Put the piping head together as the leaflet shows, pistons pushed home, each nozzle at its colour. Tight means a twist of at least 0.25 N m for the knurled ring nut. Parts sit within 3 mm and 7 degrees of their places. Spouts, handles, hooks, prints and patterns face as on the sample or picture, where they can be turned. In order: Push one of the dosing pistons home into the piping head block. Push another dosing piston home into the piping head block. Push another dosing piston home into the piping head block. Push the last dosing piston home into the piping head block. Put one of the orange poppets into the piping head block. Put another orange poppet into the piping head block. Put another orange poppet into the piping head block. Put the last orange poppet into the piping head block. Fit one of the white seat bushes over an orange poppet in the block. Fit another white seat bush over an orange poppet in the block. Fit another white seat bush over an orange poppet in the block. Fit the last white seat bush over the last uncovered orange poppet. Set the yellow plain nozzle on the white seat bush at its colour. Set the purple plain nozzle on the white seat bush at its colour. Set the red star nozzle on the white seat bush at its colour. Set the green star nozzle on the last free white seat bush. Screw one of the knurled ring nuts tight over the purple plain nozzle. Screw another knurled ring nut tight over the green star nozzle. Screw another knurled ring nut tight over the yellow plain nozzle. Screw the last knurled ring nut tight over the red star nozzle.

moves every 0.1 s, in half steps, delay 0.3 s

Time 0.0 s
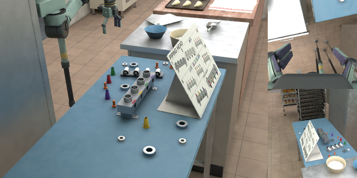C530 R463695756500600500445500417120e412662825

hold
B503498499
B512491496
B524482492
B535473487
B543467484
B547464483
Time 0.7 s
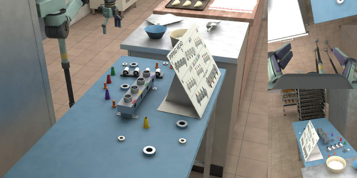C530 R463695754500600499444499417120e413662823

B549462483
B547463483
B542467484
B536472487
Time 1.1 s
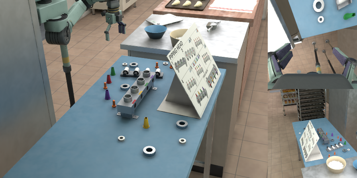C530 R469695728500600499441500419120e422662800

B527480490
B515489495
hold
hold
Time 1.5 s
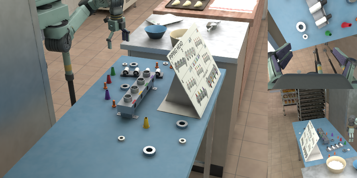C530 R475696697500600500437500423120e430662773

hold
hold
hold
hold
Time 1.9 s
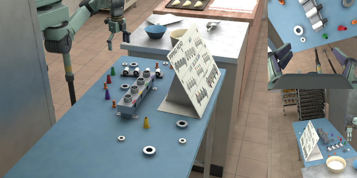C530 R475695694500600500436500423120e432662768

hold
R505500491500496500500
R509500482502490501500
R517498466503480503500
R526496450503468503500
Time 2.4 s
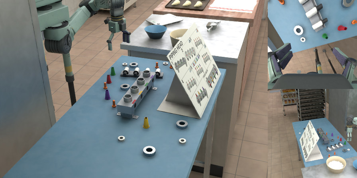C530 R475695694500600500436500423120e432662768

R536496430504454506500
R543496415504440508500e574454429
R546494406503430510500e583472423
R546494406500424511500e584498424
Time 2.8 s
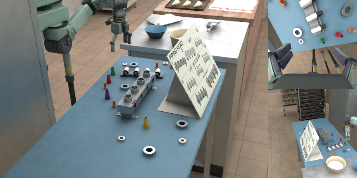C530 R479695687498600501448500415120e438656763

R548492402498416512500e572496424
R547492404498412512500
R549484405496406511500e547494434
R547476409492404512500e542508447
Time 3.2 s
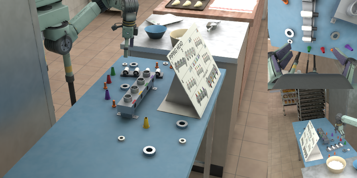C530 R489694669490599501495500400120e455649747

R545470414488404511500e536518460
R543462415487402508500e531524466
R541456421485402505500e525522473
R541450426483402505500e517510476
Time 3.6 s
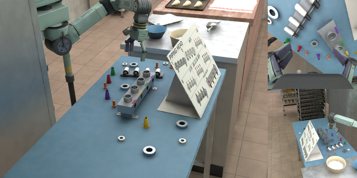C530 R499691649483598489557501418120e466648733

R542440430482402502500e513504475
R539434433482404498500e512500472
R541428434482402496500e514494460
R542424436483402494500e518490445
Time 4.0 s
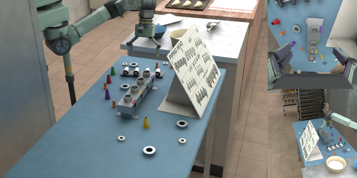C530 R508682632492595471597501477120e472651726

R547424440484402490500e514482431
R554430443488404487500e510474412
R567434443488404485500e506468394
R577444445491406484500e499466377
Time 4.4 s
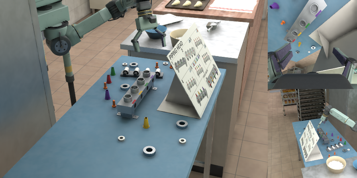C530 R517667618518591463589500546120e475650716

R583456453495416485500e486462372
R584464460496426486500e477468369
R576474472498442487500
R565484479500456489500
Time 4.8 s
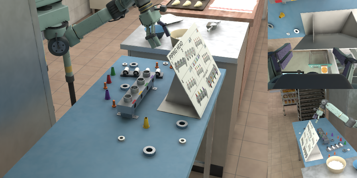C530 R528655607544587476547500588120e477643694

R546492489501472492500
R530496494500484494500
hold
R506502500501498498500
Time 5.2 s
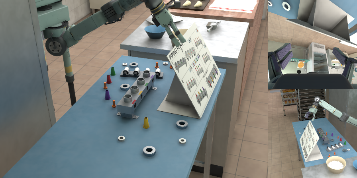C530 R544649600556583500499500600120e472639668

R502502501
hold
hold
hold
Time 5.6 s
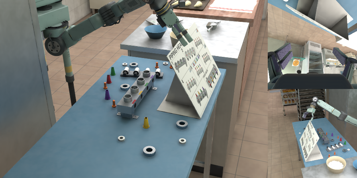C530 R550648598558581507488500599120e470639661

hold
R495496509500498500460
R489494519499494502460
R478492539500488506460
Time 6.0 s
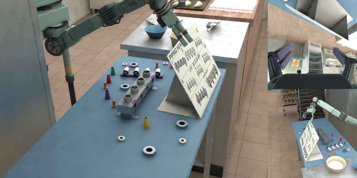C530 R550648598558581507488500599120e470639661

R467492558499482510460
R456500576497472514460
R449514590495462520460
R446534591492454523460
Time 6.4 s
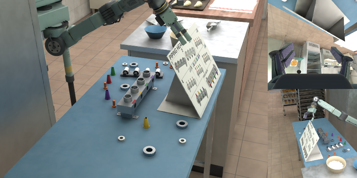C530 R547647602557582509484500599106e470638665

R451552584490452522461e515508571
R455572578490450522500e512510574
R459582568488452521500e512516574
R461588562486452522500e516530576
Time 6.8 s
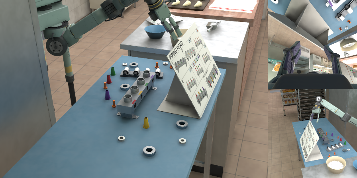C530 R537649619544588518460501592070e472637679

R463592563484452520500
R466590560483454517500
R464590559482454515500
R464592559480454514500e494542594
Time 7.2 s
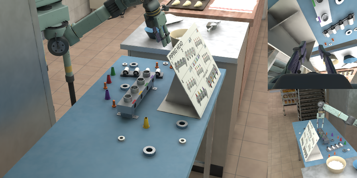C530 R528666634524595521431501572040e475641696

R465590557481458512500e481528595
R465590557483460511500
R465586557485464507500
R471576551487472506500
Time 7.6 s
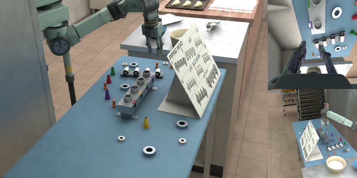C530 R520684646509599514411501546040e476650715

R476564543488478504500
R484542526492486504500
R490526516497492501500
R495512507
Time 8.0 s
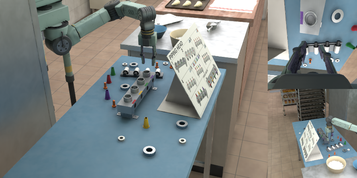C530 R514700657502600505403501524040e470658734

hold
hold
hold
hold
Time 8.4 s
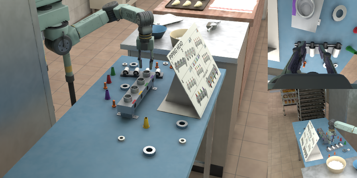C530 R510709662500600500401500515040e467662740

R500506500500500500492
R500516500500502500500
R500530500
R500540500500504500500
R500546500
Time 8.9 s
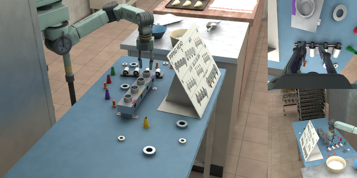C530 R510709662500600501401500515039e467662740

R500544500
R500532500
R499520502
R500510500
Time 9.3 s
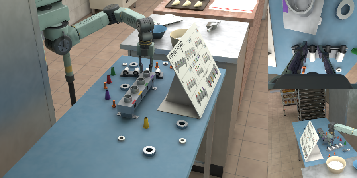C530 R510717662500600501402500518032e468665741

hold
hold
R500500500500500500474
hold
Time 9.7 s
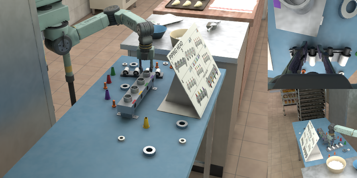C530 R510722662500600501402500518032e468668741

hold
hold
hold
hold
hold
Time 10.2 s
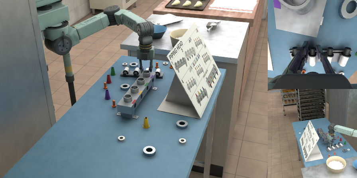C530 R510722662500600501402500518022e468668741

hold
hold
hold
R500490500
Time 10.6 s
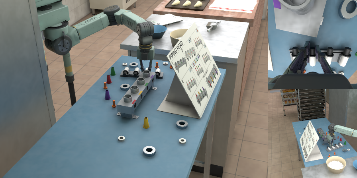C530 R510722662500600501402500518015e468668741

R500476500
R500452500e499488497
R499436497e499476491
R498424489
R497420480500500500500
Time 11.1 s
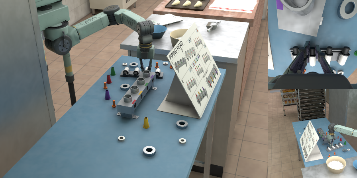C530 R510720662500600500402500518015e468667741

R498438476
R498460476500502500500
R497476478500514500500
R497482480500530500500
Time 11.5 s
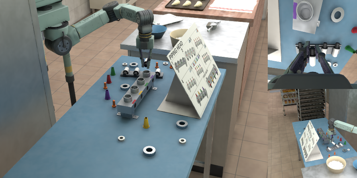C530 R510705660500600500402500518015e468660738

R497482471500554500500
R497480461500576500500
R495482449500590500500e519490458
R494486445500598500500e519488454
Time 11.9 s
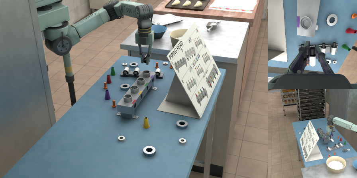C530 R510698655500600500404500528015e470657734

R494492440500604500500
R494498440500602500500
R493500442500604500500e515492452
R492498444500604500500e512490453
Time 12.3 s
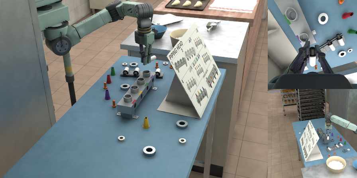C530 R509695647500600500431500573015e474656725

R494496445500602500500
R496500446500602500500e517512451
R494502445500606500500e508492454
R493500447498606499500e507494456
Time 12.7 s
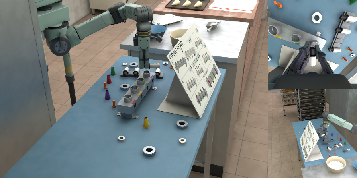C530 R507694633500600501510499599015e478656715

R493498447498604499500
R493500447500604500500
R493500447500604500500e502490452
R493498447500606500500e500488451
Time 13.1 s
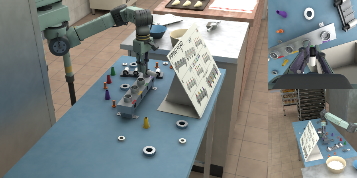C530 R507694623500600501569500573015e481656704

R493496447498604499500
R494500445500606500500
R495500443500606500500
R493500442500604500500e494492445
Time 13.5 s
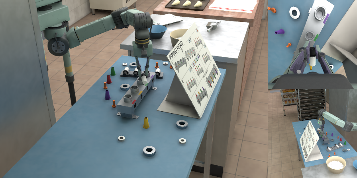C530 R505694610500600501600500496015e482656694

R492500440500602500500e490488445
R492498438498604499500e492498440
R493500432498606499500
R493502432498602499500
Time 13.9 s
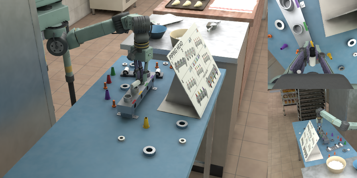C530 R504694598500600501569501428015e482657682

R492508440500586500500
R495514449500572500500
R498514465500548500500
R498510476498528499500
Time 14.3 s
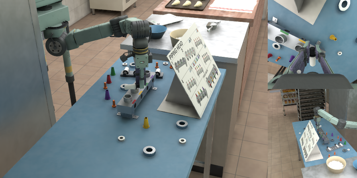C530 R503694586500600500511500401015e480658668

R498506489498512499500
R499502497
hold
R502498501500500500500
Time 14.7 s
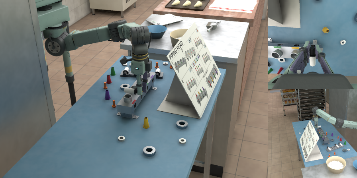C530 R502696576500600500465500406015e479660659

hold
R500500500
hold
hold
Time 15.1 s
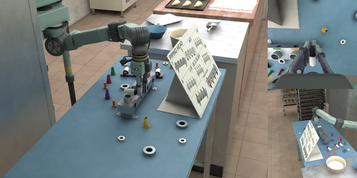C530 R502697576500600500463500407015e479660659

R508502496
R515504493
R531508485500502500500
R543510481500504500500
R545514480
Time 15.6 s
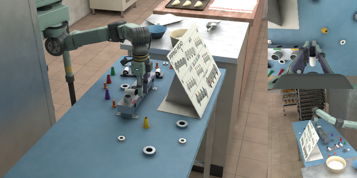C530 R503697575500600500463500407015e478660659

R540522482
R527534489501502498500
R513546494
R503552497
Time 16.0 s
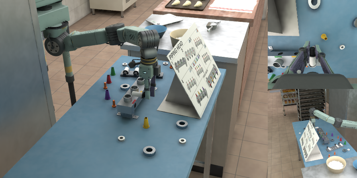C530 R511700572499600500461500408015e476661652

R503550499
R500540500
R499524502
R495512502
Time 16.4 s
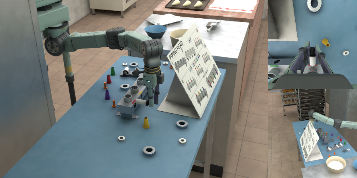C530 R514709570500600501460501408015e476666650

R493504502
R490500503
R490498505
R487498508
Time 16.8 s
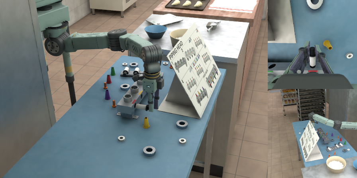C530 R514714571500600500460500408015e478669652

R482498508
R485500505
hold
hold
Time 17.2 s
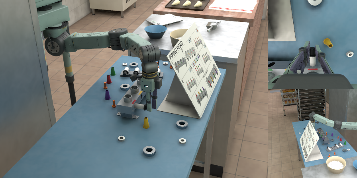C530 R512714572500600500460500408015e479669654

R486500504
R478500507
R468500512
R461502514
R459502515
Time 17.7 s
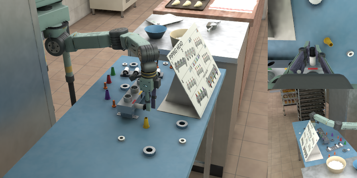C530 R511714572501600500461500408015e479669656

R460502516
R464500513
R471500511
hold
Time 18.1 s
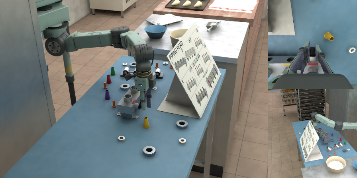C530 R505714574501600500461500408015e481669660

R486500504
hold
hold
R493500502
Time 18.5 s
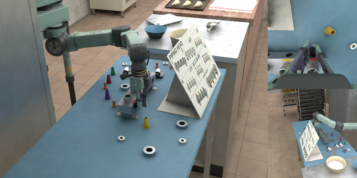C530 R501714576502600499461500408015e482669663

R497500501501502504518
R500500500
R500500500501500503500
hold
hold
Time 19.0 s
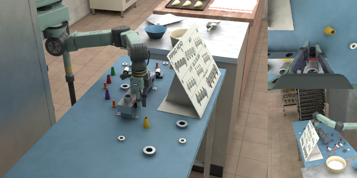C530 R501714576501600499460500408017e482669663

hold
hold
hold
R500490500
R500476500
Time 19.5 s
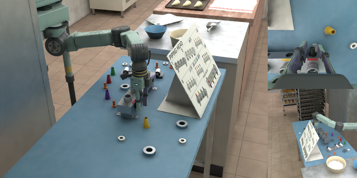C530 R501714576500600500460500408033e482669663

R499456502
R499442504
R499442510
R500452517500498500506
R501468520500492500500
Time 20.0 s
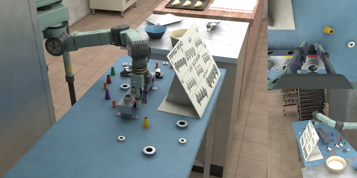C530 R501709576500600500460500408033e481666662

R501480522500482500500
R499488532500464500500
R501488545500444500500
R501492564500424500500
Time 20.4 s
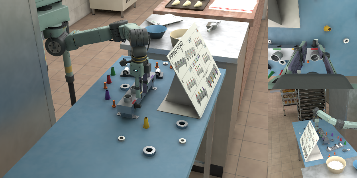C530 R501699579500600500463500407039e480661664

R500496577500412500500
R501500581501402503500
R501500581501396503500
R500502577500396500500
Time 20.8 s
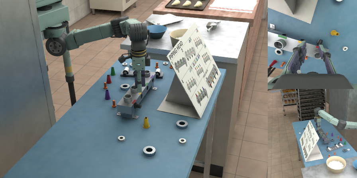C530 R501697588500600500500500400039e482659674

R501502575500396500500
R499502574499396502500
R500500570501398503500
R500500570502398501500
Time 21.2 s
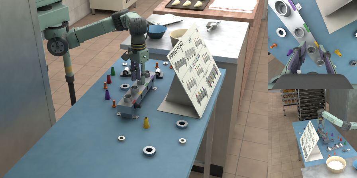C530 R501697605501600500567499425039e482656691

R501500575502396501500
R500500577500396500500
R500500578500396500500e475494572
R500500583500398500500e476508572
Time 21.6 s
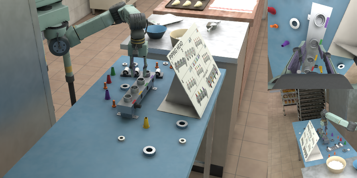C530 R501697618500600500598500482039e479652706

R501502581499406502500e471500570
R501502575499420502500
R499500561502440501500
R500500542502462501500e480498531
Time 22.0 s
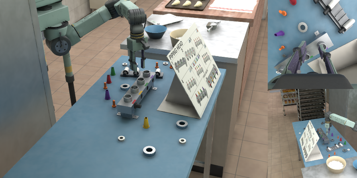C530 R501697637501600500579500561039e473650722

R499500525502478501500e493510519
R500502513500490500500
R501500504
hold
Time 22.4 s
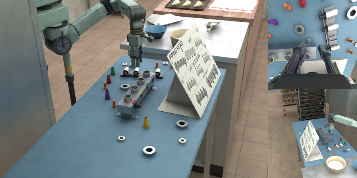C530 R500697650500600500543500590039e466647733

hold
B499500499
B496498489
B490494472
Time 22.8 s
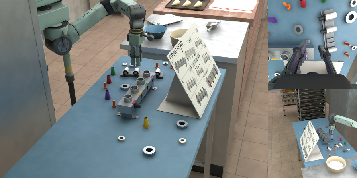C530 R500697652500600500539500592039e465649734

B484490457
B481489451
B482490454
B488493468
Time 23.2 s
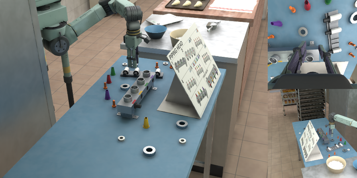C530 R494697645500600500544500590039e464649731

hold
hold
hold
hold
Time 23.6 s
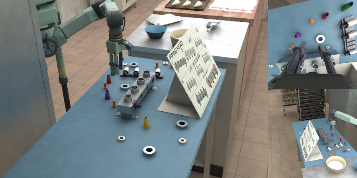C530 R476697631500600500554500584039e456649718

hold
hold
hold
R502502507500494500500
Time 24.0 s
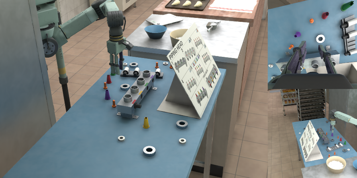C530 R477697631500600500554500584039e456649718

R503504516500484500500
R505510527500466500500
R506514538500450500500e490514535
R508516550500430500500e487520542
R510518556500412500500e476506549
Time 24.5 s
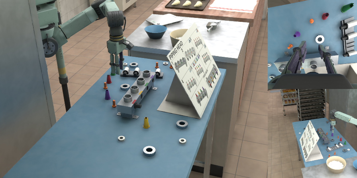C530 R477697632500600500549500587039e455649719

R510518556500404500500e475506546
R510518555500402500500e478512545
R509520552500404500500e473502541
R508518554500402500500e471502541
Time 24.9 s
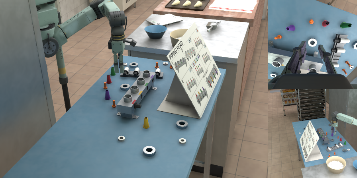C530 R478701642500600500503500600039e451650728

R508518556500402500500e473512539
R510518555500406500500e471508539
R511518553500420500500
R507514545500438500500
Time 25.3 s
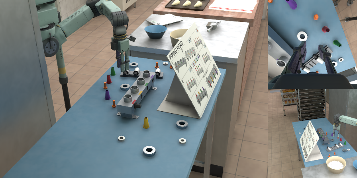C530 R480705653501600500437501578039e445652737

R506510532500460500500
R503506520500476500500
R503504510
hold
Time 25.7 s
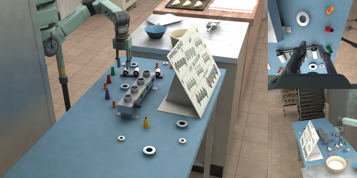C530 R482708663501600500406501534039e439652744

R500500500
hold
hold
hold
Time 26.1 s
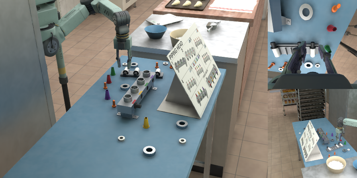C530 R482709667501600499402501519039e437651746

R500506500501498503492
R500516500
R501530498
R499540497
R498542499
R498540499
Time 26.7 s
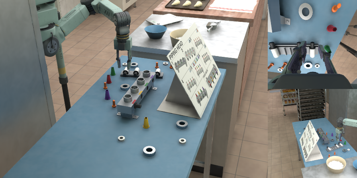C530 R482711667500600500402500518035e437652745

R498530499
R500522500
hold
hold
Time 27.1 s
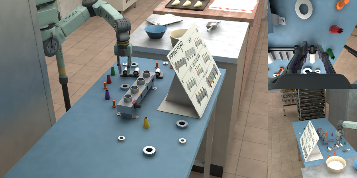C530 R482719667499600500402499518031e439655746

R500500500
R500500500500500500475
hold
hold
hold
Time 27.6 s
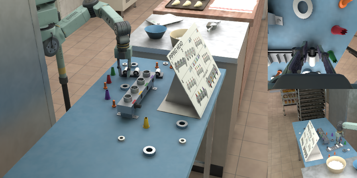C530 R482722667500600500402500518031e439656746

hold
hold
hold
hold
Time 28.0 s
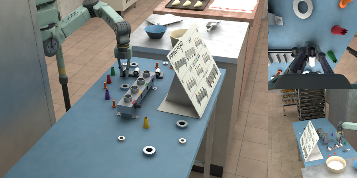C530 R482722667500600500402500518016e439656746

hold
hold
R500490500
R500476500
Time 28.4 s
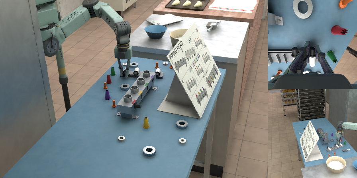C530 R482722667500600500402500518015e439656746

R500456500
R501442498
R502444494
R503458491500502500500
R505468487500514500500
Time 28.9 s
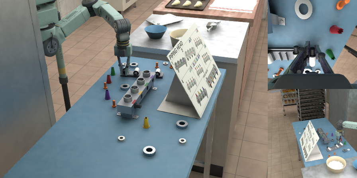C530 R482717667500600500402500518015e438654746

R506472483500530500500e516504485
R509470474500552500500e527512478
R513466462500572500500e537514468
R516464455500588500500
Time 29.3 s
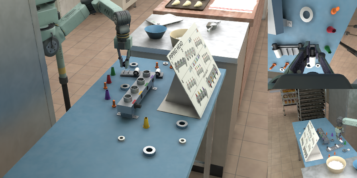C530 R483708666500600500402500520015e438650743

R517468451500600500500
R520474450500604500500
R520478450500606500500
R517484451500604500500
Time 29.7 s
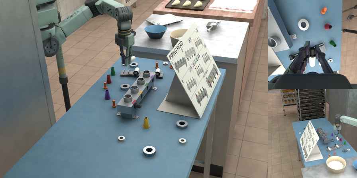C530 R485700658500600500424500565015e445652738

R517488453500604500500e529508453
R517492453500604500500e521492454
R517494453498602499500
R517496451498604499500
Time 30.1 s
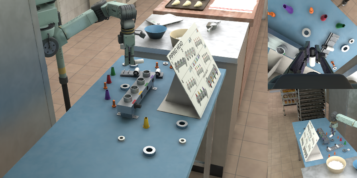C530 R490695648499600500489500599015e454656727

R517500453498604499500e515494457
R517500453500604500500
R517498453498604499500
R517500451498606499500e514502454
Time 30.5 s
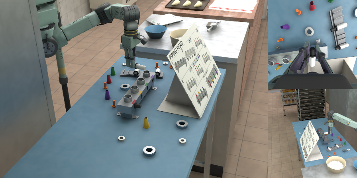C530 R493694638499600500561500579015e459657717

R519500454500604500500e508490454
R517496451500604500500e512500449
R518498449498606499500
R518500449498604499500
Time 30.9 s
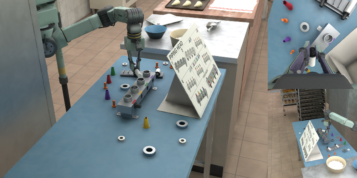C530 R497694628499600500599501515015e463657707

R518500449498604499500e507498445
R519500445500604500500e499486442
R520500443500606500500
R521500440498604499500
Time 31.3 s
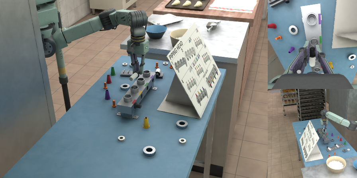C530 R501694617499600500583501444015e466658696

R521502440498600499500
R520508443498590499500
R517514453499572497500
R512514466499550497500
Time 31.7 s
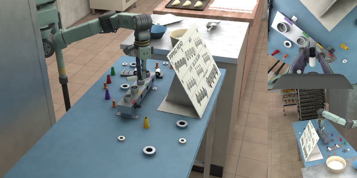C530 R506694605499600501521501402015e466657682

R507508481500528500500
R503504491500514500500
hold
hold
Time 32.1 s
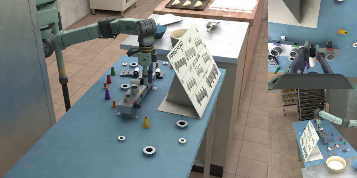C530 R509696595500600500468500405015e466660670

hold
hold
hold
hold
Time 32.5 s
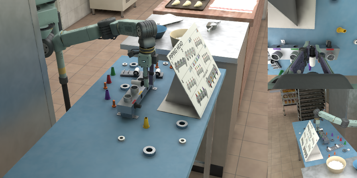C530 R510697594500600500463500407015e466660669

R510500497499500497500
R522502493498500495500
R535506485497500490500
R545512480494500487500
R540526482495500490500
R530540487
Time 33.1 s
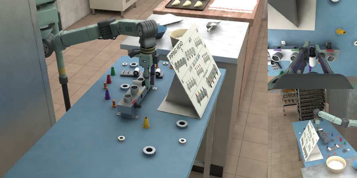C530 R512697594501600500463500407015e466660668

R518554492
R510558497
R504544501
R500530500
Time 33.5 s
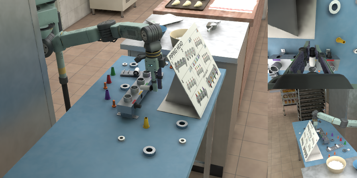C530 R520702590507600497463500407015e466663664

R496514499
R495506502
R494502504501500503500
R492502506502500505500
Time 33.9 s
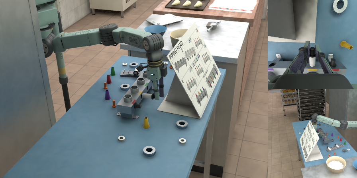C530 R521712590508600497463500407015e467667665

R488504504504500508500
R485504505
R487502506502500505500
hold
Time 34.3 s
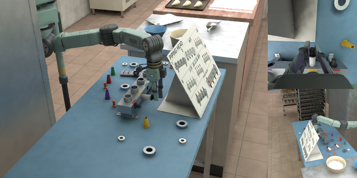C530 R520713590507600497463500407015e467668666

R493500502501502503500
hold
hold
R490502505502500505500
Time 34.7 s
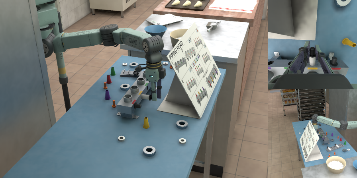C530 R518713591503600499463500407015e467668666

R483504507504500508500
R473504511
R467502514
R463500514501500503500
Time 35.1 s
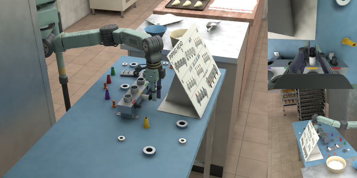C530 R518713591503600499463500407015e467668666

R463500514
R467500514
R475500510
R483500507
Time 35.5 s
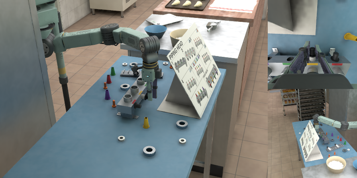C530 R513714593501600500463500407015e468668671

hold
hold
R494500504
R499500502502502505519
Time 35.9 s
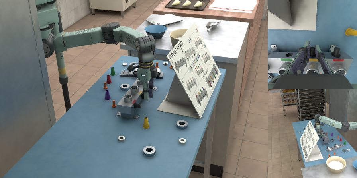C530 R509714595502600499463500407015e469668675

hold
hold
R502500501
hold
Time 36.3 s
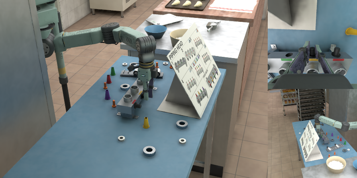C530 R509714595500600500462500407018e469669674

hold
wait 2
R500490500
R500476500
R500456500
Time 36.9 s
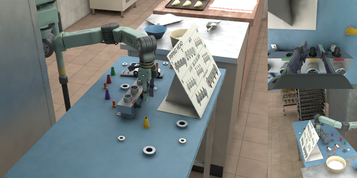C530 R509714595499600500462500407034e469669674

R499442504
R497442509
R497454516500498500506
R498472516500488500500
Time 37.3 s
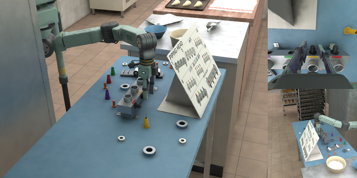C530 R509709595499600500462500407034e468666673

R498482516500476500500
R496488524500454500500
R494488534500432500500
R493490542500414500500
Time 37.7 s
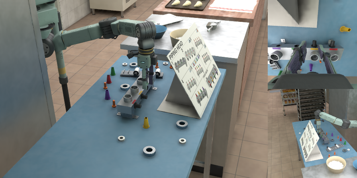C530 R509699598500600500465500406040e467661674

R491494548502402501500
R491500550502398501500
R491502550500396500500
R491500548500396500500
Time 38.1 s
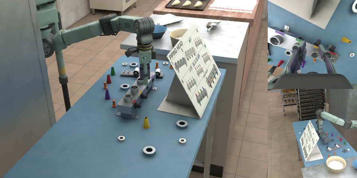C530 R508697603500600500502500400040e467659681

R494500547500396500500
R492500546500394500500
R492500546500396500500
R491500548499398502500
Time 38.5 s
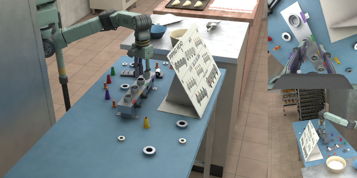C530 R506697614500600500575500434040e465656693

R493500550499396502500
R493500550500398500500
R490500552502400501500
R490502552502408501500
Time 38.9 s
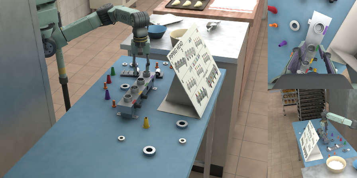C530 R504697623500600500600500495040e462653703

R492500546500426500500e483496541
R494500534500450500500e495518532
R496500522499470502500e499516521
R499500510500486500500e499506508
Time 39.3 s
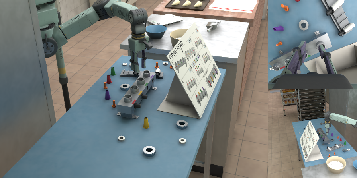C530 R502697634500600500577500564040e457648713

R499500504e499500502
hold
hold
hold
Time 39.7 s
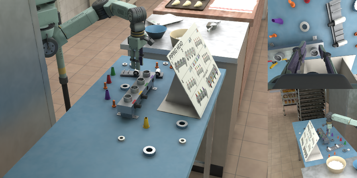C530 R501697641500600500552500586040e456650718

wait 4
R499500508500490500500
R497498516500476500500
R496498530500454500500
R495498538500432500500e486506533
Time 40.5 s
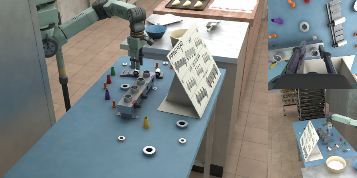C530 R501697641500600500552500586040e456650718

R493504544500412500500e484508539
R493512544500398500500e484512539
R492520542500392500500e485512537
R493526538500392500500e482506534
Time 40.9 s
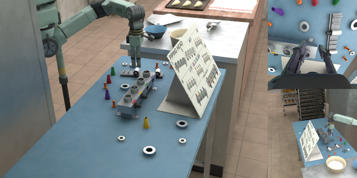C530 R500696646500600500522500597040e453649723

R493528538500392500500e479496531
R494530536500396500500e483510530
R496532535500404500500e485514529
R495532532500418500500
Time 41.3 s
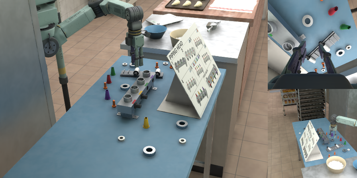C530 R498701656500600500440500580040e449651731

R495524526500440500500
R497516516500464500500
R500508506500484500500
hold
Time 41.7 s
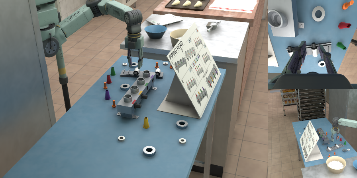C530 R496708663500600500404500528040e445652737

hold
hold
hold
R500508500500500500491
R499516502
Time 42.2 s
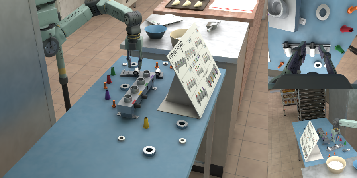C530 R496709665500600500401500517040e444651738

R499530502
R500538500
R500544500
R500542500
R500530500
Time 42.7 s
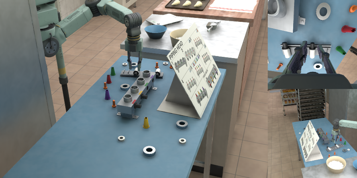C530 R496712665500600500401500517031e444653739

R500520500
R500510500
hold
hold
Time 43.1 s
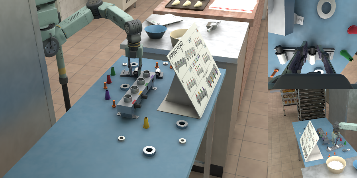C530 R496721665500600500401500517031e445656739

R500500500500500500475
hold
hold
hold
hold
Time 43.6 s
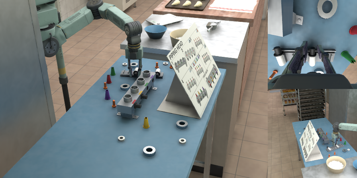C530 R496722665500600500401500517031e445657739

hold
hold
hold
hold
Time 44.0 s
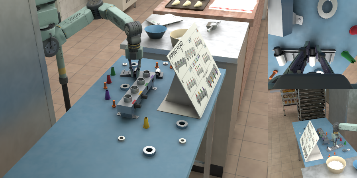C530 R496722665500600500401500517016e445657739

hold
R500490500
R500474500
R500450500
R500432500
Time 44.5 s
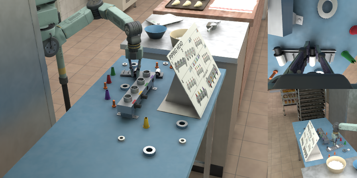C530 R496722665500600500401500517015e445657739

R501424498
R499428497e501488492
R499446496499504502500e507502492
R503466492499510502500
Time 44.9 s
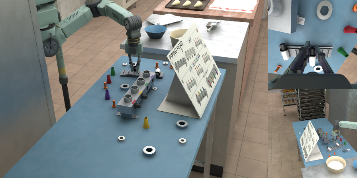C530 R496713665501600500401501517015e444652739

R506476489502526501500
R506476483503546499500
R509474476500570500500
R513474469500592500500
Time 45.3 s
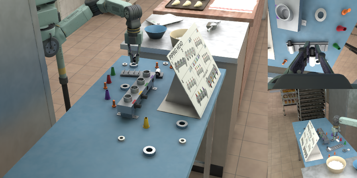C530 R496701664500600499402500520015e444651737

R515480463500602500500
R517486459500608500500
R517494459500608500500
R514500460500608500500
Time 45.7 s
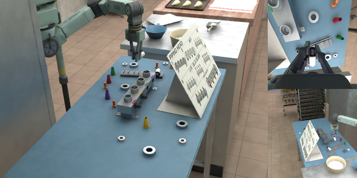C530 R498696660500600500417500555015e449652732

R513500462500608500500
R515500465500606500500e520510467
R515500465500606500500e511490468
R513500464500608500500e509488469
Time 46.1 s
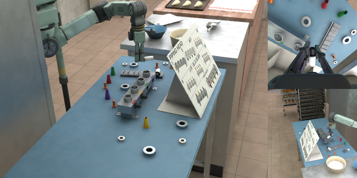C530 R502694651500600500490500599015e456656724

R513500464498610499500
R515500465498608499500
R515500465500608500500e510496465
R515500465500606500500e506488464
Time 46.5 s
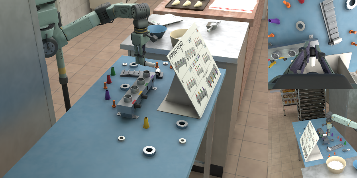C530 R505694643500600501563500578015e459656717

R513498464500608500500
R513500464500608500500
R515500465498606499500
R515500465498606499500e506494466
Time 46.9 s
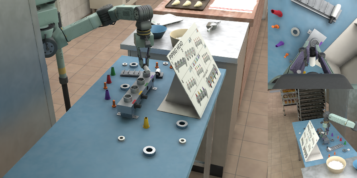C530 R508694636499600500599501511015e462656709

R515500463500608500500e503488461
R515500459501608498500
R516502455500610500500
R518504455500608500500
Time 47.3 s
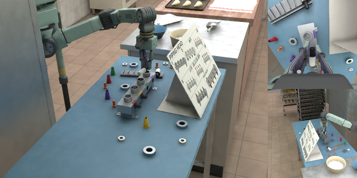C530 R511694628499600500578500437015e465658701

R517508459498598499500
R513514464498582499500
R510512472500560500500
R507510481501538498500
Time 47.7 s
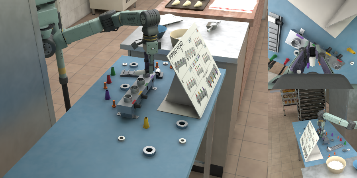C530 R515694619499600501510501401015e466659690

R505504493501518498500
hold
R500500500
hold
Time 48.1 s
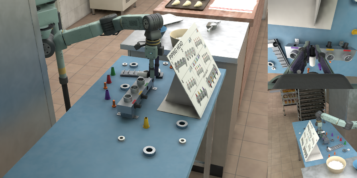C530 R517696613499600500467500405015e467661684

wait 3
R508500496498500499500
R520502492498500495500
R535506485495500490500
R545512480494502487500
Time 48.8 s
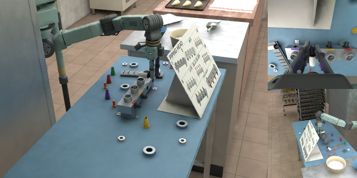C530 R517697613500600501463501407015e467661683

R540526482495502490500
R528542487
R517554493
R508556496
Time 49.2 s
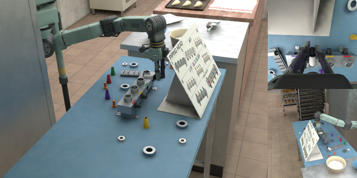C530 R524698610506600498462500407015e467661681

R503544499
R500528500
R497514501
R495506502501500503500
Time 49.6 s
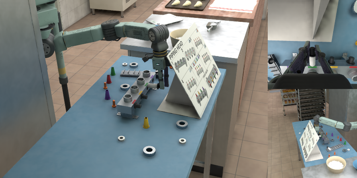C530 R528710608508600497462500408015e469667680

R495502502
R490502503502500505500
R487504506502500505500
R485504505502500505500
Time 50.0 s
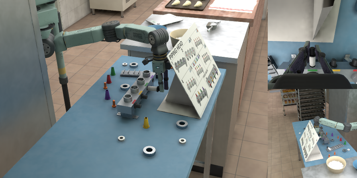C530 R528713609507600497462500408015e469669681

R487502506502500505500
hold
hold
R485502505502500505500
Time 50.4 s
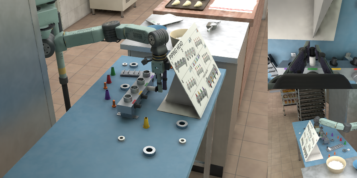C530 R526713609505600498462500407015e469669681

R478504507505500510500
R469504510
R461502514
R456502516
R456502516
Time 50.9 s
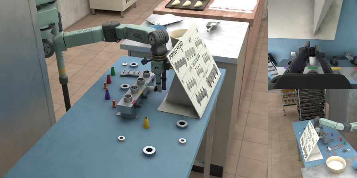C530 R525714610503600499463500407015e469669681

R463500514
R468500512
hold
R483500505
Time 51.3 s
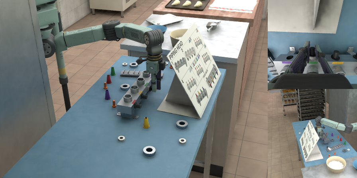C530 R518714612502600499462500407015e469669687

hold
hold
R492500504
R497500501502500505518
R500500500
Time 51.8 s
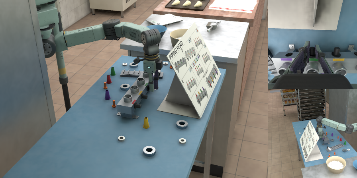C530 R516714613502600499462500407015e469669690

hold
hold
hold
hold
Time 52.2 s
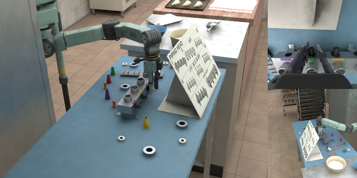C530 R516714613501600500462500407026e469669689

hold
hold
R500490500
R500476500
R500454500
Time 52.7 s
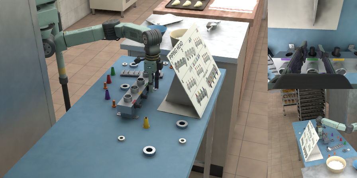C530 R516714613500600500462500407033e469669688

R499440502
R500440506
R502450513500500500506
R504468514500492500500
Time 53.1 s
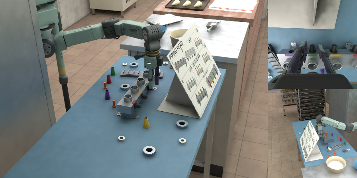C530 R516707613500600500462500407033e469667688

R504482514500480500500
R503488516500456500500
R504490525500434500500
R505490534500414500500
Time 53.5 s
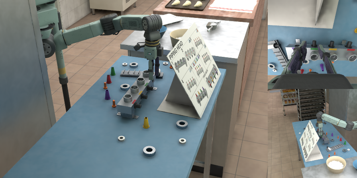C530 R517698616500600500466500406039e467661687

R508494537500402500500
R509496539500396500500
R507500539500394500500
R506500536500396500500
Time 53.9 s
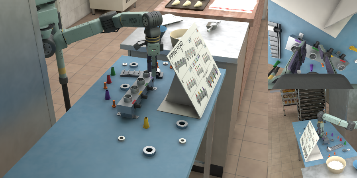C530 R518696621500600500516500401039e467660691

R507500534500396500500
R506498536500394500500
R505498534500396500500
R506500532500396500500
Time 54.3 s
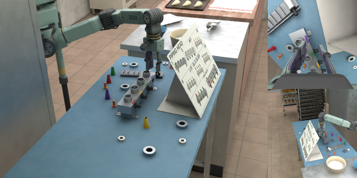C530 R519696628500600500574500432039e465658697

R506502532500396500500
R506502532500396500500
R506504532500396500500
R504506529498394499500
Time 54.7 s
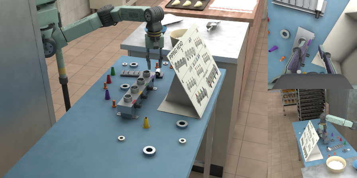C530 R520696636500600500599500512039e463655702

R506508530500394500500
R507508528500394500500
R505508527500396500500
R505512527500396500500
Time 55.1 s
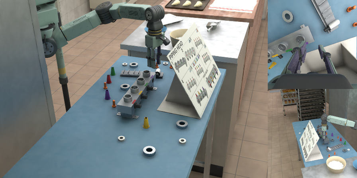C530 R521697642500600500571500571039e461653707

R505514527500396500500
R504516529500394500500
R503518527500396500500e495506521
R504522529500396500500e500518523
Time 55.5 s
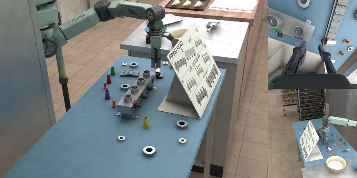C530 R522699649500600500492500600039e459650711

R507526528500400500500e497512520
R505528527500404500500e493502519
R505526523501418498500e496510518
R502522518500442500500e503522516
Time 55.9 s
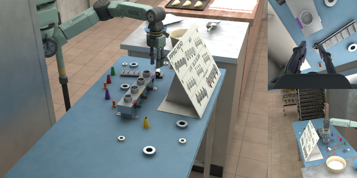C530 R523703655500600500426500567039e458651715

R502516511500464500500e502520513
R502508505500482500500
hold
R500500500
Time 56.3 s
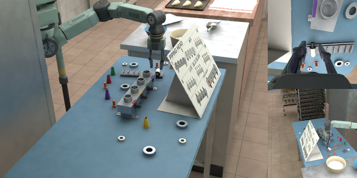C530 R524708659500600500402500521039e457653719

hold
hold
hold
R500506500500502500492
R500516500500504500500
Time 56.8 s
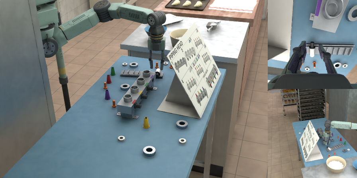C530 R524709660500600500401500516039e457654720

R500532500
R500542500
R500544500
R500540500
R500530500
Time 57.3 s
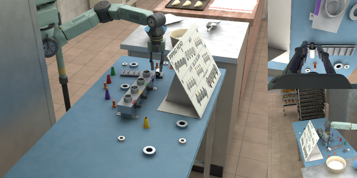C530 R524712660500600500402500518031e457656720

R500522500
R500510500
hold
hold
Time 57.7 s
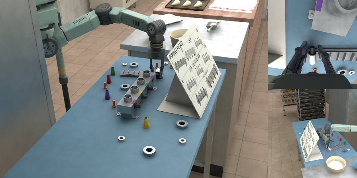C530 R524720660500600500402500518031e458659721

R500500500500500500475
hold
hold
hold
hold
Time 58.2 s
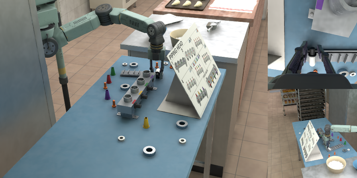C530 R524722660500600500402500518031e458660722

hold
hold
hold
hold
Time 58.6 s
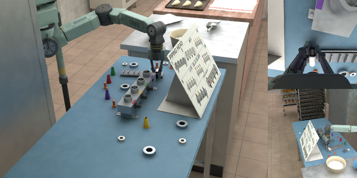C530 R524722660500600500402500518016e458660722

hold
R500488500
R500474500
R500452500
R499434497
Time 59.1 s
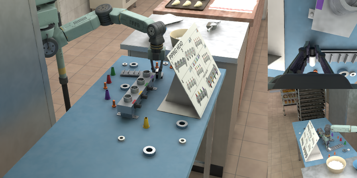C530 R524722660500600500402500518015e458660722

R500420489
R499424478
R500442477500502500500
R500466481500506500500
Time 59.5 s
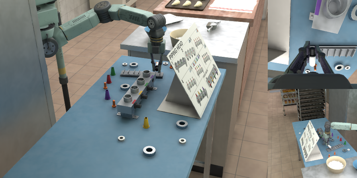C530 R524711659500600500402500518015e457656720

R501482485500522500500
R500488489500540500500
R500492489500568500500
R500490487500590500500
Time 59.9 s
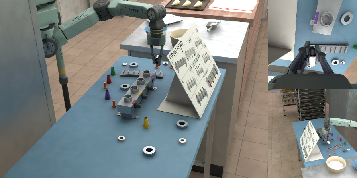C530 R524700655500600500402500522015e457651715

R501490485502602501500
R501490485502604501500
R499492485500608500500
R499494485500608500500
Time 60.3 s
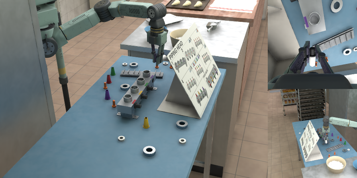C530 R524698652500600500427500568015e459652713

R501494485500608500500
R501494485500608500500
R499494485500608500500
R499496485500606500500
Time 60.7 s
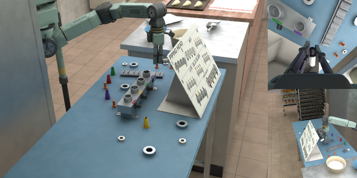C530 R524696649500600500496500600015e461654711

R500496483500608500500
R502496484500608500500
R500498483500608500500
R500498483500608500500
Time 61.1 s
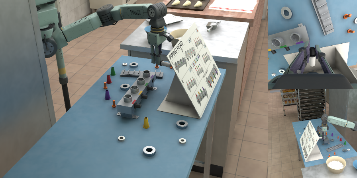C530 R524695646500600500560500580015e462656708

R500498483500608500500
R500498483500608500500
R500498481500608500500
R500500481500608500500e502492484
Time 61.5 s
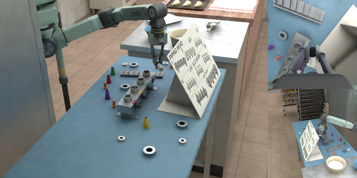C530 R524694642500600500600500505015e464658705

R500502481500606500500e502490484
R500502481500606500500
R499504478500608500500
R499506478500606500500
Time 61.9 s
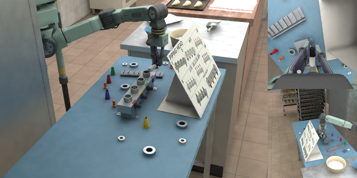C530 R524694639500600500574500433015e465659702

R500508481500598500500
R500510481500590500500
R500508483500568500500
R500506489500542500500
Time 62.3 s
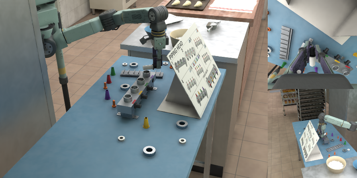C530 R524695634500600500506500400015e466659698

R499502496500520500500
hold
hold
R500500500500500500500
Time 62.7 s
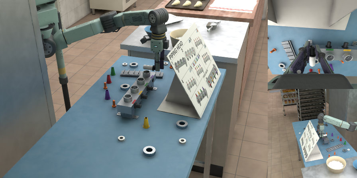C530 R525697631500600500465500406015e467661696

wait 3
R510502497499500497500
R520502492498500495500
R535506485496502492500
R547510481496502488500
R542526483497502490500
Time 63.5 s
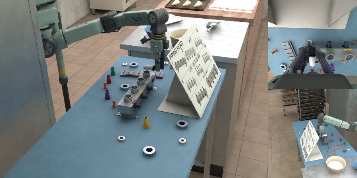C530 R525697631501600500462500407015e467661695

R530542487498500493500
R519554494
R510556497
R503544499
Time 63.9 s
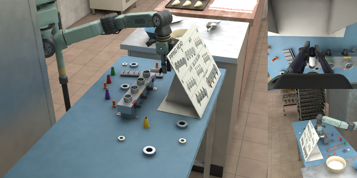C530 R532699628506600498461500408015e467663691

R500530500
R497516501499500502500
R497506503
R494500504501500503500
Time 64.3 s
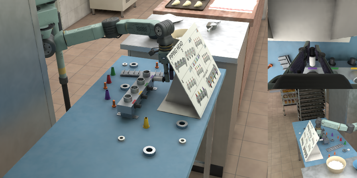C530 R536710627508600497461501408015e469668691

R490502503502500505500
R486504504502500507500
R485504505502500505500
R487502506502500505500
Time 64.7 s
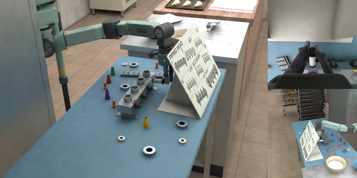C530 R535713627507600497461500408015e469669692

hold
hold
R488504504502500505500
R480504508504500508500
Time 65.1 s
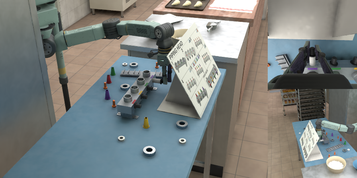C530 R533713628504600498461500408015e469669692

R473504511
R467504514
R462502516
R460502518
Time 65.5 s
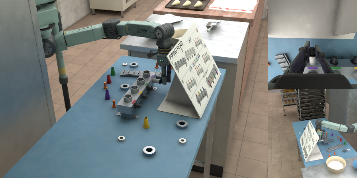C530 R532714628502600499461500408015e469669692

R465502515
R473502511502500505500
hold
R487502506
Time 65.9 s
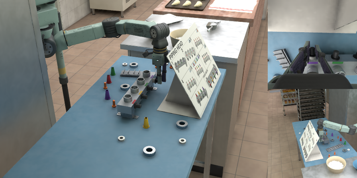C530 R526714631502600499461500408015e468670699

hold
hold
R495502502
R499500502502500505518
R500500500
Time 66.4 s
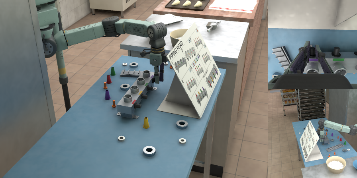C530 R524714632502600499461500408015e467670702

hold
R500502500
R500500500500500500500
R500500500
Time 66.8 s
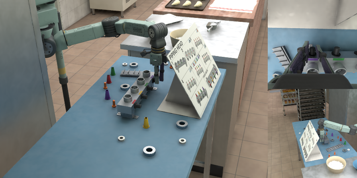C530 R524714632500600500461500408025e468670700

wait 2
R500490500
R500478500
R500456500
R500440500
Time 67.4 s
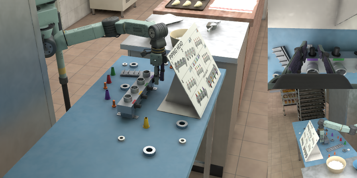C530 R524714632500600500461500408033e468670700

R499436502
R501442504500500500503
R504460512500496500500
R511476523500492500500
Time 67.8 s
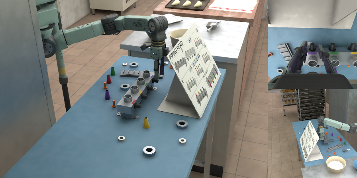C530 R524704632500600500461500408033e467666698

R518492545500484500500
R525500562500474500500
R531508581500464500500
R537514594500454500500
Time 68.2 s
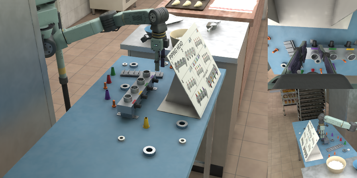C530 R525696635500600500465500406036e466661698

R539518599500446500500
R539518599500444500500
R540518601500442500500
R539516599501444498500
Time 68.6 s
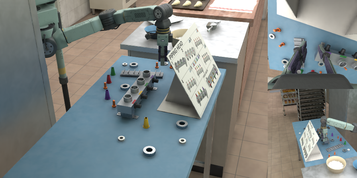C530 R532698653500600500493500400036e464661706

R538516601503446499500
R538518596502450501500
R531522579500462500500
R525524562501472498500
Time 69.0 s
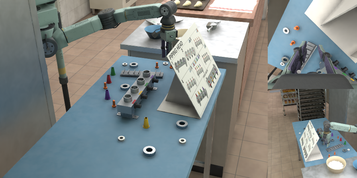C530 R540702674500600500535500406036e462663714

R517522542501482498500
R511516523501490498500
R505508510
hold
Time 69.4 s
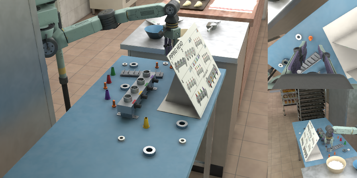C530 R546707691500600500558500418036e462665717

hold
hold
R500500500
hold
hold
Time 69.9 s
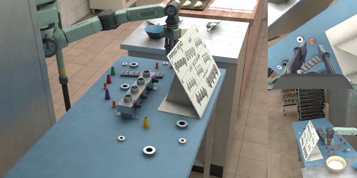C530 R547708693501600500560500420036e462666717

R498512499499498502491
R498524499
R498540499
R499550502
R499544502
R500532500
R498516499
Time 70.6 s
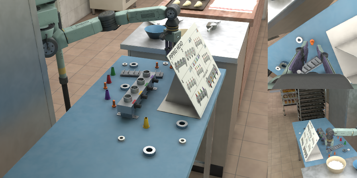C530 R547713692500600500561500421027e462668718

hold
hold
hold
R502500501500500500480
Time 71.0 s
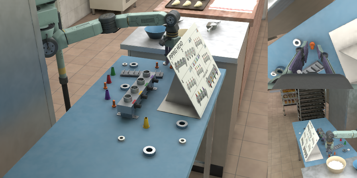C530 R546720692500600500561500421027e462672721

hold
R500500500
hold
hold
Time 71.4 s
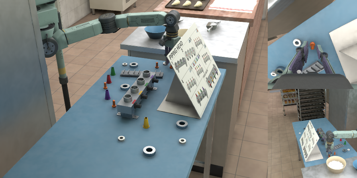C530 R546720693500600500561500421024e462672721

hold
hold
R500500500500500500497
hold
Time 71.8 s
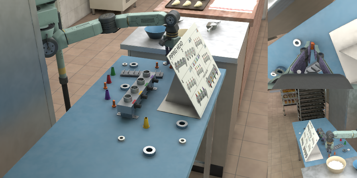C530 R546720693500600500561500421009e462672721

hold
hold
hold
R500490500
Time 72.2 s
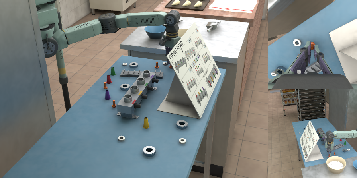C530 R546720693500600500561500421008e462672721

R500478500
R501458498
R498440495
R491422484
R482414472
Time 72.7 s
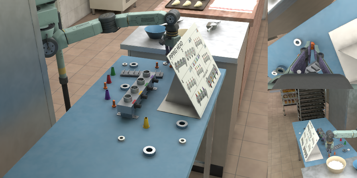C530 R546719693500600500561500421008e462671720

R471420456
R459438441
R450460427
R444474419
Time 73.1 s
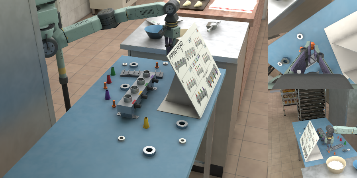C530 R545703690500600500561500421008e461663717

R444486414
R444490414
R442492412
R440490411499500502500
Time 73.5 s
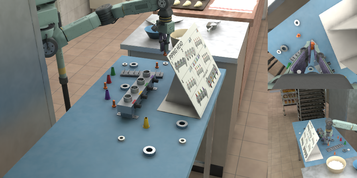C530 R535693675500600500561500421008e460658717

R440492411e509500476
R443496416
R453500430
R460500439
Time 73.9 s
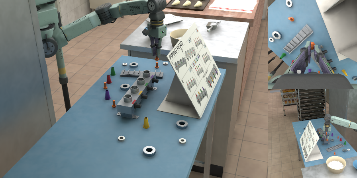C530 R523691656500600500561500421008e460656715

R472500458
R483500475
R493500489
hold
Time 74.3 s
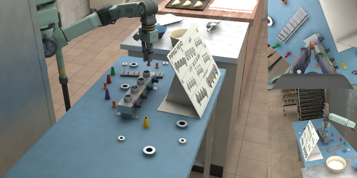C530 R513690641500600500561500421008e462656710

R500500500
hold
hold
hold
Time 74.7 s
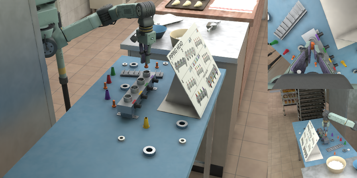C530 R510690637500600500561500421008e462656708

hold
R500508500
R500516500
R500526500
R500530500
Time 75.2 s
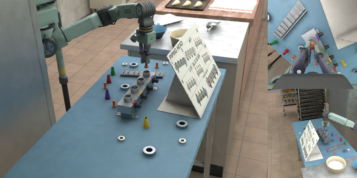C530 R510690637499600500561500421008e462656708

R500528500
R500522500
R500522500
R500522500
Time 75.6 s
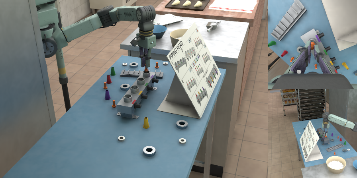C530 R510696637499600500561500421008e463658709

R500520500
R500516500
hold
hold
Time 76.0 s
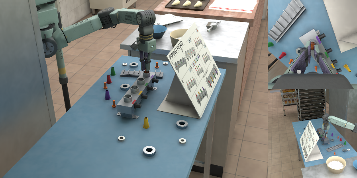C530 R510700637499600500561500421008e463660710

R500502500500500500516
hold
hold
hold
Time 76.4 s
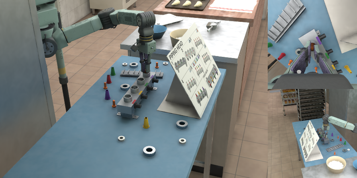C530 R510701637499600500561500421008e463661711

hold
hold
R501490498
R500478500
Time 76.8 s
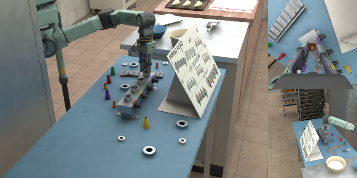C530 R510702637499600500561500421024e463662711

R501466503
R503462510500500500511
R510470527
R515484548
R521500571
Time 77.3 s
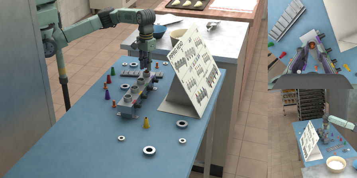C530 R510698637499600500561500421024e463660710

R524510587
R529520597e473492558
R531526598e469490557
R530530600
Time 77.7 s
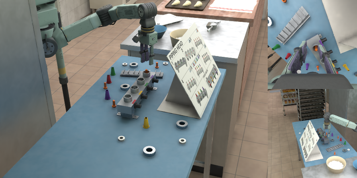C530 R513694646500600500561500421035e461658715

R530534600
R529536597
R529534597
R525528585
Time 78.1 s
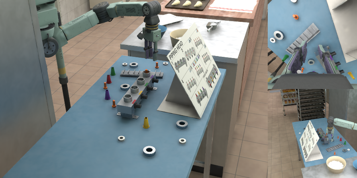C530 R519699667500600500561500421035e455658727

R520524569
R513518547
R507510528
R505506515
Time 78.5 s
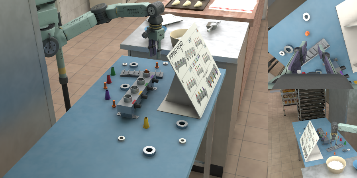C530 R524705685499600500561500421035e451663735

hold
hold
hold
hold
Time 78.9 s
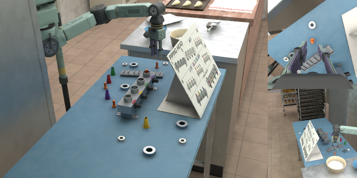C530 R527708694499600500561500421035e450665738

R498510499500500500492
R498522499
R500538500
R501546498
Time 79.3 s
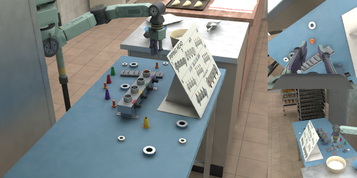C530 R527709694500600500561500421035e450665738

R498544499
R499532502
R500514500
hold
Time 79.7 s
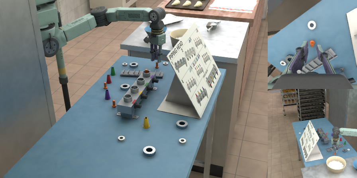C530 R527715694499600500561500421027e450668739

hold
R500500500500500500480
hold
hold
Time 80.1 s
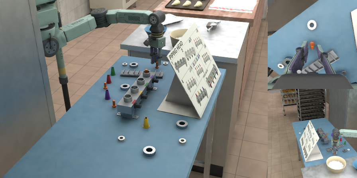C530 R526720694500600500561500421027e450670740

hold
hold
hold
hold
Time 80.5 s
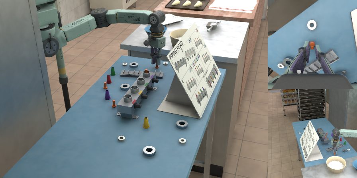C530 R527720694500600500561500421016e450670740

R500500500500500500497
hold
hold
hold
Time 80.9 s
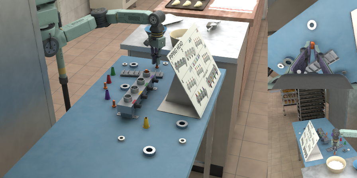C530 R527720694500600500561500421009e450670740

hold
R500490500
R500478500
R501458498
R498440495
R494426481
R488426462
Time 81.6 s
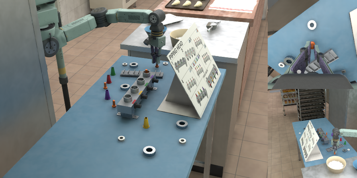C530 R526718694499600500561500421009e450669739

R480434438
R475448421
R471460409
R468466406
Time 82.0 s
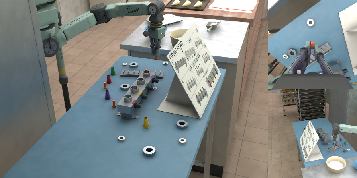C530 R526705691500600500561500421009e450662736

R468468404
R468470404
R469476402
R468478399
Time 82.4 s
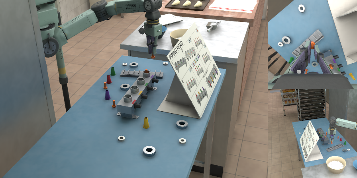C530 R520694672500600500561500421009e453656728

R467484401
R467490401
R467496401
R468500404
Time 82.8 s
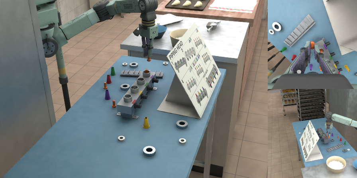C530 R514689653500600500561501421009e458652717

R473506416
R477512432
R486512455
R492510474
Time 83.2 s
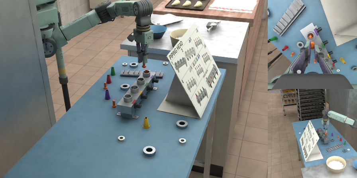C530 R506687630499600500561501421009e461650704

R496506488
hold
hold
hold
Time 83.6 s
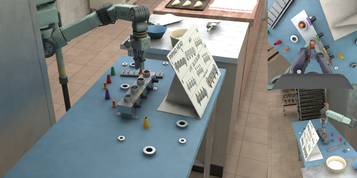C530 R503689619499600500561501421009e463651696

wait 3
R500508500
R500516500
R501524498
R499528497
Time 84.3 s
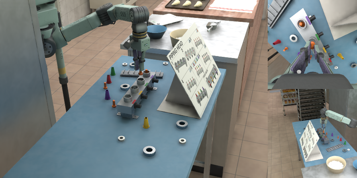C530 R503690619499600500561500421009e463651696

R498528499
R498526499
R500522500
R500522500
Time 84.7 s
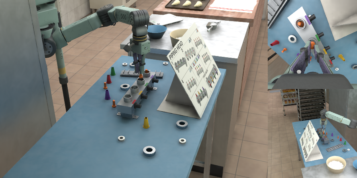C530 R503694618499600500561500421009e464653697

R500520500
R500516500
R500508500
hold
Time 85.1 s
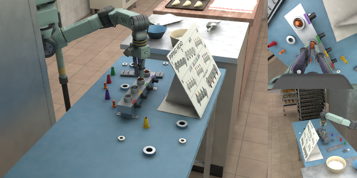C530 R503699618499600500561500421009e464655698

R500500500
hold
R500500500500500500515
hold
hold
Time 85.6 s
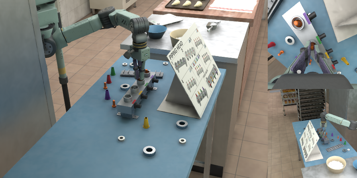C530 R503701618499600500561500421009e465656698

hold
hold
hold
R500490500
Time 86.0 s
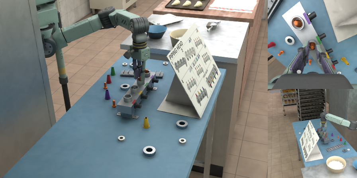C530 R503701618499600500561500421024e465656698

R499478502500500500511
R497466503
R490462505
R473472516
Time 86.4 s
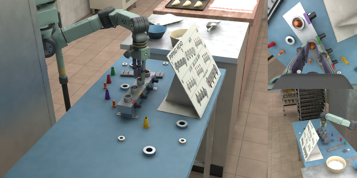C530 R503701618499600500561500421024e465656698

R453488526
R432504537
R418514545
R410526549
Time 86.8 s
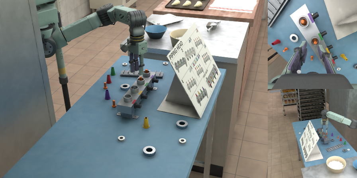C530 R498694620500600500561500421035e463653700

R408536550e475504572
R408544550
R410544549
R423538543
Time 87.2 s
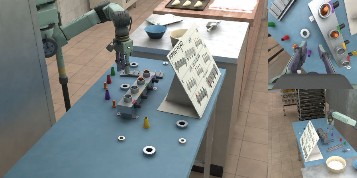C530 R481697629500600500561499421035e459652714

R435532534
R453522526
R471514515
R487506506
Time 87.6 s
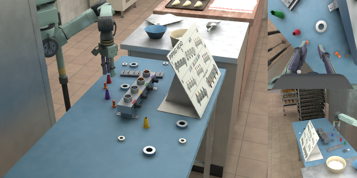C530 R465705638500600500561499421035e453654727

hold
R500500500
hold
hold
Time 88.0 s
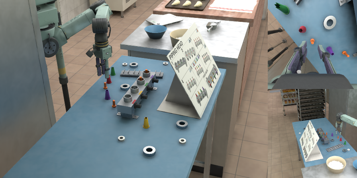C530 R458708641500600500561500421035e451656731

R500510500500500500492
R500524500
R500540500
R500550500
R500544500
R500532500
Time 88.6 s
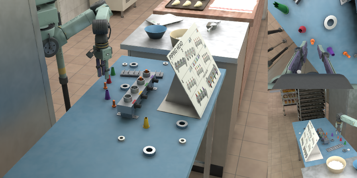C530 R458710642499600500561500421030e452657731

R500516500
hold
hold
R500500500500500500480
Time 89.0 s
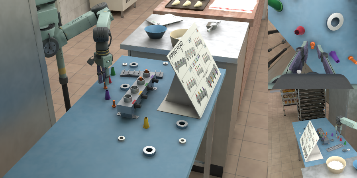C530 R458719642499600500561500421027e453661732

hold
hold
hold
hold
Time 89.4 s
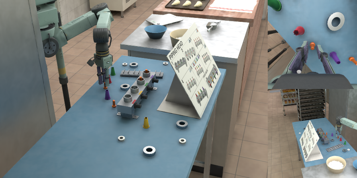C530 R458720641499600500561500421027e453661732

hold
hold
R500500500500500500497
hold
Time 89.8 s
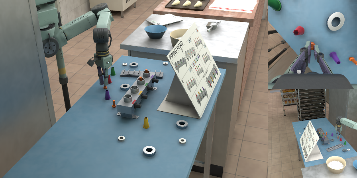C530 R458720641499600500561500421009e453661732

hold
hold
hold
R500490500
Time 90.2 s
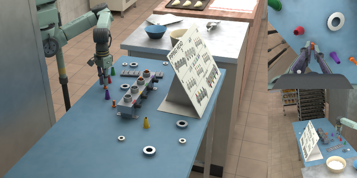C530 R458720641499600500561500421008e453661732

R500478500
R503460499
R506444494
R514434484
R526438469
R541448451
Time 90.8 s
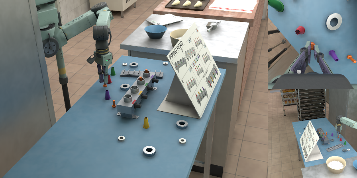C530 R458717641499600500561500421008e452659732

R554456438
R560462432
R565464425
R565466425
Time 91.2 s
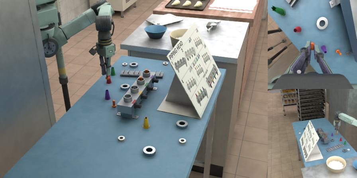C530 R464702635499600500561500421008e454653724

R565470425
R565476425
R565482425
R558490433
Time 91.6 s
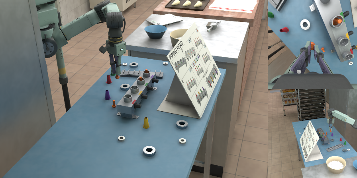C530 R476696622499600500561501421008e460650707

R547494447
R532498465
R520500480
R510502491
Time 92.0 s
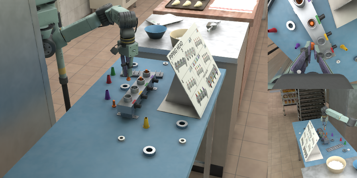C530 R489691607498600500561501421008e463650689

hold
hold
hold
hold
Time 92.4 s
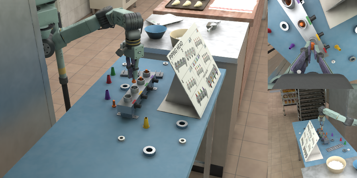C530 R495690600499600500561501421008e464650682

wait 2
R501506498
R501516498
R501524498
R501528498
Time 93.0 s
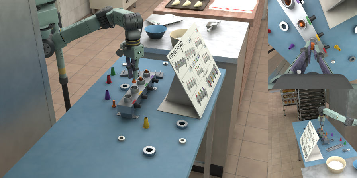C530 R495690600500600500561500421008e464650682

R501526498
R500524500
R500522500
R500522500
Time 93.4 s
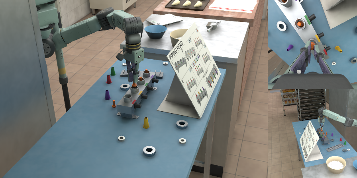C530 R495695600500600500561500421008e464652682

R500520500
R500516500
R500508500
hold
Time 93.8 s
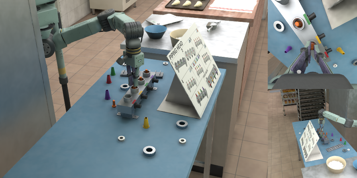C530 R495700600499600500561500421008e465655683

R500500500
hold
R500500500500500500516
hold
hold
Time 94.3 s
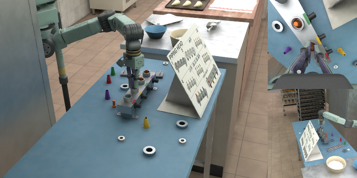C530 R495702600499600500561500421008e466656683

hold
hold
hold
R500492500
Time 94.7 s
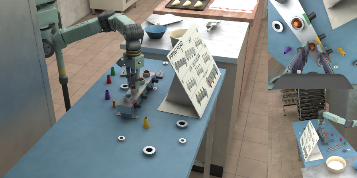C530 R495702600499600500561500421023e466656683

R500482500
R498468499
R496460499500500500511
R484468498e492478499
R468484499e493480508
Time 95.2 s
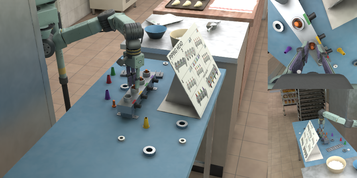C530 R495700600499600500561500421024e465655683

R454504498
R444524497
R436542496
R433552497
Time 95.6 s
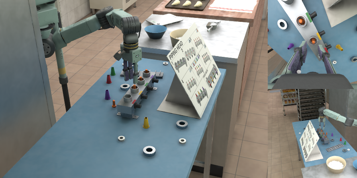C530 R492694599500600500561500421035e464651683

R439552497
R452542498
R466528499
R479518499
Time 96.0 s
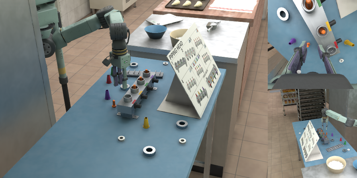C530 R479701599500600500561500421035e464652687

R491508501
hold
hold
hold
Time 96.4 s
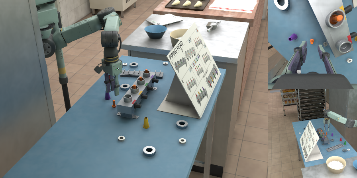C530 R471708598500600500561500421035e465654688

hold
R498510499500500500492
R498524499
R500540500
R500550500
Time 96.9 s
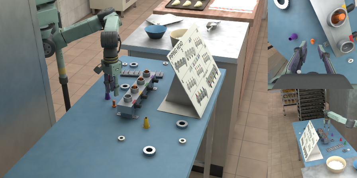C530 R471708598499600500561500421035e465654688

R500546500
R500532500
R500514500
hold
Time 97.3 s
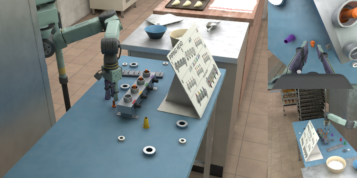C530 R471716598499600500561500421027e466657688

R500500500
R500500500500500500480
hold
hold
hold
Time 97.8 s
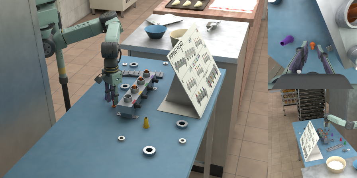C530 R471720598499600500561500421027e467659688

hold
hold
hold
R500500500500500500497
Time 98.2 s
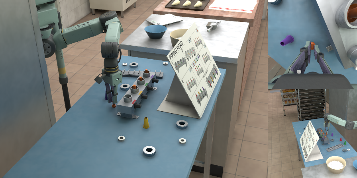C530 R471720598499600500561500421009e467659688

hold
hold
hold
hold
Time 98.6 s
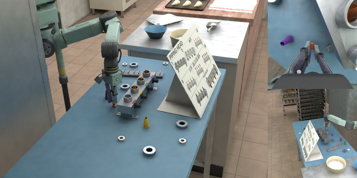C530 R471720598499600500561500421009e467659688

R500490500
R500478500
R500458500
R500442500
R503424497
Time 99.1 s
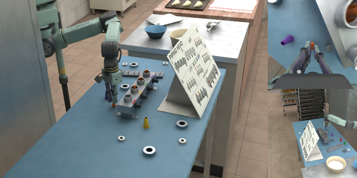C530 R471719598499600500561500421008e467659688

R506414494
R517414483
R530428470
R541452455
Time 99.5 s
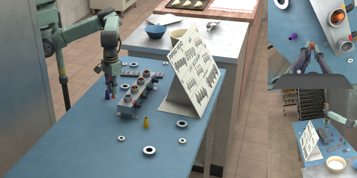C530 R471708598500600500561500421008e465654688

R551470446
R553486447
R549492452
R536496464
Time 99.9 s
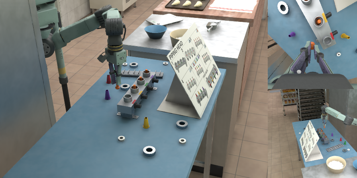C530 R478692591499600500561501421008e463648680

R521498476
R510502491
hold
hold
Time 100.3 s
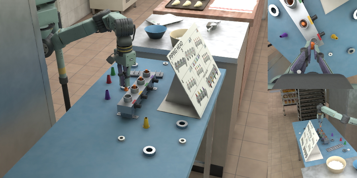C530 R487690582499600500561501421008e461650666

hold
hold
hold
hold
R501506498
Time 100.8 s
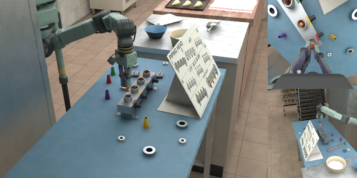C530 R488690581500600500561500421008e461650665

R501516498
R501524498
R501528498
R499528497
R500526500
R500522500
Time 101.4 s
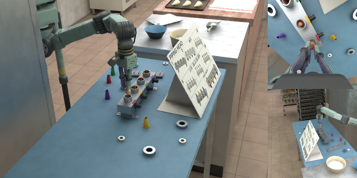C530 R488693581500600500561500421008e462651665

R500520500
R500520500
R502516501
R500512500
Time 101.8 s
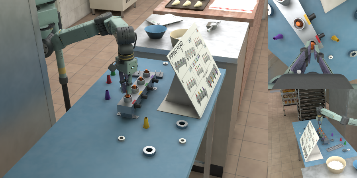C530 R488698581500600500561500421008e463653666

hold
R500500500
hold
R500500500500500500515
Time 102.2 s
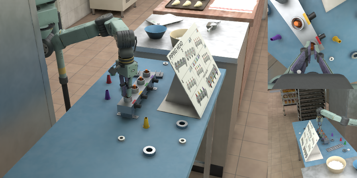C530 R488702581499600500561501421008e464655666

hold
hold
hold
hold
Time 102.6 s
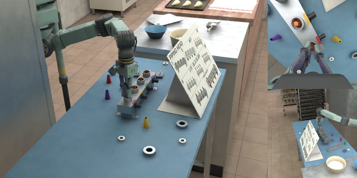C530 R488702581500600500561500421010e464655666

hold
R500492500
R500480500
R499468502
R499464508500500500524
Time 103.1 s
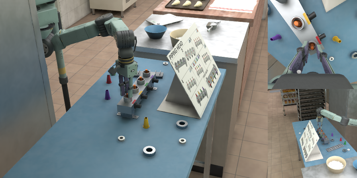C530 R488701581500600500561500421024e464655667

R500472519500496500500
R500482530500490500500
R498492548500480500500
R495498568500472500500
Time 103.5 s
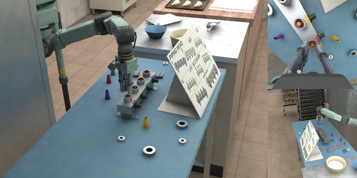C530 R488696582500600500561500421025e463652666

R494500587500462500500
R495498598499454502500
R495500604501450503500
R493502602501450503500e491504597
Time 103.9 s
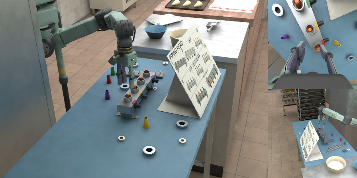C530 R487693591500600500571500429048e463650677

R494504600502450501500e488510593
R495504598502454501500
R494504587502462501500
R495504566501474503500
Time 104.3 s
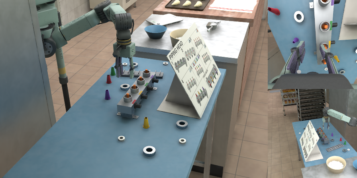C530 R486693612500600499591500458048e461648698

R497504544501484503500
R499502527500492500500
R500500513
R501500504
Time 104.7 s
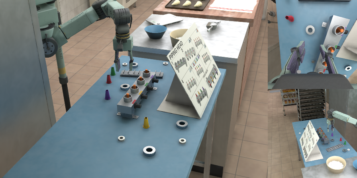C530 R484694631500600500599500484048e456648715

R500500500502500501500
hold
B500500501
B497499510
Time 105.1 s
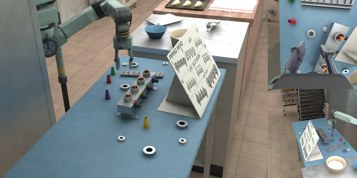C530 R484694634500600499599500488048e455648719

B491497526
B485495544
B480494557
B479494562
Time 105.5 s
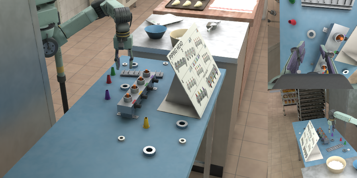C530 R484694635500600500599500489048e455648719

B480494559
B484495547
B488496534
B495498514
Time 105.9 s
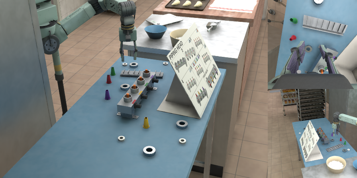C530 R490694662500600500600500504048e448648740

hold
hold
hold
hold
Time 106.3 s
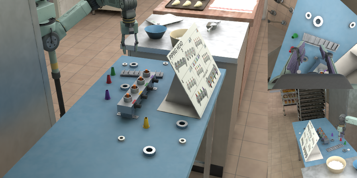C530 R491694681500600500599500515048e441648754

hold
hold
R498504506500498500500
R495510513500494500500
R491518526500486500500
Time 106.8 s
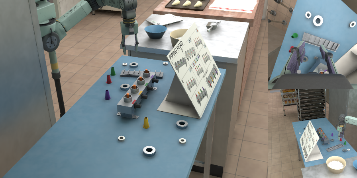C530 R491694680500600500599500514048e441648753

R488526540500478500500
R484536556500464500500
R481544565500454500500
R478546568500450500500e451518553
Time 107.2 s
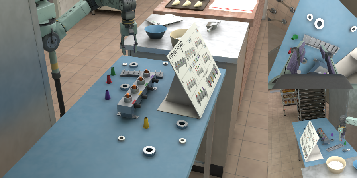C530 R489697684500600500598500521048e439648756

R478546568500452500500e460540554
R481540559500460500500e465540545
R486532546500470500500
R489522532502482501500
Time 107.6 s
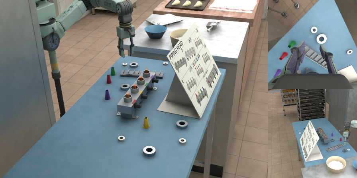C530 R486705695500600500588500547048e430651766

R493512519502490501500
R499506510
hold
R500500500
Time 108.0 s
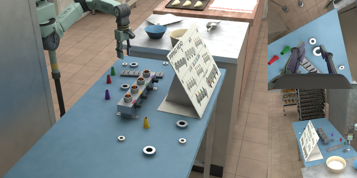C530 R482712706500600500574500567048e423657774

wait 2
R500510500500500500493
R501524498
R501542498
R499550497
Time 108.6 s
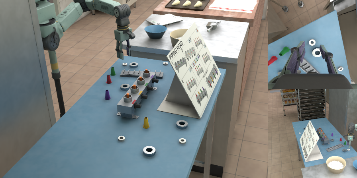C530 R482713707500600501573500568048e422657774

R499544497
R498532499
R500516500
hold
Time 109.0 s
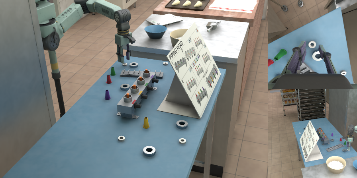C530 R482720706500600501573500568041e423660775

R500500500
R500500500500500500482
hold
hold
hold
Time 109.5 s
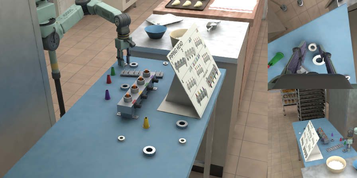C530 R482725706500600501573500568041e424662775

hold
hold
hold
R500500500500500500494
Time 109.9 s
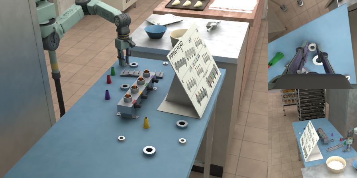C530 R482725706500600501573500568027e424662775

hold
hold
hold
hold
R500490500
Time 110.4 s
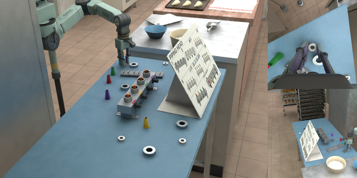C530 R482725706500600501573500568026e424662775

R500476500
R501458496
R504446489
R513446469
R521456446
R531462424
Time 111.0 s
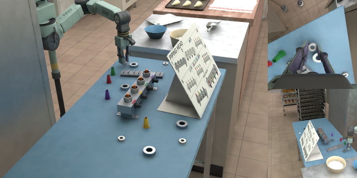C530 R482720706500600501573500568026e424660775

R537462409
R539462403498500499500
R537464401
R537464403
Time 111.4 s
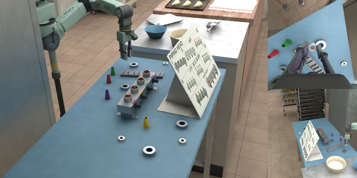C530 R486710696500600501573500568026e431654767

R540462400
R540462400
R539464403
R539468401
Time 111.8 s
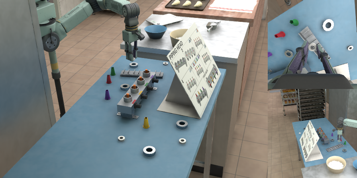C530 R493703678499600500574500568026e445650750

R539476401
R534486410
R528496427
R522500450
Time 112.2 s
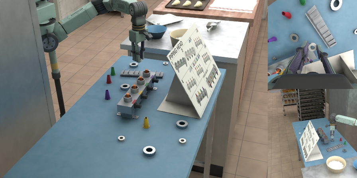C530 R503695654499600500573501568026e455647729

R515502469
hold
R503500497
hold
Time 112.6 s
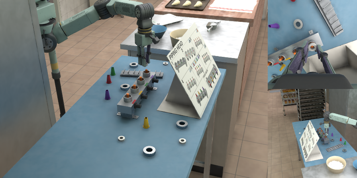C530 R509693639499600500574500568026e460648711

R500500500
hold
hold
hold
R499508502
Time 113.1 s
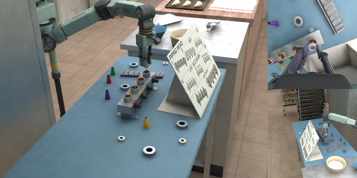C530 R510693637500600500573500568026e460648710

R499516502
R499524502
R499526502
R499526502
R502522501
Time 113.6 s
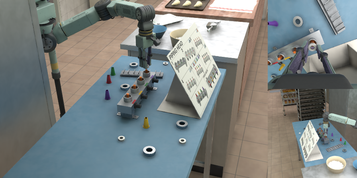C530 R510695637500600500574500568026e460649710

R500518500
R500516500
R500510500
hold
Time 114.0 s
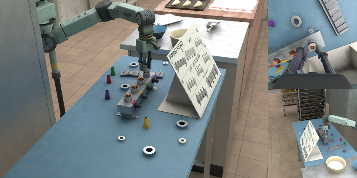C530 R510700637500600500573500568026e461651712

R500502500
hold
R500500500500500500510
hold
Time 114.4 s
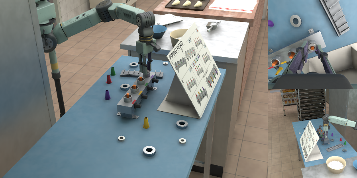C530 R510702637500600500573500568026e461652712

hold
hold
hold
hold
R500488500
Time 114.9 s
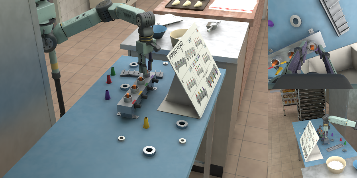C530 R510702637500600500573500568037e461652712

R500476500500500500511
R501464503
R505460510
R513470528
R520486550
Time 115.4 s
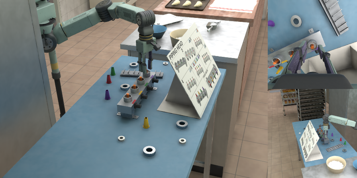C530 R510700637500600500573500568038e461651712

R531498573
R541504589
R545512599
R545518599
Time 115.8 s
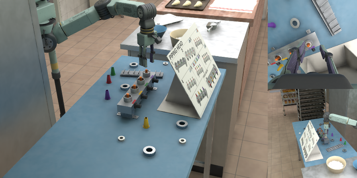C530 R513693643500600500573500568048e460649714

R545522601
R545522601
R545524599
R545528601
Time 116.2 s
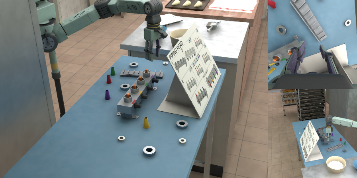C530 R521696663500600500574500568047e458651725

R544536598
R541542593
R536546579
R529542561
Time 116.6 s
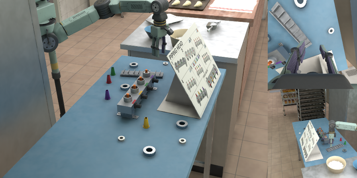C530 R531701684500600500574500568047e457655733

R519532541
R510520525
R505510510
hold
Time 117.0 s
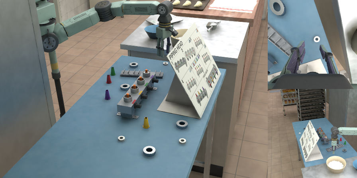C530 R538710701499600500574501568047e456661738

hold
hold
hold
hold
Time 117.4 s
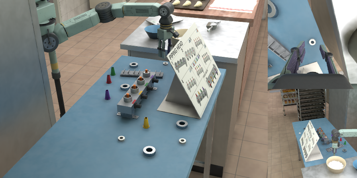C530 R539713705500600500573500568047e457662739

R500510500500500500493
R500524500
R500542500
R500552500
R500548500
R500532500
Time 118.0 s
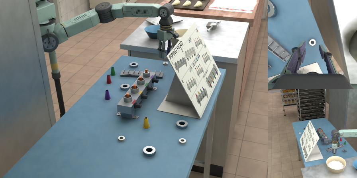C530 R539714705500600500573500568044e457663739

R500516500
hold
hold
R500500500500500500482
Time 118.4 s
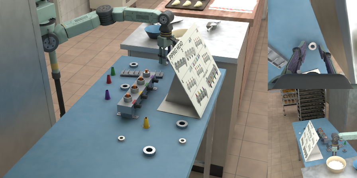C530 R539724704500600500574500568041e457667741

hold
hold
hold
hold
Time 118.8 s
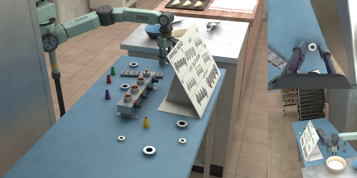C530 R539725704500600500573500568038e457668741

hold
R500500500500500500494
hold
hold
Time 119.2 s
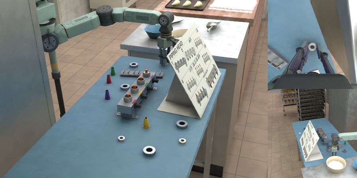C530 R539725704500600500573500568027e457668741

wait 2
R500488500
R500474500
R498452499
R497434497
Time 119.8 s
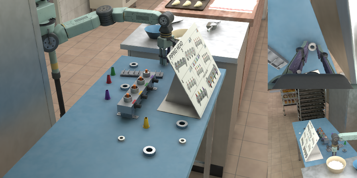C530 R539725704500600500573500568026e457668741

R495412485
R489402473
R479404452
R472418437
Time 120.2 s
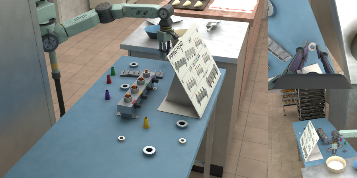C530 R539713704500600500573500568026e457663740

R464438417
R459460407
R457482400
R455496399
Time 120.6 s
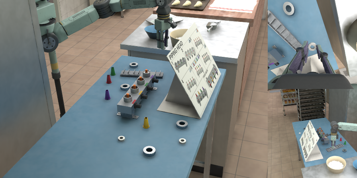C530 R535694693500600500573500568026e456654734

R452502396
R453504398
R455504395
R456504397
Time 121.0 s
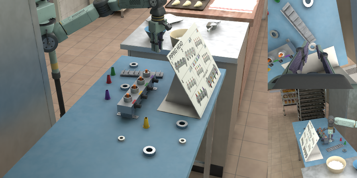C530 R526691672500600501573500568026e457650727

R455504399
R454504397
R454504397
R456504402
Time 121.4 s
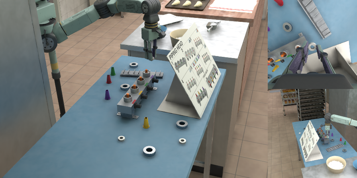C530 R516692650500600500573500568026e459649719

R461504412
R467504425
R478502448
R486500467
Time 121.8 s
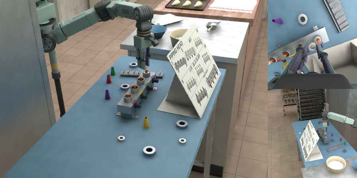C530 R507692629500600501574500568026e460648705

R494500487
hold
hold
hold
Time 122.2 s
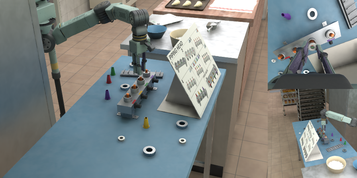C530 R503693619500600500573500568026e460649697

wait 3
R500508500
R500516500
R502522501
R502526501
R502526501
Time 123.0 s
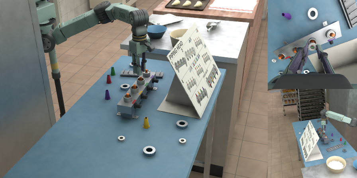C530 R503693618500600500573500568026e461649697

R500522500
R500518500
R500516500
R500510500
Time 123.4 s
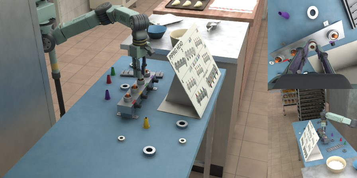C530 R503699619500600500573500568026e462651697

hold
hold
R500500500500500500510
hold
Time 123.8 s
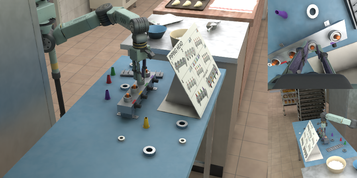C530 R503702619500600500574500568026e462652698

hold
hold
hold
hold
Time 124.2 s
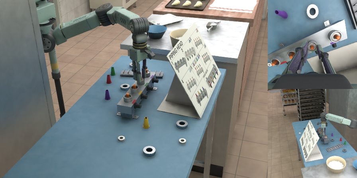C530 R503702619500600500573500568030e462652698

R500492500
R500484500
R498472499
R496464501500500500512
R490470499500498500500
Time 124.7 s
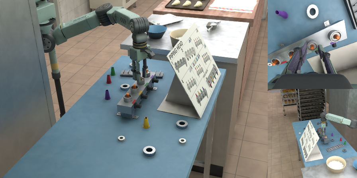C530 R503701619500600500573500568036e462652698

R484482497500496500500
R480492497500496500500
R482498498500496500500
hold
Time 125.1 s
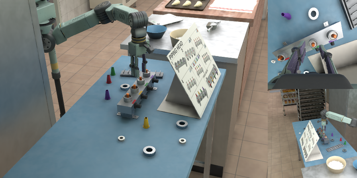C530 R501695618500600500573500569048e461649697

hold
R500500500
hold
B501500499
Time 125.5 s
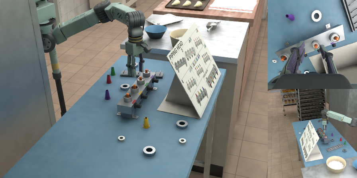C530 R499694618500600500571500570048e460648698

B509503490
B523506475
B539510458
B549512448
B550512447
B545511452
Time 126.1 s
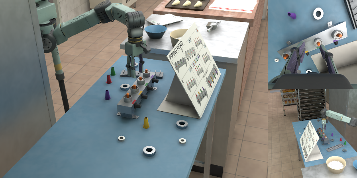C530 R498693615500600500572500569048e463648693

B533508464
B517504481
B509503489
B515508482
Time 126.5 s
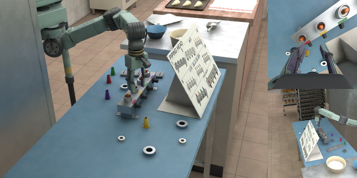C530 R498694580500600500583500556048e475648666

B530516466
B543521453
B548523447
B546522448
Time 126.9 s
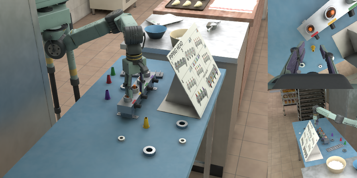C530 R496693569500600500586500551048e478648656

B536517459
B522511474
hold
hold
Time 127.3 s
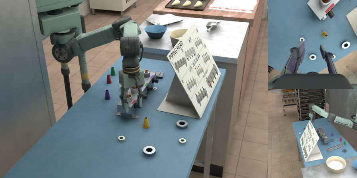C530 R493694542500600500592500538048e487648631

hold
hold
hold
hold
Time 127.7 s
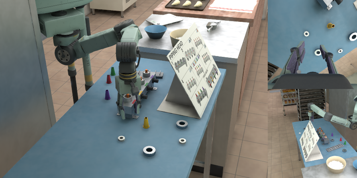C530 R490694534500600501594500534048e489648623

hold
hold
R496510501
R489520502
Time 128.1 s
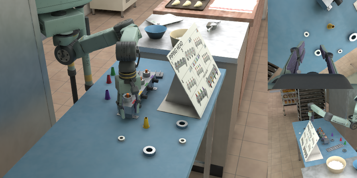C530 R490694535500600500594500534048e489648624

R479542505500502500500
R472558507500504500500
R468566506500504500500
R468562506500504500500
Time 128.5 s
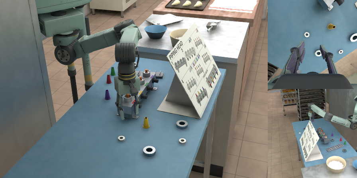C530 R489695535500600500594500534048e489649624

R475546506
R483530505
R493514502
R498504499500502500500
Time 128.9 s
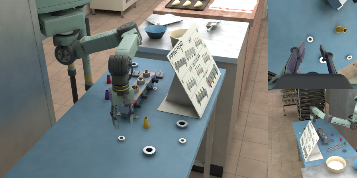C530 R483709536500600500595500532048e492653626

hold
hold
hold
R500510500499500502492
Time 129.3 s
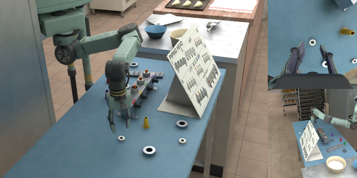C530 R480713537500600500595500531048e493654626

R500524500
R503542499500500500500
R503550499
R500546500
R500532500
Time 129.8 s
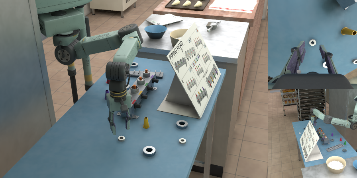C530 R480715537499600500595501531043e493656626

R500516500
hold
hold
R500500500500500500482
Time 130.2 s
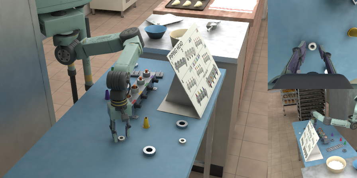C530 R481724536500600500595500530040e494660626

hold
hold
hold
hold
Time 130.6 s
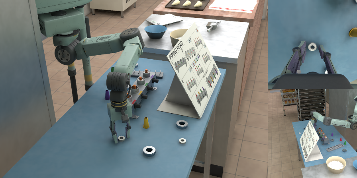C530 R481725536500600500595500530040e494660626

hold
R500500500500500500494
hold
hold
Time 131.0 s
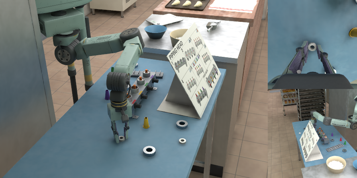C530 R481725536500600500595500530027e494660626

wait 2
R500490500
R499478502
R501460504
R502448511
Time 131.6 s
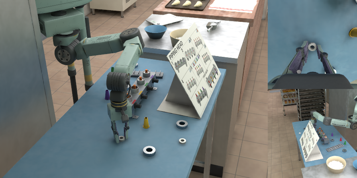C530 R481725536500600500595500530026e494660626

R506444530
R508446550
R512444568e519494560
R514440579e520498569
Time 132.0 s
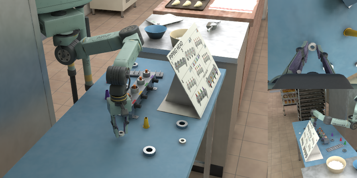C530 R481717537500600500595500530026e494656627

R517440584e514486575
R515438588
R515448590
R514462592
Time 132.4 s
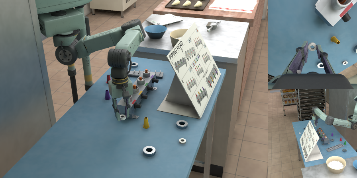C530 R483705550500600499595500530026e497653640

R514478586
R514488575
R510498550
R504500529
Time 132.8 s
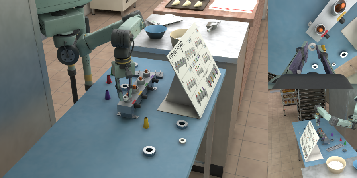C530 R486694569500600499595500531026e497649658

R502502513
hold
hold
hold
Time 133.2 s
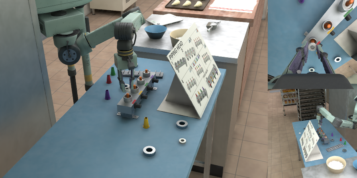C530 R488693580500600499595500530026e497649669

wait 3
R501506498
R501514498
R501522498
R501526498
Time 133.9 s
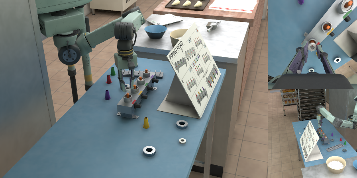C530 R488693582500600500595500530026e497649670

R501524498
R500522500
R500518500
R500516500
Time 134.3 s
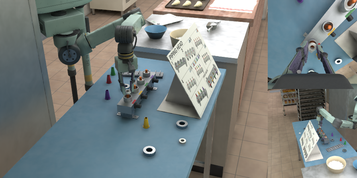C530 R488697581500600500595500530026e498651670

hold
hold
hold
R500500500500500500510
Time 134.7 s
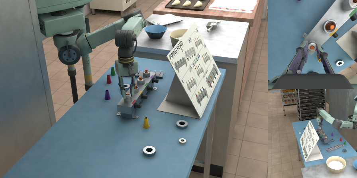C530 R488701581500600500595500531026e498652670

hold
hold
hold
hold
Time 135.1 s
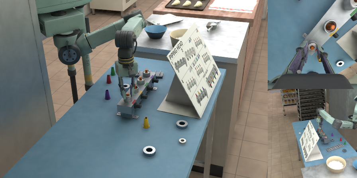C530 R488702581500600500595500530028e498652670

hold
R500490500
R500478500
R501466498
R504464495500502500512
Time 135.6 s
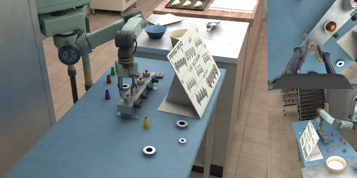C530 R488701581500600500595500530036e498652670

R511472487500510500500
R517484476500520500500
R527496461502538501500
R538504446500556500500
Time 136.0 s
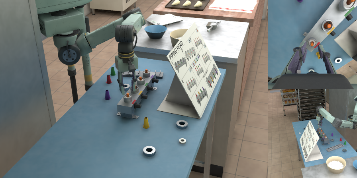C530 R489695580500600500596500529040e498650669

R547514434500576500500
R551522429500592500500
R551530427498600499500
R551536429498606499500
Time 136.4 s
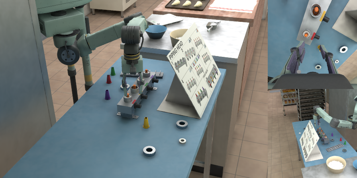C530 R495694571499600500600501497048e499652661

R550540431499608497500e492514433
R550540431499604497500e487508436
R551538429496602499500
R551540429498596499500
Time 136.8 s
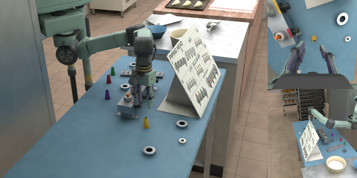C530 R506701556498600501572502431048e500661645

R544538435498578499500
R535530449499556497500
R528520463497538497500
R519512477497522497500
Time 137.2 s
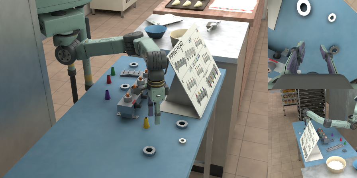C530 R516708544499600501516501401048e497665629

R510506491499510497500
R501502496
hold
hold
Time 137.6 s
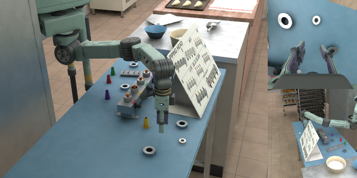C530 R521713535500600500486500401048e494667620

hold
R510502497499500497492
R522506493498500495500
R539514486498500487500
R553520483497500480500
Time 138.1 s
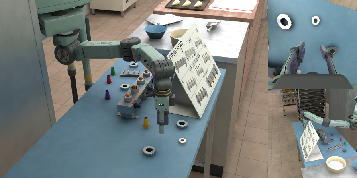C530 R522713535500600500484500401048e493668619

R561524479496500475500
R562526480494500475500
R546528484496500482500
R531530492
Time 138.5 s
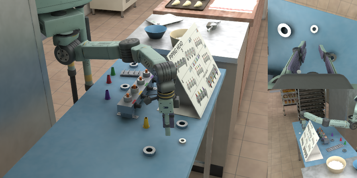C530 R529716533509600499484500401040e492668617

R517528495499500496500
R510524497
R503514499
hold
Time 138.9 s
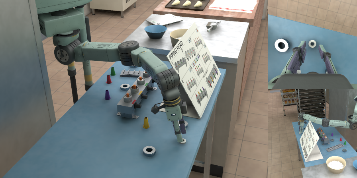C530 R538721530521598497484500401040e491671614

hold
hold
R500500500500500500482
hold
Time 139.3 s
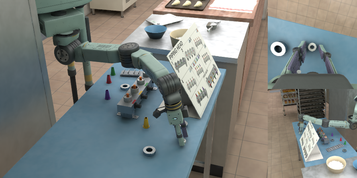C530 R540725529522597497484500401040e492672614

hold
hold
hold
hold
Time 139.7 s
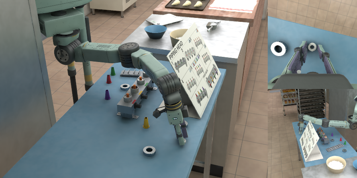C530 R540725529522597497484500401030e492672614

R500500500500500500494
hold
hold
hold
hold
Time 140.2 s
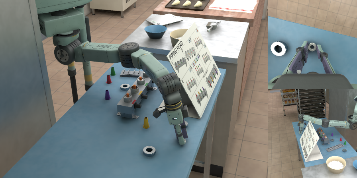C530 R540725529522597497484500401026e492672614

R497494501
R491488501
R476488506
R461496514
R444500520
R435500521
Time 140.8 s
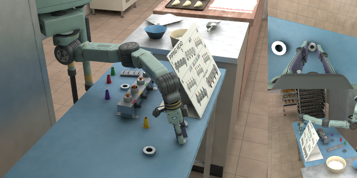C530 R540724529522597497484500401026e492672615

R438500520
R450502516
R469508510
R485512505
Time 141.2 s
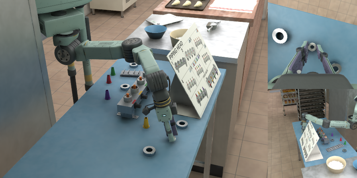C530 R528723533523597496484500401026e496670623

hold
R498504499
hold
hold
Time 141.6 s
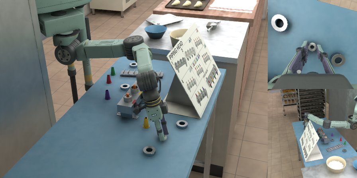C530 R521724535522597497484500401026e497669627

R500500500500500500510
hold
hold
hold
hold
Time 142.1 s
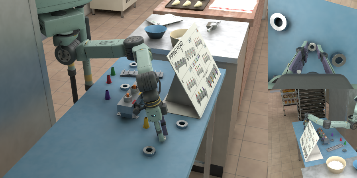C530 R521725535522597497484500401026e497670627

hold
R503500499500500506500
R503500499502500518500
R503500499504500529500
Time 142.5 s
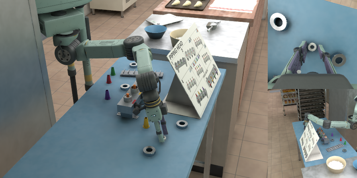C530 R521725535522597497484500401036e497670627

R504500499506500532500
R503502499505500523500
R502502501502500511500
R500500500
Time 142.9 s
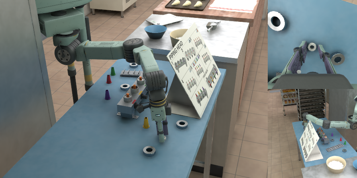C530 R522725535508600499484500401036e497671624

hold
R500500500500500500486
R500500500
hold
hold
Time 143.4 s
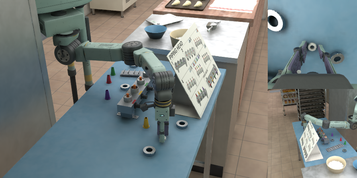C530 R522725535500600500484500401036e495673621

hold
hold
R500500500500500500494
hold
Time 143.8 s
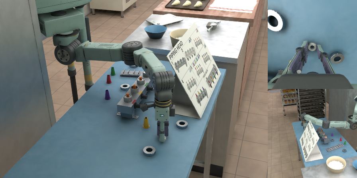C530 R522725535499600500484500401027e495673620

hold
R500490500
R500478500
R499460502
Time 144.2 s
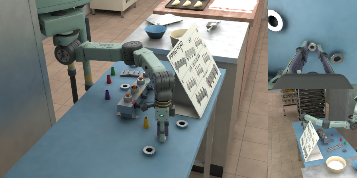C530 R522725535499600500484500401026e495673620

R497450509
R489452526
R482456545
R475456565
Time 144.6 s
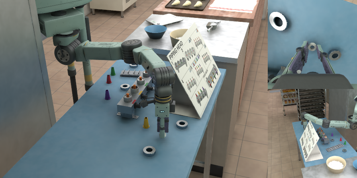C530 R522719535500600500484500401026e495671620

R469454582
R465454592
R465458594
R464460595
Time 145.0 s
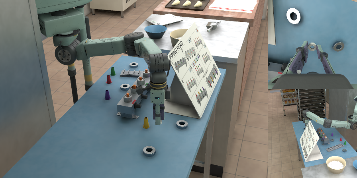C530 R517709546500600500484500401026e498666630

R461460597
R461460597
R463460597502500501500e487462595
R463468597e481460595
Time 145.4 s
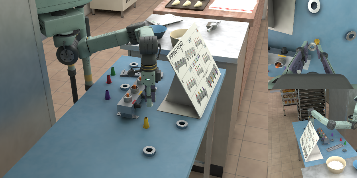C530 R510700565500600499484499401026e501661651

R463478593e481478589
R465492585
R473500571
R480504550
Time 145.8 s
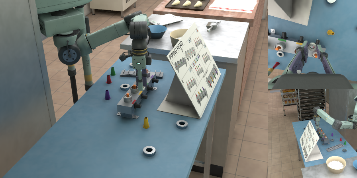C530 R501693586501600499484500401026e499654671

R487504529
R495502513
hold
R500500500
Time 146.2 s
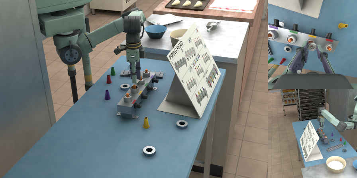C530 R496693599501600500484500401026e496655685

hold
R500500500
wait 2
R500508500
R498516499
R498522499
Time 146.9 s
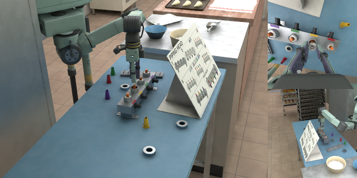C530 R496693600500600500484500401026e496655687

R497524501
R499526502
R500524500
R500520500
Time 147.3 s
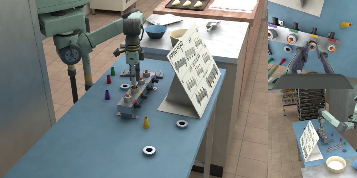C530 R495696600500600500484500401026e496656687

R500516500
hold
hold
R500500500
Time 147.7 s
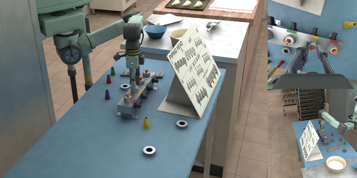C530 R495701600500600500484500401026e497659688

hold
R500500500500500500510
hold
hold
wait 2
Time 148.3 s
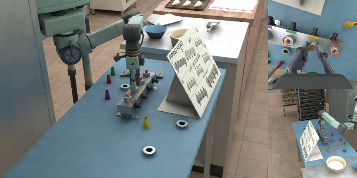C530 R495702600500600500484500401026e497659688

hold
R500492500
R500480500
R501468496
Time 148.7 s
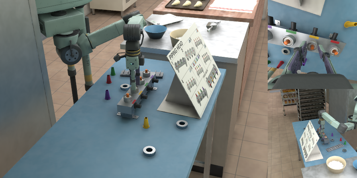C530 R495702600500600500484500401036e497659688

R501462490500500500505
R505470474
R509484457
R517496434
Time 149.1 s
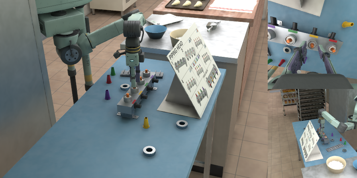C530 R495697599500600500484500401036e496658687

R521506416
R523516406
R524524402
R523534406
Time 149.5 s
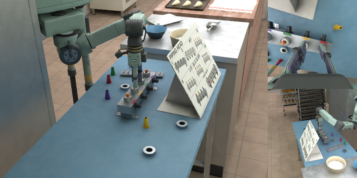C530 R498694589500600500484500401041e498655678

R521542412
R517544428
R514538443
R510528461
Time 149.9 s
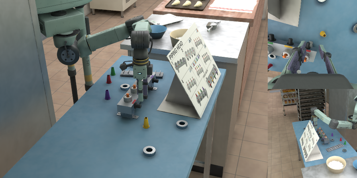C530 R503699569499600501484501401041e500656659

R506518477
R503508491
hold
hold
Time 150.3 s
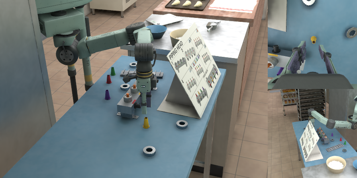C530 R506706558500600501484501401041e501660647

R500500500
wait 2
R500510500500500500492
R503520499
R503534499
R501544498
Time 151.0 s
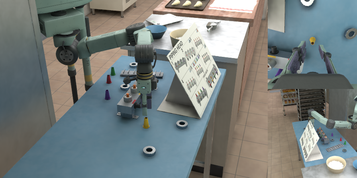C530 R506707557500600500484500401041e501661646

R500550500
R500546500
R500536500
R500526500
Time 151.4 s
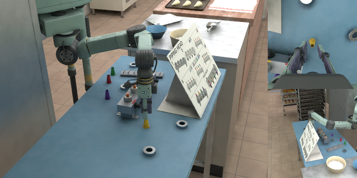C530 R506712557500600500484500401033e501664646

R502512501
R500504500
R500500500
R500500500500500500482
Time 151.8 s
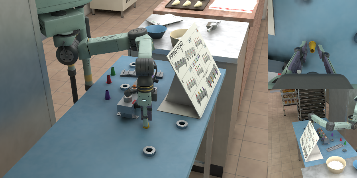C530 R506722557500600500484500401033e502667647

hold
hold
hold
hold
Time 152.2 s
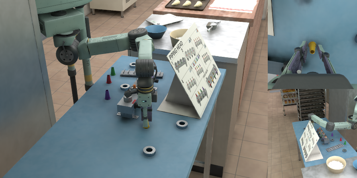C530 R506722557500600500484500401033e502668647

hold
hold
R500500500500500500496
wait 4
R500490500
R500478500
R500458500
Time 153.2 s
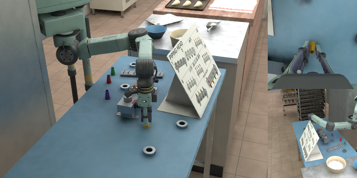C530 R506722557500600500484500401018e502668647

R499442504
R495424520
R491418537
R486422559e493454550
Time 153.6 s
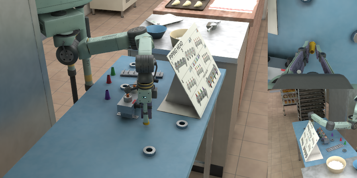C530 R506716557500600500484500401018e502666647

R480434574
R478444586
R478456592
R477470596
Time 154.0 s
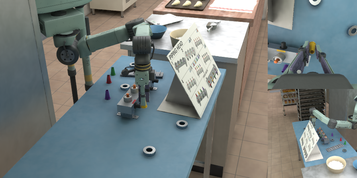C530 R505701564500600500484500401018e500657653

R477482596
R480492586
R483498571
R487500548
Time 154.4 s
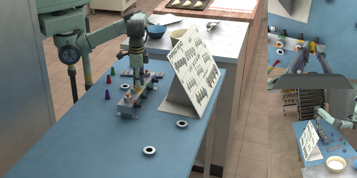C530 R500691583501600499484499401018e498652671

R492500529
R497500514
hold
hold
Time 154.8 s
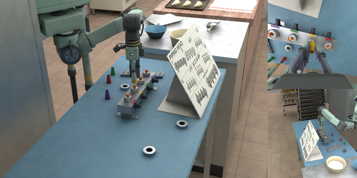C530 R495690599500600500484500401018e496653685

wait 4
R500508500
R500516500
R500522500
R501526498
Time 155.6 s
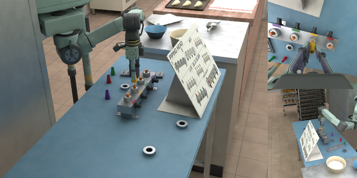C530 R495690600500600500484500401018e495654686

R501524498
R500522500
R499518502
R500516500
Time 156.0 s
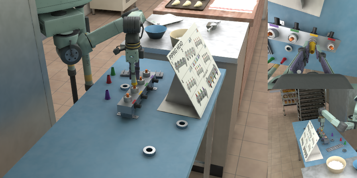C530 R495693600500600500484500401018e496656687

hold
hold
R500502500500500500510
hold
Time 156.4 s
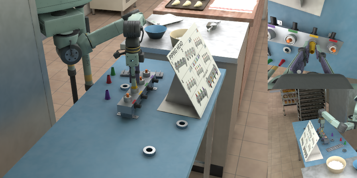C530 R495698600500600500484500401018e497658687

hold
hold
hold
hold
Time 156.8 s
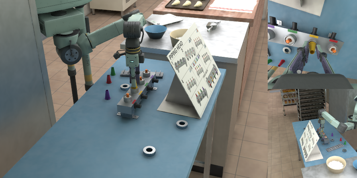C530 R495699600500600500484500401026e497658687

R500490500
R500480500
R500462500
R499448497500500500514e490468492
R493448491
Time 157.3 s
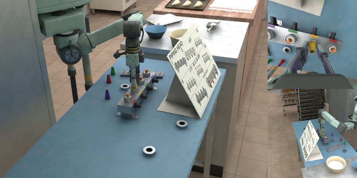C530 R495697600500600500484500401028e496658687

R484462479
R471478462
R459492449
R445498434500502500500
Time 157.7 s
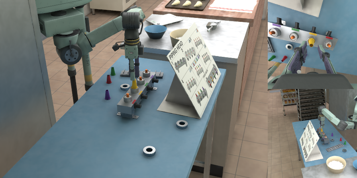C530 R494688598500600500484500401039e495652686

R438502423500504500500
R436504418
R439508421500502500500
R444506431
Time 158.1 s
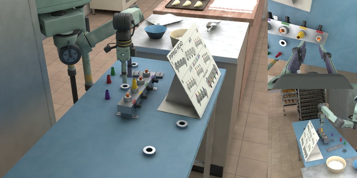C530 R485686586500600500483500401042e496648675

R456506446497502501500
R469504461
R481502476e499506472
R491500488e503508486
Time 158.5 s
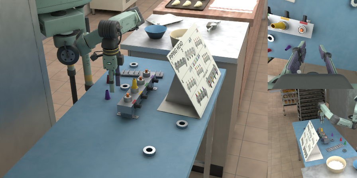C530 R473687571500600501482501402042e495645657

hold
hold
hold
B496498504
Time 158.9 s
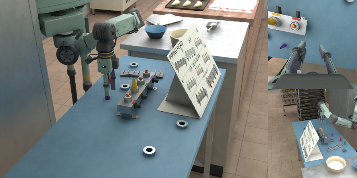C530 R469687566500600500481500402042e495645650

B485492517
B471484534
B460476549
B456473554
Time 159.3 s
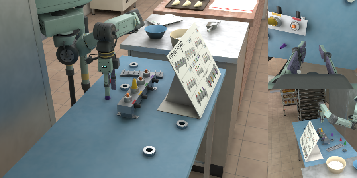C530 R470688567499600500482500402042e495645651

B456474553
B464479543
B476486529
B490494513
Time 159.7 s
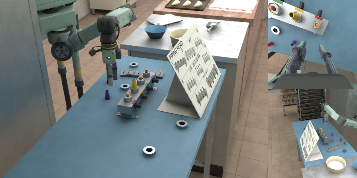C530 R471687589500600500496500400042e486645673

B489497513
B476494526
B460488543
B451484553
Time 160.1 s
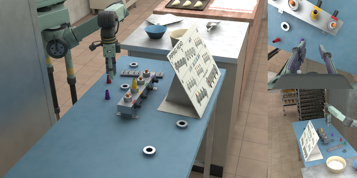C530 R470687601500600500504500400042e477645689

B451483553
B457486546
B469490533
B485495516
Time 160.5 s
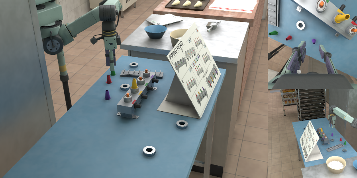C530 R469687625500600500516500401042e467645709

hold
hold
hold
hold
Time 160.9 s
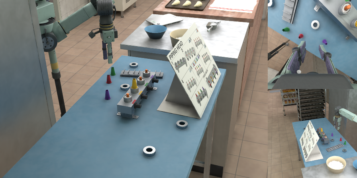C530 R466687640500600499524499403042e454645727

hold
hold
R498506493
R496514486
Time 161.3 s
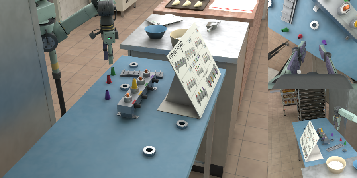C530 R467687639500600500524500403042e455645726

R494528470500498500500
R490540456
R487554442500498500500
R487560436500496500500
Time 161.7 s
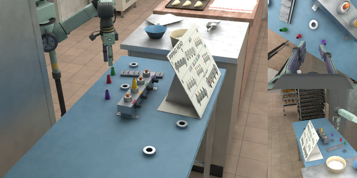C530 R466689637500600500524500403042e456646725

R487556440
R488546449498498499500
R491532465498498499500
R497518480
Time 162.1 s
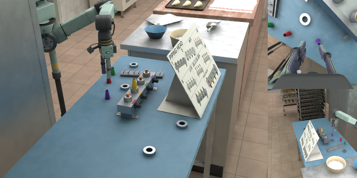C530 R464701624499600500526501404042e459649715

R499508491
R499502497
hold
hold
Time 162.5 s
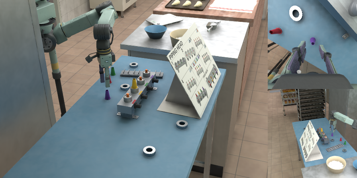C530 R462707618500600500528500404042e461651708

hold
R500508500500500500491
R500520500
R501534498
R501544498
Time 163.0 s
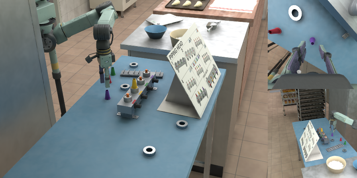C530 R462707618500600500527500404042e461652708

R498550499
R498546499
R500536500
R500524500
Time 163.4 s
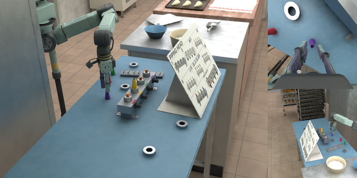C530 R462715617500600500528500404033e463655708

R500512500
R500504500
hold
R500500500500500500483
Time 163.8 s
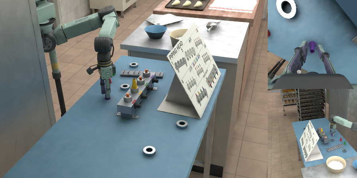C530 R462722617500600500527500404033e464658708

hold
hold
hold
hold
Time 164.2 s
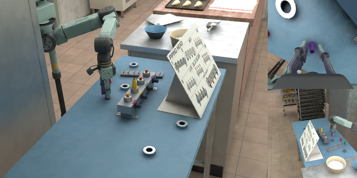C530 R462722617500600500527500404030e464658708

R500500500500500500496
hold
hold
hold
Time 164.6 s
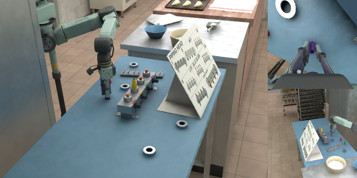C530 R462722617500600500527500404018e464658708

hold
R500490500
R500478500
R500460500
R504448501
R517442506
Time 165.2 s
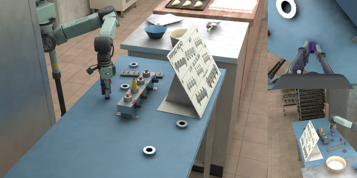C530 R462721617500600500527500404018e464658708

R531446513
R550450520
R566450528
R578450532
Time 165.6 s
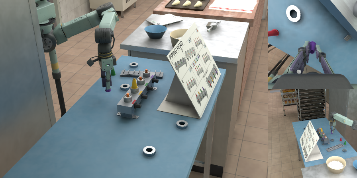C530 R464710618500600500527500404018e462654708

R584450532
R586452533
R587454535
R587464535
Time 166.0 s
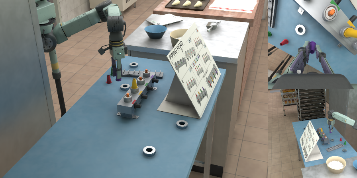C530 R476700623499600500527500404018e461651711

R587476535
R578490530
R565500525
R547504517
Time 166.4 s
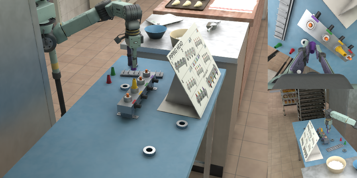C530 R497690632499600500527500404018e460650712

R528504510
R511502504
R504502501
hold
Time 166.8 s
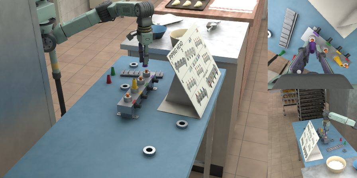C530 R509690637499600500528500404018e461651710

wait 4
R500506500
R498514499
R498522499
R498526499
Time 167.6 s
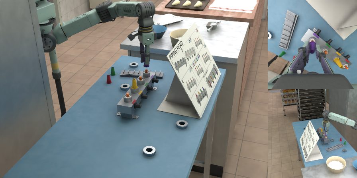C530 R510690637500600500527500404018e461652709

R500524500
R500522500
R500518500
R500514500
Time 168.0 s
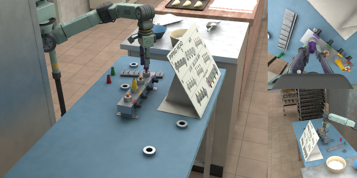C530 R510694637500600500527500404018e462653711

R500508500
hold
hold
R500500500500500500510
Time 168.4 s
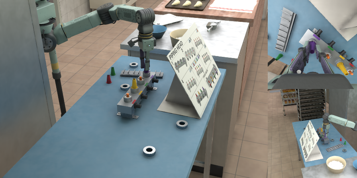C530 R510698637500600500527500404018e462655711

hold
hold
hold
hold
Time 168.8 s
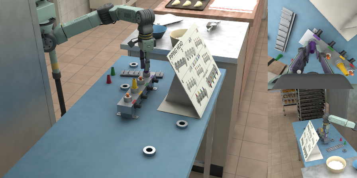C530 R510699637500600500528500404018e462655712

hold
R500490500
R500478500
R500458500
R497446501500500500514
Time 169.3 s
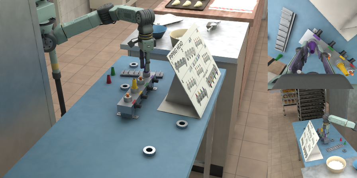C530 R510699637500600500527500404028e462655712

R485450505
R473466511
R452486521e485478543
R432500531e482482562
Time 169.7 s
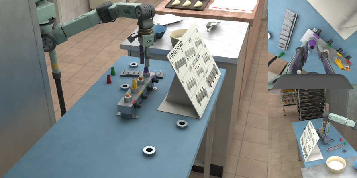C530 R510691637500600500528500404028e461652710

R417518536
R409532540
R409546540
R412552539
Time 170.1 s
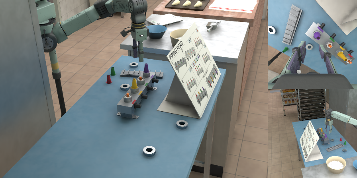C530 R502686640500600500528500404042e458648718

R412556539
R414554537
R425546533
R437538527
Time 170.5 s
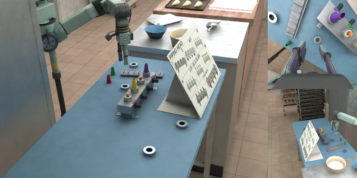C530 R482695649501600500527500404042e454649734

R457528519
R473518511
R487508506
hold
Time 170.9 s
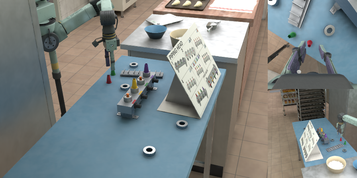C530 R467704655501600500527500404042e450652744

hold
hold
hold
hold
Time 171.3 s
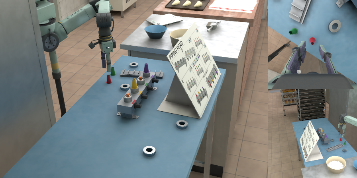C530 R462707657500600500528500404042e449653747

R501510498500500500492
R501520498
R501534498
R500544500
R498550499
R500546500
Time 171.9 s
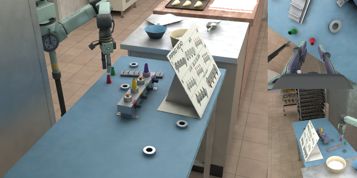C530 R462709657500600500528500404034e450654746

R500536500
R500526500
hold
R500504500
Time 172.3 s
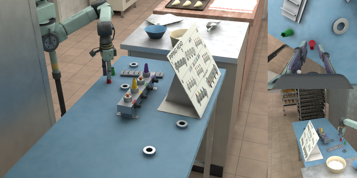C530 R462719657500600500528500404034e451658747

R500500500
R500500500500500500482
hold
hold
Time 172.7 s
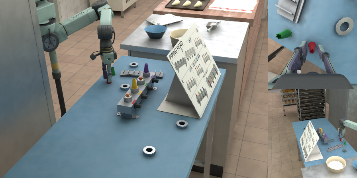C530 R462722657500600500527500404034e452660747

hold
hold
R500500500500500500496
hold
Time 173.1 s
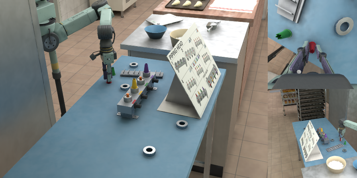C530 R462722657500600500527500404018e452660747

hold
R500490500
R500480500
R501464496
R503454492e495472490
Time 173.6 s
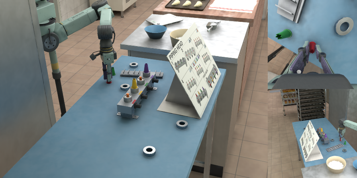C530 R462722657500600500527500404018e452660747

R505456479500498500500
R512460462500496500500
R519462441500494500500
R526456422500490500500
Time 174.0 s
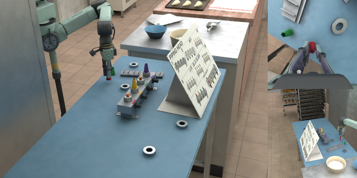C530 R462715656500600500527500404018e451657746

R529452413500488500500e537500409
R530452411500486500500e534506406
R529454413498486499500
R530452411499486497500
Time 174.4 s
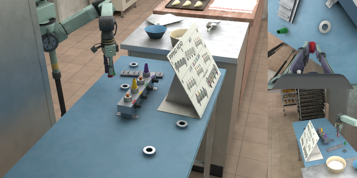C530 R465708647500600500531500405018e455651734

R530450411499486497500
R530452411499484497500
R530452411499484497500
R530452411498484499500
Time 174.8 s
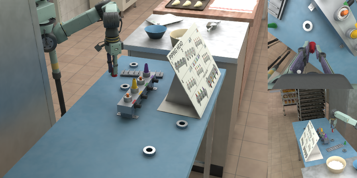C530 R472697628499600500540500408018e460650714

R530460411498486499500
R530472411499488497500
R527494418501490498500
R525514428501490498500
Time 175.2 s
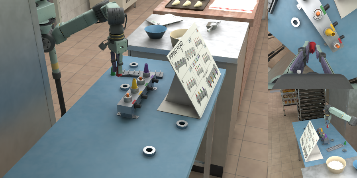C530 R479686607499600500551501414018e459646693

R525530437499492497500
R519538447499494497500
R513534462499496497500
R510524478
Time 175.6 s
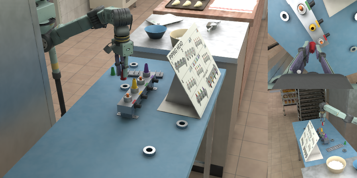C530 R484683592498600500558501418018e454648670

R507512492498498499500
R501504498
R500500500500500500500
R500500500
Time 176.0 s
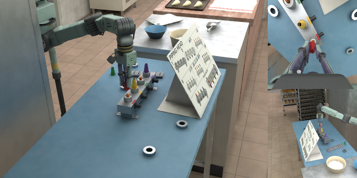C530 R488690582500600500561500421018e452652661

hold
hold
hold
R500506500
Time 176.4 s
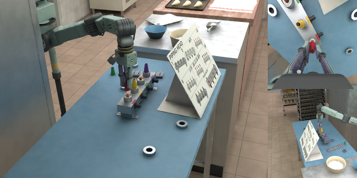C530 R488690581500600500561500421018e452652661

R500514500
R500522500
R499526497
R501526498
R500522500
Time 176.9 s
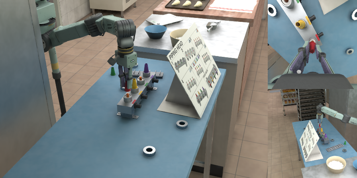C530 R488691581500600500561500421018e452653661

R500518500
R500514500
R500508500
hold
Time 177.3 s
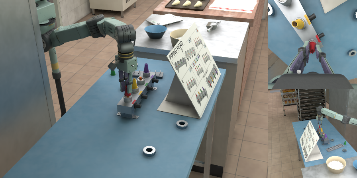C530 R488697581500600500561500421018e454655663

hold
R500500500500500500510
hold
hold
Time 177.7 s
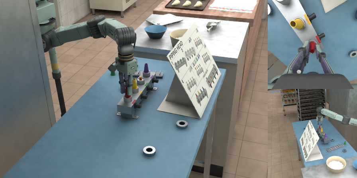C530 R488699581500600500561500421018e454656663

hold
hold
hold
R500490500
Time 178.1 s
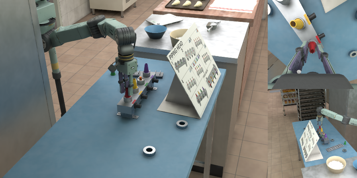C530 R488699581500600500561500421028e454656663

R500478500
R499460502
R498448506500500500514
R495450520
R491462537
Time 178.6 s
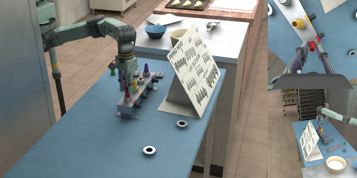C530 R488696581500600500561500421028e454655663

R489480562
R486494580
R482504593
R478510603
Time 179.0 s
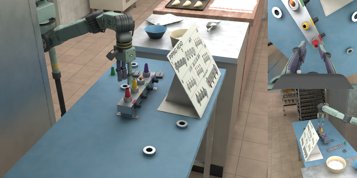C530 R487686587500600500561500421042e453650666

R478514603
R480520605
R479524601
R478528603
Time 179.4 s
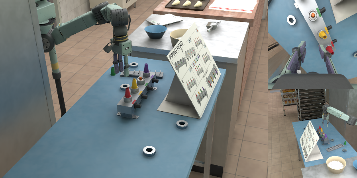C530 R482687607501600499561499421042e459647689

R479530601e488504604
R480532603
R479530601
R480532603
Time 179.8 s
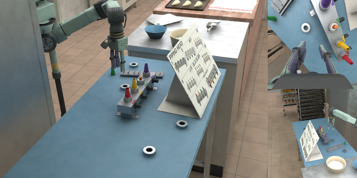C530 R477692628501600499561499421042e459647712

R480530603
R480530603
R480530599
R480530597
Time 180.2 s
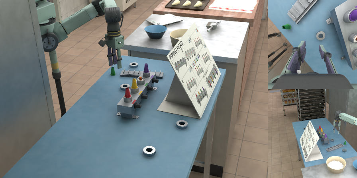C530 R473698647500600499561499421042e454650734

R482524585
R485520571
R490514547
R494510530
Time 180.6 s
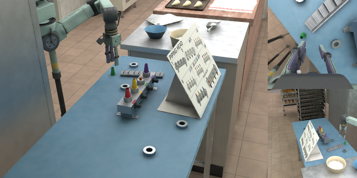C530 R468705670500600499561499421042e445655754

hold
R499500504502500501500
R500500500
hold
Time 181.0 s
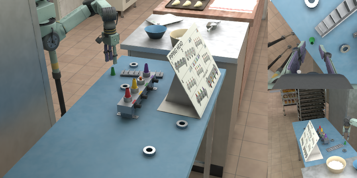C530 R466707679500600499561499421042e437659764

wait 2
R500508500500500500491
R500520500
R500534500
R501544498
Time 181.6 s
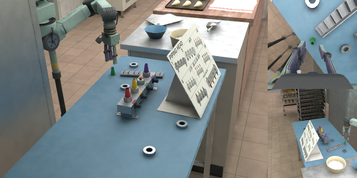C530 R466707679500600500561500421042e437659764

R500548500
R500544500
R500536500
R500526500
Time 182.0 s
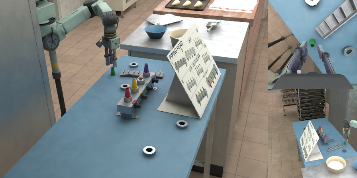C530 R466714679500600500561500421033e438662764

R500512500
hold
hold
R500500500500500500483
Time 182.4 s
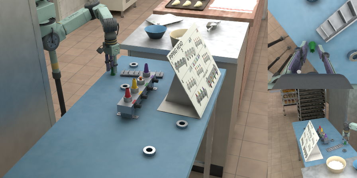C530 R466722679500600500561500421033e439666765

hold
hold
hold
hold
R500500500500500500496
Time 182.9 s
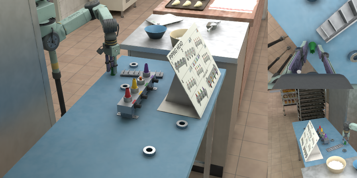C530 R466722679500600500561500421031e439666765

hold
hold
hold
hold
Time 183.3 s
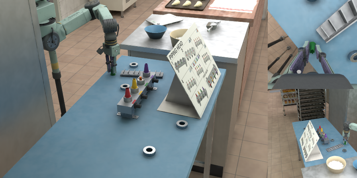C530 R466722679500600500561500421018e439666765

R500488500
R501474498
R504456495
R507444487
R517442470500502500500
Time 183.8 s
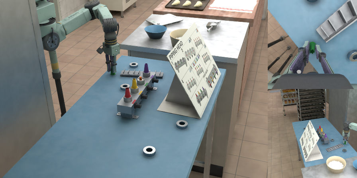C530 R466720679500600500561500421018e439666765

R531450449
R542452430500504500500
R548452417500506500500
R551450410500508500500
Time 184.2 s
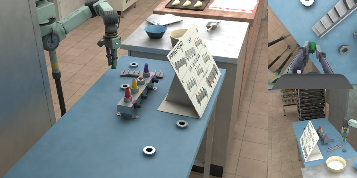C530 R469709675500600500561500420018e440660761

R553452411499508497500
R553452411499508497500
R552452413499508497500
R553452411499510497500
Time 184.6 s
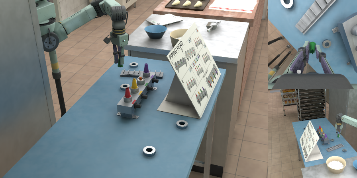C530 R479699657498600500557501418018e451654744

R552454413499510497500
R551466416499508497500
R547484421499506497500
R544506431501504498500
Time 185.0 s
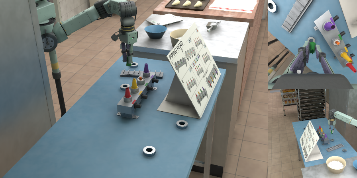C530 R491689639499600500551500414018e458650723

R536524441501504498500
R527528459
R517522476
R508512490
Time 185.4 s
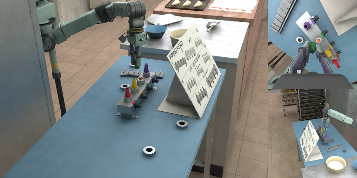C530 R500686623499600500548501412018e461650702

hold
hold
hold
hold
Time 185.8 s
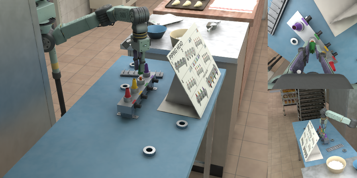C530 R503690618500600500547500412018e462652695

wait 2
R500506500
R500514500500502500500
R500522500
R500526500500502500500
R500524500
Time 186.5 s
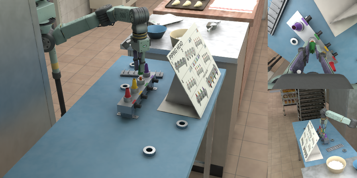C530 R503691618500600500547500412018e462652695

R499522502
R500518500
R500514500
R500508500
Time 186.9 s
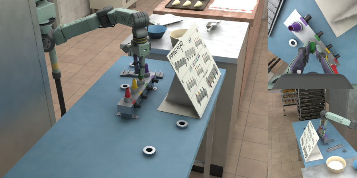C530 R503695618500600500546500411018e463655696

hold
hold
R500500500500502500510
R500500500500502500509
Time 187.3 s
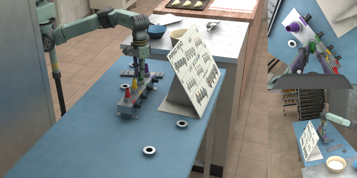C530 R503699619500600500546500411018e463656697

hold
hold
hold
hold
R500490500
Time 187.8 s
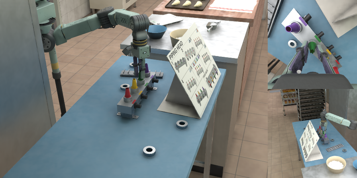C530 R503699619500600500545500411027e463656697

R500478500
R500458500
R499446504500498500540
R498452512500496500500
R498468523500494500500
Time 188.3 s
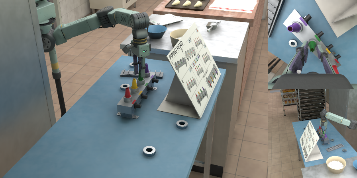C530 R503696619500600500545500411027e463655697

R497482539500486500500
R494490557500476500500
R495498581500464500500
R491502597500454500500e485486596
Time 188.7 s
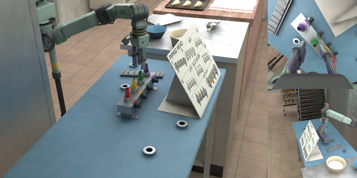C530 R503687622500600500548500413047e461651697

R491510607499444502500e478486605
R490518607499440502500
R491528607501436503500
R492536605501434503500
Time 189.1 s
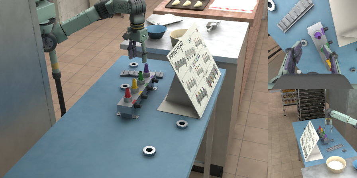C530 R501686637501600500568499426067e459648714

R492540601501434503500
R490546598502434501500e463518585
R490548600500434500500e466534583
R493548597500438500500e462530578
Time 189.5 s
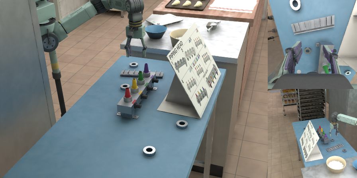C530 R499693662500600499595500470067e452647735

R492548601501442503500
R492544593501450503500
R492538582500460500500
R495532568500468500500
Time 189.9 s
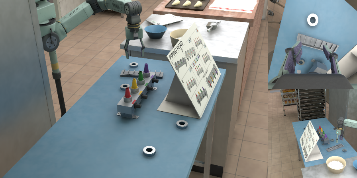C530 R496703683500600499599500517067e444652753

R496522547502480501500
R498514529502490501500
R498506512500496500500
hold
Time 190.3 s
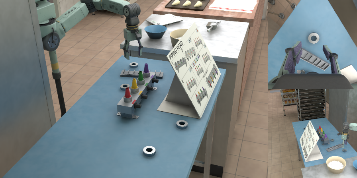C530 R495710698500600499591500541067e434655765

R500500500
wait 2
R500506500502502501493
R500516500
R502532501
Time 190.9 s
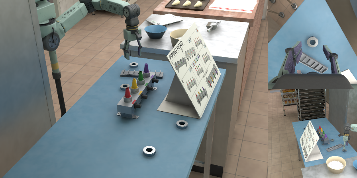C530 R494712702500600499589501546067e432656767

R502544501
R500546500
R500542500501500498500
R500532500
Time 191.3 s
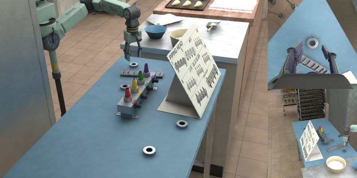C530 R495715702499600500589500545060e433657767

R500522500
R500510500
hold
hold
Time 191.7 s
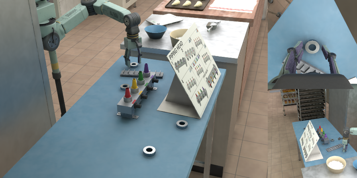C530 R495724702500600501589500545060e434661768

R500500500500500500476
hold
hold
hold
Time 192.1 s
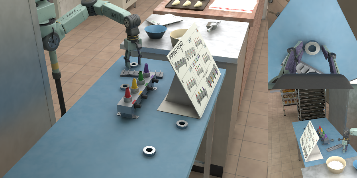C530 R495725702500600500589500545060e434661768

hold
hold
hold
hold
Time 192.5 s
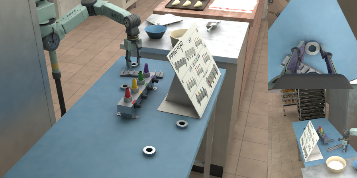C530 R494725702500600501589500545045e434661768

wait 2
R500488500
R500476500
R501456498
R501444496
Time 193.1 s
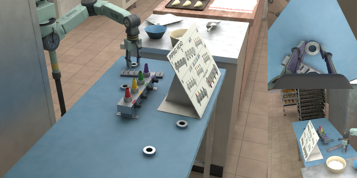C530 R494725702500600501589500545045e434661768

R501448492500498500500
R502462488500494500500
R505470480500484500500
R506470472500470500500
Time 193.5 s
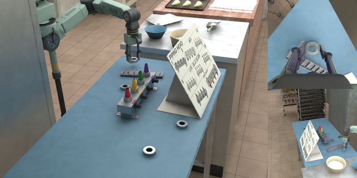C530 R495717701500600500589500545045e433658767

R509468457500450500500e526486469
R512466443500432500500e538494460
R516462431500414500500e540486448
R517460428501404498500e539486444
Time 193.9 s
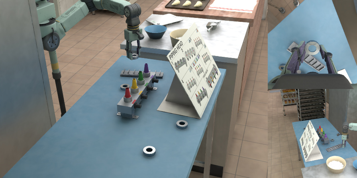C530 R496710698500600500583500555045e435653764

R515460427501396498500e538486441
R515464433501398498500e535492444
R515464433499394497500e527480442
R515464433499394497500e525482441
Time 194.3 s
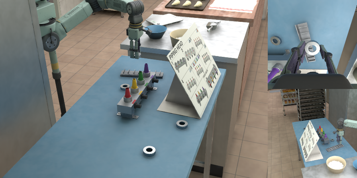C530 R499701682500600501530499595045e443651753

R515464435499396497500e525486441
R515466435500398500500e522486438
R514468431500396500500e524492432
R515474429501396498500e520492431
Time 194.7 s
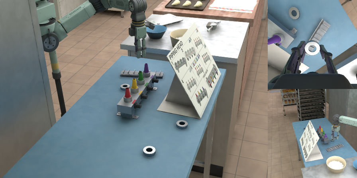C530 R503694668500600501455499590045e449647741

R517482423499398497500
R517488421499402497500
R515494427499418497500
R513500439498438499500
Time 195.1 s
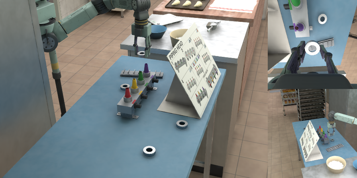C530 R506688653500600501406499535045e455645727

R510504459500460500500
R507504475500476500500
R504502489501490498500
hold
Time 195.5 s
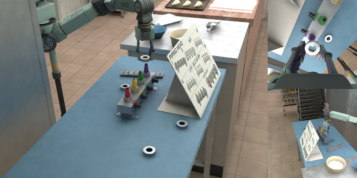C530 R510687639499600500402499482045e457643712

hold
hold
hold
hold
hold
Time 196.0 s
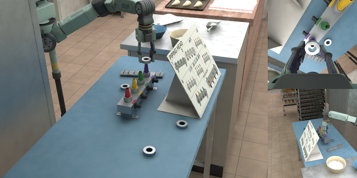C530 R510688637500600501403500475045e457643708

R499510502498498499500
R499524502
R499542502497500501500
R500552500
R500548500
R500534500
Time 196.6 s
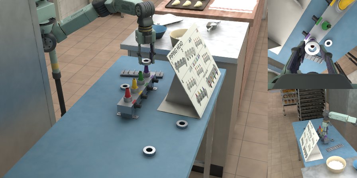C530 R510691637500600500403500474045e458643709

R500514500
hold
hold
hold
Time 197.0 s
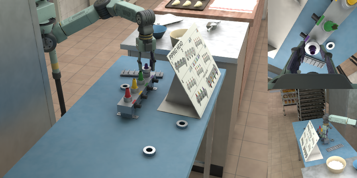C530 R510700637500600499403500474045e459647712

R500502500
R500504500
R500506500
R500506500
R500506500
R500504500
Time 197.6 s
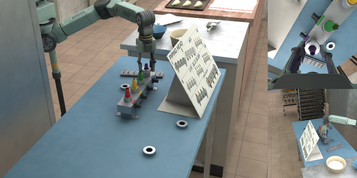C530 R510701637500600499403500474045e459648712

R500504500
R500506500
R500500500
hold
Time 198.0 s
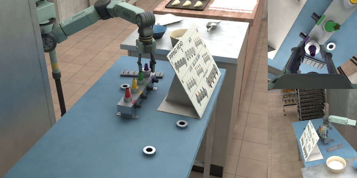C530 R510702637500600499403500474045e460648712

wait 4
R500500500500544500500
R500500500501588498500
R500500500501608498500
R500500500501608498500
R500500500501608498500
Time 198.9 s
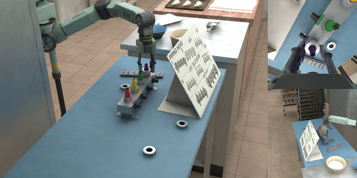C530 R510702637500600499401500485045e460649712

R500500500501608498500
R500500500500608500500
R500500500500610500500
R500500500498608499500
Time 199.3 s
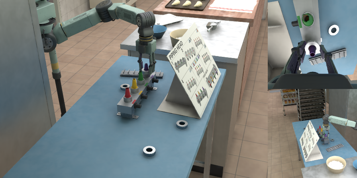C530 R510702637500600500420500559045e461652712

R500500500498608499500
R500500500500608500500
R500500500498610499500
R500500500498608499500
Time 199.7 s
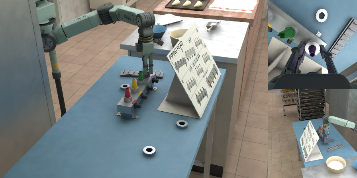C530 R510702637500600500485500599045e463656712

R500500500498608499500
R500500500500608500500
R500500500500608500500
R500500500500608500500
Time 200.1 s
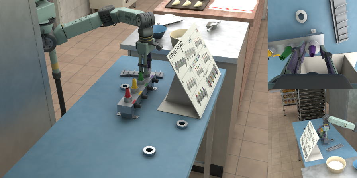C530 R510702637500600500551500586045e463659713

R500500500500608500500
R500500500500610500500
R500500500500610500500e497494501
R500500500500606500500
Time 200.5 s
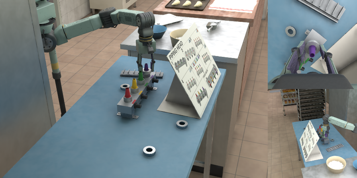C530 R510702637500600500599500515045e464661712

R500500500500610500500
R500500500500610500500
R500500500500608500500
R500500500500608500500e500500500
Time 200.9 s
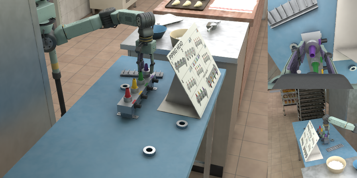C530 R510702637500600500580500440045e464661712

R500500500498608499500e497484503
R500500500499610497500
R500500500499608497500
R500500500498608499500
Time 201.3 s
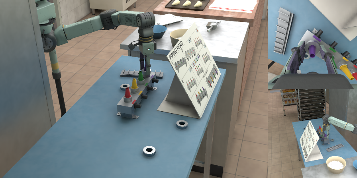C530 R510702637500600500514500401045e465663712

R500500500500600500500
R500500500500564500500
R500500500500526500500
hold
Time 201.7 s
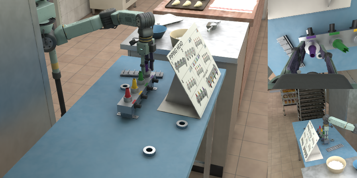C530 R510702637500600499440500420045e465663713

hold
R500502500500484500510
R500502500500462500500
R500500500500430500500
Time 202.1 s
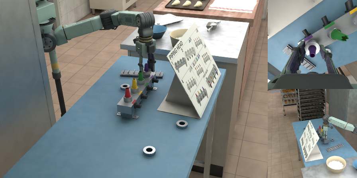C530 R510702637500600499419500441045e465663712

R500500500500408500500
R500500500500396500500
R500500500499392502500
R500500500499394502500
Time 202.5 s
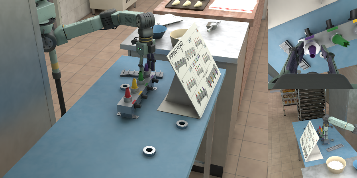C530 R510703637500600499438500421055e465663712

R500500500500392500500
R500500500500392500500
R500498500500390500500
R500500500500392500500
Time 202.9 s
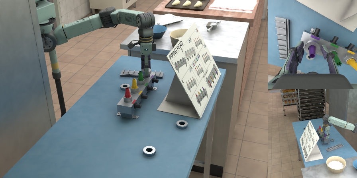C530 R510703637500600500510500401055e464661713

R500500500500394500500
R500500500500392500500
R500500500500394500500
R500500500500392500500
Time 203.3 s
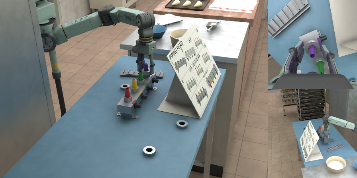C530 R510703637500600500578500437055e463658713

R500500500500392500500
R500498500498392499500
R500500500498394499500
R500500500500390500500
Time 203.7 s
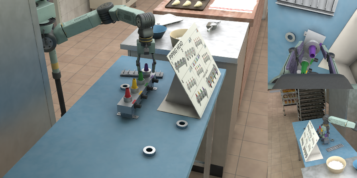C530 R510703637500600500600500509055e462655712

R500500500499390502500e499496497
R501500498500392500500
R500500500500392500500
R500498500500394500500e502504501
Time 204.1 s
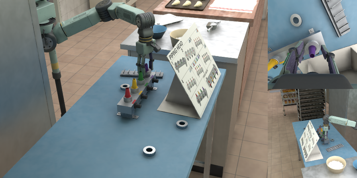C530 R510703637500600499571500570055e461651712

R499500502500392500500
R500502500499392502500
R500498500500394500500e500500500
R500498500500394500500e504510501
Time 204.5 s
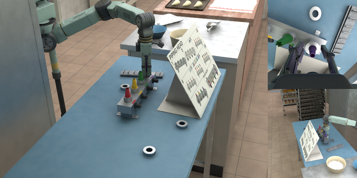C530 R510702637500600500491500600055e460650712

R500502500500394500500
R500500500500392500500
R498498499500392500500
R500500500500394500500
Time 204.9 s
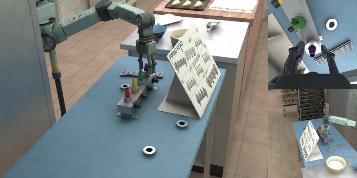C530 R510702637500600500430500571055e461651712

R501500498500402500480
R500500500499454502500
R500500500498512499500
R502502501500564500500
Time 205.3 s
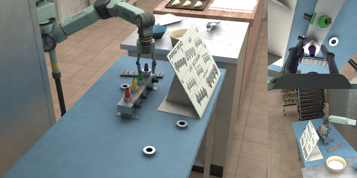C530 R510703637500600500400500491055e459647712

R500502500500594500500
R500502500500608500500
R500502500500608500500
R500502500500606500500
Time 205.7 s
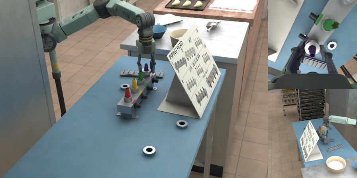C530 R510703637500600499402500481046e459647712

R500502500500608500500
R500502500500610500500
R500502500500610500500
R500502500500610500500
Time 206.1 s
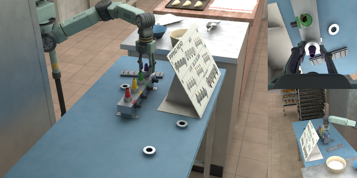C530 R510703637500600500422500562045e461651712

R501502498500608500500
R501502498500608500500
R501502498500610500500
R500502500500608500500
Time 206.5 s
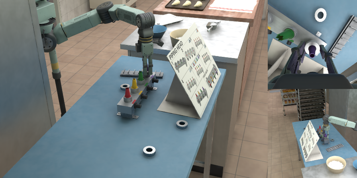C530 R510703637500600500490500599045e462655713

R500502500500608500500
R500502500500608500500
R501502498500608500500
R501502498500606500500
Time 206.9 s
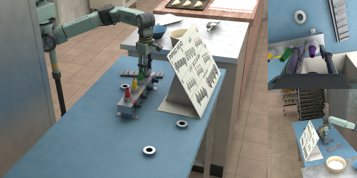C530 R510703637500600500563500578045e463658713

R500502500500606500500
R500502500500610500500
R500502500500608500500
R500502500500610500500
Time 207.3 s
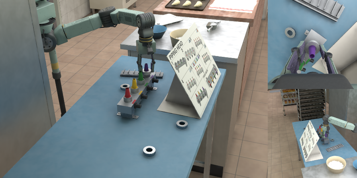C530 R510703637500600500599500511045e464660712

R500502500500608500500e497492501
R500502500500606500500
R500502500500610500500
R500502500500610500500
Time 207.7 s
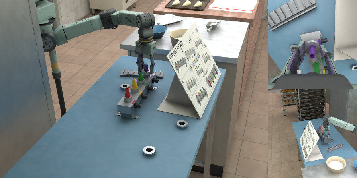C530 R510703637500600500577500436045e465663712

R500502500500608500500
R500502500500606500500
R500502500500608500500
R500502500500608500500
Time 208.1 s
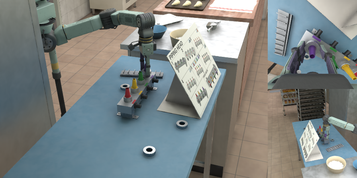C530 R510703637500600500519500402045e465663712

R500502500500602500500
R500502500500566500500
R500502500500526500500
hold
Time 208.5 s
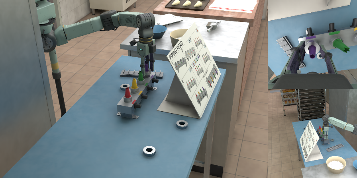C530 R510703637500600500445500416045e465665712

hold
R500502500500482500510
R500502500500460500509
R500500500500430500500
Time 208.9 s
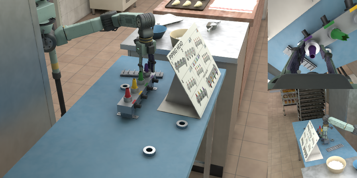C530 R510703637500600500417500444045e465665712

R500498500500408500500e494478504
R500500500500396500500e490464505
R500500500500394500500
R500500500500392500500
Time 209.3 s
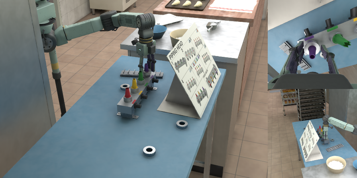C530 R510704637500600500430500429054e465665712

R500500500500392500500
R502500501498392499500
R500498500498392499500
R500500500500390500500
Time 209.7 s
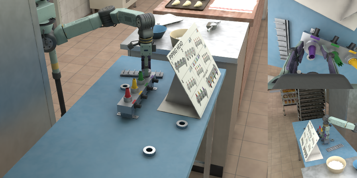C530 R510703637500600500508500400054e464659712

R500500500500394500500e501498498
R500500500499392502500
R500500500499392502500
R500500500500392500500
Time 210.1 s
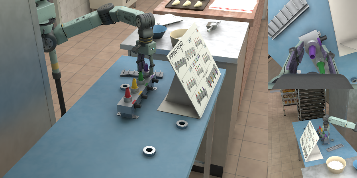C530 R510703637500600500576500435054e463656713

R500500500500394500500
R500500500500390500500
R500500500500390500500
R500498500500392500500
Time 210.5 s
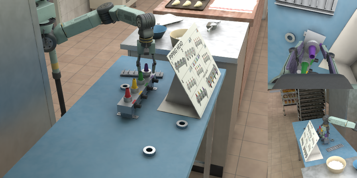C530 R510703637500600500600500507054e462655713

R500500500500394500500
R500500500500392500500e502504501
R500500500500390500500e506514502
R500500500500392500500
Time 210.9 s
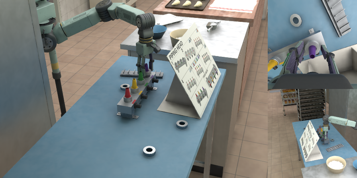C530 R510703637500600500565500576054e461651712

R500500500500392500500
R498500499500392500500e502504501
R500500500500392500500
R500502500499390502500e500500500
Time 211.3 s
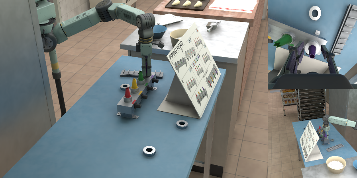C530 R510703637500600500492500600054e461651712

R500498500500392500500e502506501
R500500500500392500500
R500500500500394500500
R500500500500392500500
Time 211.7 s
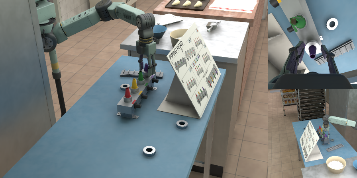C530 R510704637500600500431500572054e461651712

R500500500500402500480
R500500500500454500500
R500500500500514500500
R500500500500564500500
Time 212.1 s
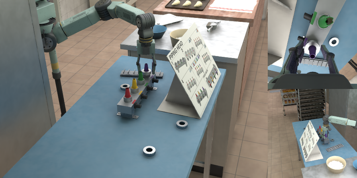C530 R510703637500600500400500491054e460649712

R500500500500596500500
R500500500500608500500
R500500500500610500500
R502500501500608500500
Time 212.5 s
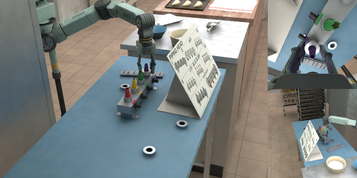C530 R510703637500600500400500490045e460649712

R502502501500612500500
R502502501500610500500
R501502498500610500500
R501502498500612500500
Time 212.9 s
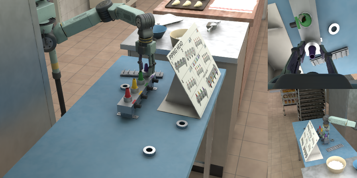C530 R510703637500600500417500556045e461653713

R501502498500612500500
R501502498500612500500
R501502498500610500500
R501502498500610500500
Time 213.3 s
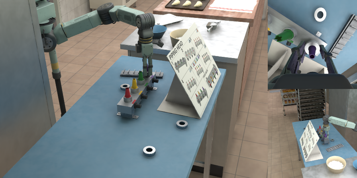C530 R510704637500600500492500600045e463656713

R501502498500612500500
R501502498500610500500
R501502498500610500500
R501502498500610500500
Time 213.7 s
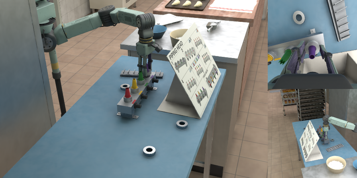C530 R510704637500600500567500574045e464659713

R500502500500608500500
R498502499500612500500
R498502499500606500500e497494501
R498502499500588500500
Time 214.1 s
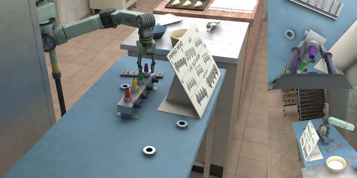C530 R510704637500600500599500515045e464662713

R500502500500570500500
R500502500500560500500
R498502499498558499500
R498502499498558499500
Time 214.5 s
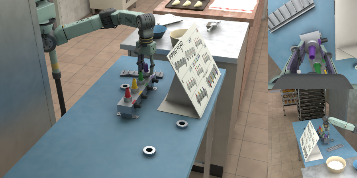C530 R510704637500600500576500436045e464662712

R500500500500490500500
hold
hold
hold
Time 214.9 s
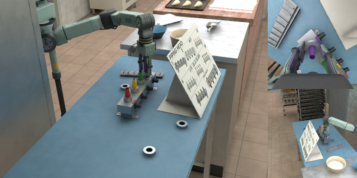C530 R510704637500600499548499412046e465663713

hold
R502500501502522501500
R502500501502540501500
R502500501502530501500
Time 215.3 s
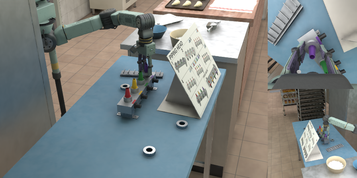C530 R510704637500600499556499417045e464663713

hold
hold
R504500501503510499500
R504500501503518499500
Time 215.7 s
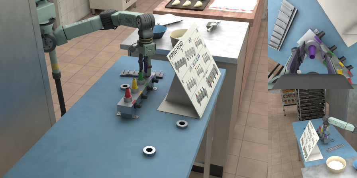C530 R510704637499600500540500408045e465663712

hold
hold
hold
R504500501501508498500
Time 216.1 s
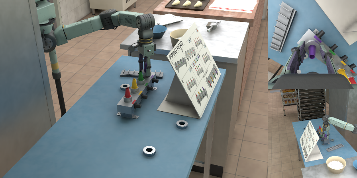C530 R510704637499600500534501406045e465663712

R504500501501512498500
hold
hold
R500500500500500500500
hold
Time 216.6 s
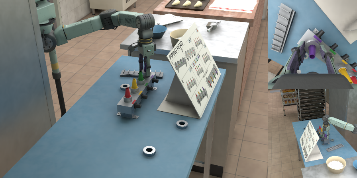C530 R510704637500600501531501405045e465663712

hold
hold
R502500501500500500512
hold
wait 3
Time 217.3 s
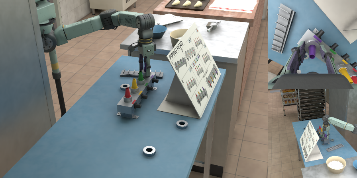C530 R510704637500600501530501405045e465663712

hold
R500490500500504500500
R502478501498508499500
R503456499
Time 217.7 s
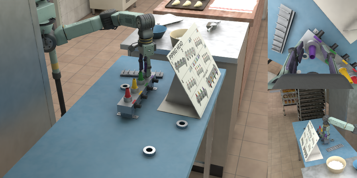C530 R510704637500600501530501405057e465663712

R502440501
R498434499
R494438500500500500511
R487456502501496498500
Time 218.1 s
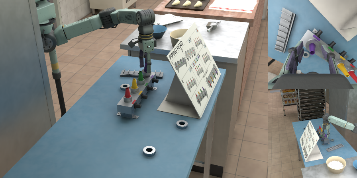C530 R510697637500600500527500404057e464661711

R480472503501490498500
R466486507500480500500
R449492507499466502500
R431502509500448500500
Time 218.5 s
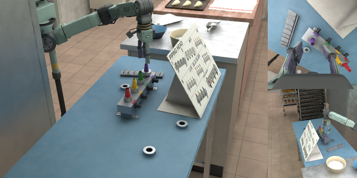C530 R509686637501600500529500404066e462655709

R422512510500434500500
R426534512499424502500
R433558510499416502500
R455576507499418502500
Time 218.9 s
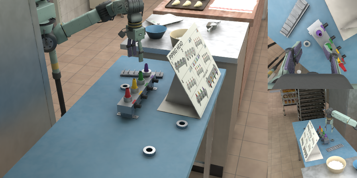C530 R497685639501600500555499417068e461652716

R471586503499422502500
R489580502499436502500
R497568501499454502500
R500548500499470502500
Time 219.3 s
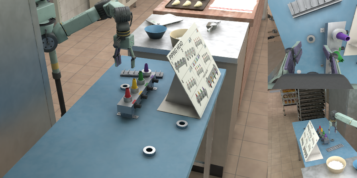C530 R485698640501600500592499461068e459652725

R500530500500484500500
R500512500500494500500
hold
hold
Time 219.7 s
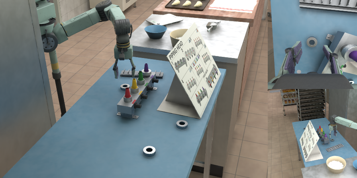C530 R484711640500600500600500491068e459656727

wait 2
R500508500500498500492
R501516498500496500500
R499532497
R499542497
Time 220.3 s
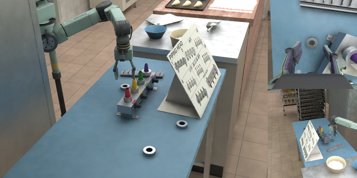C530 R484711641500600500600500492068e459656727

R499546497
R499542497
R498532499
R500522500
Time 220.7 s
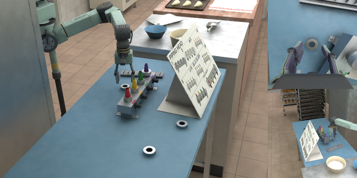C530 R484718640500600500600500494060e460659727

R500510500498500499500
R500504500
hold
hold
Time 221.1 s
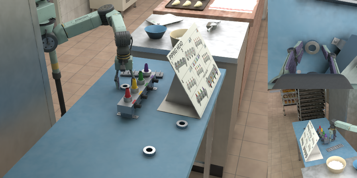C530 R483725640500600500600500494060e461662727

R500500500500500500477
hold
hold
hold
hold
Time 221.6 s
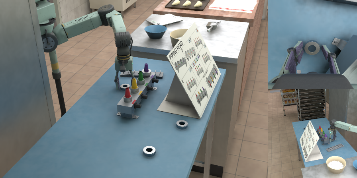C530 R483725640500600500600500494060e461663728

hold
hold
hold
hold
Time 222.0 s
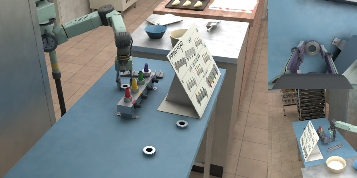C530 R483725640500600500600500494046e461663728

hold
R500490500
R500476500
R500454500
R500436500
R500420500
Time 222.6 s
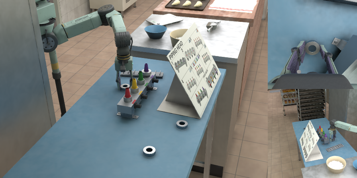C530 R483725640500600500600500494045e461662728

R503414499
R504424495
R505446491500498500500
R505466491500490500500
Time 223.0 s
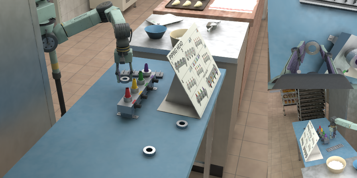C530 R483713640500600499600500494045e459657727

R506478494500478500500
R507478492500454500500
R510474489500432500500e498486482
R511470487500416500500e501492479
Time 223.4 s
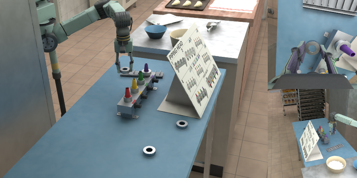C530 R484700639500600499600500497045e458651724

R512472485500406500500e497484478
R514472484500400500500e502492475
R515474482500398500500e502494475
R517480483500400500500e500490477
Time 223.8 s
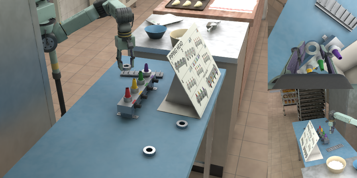C530 R486696637500600500594500533045e458648721

R515482482501398498500e502496475
R514484484501398498500e500494477
R517488483498396499500e498490476
R517488481498398499500e502498475
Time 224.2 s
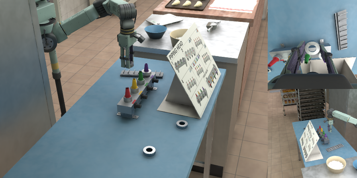C530 R490690633500600500540500592045e458646716

R516490478500400500500e502498471
R518494479500398500500e496488469
R520496480500398500500e500498470
R521496476498396499500e505508468
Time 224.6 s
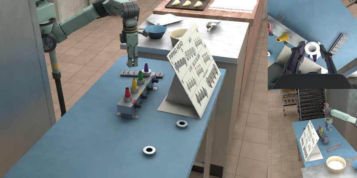C530 R493687629500600500467500595045e458645710

R525502473500398500500e502504465
R523504472500408500500e498496463
R522502474501422498500
R517502481499444497500
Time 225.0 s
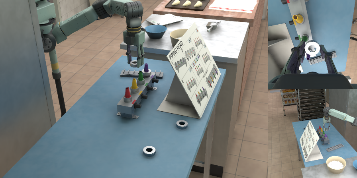C530 R497686625500600500417500555045e459645704

R511502487498466499500
R504500495500484500500
hold
hold
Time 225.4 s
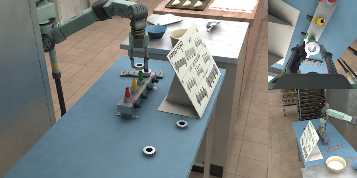C530 R502687619500600500400500492045e458644696

hold
hold
hold
hold
R500510500
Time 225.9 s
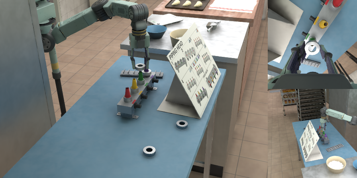C530 R503687619500600500401500485045e458644695

R502524501
R502542501
R502552501
R500550500
R500540500
R500526500
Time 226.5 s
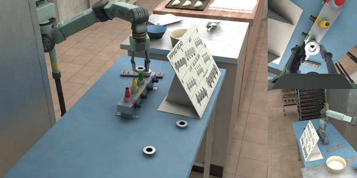C530 R503692619500600500401500485045e459646696

R500518500500506500500
R500510500500542500500
R502502501500582500500
R502502501500604500500
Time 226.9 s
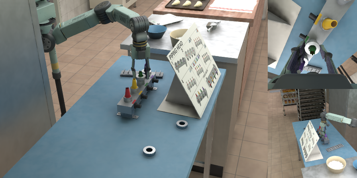C530 R503701619500600500401500485045e461650698

R502502501500606500500
R502502501500606500500
R502502501500606500500
R502502501500608500500
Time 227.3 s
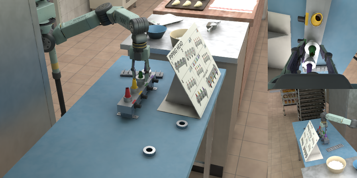C530 R503702618500600500406500534045e462652698

R502502501500606500500
R502502501500608500500
R503502499500608500500
R503502499500610500500
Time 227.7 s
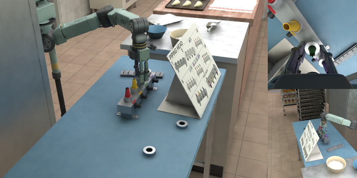C530 R503702619500600500457500590045e463655699

R503502499500610500500
R503502499500606500500
R503502499500606500500
R501502498500610500500
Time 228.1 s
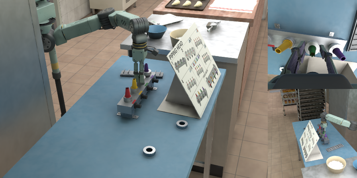C530 R503702619500600500534500594045e464658698

R501502498500608500500
R500502500500608500500
R500502500498610499500
R500502500500606500500
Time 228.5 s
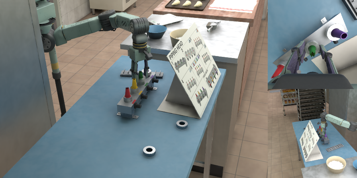C530 R503702619500600500590500543045e465660698

R500502500500608500500
R500502500501610498500e497492501
R500502500500608500500
R500502500500606500500
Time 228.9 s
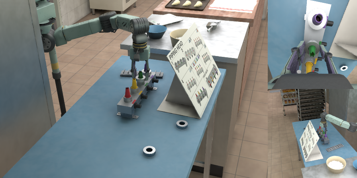C530 R503702619500600499597500477045e465662698

R500502500500608500500
R500502500500606500500
R500502500500608500500
R500502500500608500500e499494504
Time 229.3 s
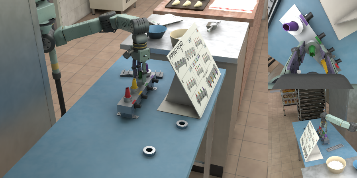C530 R503702618500600500543500410045e465662698

R500502500500608500500e496486505
R500502500500608500500
R502502501500600500500
R502502501500564500500
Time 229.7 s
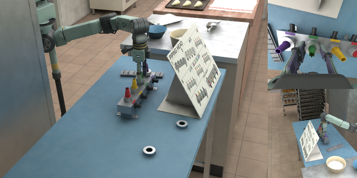C530 R503702618500600500477500403045e465663698

R502502501500526500500
hold
hold
R500500500500500500500
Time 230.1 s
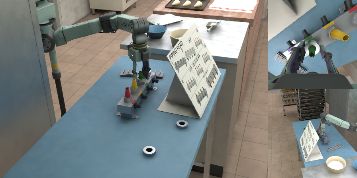C530 R503702618500600500416500445045e465663698

hold
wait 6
R500500500500498500510
R500502500500482500500
R502502501500462500500
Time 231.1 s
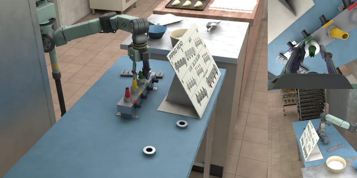C530 R503702618500600500415500447045e465663698

R502502501500432500500
R500500500500406500500
R500500500500396500500
R500500500500392500500
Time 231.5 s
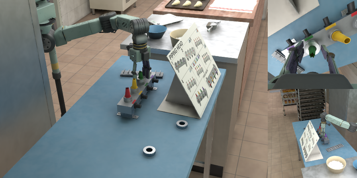C530 R503703618500600500427500432055e465662698

R500500500500394500500
R500500500500392500500
R500500500500392500500
R499500502500394500500
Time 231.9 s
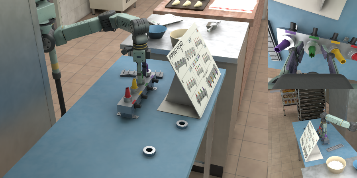C530 R503703618500600500493500400055e465661698

R500500500500392500500
R500500500498392499500
R500498500498392499500
R499500502500392500500
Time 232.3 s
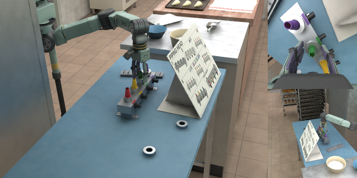C530 R503703619500600500565500424055e464658698

R500500500500394500500
R501500498500394500500
R500500500500394500500
R500500500500392500500
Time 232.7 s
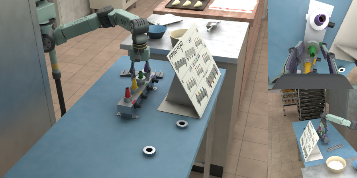C530 R503703619500600500600500492055e463655699

R500500500500394500500
R500500500498392499500
R500500500498394499500e501500503
R500498500499394502500
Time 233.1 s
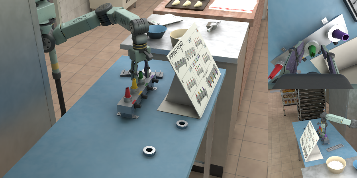C530 R503703619500600500577500564055e462652698

R500500500499394502500
R500500500500392500500e502506501
R499500502500394500500
R500502500500394500500
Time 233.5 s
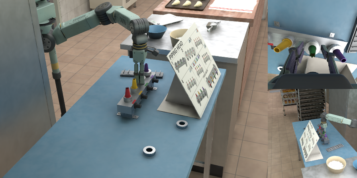C530 R503703619500600500520500598055e461651698

R500498500500394500500e500500500
R498498499500392500500e504508499
R502502501500392500500
R500500500500394500500
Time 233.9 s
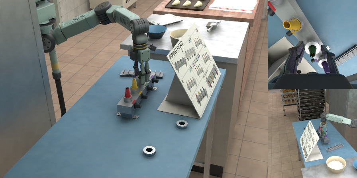C530 R503703618500600500437500578055e461650698

R498500499500394500500
R500500500500402500479
R500500500500452500500
R500500500500512500500
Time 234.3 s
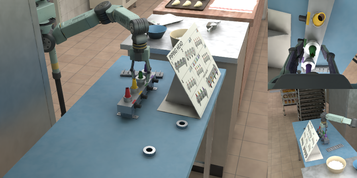C530 R503703619500600500402500521055e461650698

R500500500499564502500
R500500500500594500500
R502502501500604500500
R500500500500608500500
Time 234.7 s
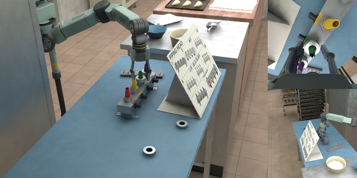C530 R503703618500600500400500491055e460648698

R502502501500610500500
R502502501500606500500
R502502501500606500500
R502502501500610500500
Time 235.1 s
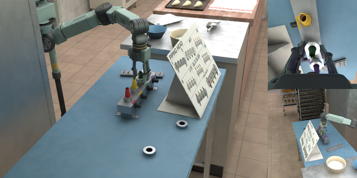C530 R503703618500600500422500563046e462651698

R502502501500606500500
R501502498500608500500
R501502498500608500500
R500502500498608499500
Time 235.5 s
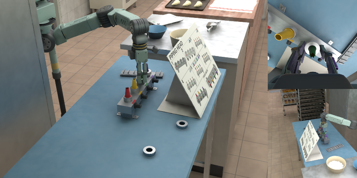C530 R503703619500600500489500599045e463655698

R500502500498608499500
R500502500500610500500
R500502500500610500500
R500502500500606500500
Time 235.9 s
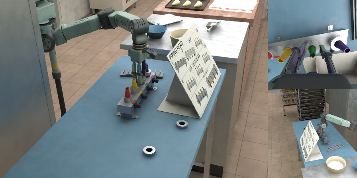C530 R503703619500600500554500584045e464658699

R500502500500608500500
R500502500500608500500
R500502500500608500500
R500502500500610500500
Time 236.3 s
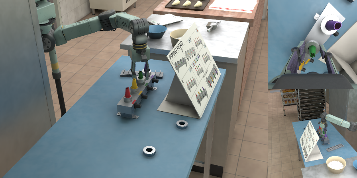C530 R503703619500600500599500511045e465660699

R500502500500608500500
R500502500501608498500
R500502500501608498500e500500500
R500502500500608500500e497490501
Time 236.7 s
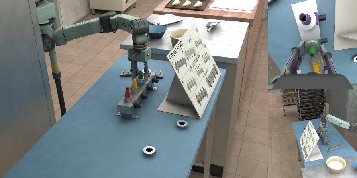C530 R503703618500600499578500437045e465662698

R502502501500608500500
R502502501500610500500
R502502501500606500500
R502502501501608498500
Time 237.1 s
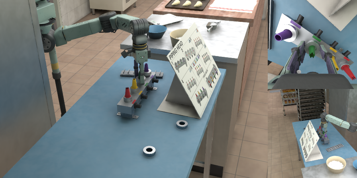C530 R503703618500600500510500401045e465662698

R502502501501608498500
R502502501500602500500
R502502501500564500500
R502502501500524500500
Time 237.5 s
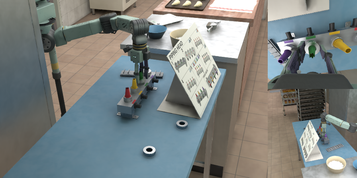C530 R503703618500600500437500422045e465664698

hold
hold
R502502501500482500510
R502502501500460500500
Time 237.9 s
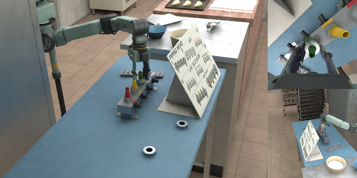C530 R503703619500600500412500452045e466665698

R502502501500430500500
R500500500500406500500
R498498499500390500500
R501498498500388500500
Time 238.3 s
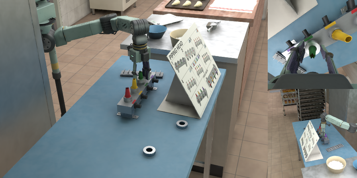C530 R503704619500600500423500437053e466664698

R500500500500390500500
R500500500500390500500
R500500500500390500500
R500500500500390500500
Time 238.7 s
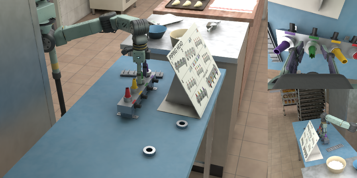C530 R503703618500600500489500401055e465663698

R500500500500392500500
R500500500500390500500
R500500500498392499500
R500500500498390499500
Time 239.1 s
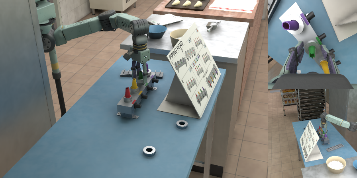C530 R503704619500600500564500423055e465660698

R500500500500390500500
R500498500500392500500
R500500500500392500500
R500500500500392500500
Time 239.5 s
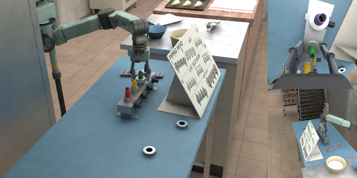C530 R503704619500600500598500483055e464658699

R500500500500390500500
R500500500500392500500
R500500500498392499500
R500498500498390499500
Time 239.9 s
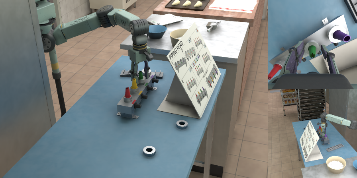C530 R503704619500600500581500558055e463655699

R500500500499390502500
R500500500499392502500e501504498
R500500500500392500500
R499500502500392500500e499498502
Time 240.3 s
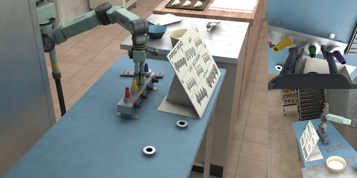C530 R503704619500600500505500600055e461651699

R500498500500390500500e502502501
R500502500500392500500e504508501
R500502500500392500500
R500500500500400500479
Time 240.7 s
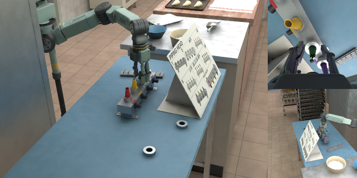C530 R503703619500600500432500573055e461651698

R500498500500452500500
R500500500500512500500
R500500500500566500500
R500500500500598500500
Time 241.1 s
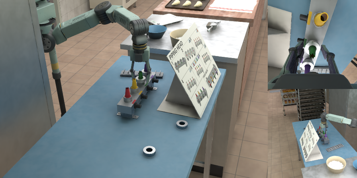C530 R503704619500600500401500516055e461650698

R500500500500610500500
R500500500500612500500
R502500501500612500500
R502502501500616500500
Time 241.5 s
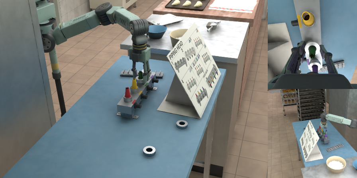C530 R503704619500600500418500558045e462652699

R500502500500616500500
R500502500500614500500
R500502500500610500500
R502502501500614500500
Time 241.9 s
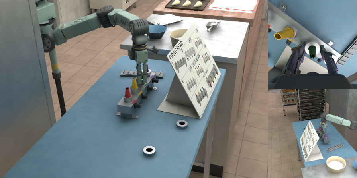C530 R503704619500600500487500599045e463655699

R502502501500614500500
R502502501501614498500
R500502500501614498500
R500502500501612498500
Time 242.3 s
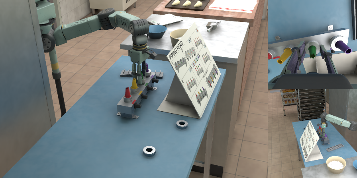C530 R503704619500600500563500578045e464658699

R500502500501614498500
R502502501501610498500
R502502501501592498500
R500502500501570498500
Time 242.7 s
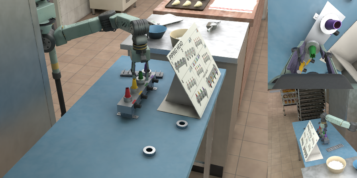C530 R503704619500600500600500507045e465661699

R500502500501560498500
R500502500500558500500
R502502501500556500500
R502502501500556500500
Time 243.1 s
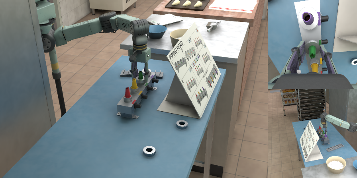C530 R503704619500600500585500447045e465663698

R500502500500556500500
R500502500500558500500
R500502500500558500500e497490503
R500502500500556500500
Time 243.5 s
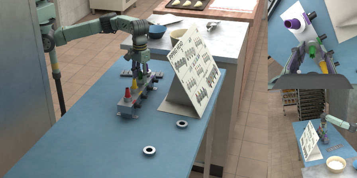C530 R503704619500600500556500417045e465663698

R502502501500556500500
R502502501500558500500
R502502501500558500500
R500502500500556500500
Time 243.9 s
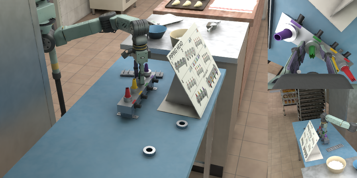C530 R503704619500600500523500403045e465662698

R500502500500556500500
R500502500500556500500
R500502500500558500500
R502502501500556500500
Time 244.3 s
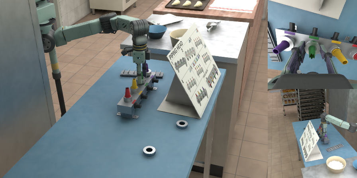C530 R503704619500600500476500403045e465663698

R502502501500556500500
R500502500500558500500
R500502500500558500500
R500502500500554500500
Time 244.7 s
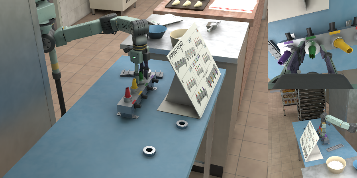C530 R503704619500600500443500418045e466664698

R502502501500536500500
R500500500500486500500
hold
hold
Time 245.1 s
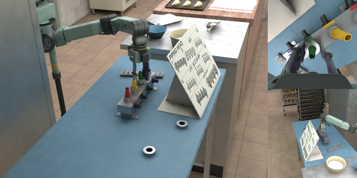C530 R503704618500600500416500446046e466665698

hold
hold
R499500504502516501500
R499500504502532501500e505524493
R499500504502528501500e506534494
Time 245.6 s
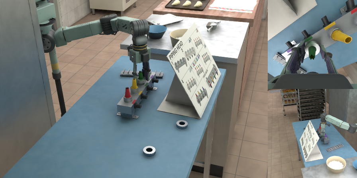C530 R503704618500600499419500442045e466665698

R499500502500512500500
R499500502500504500500
hold
R500500500500500500500
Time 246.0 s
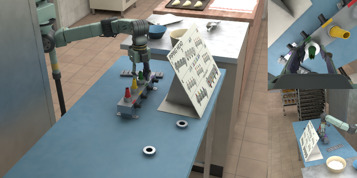C530 R503704618500600500411500454045e466669697

hold
hold
hold
R499500502502500501511
R501500503502502501500
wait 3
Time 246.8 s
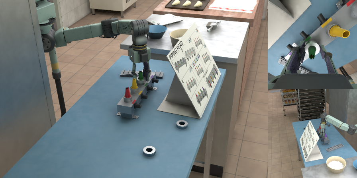C530 R503704618500600500411500455045e467669697

R500500500
hold
hold
hold
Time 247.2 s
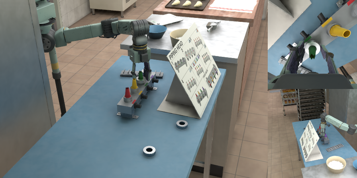C530 R503704619500600500411500455055e467669697

R500492500500498500512
R500480500500492500500
R500460500498480499500e491456501
R500446500500468500500e483432500
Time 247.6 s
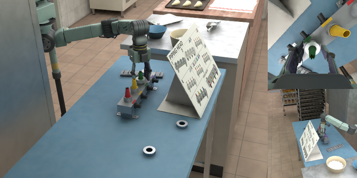C530 R503704619500600500410500455056e467669697

R499438502500462500500e483438494
R498440499500462500500
R500456500500472500500
R499472497500486500500
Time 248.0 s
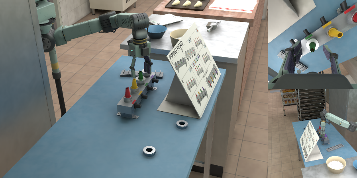C530 R503695619500600500419500441068e465661696

R500486500500494500500
R500496500
hold
hold
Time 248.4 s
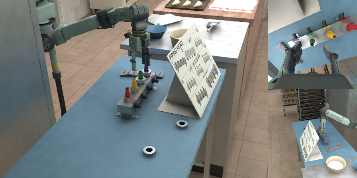C530 R503687618500600500431500428068e463655694

B503501496
B512504483
B525507465
B537510449
B545511440
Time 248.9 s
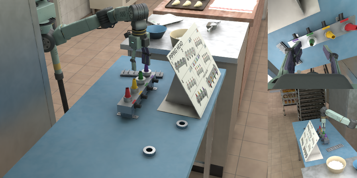C530 R503686618500600500431500428068e463655693

B546511438
B543511441
B533509454
B521505471
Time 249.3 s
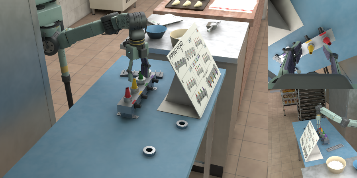C530 R500687592500600500422500438068e470655672

B509502486
B507504487
B515511474
B528518456
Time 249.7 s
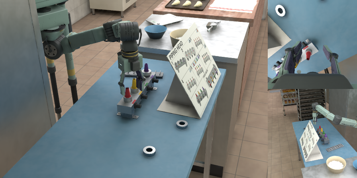C530 R493687564500600501414500450068e474654647

B537522443
B540523438
B539523440
B534520447
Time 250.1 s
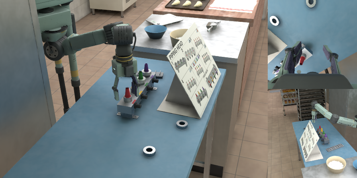C530 R486687549500600500409500458068e476654637

B523514463
B512507481
hold
hold
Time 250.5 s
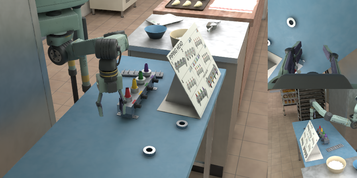C530 R473687523500600501404500474068e477654611

hold
hold
hold
hold
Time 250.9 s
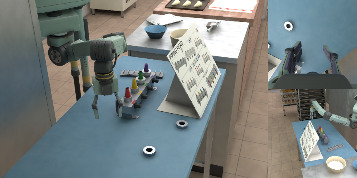C530 R471687521500600500403500475068e476654606

R507504498500496500500
R516510497500488500500
R529520496500474500500
R543528494500460500500
R556540490500442500500
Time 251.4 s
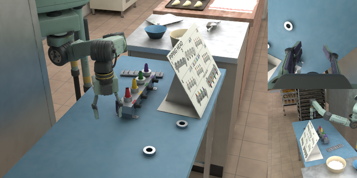C530 R471687521500600500403500474068e476655606

R566546487500424500500
R573548486500412500500
R577550487498404499500
R574550488499408497500
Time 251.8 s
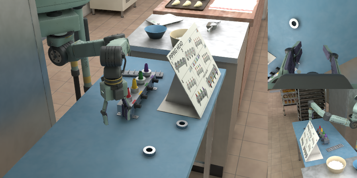C530 R480693519500600500415500448068e477657606

R570548489501416498500
R559542489500434500500
R552534491498450499500
R534522493499468497500
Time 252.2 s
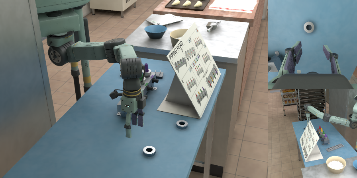C530 R496703517500600500465500406068e477662603

R523514495499482497500
R510506497
R504502499500498500500
hold
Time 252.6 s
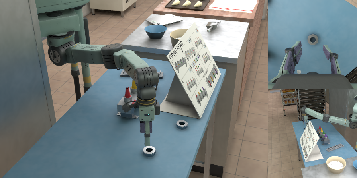C530 R506710515499600500501500400068e474666598

hold
hold
R500506500500500500492
R500516500
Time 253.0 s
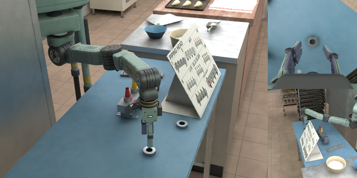C530 R508712515500600500507500400068e473666597

R502532501
R502542501
R500546500
R501542498
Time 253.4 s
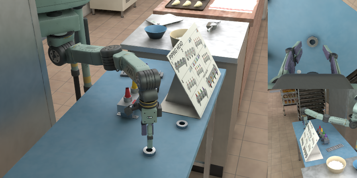C530 R507712515500600500507500400066e474667597

R501532498
R500522500
R500510500
hold
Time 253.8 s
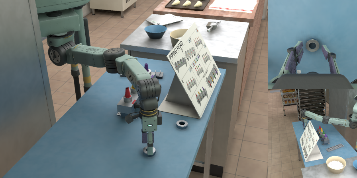C530 R508722515500600500506500400060e476671598

R500500500
R500500500500500500476
hold
hold
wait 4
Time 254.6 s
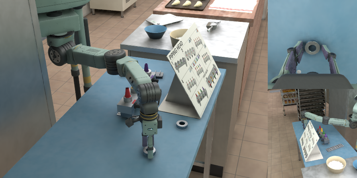C530 R508725515500600500507500400060e477673599

hold
hold
hold
hold
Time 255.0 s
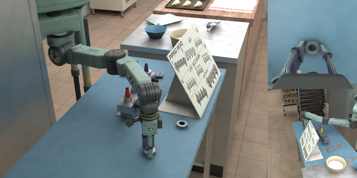C530 R508725515500600500507500400046e477673599

hold
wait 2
R500490500
R499478502
R499462502
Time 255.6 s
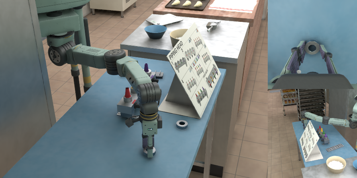C530 R508725515500600500507500400045e476673599

R500456506
R499462510500492500500
R498474516500482500500
R496476530500466500500
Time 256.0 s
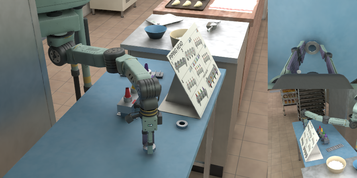C530 R508720515500600500507500400045e476671599

R495472545500448500500
R493466561500424500500
R492462571500406500500
R490462571501398503500
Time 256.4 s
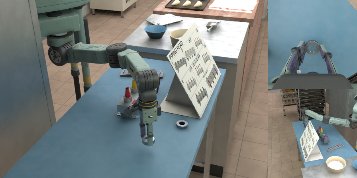C530 R507714520500600500524500403045e479667603

R490462569501394503500
R492464565502392501500
R492464563500392500500
R491466561499392502500
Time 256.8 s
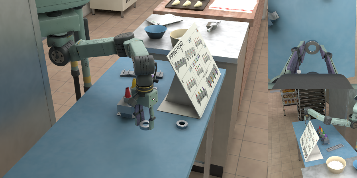C530 R505706534500600500580500440045e487662619

R492468559499394502500
R493468557502394501500
R493468557502394501500
R493468557500392500500
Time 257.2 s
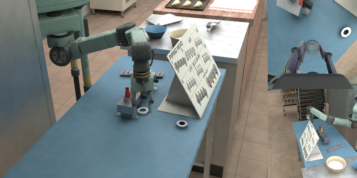C530 R503699547500600500599500514045e490655634

R494470559500390500500e501484558
R494472559500394500500e500488553
R494476559499394502500e502498554
R491478561499394502500e497490556
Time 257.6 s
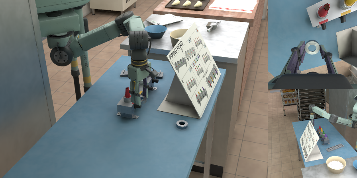C530 R501693558501600500568500573045e489647646

R492482565502392501500e500500559
R490486569502392501500e497500563
R490492571500394500500e498510565
R490496575500396500500e497516567
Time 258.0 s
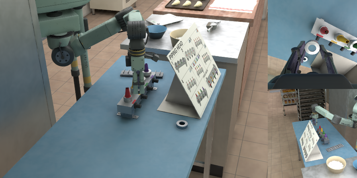C530 R499688572500600500488501599045e489645658

R491498580501398503500e494516570
R491502573501412503500e491512567
R492504563502432501500e486504559
R495504545500454500500e489504543
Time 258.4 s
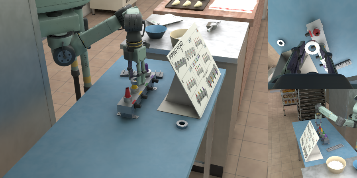C530 R497686587501600500422501563045e489647672

R496502528500472500500e495510526
R498500512502488501500
hold
hold
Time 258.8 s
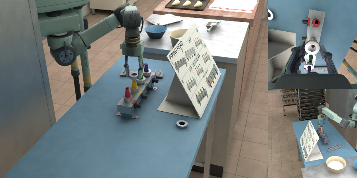C530 R496687598500600500403501526045e486649685

hold
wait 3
R501510498
R501522498
R500540500
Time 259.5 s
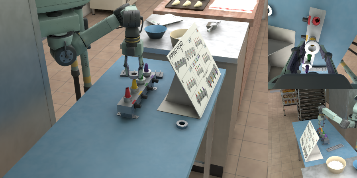C530 R495687600500600501402500520045e486649686

R500550500
R500550500
R500538500
R499528502
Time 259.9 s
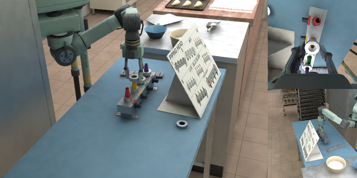C530 R495692600500600501402500520045e486651687

R500518500498506499500
R500508500499544502500e503508503
R503504499499584502500e503506499
R501504498500606500500
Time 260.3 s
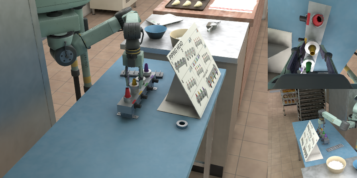C530 R495700600500600501402500521045e487655688

R501504498500608500500
R501504498500610500500e505512498
R501504498500610500500
R501504498502608501500e498494499
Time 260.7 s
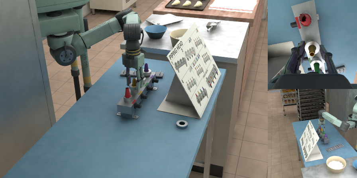C530 R495701600500600500424500565045e488657688

R501504498501610503500e501500498
R501504498499608502500e500500500
R501504498500612500500e501502498
R501504498500610500500e498494499
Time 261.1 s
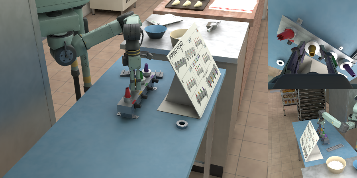C530 R495701600500600500483500599045e489659688

R501504498500610500500e500500500
R500504500500612500500e503506499
R500504500500610500500e500500500
R500504500500610500500
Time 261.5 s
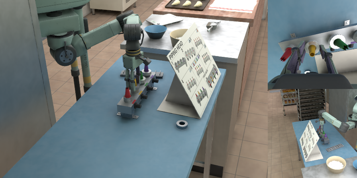C530 R495701600500600500565500576045e489659688

R500504500502608501500e500500500
R500504500502610501500e501500498
R500504500500610500500e497496501
R500504500500612500500e500502500
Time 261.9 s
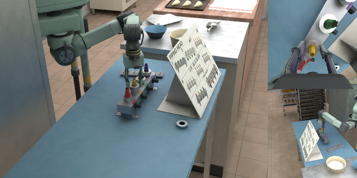C530 R495701600500600500600500506045e489660688

R500504500502612501500e498494499
R500504500502610501500e500498500
R502504501502610501500e503506499
R502504501502610501500e500500500
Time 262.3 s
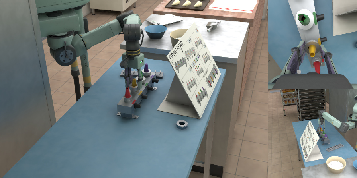C530 R495702600500600500575500433045e489659688

R502504501502610501500
R502504501502610501500e500498500
R502504501502610501500e501500498
R502504501502610501500e499494497
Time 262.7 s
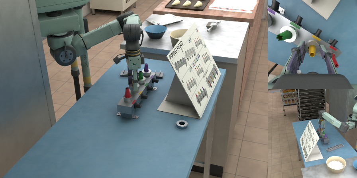C530 R495702600500600500505500400045e489659688

R503504499502612501500e501500498
R503504499500608500500
R503504499500604500500
R503504499500566500500
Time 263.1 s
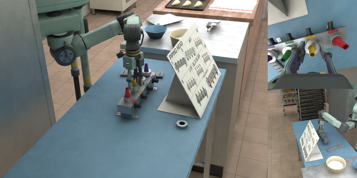C530 R495702600500600500432500427045e489659688

R503504499500526500500
hold
hold
hold
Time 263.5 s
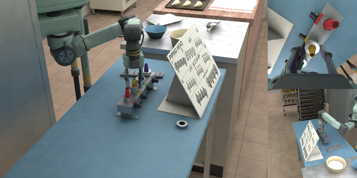C530 R495702600499600500402500481045e491664687

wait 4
R500500500
hold
hold
hold
R502502501500484500510
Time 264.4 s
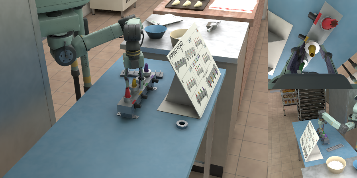C530 R495702600500600500401500486045e491664687

R502504501498462499500
R503504499499430497500
R500502500501408498500
R498500499500398500500
R500498500500394500500e482456508
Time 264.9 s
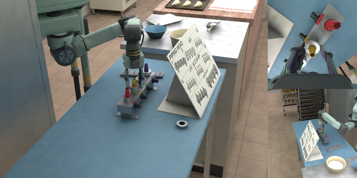C530 R495702600500600500404500473050e490663687

R500498500500390500500
R500500500498392499500
R500500500498392499500e492486504
R500500500500392500500
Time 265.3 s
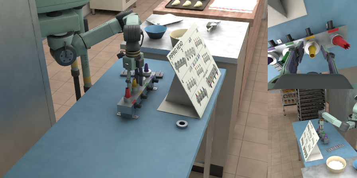C530 R495702600500600501444501417055e488656688

R500500500500392500500e503504499
R500500500500392500500
R500500500498392499500e504510501
R500498500501394498500e499500502
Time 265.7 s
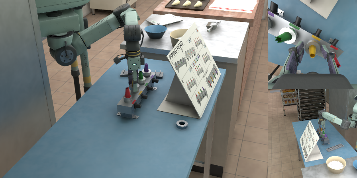C530 R495702600500600500520500402055e485650689

R500500500500394500500e503506499
R500500500500392500500e498496499
R500500500498392499500e502506501
R500500500501392498500e497496501
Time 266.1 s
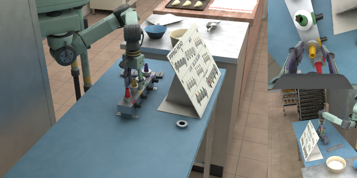C530 R495702600500600500583500444055e485650689

R500500500500392500500e503504499
R500500500500392500500e498496499
R500500500500392500500e503506499
R500500500501392498500e498496499
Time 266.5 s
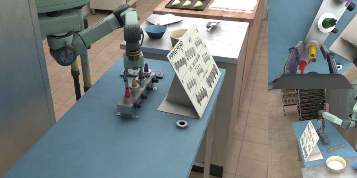C530 R495702600500600500598500519055e485650689

R500500500500392500500e503504499
R500500500500392500500e498494499
R500500500500392500500e502504501
R500498500501392498500e497496501
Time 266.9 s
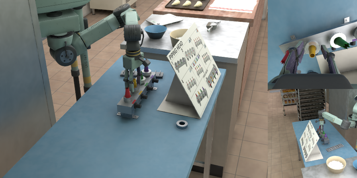C530 R495702600500600500556500583055e485650689

R500500500501392498500e504508501
R500500500500392500500e500498500
R500500500498394499500e502506501
R500500500501394498500e497494501
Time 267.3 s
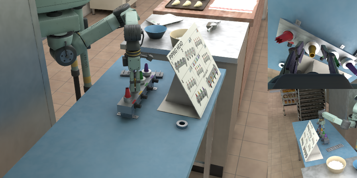C530 R495702600500600500481500598055e485650689

R500500500500394500500e498496499
R500500500500402500479e498496499
R500500500500454500500
R500500500500512500500
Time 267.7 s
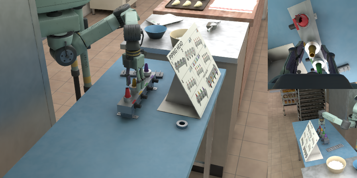C530 R495702600500600500423500564055e485651689

R500500500500564500500
R500500500500594500500e518542496
R500500500500606500500
R500500500500608500500
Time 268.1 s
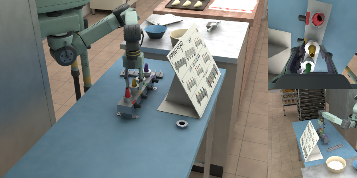C530 R495702600500600500403500524046e485651689

R500500500500608500500e503506497
R501500498499608502500
R500500500501610503500e498494499
R500500500502608501500
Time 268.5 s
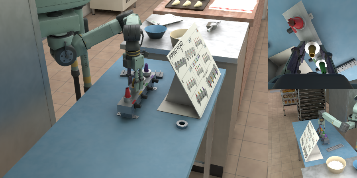C530 R495702600500600500443500582045e489659688

R500500500500608500500e498494499
R500500500500610500500e500498500
R500500500500608500500e498492499
R500500500500608500500e498496499
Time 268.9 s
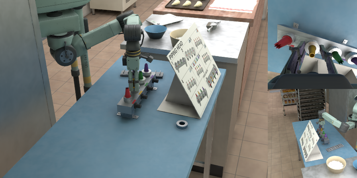C530 R495702600500600500518500598045e489660688

R500500500500608500500e501504498
R500500500502608501500e501500498
R500500500502606501500e503506497
R500500500500610500500e498494499
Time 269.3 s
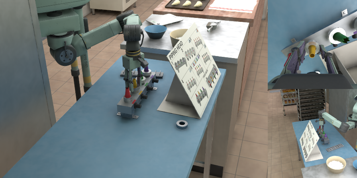C530 R495702600500600500582500557045e489659688

R500500500500608500500e500500500
R500500500500608500500e500498500
R500500500502606501500e500500500
R500500500502610501500e503506499
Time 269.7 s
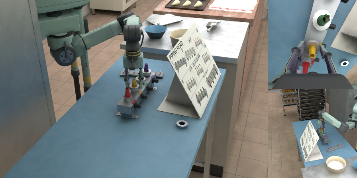C530 R495702600500600500600500492045e489659688

R500500500502608501500e500498500
R500500500501608503500
R500500500502608501500e498494499
R500500500502608501500e498494499
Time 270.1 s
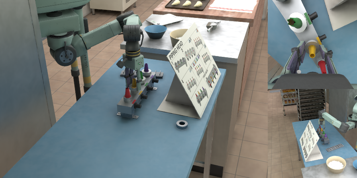C530 R495702600501600500564500423045e489660688

R500500500502608501500e496486501
R502500501502608501500e501500498
R502502501500606500500
R502502501500608500500e503506499
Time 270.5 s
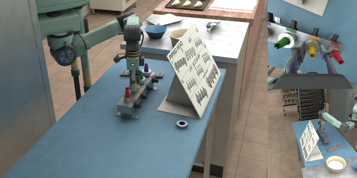C530 R495703600500600500481500402045e489660688

R500502500500608500500e500498500
R500502500500600500500
R502500501500566500500
R502500501500524500500
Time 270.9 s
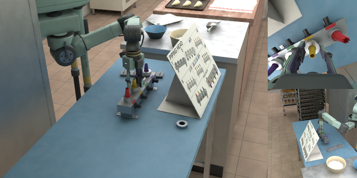C530 R495703600499600500417500444045e490661688

hold
hold
R502500501500482500510
R502500501500460500509
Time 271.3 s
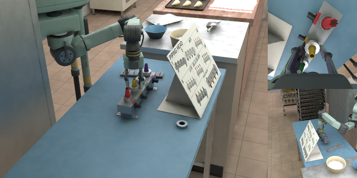C530 R495703600500600500401500489045e491663687

R500500500500430500500
R500500500501406498500e485460505
R500500500501394498500
R500500500498392499500
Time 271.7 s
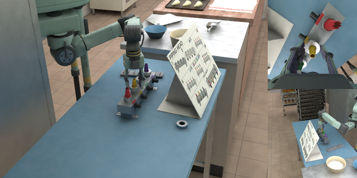C530 R495703600500600500403500476053e490662687

R498500499498390499500
R500500500500392500500e493484502
R500500500500392500500
R500500500498392499500e497496501
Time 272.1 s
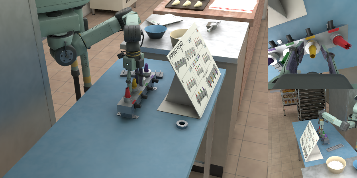C530 R495703600500600501436501424054e487654689

R500500500500390500500e497496501
R500500500500390500500e503504499
R500500500500390500500e500500500
R500500500501392498500e502504501
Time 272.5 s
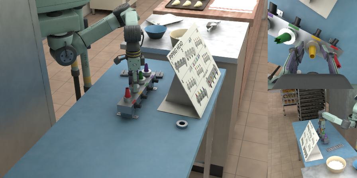C530 R495703600500600500518500402054e485650689

R500500500501390498500e500500500
R500500500498390499500e500502500
R500500500498390499500e499500504
R500500500500390500500e500500500
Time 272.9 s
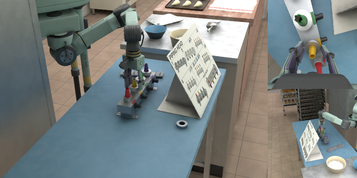C530 R495703600500600500583500444054e485651689

R500500500500394500500e499496497
R500500500500394500500e502504501
R500500500500392500500e500500500
R500500500500390500500e501502498
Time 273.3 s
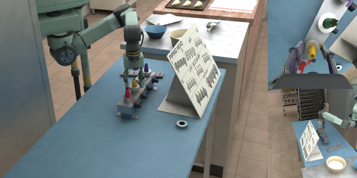C530 R495703600500600500598500520054e485651689

R500500500501392498500e500498500
R500500500501390498500e502502501
R500500500500394500500e500498500
R500500500500392500500e501502498
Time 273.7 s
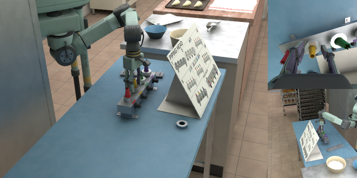C530 R495703600500600500555500583054e485651689

R500500500500390500500e500500500
R500500500500390500500e502504501
R500500500500392500500e499498502
R500500500501400498480
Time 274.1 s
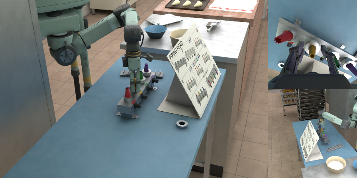C530 R495703600500600500480500598054e485651689

R500500500501452498500
R500500500500514500500
R500500500499566502500e515534499
R500500500500596500500
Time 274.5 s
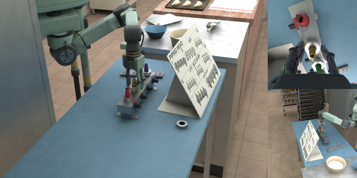C530 R495703600500600500417500556054e485649689

R500500500500606500500
R500500500499612502500
R500500500499610502500e510526497
R500500500500610500500e503510497
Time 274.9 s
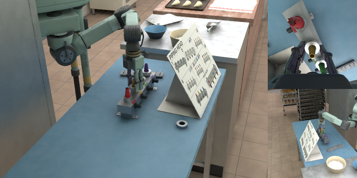C530 R495703600500600500441500581045e487654689

R500500500500610500500e503508497
R500500500500610500500e500500500
R500500500500610500500
R500500500502610501500e499494497
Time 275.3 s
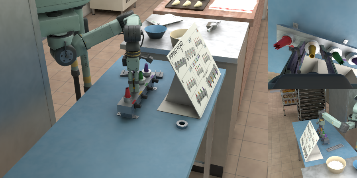C530 R495703600500600500509500600045e489659688

R500500500502612501500e500498500
R500500500500610500500e495488502
R500500500500610500500
R500500500500612500500e500500500
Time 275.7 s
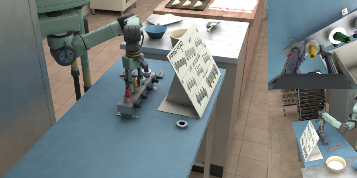C530 R495703600500600500578500563045e489660688

R500500500502610501500e500498500
R499500502502608501500e503504499
R500500500502590501500e499498502
R499500502499572502500e496490501
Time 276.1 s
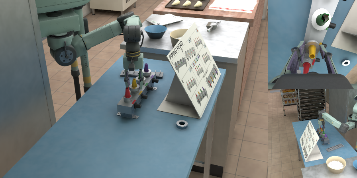C530 R495703600500600500598500478045e489660688

R500500500501558503500
R502500501502556501500
R502500501502558501500e498492499
R502500501502558501500e495484502
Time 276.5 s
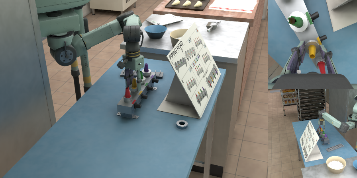C530 R495703600500600500567500426045e489659688

R502500501502556501500
R502500501502556501500
R502500501502556501500e503506497
R502500501502556501500e496486501
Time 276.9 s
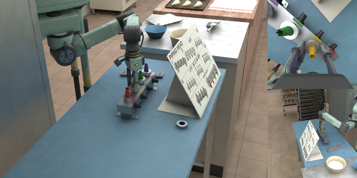C530 R495703600500600500526500404045e489659688

R502500501500558500500
R502500501500558500500e502506501
R500500500500494500500
R501500498500470500500
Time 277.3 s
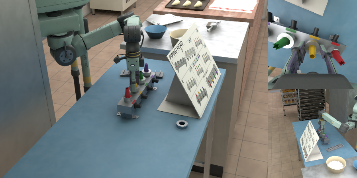C530 R495703600500600500486500401045e489660688

hold
hold
hold
R500500500500520500500
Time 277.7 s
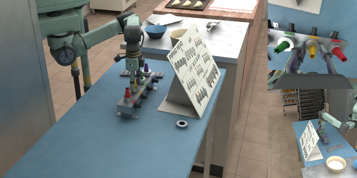C530 R495703600499600500477500403045e489659688

R500500500500538500500
R500500500500530500500
R498500499500514500500
hold
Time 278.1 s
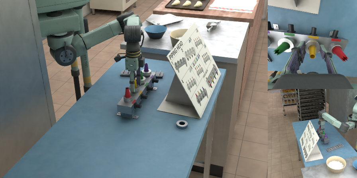C530 R495703600499600500469500405045e489660688

hold
R500500500500504500511
R500500500501504498500
R500500500501504498500
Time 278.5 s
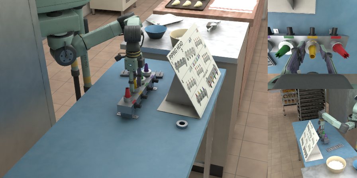C530 R495703600499600500463500407045e490661688

hold
hold
hold
hold
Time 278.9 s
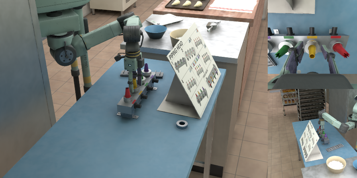C530 R495703600500600500461500408057e489661688

R500490500500502500500
R500476500
R500452500
R500438500
R502438494
R504450489499500502511
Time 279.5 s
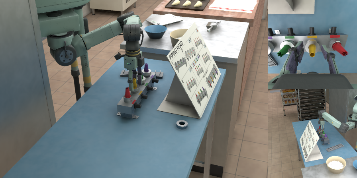C530 R495701600500600500460500408057e489660688

R507466481500494500500
R513480471500486500500
R522492450500474500500
R529502432500462500500
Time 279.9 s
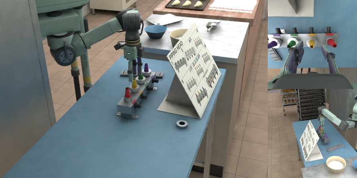C530 R495689599500600500460500408057e488654685

R537516413500448500500
R541528404499436497500
R542542400499428497500
R540550406499428497500
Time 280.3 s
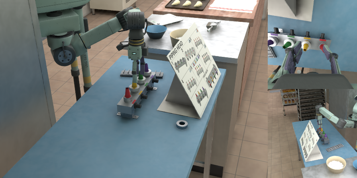C530 R500686589499600500477500403068e490650675

R542554407498426499500
R542554407498426499500
R542554407499428497500
R539552410499436497500
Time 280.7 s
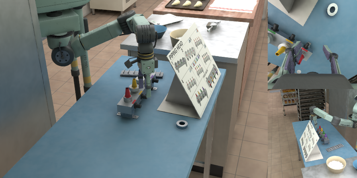C530 R509694569499600501526501403068e492650656

R533546420499450497500
R528540434499462497500
R521526454497476497500
R513518471498486499500
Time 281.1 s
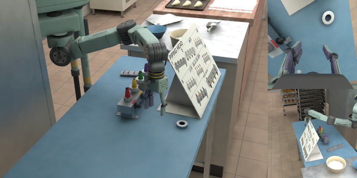C530 R516704552499600501566501425068e491655635

R507508487498494499500
hold
hold
hold
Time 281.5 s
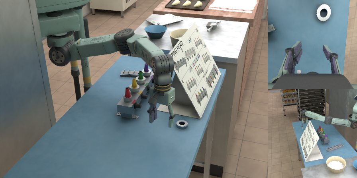C530 R522711540500600500582501443068e488660622

hold
R507502505503500499492
R517506512506500496500
R532510522512500491500
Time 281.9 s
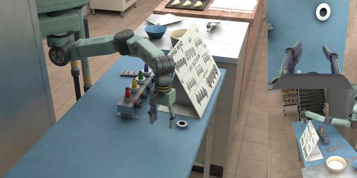C530 R522712539500600500583500444068e488660622

R547514529519500488500
R555518537525500483500
R560520540528500480500
R556520539526500482500
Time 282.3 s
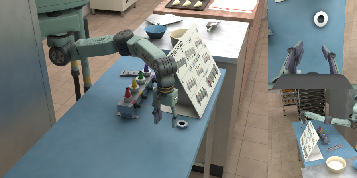C530 R527713542504600506583500444060e488660621

R549520535521500484500
R536526525512500489500
R524530517
R513528511503500499500
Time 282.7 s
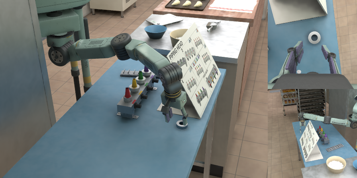C530 R539717551516596524583500445060e485662615

R506522508
R501512503
hold
R500500500
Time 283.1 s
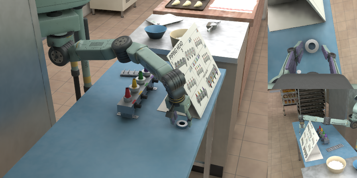C530 R543723554519594529583500444060e486665614

R500500500500500500477
hold
R500500500
hold
hold
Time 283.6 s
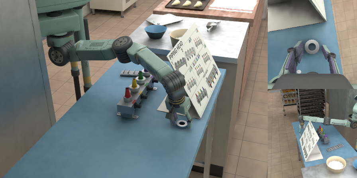C530 R543724554519594529583500444060e486666615

hold
hold
hold
hold
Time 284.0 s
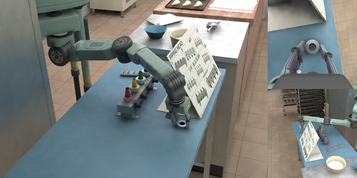C530 R543724554519594529583500444046e486666615

hold
R498494499
R493488495
R479488486
R466494475
R453498464
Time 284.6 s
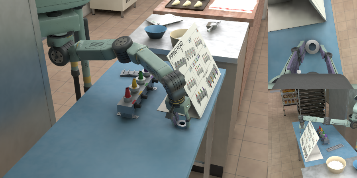C530 R543723554519594529583500444045e486666615

R445498457
R440498455
R441500458
R448500462
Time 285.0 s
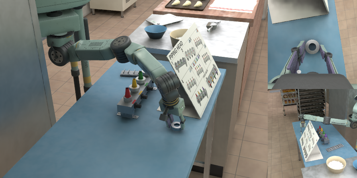C530 R535722548519594529583500444045e484665613

R458502470
R474506482
R488510492
R499508497
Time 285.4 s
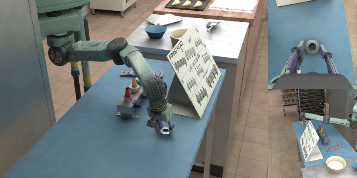C530 R524722540519594529583500444045e481664607

hold
hold
hold
R500500500500500500510
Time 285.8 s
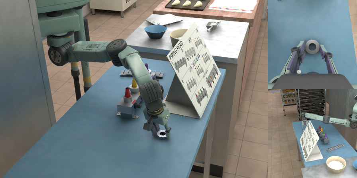C530 R522724538519594529583500444045e480665606

R500500500500500500509
hold
hold
R500502500495500502500
R501502503488500509500
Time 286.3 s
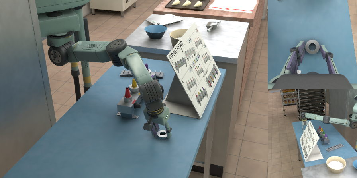C530 R522724538519594529583500444053e480665606

R502504505478500515500
R503506503467500522500
R503504503467500522500
R503502503472500520500
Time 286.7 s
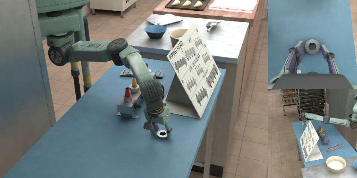C530 R522724538516595525583500444055e482665608

R501502503483500513500
hold
R500500500497500501482
hold
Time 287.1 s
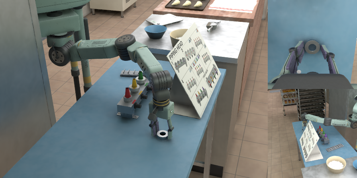C530 R522725539502600503583500444055e489666622

hold
hold
hold
hold
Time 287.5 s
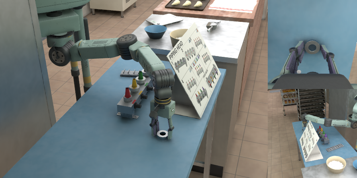C530 R522725539500600500583500445051e490667624

hold
hold
hold
hold
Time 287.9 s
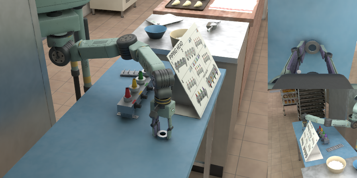C530 R522725539500600500583500445046e490667624

R500492500
R500480500
R497464501
R497454503
R495460507502494501500
R492472510502486501500
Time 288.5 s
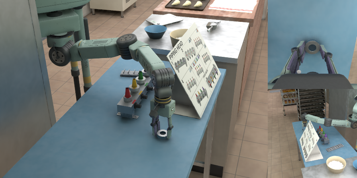C530 R522723539500600500583500444045e490666624

R485472518500468500500
R479466529500450500500
R471458539500430500500
R466454543499412502500e498448552
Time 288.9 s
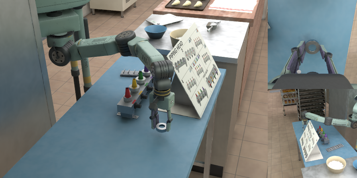C530 R521716540500600500586500449045e489662624

R465454545499402502500e499458551
R467454546501396503500e500470549
R467456544501396503500e503482546
R466454541502398501500e500482542
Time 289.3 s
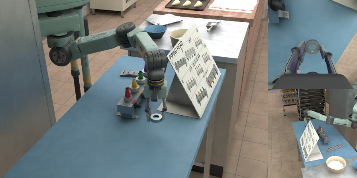C530 R515708547500600500600500494045e490654634

R466454543500398500500e504492544
R465454545500404500500e497482544
R468458542501418503500e497484537
R470462536501434503500e498490529
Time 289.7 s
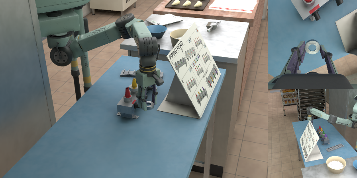C530 R508698556500600500576500564045e490648644

R479474524501456503500e499496521
R488484515502474501500
R495490507
hold
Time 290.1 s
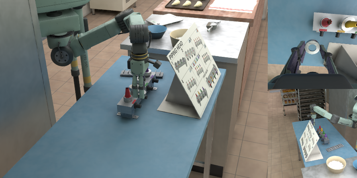C530 R501689565500600499527501596045e490646653

R500500500500500500500
hold
hold
hold
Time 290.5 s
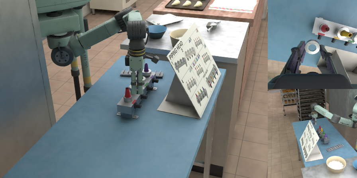C530 R500687567500600500515500599045e489644654

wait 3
R499492502
R497484503500498500500
R495484507500492500500
R492490510500482500500
R488498515500462500500e506510513
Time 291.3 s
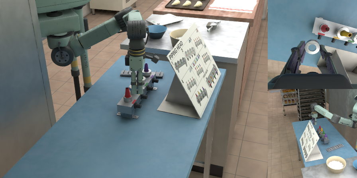C530 R499686567500600500515500599045e489644654

R482500521500442500500e505510521
R480504527500422500500e503506527
R477504530500410500500e499500532
R474506531500404500500e502506530
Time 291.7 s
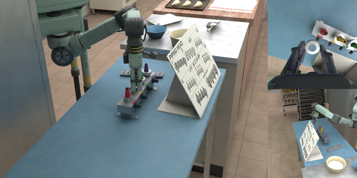C530 R497685570500600500495500600045e489644656

R476506532502402501500e499504532
R477506530502410501500e501508528
R478504526500426500500e502510524
R484502520499450502500e500504519
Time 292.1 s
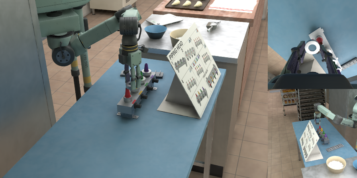C530 R493686575500600500442500582045e489645663

R491502514499468502500e497496516
R494500506
R497500501500496500500
hold
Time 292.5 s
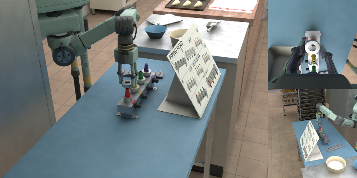C530 R488687581500600500408500538045e489646668

hold
hold
hold
hold
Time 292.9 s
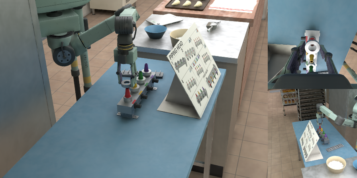C530 R488687581500600500406500534045e488645669

R499510502
R501522503
R501540503
R500550500
R500550500
R500538500
R499526502
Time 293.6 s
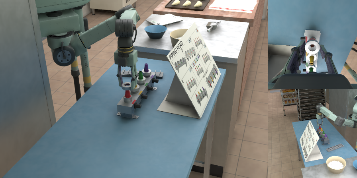C530 R488691582500600500406500534045e489647670

R500518500500506500500
R500510500500544500500
R500502500500584500500e515536493
R500502500500604500500
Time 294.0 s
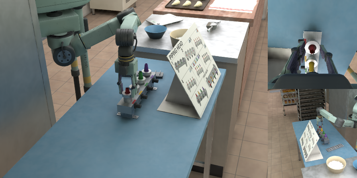C530 R488700582500600500406500535045e490650671

R500502500500608500500
R497502501500608500500e506520496
R497502501502610501500e503508499
R497502501502610501500e503506499
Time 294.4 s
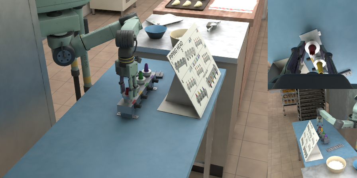C530 R488701582500600500427500568045e493656670

R499502502502608501500e499496502
R499502504502608501500
R499502504502610501500e497494501
R499502504502610501500e498496499
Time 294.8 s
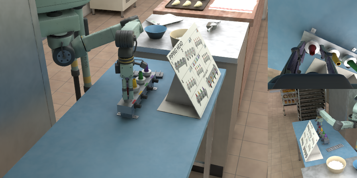C530 R488701581500600500506500600045e494659669

R499502502502610501500e497494501
R499502502502610501500e500498500
R501502504502608501500
R501502504502608501500e500500500
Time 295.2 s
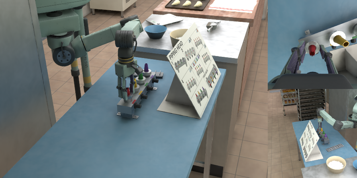C530 R488701581500600499575500566045e494659670

R501502504502610501500e500500500
R501502503502610501500e499498502
R501502503502608501500e499498502
R501502503502608501500e500500500
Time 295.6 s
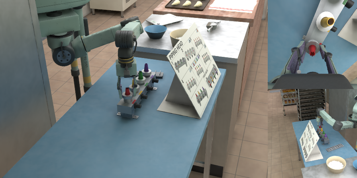C530 R488701581500600500600500494045e494659669

R501502503502610501500e497494501
R501502503502612501500
R501502503502608501500e499496502
R501502503500606500500e499496502
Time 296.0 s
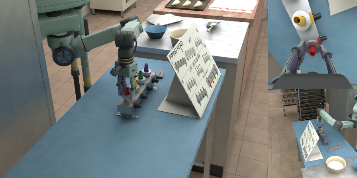C530 R488702581500600500566500425045e494659669

R501502503500608500500e502506501
R501502503500608500500e500502500
R501502503500608500500e500502500
R501502503500608500500e497492501
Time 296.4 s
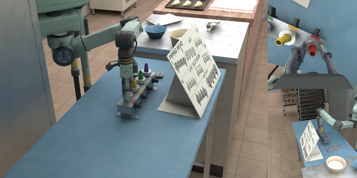C530 R488702581499600500502500400045e494659670

R501502503500610500500e500500500
R501502503500610500500
R501502503500604500500
R501502503502564501500
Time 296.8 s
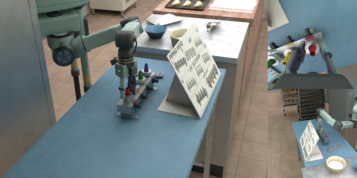C530 R488702581500600500425499434045e494659670

R501502503502524501500
hold
hold
R500500500500500500500
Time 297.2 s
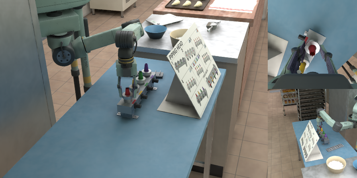C530 R488702581500600500400499493045e495663669

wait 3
R501500503500482500510
R501502503500460500500
R500502500501430498500
R500502500500406500500
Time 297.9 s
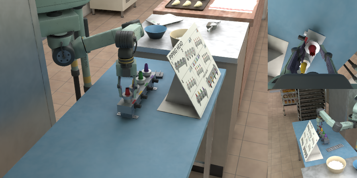C530 R488702581500600500400500498045e495664668

R500500500500396500500
R500500500500394500500e487460508
R498500499500392500500
R500500500500394500500
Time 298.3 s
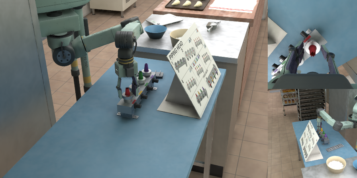C530 R488702582500600500412500453055e494660670

R500500500500394500500e490478505
R502500501500394500500e495492502
R500500500500392500500e502504501
R500500500500390500500e502504501
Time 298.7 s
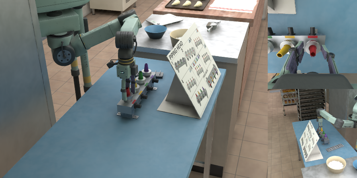C530 R488702582500600500470500404055e491652671

R500500500501396498500e497494501
R500500500501394498500e500500500
R500498500500392500500e500500500
R500500500498394499500e502506501
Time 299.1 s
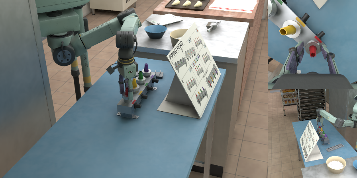C530 R488702582499600500547501411055e491651671

R500500500501394498500
R500500500500394500500e502504501
R500500500500394500500e500500500
R500502500500394500500e504510499
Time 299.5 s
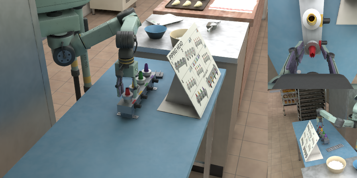C530 R488702582499600500592501460055e491651671

R500500500501392498500e498496499
R500500500500392500500e500500500
R500498500500394500500e499498502
R500500500500394500500e502504501
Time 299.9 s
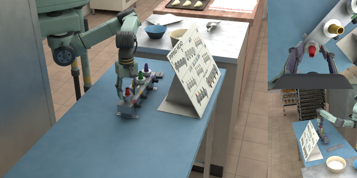C530 R488702582500600500594500535055e491651671

R500500500501392498500e500500500
R500500500501394498500e503504499
R500500500500394500500e500500500
R500500500500392500500e497494501
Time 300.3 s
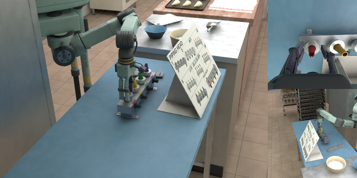C530 R488702582499600500532500595055e491651671

R500500500500392500500e500500500
R498500499500394500500
R500502500500396500500e489476502
R500500500501404498480e497496501
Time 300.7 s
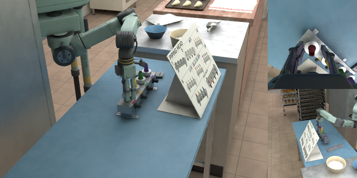C530 R488702582500600500456499590055e490650671

R500498500500452500500
R500500500500512500500e511526498
R500500500500564500500
R500502500500594500500
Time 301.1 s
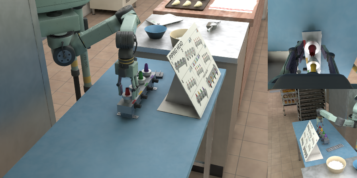C530 R488702582500600500410500543055e489648671

R500502500500606500500
R500502500500610500500
R500502500500610500500
R499502502499608502500e503510499
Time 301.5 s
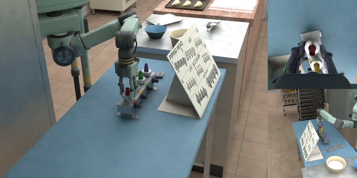C530 R488702582500600500423500564045e492654671

R497502501499608502500
R497502501500608500500e497492501
R497502501500610500500
R499502504502608501500e499496502
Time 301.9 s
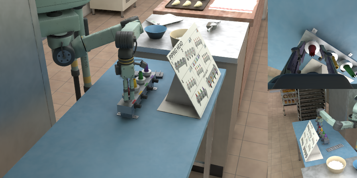C530 R488702581500600500492500600045e494659670

R499502504502608501500e497494501
R499502504502608501500
R499502504502610501500e500500500
R499502504502608501500e500498500
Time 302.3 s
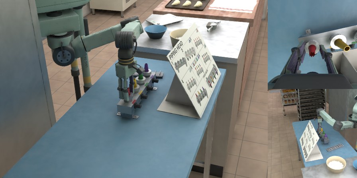C530 R488702581500600500565500576045e494659670

R499502504502608501500e497492501
R501502504502610501500e499498502
R500502506502608501500e500502500
R501502504502610501500e499498502
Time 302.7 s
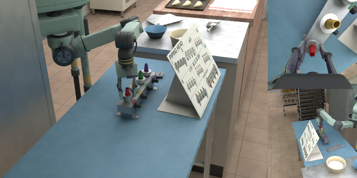C530 R488702581500600499600500508045e494659670

R501502504503608499500
R502502505503608499500e500498500
R502502505502610501500e497494501
R502502505502610501500e499498502
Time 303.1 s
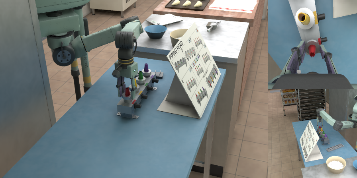C530 R488702581500600499576500435045e494659670

R503502503503606499500e497492501
R503502503503608499500
R503502503501606498500e500502500
R503502503500608500500e499498502
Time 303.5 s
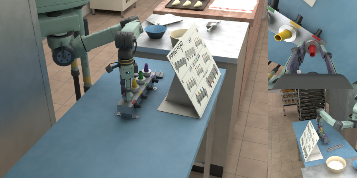C530 R487703581499600499508500400045e494660670

R503502503502610501500
R504502501500608500500
R504502501500610500500e503510499
R502502501500602500500e497492503
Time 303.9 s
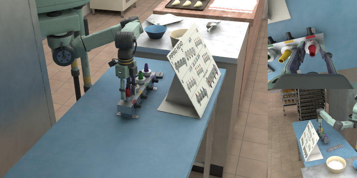C530 R487703581500600500443499418045e494660670

R502502501500562500500
R502502501500524500500
hold
hold
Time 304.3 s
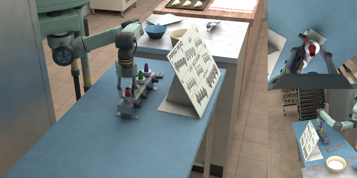C530 R488703582499600500400499491045e495662669

R502502501500482500510
R502502501500460500500
R500500500500432500500
R498498499501408498500
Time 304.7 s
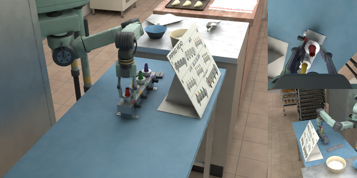C530 R488703582499600500400499502045e495662669

R500500500501392498500
R500500500500392500500e484458509
R500500500498392499500
R500498500498392499500e494484504
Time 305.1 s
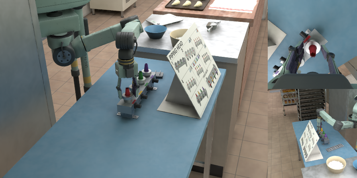C530 R488703582500600500410500457055e493658670

R500500500500392500500
R501502498500392500500e501500498
R500500500500390500500e500502500
R500500500500392500500e503508499
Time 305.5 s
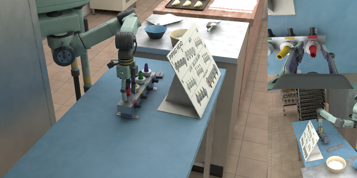C530 R488703582500600500467500405055e491651671

R500500500500388500500e500502500
R500500500500390500500e497494501
R500500500501390498500e500498500
R500500500501390498500e500498500
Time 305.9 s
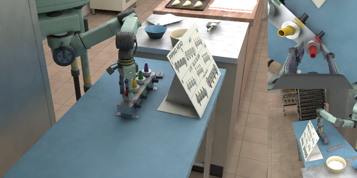C530 R488703582500600500544500410055e491651671

R500500500500390500500e502506501
R500500500500390500500e499500502
R500500500500390500500e502504501
R500500500501392498500e497494501
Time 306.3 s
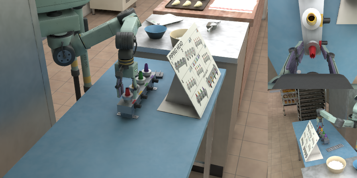C530 R488703582500600500595500469055e491651671

R500500500501392498500e502504501
R500500500500390500500e499498502
R500500500498392499500e502504501
R500500500501392498500e499496502
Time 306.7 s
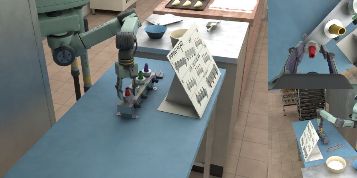C530 R488703582499600500593500537055e491651671

R498500499500390500500e500500500
R500500500500392500500e498498499
R500500500500392500500e502506501
R500500500500392500500e502504501
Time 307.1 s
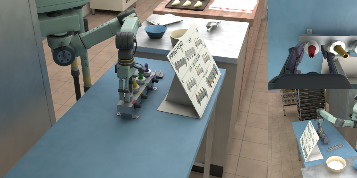C530 R488703582500600500530500596055e491651671

R500500500500390500500
R500500500501400498479e492482504
R500498500500452500500
R500500500500514500500
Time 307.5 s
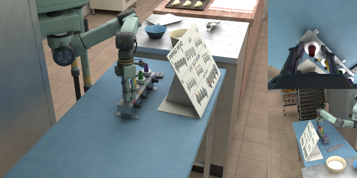C530 R488703582500600500462500592055e491651671

R500502500500566500500
R499502502500596500500
R499502502502610501500e518546492
R499502502502612501500
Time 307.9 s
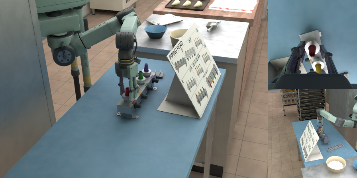C530 R488703582500600500425500566045e490650671

R497502501501614503500
R497502501501612503500e503506499
R499502504502610501500
R499502504502612501500e499496504
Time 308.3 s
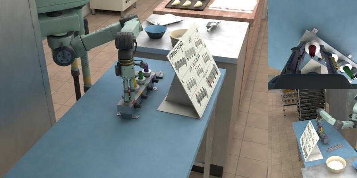C530 R488703581500600500489500599045e493658670

R499502504502614501500e499500502
R499502504502614501500e502506501
R499502504502614501500e500500500
R501502504502612501500
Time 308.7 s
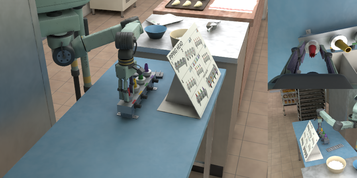C530 R488703581500600500556500583045e494660670

R501502504502614501500e497494501
R501502504502616501500
R501502504502612501500e497492501
R502502505503608499500e497492501
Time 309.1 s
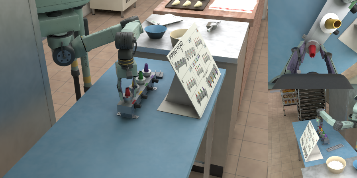C530 R488703581500600499600500507045e494660670

R502502505503590499500
R502502505503572499500e503510497
R502502505502560501500e497490503
R503502503502558501500e496486505
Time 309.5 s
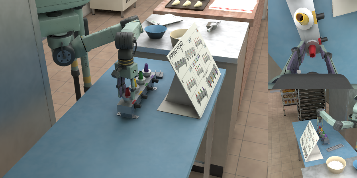C530 R487703581500600499574500432045e494659670

R503502503503556499500
R503502503503558499500
R503502503503558499500e503508499
R503502503500558500500e495486502
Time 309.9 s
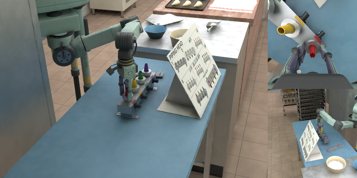C530 R487703581499600499534500406045e494659670

R503502503500558500500
R503502503501558498500
R504502501501560498500
R500500500500496500500
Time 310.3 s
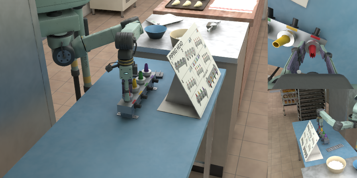C530 R487703581499600500493500400045e494660670

hold
hold
hold
hold
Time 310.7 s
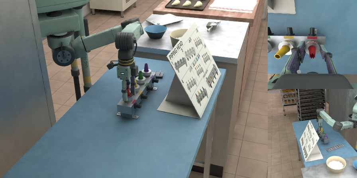C530 R488703581500600499469499405045e494661670

R499500502500520500500
R499500502500538500500
R499500502500532500500
hold
hold
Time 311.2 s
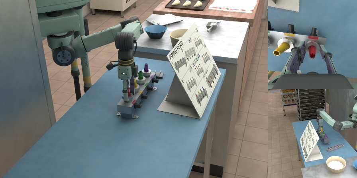C530 R488703581500600499471499404045e494661670

R499500502502504501511
hold
hold
hold
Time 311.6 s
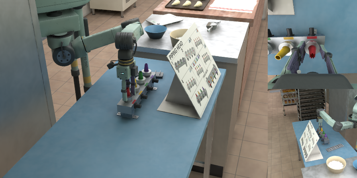C530 R488703581500600499459499409045e495662669

hold
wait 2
R500490500
R500476500
R500454500
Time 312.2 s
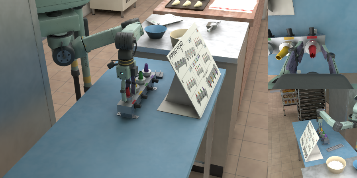C530 R488703581500600500458500409056e495662669

R499440502500500500540
R495442502500500500540
R491454507500498500540
R485468514502490501537
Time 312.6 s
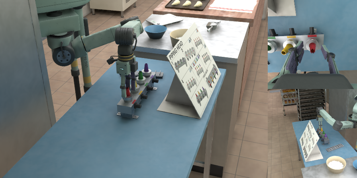C530 R488696581500600500458500409056e494660669

R477476522502478501500
R464480536500462500500
R451482548500448500500
R448482551500446500500e472462554
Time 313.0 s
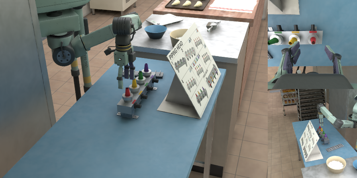C530 R486688583500600500460500408079e492654669

R452484545500452500500e478476543
R467490533502468501500e488490528
R480494520501482503500e495498515
R490496509
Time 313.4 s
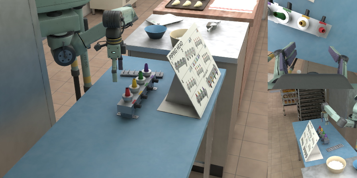C530 R475683593500600500497500400100e488648678

hold
hold
hold
hold
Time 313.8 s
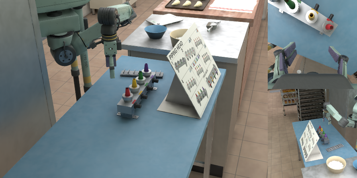C530 R471682597500600500509500400100e486647682

hold
hold
hold
hold
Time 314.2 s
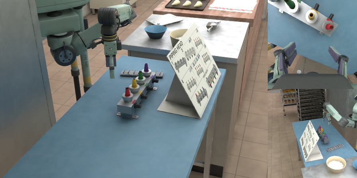C530 R471682597499600500509500400100e486647682

hold
hold
hold
hold
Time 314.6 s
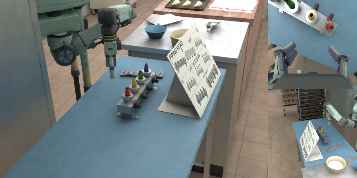C530 R471682597499600500509500400100e486647682

done
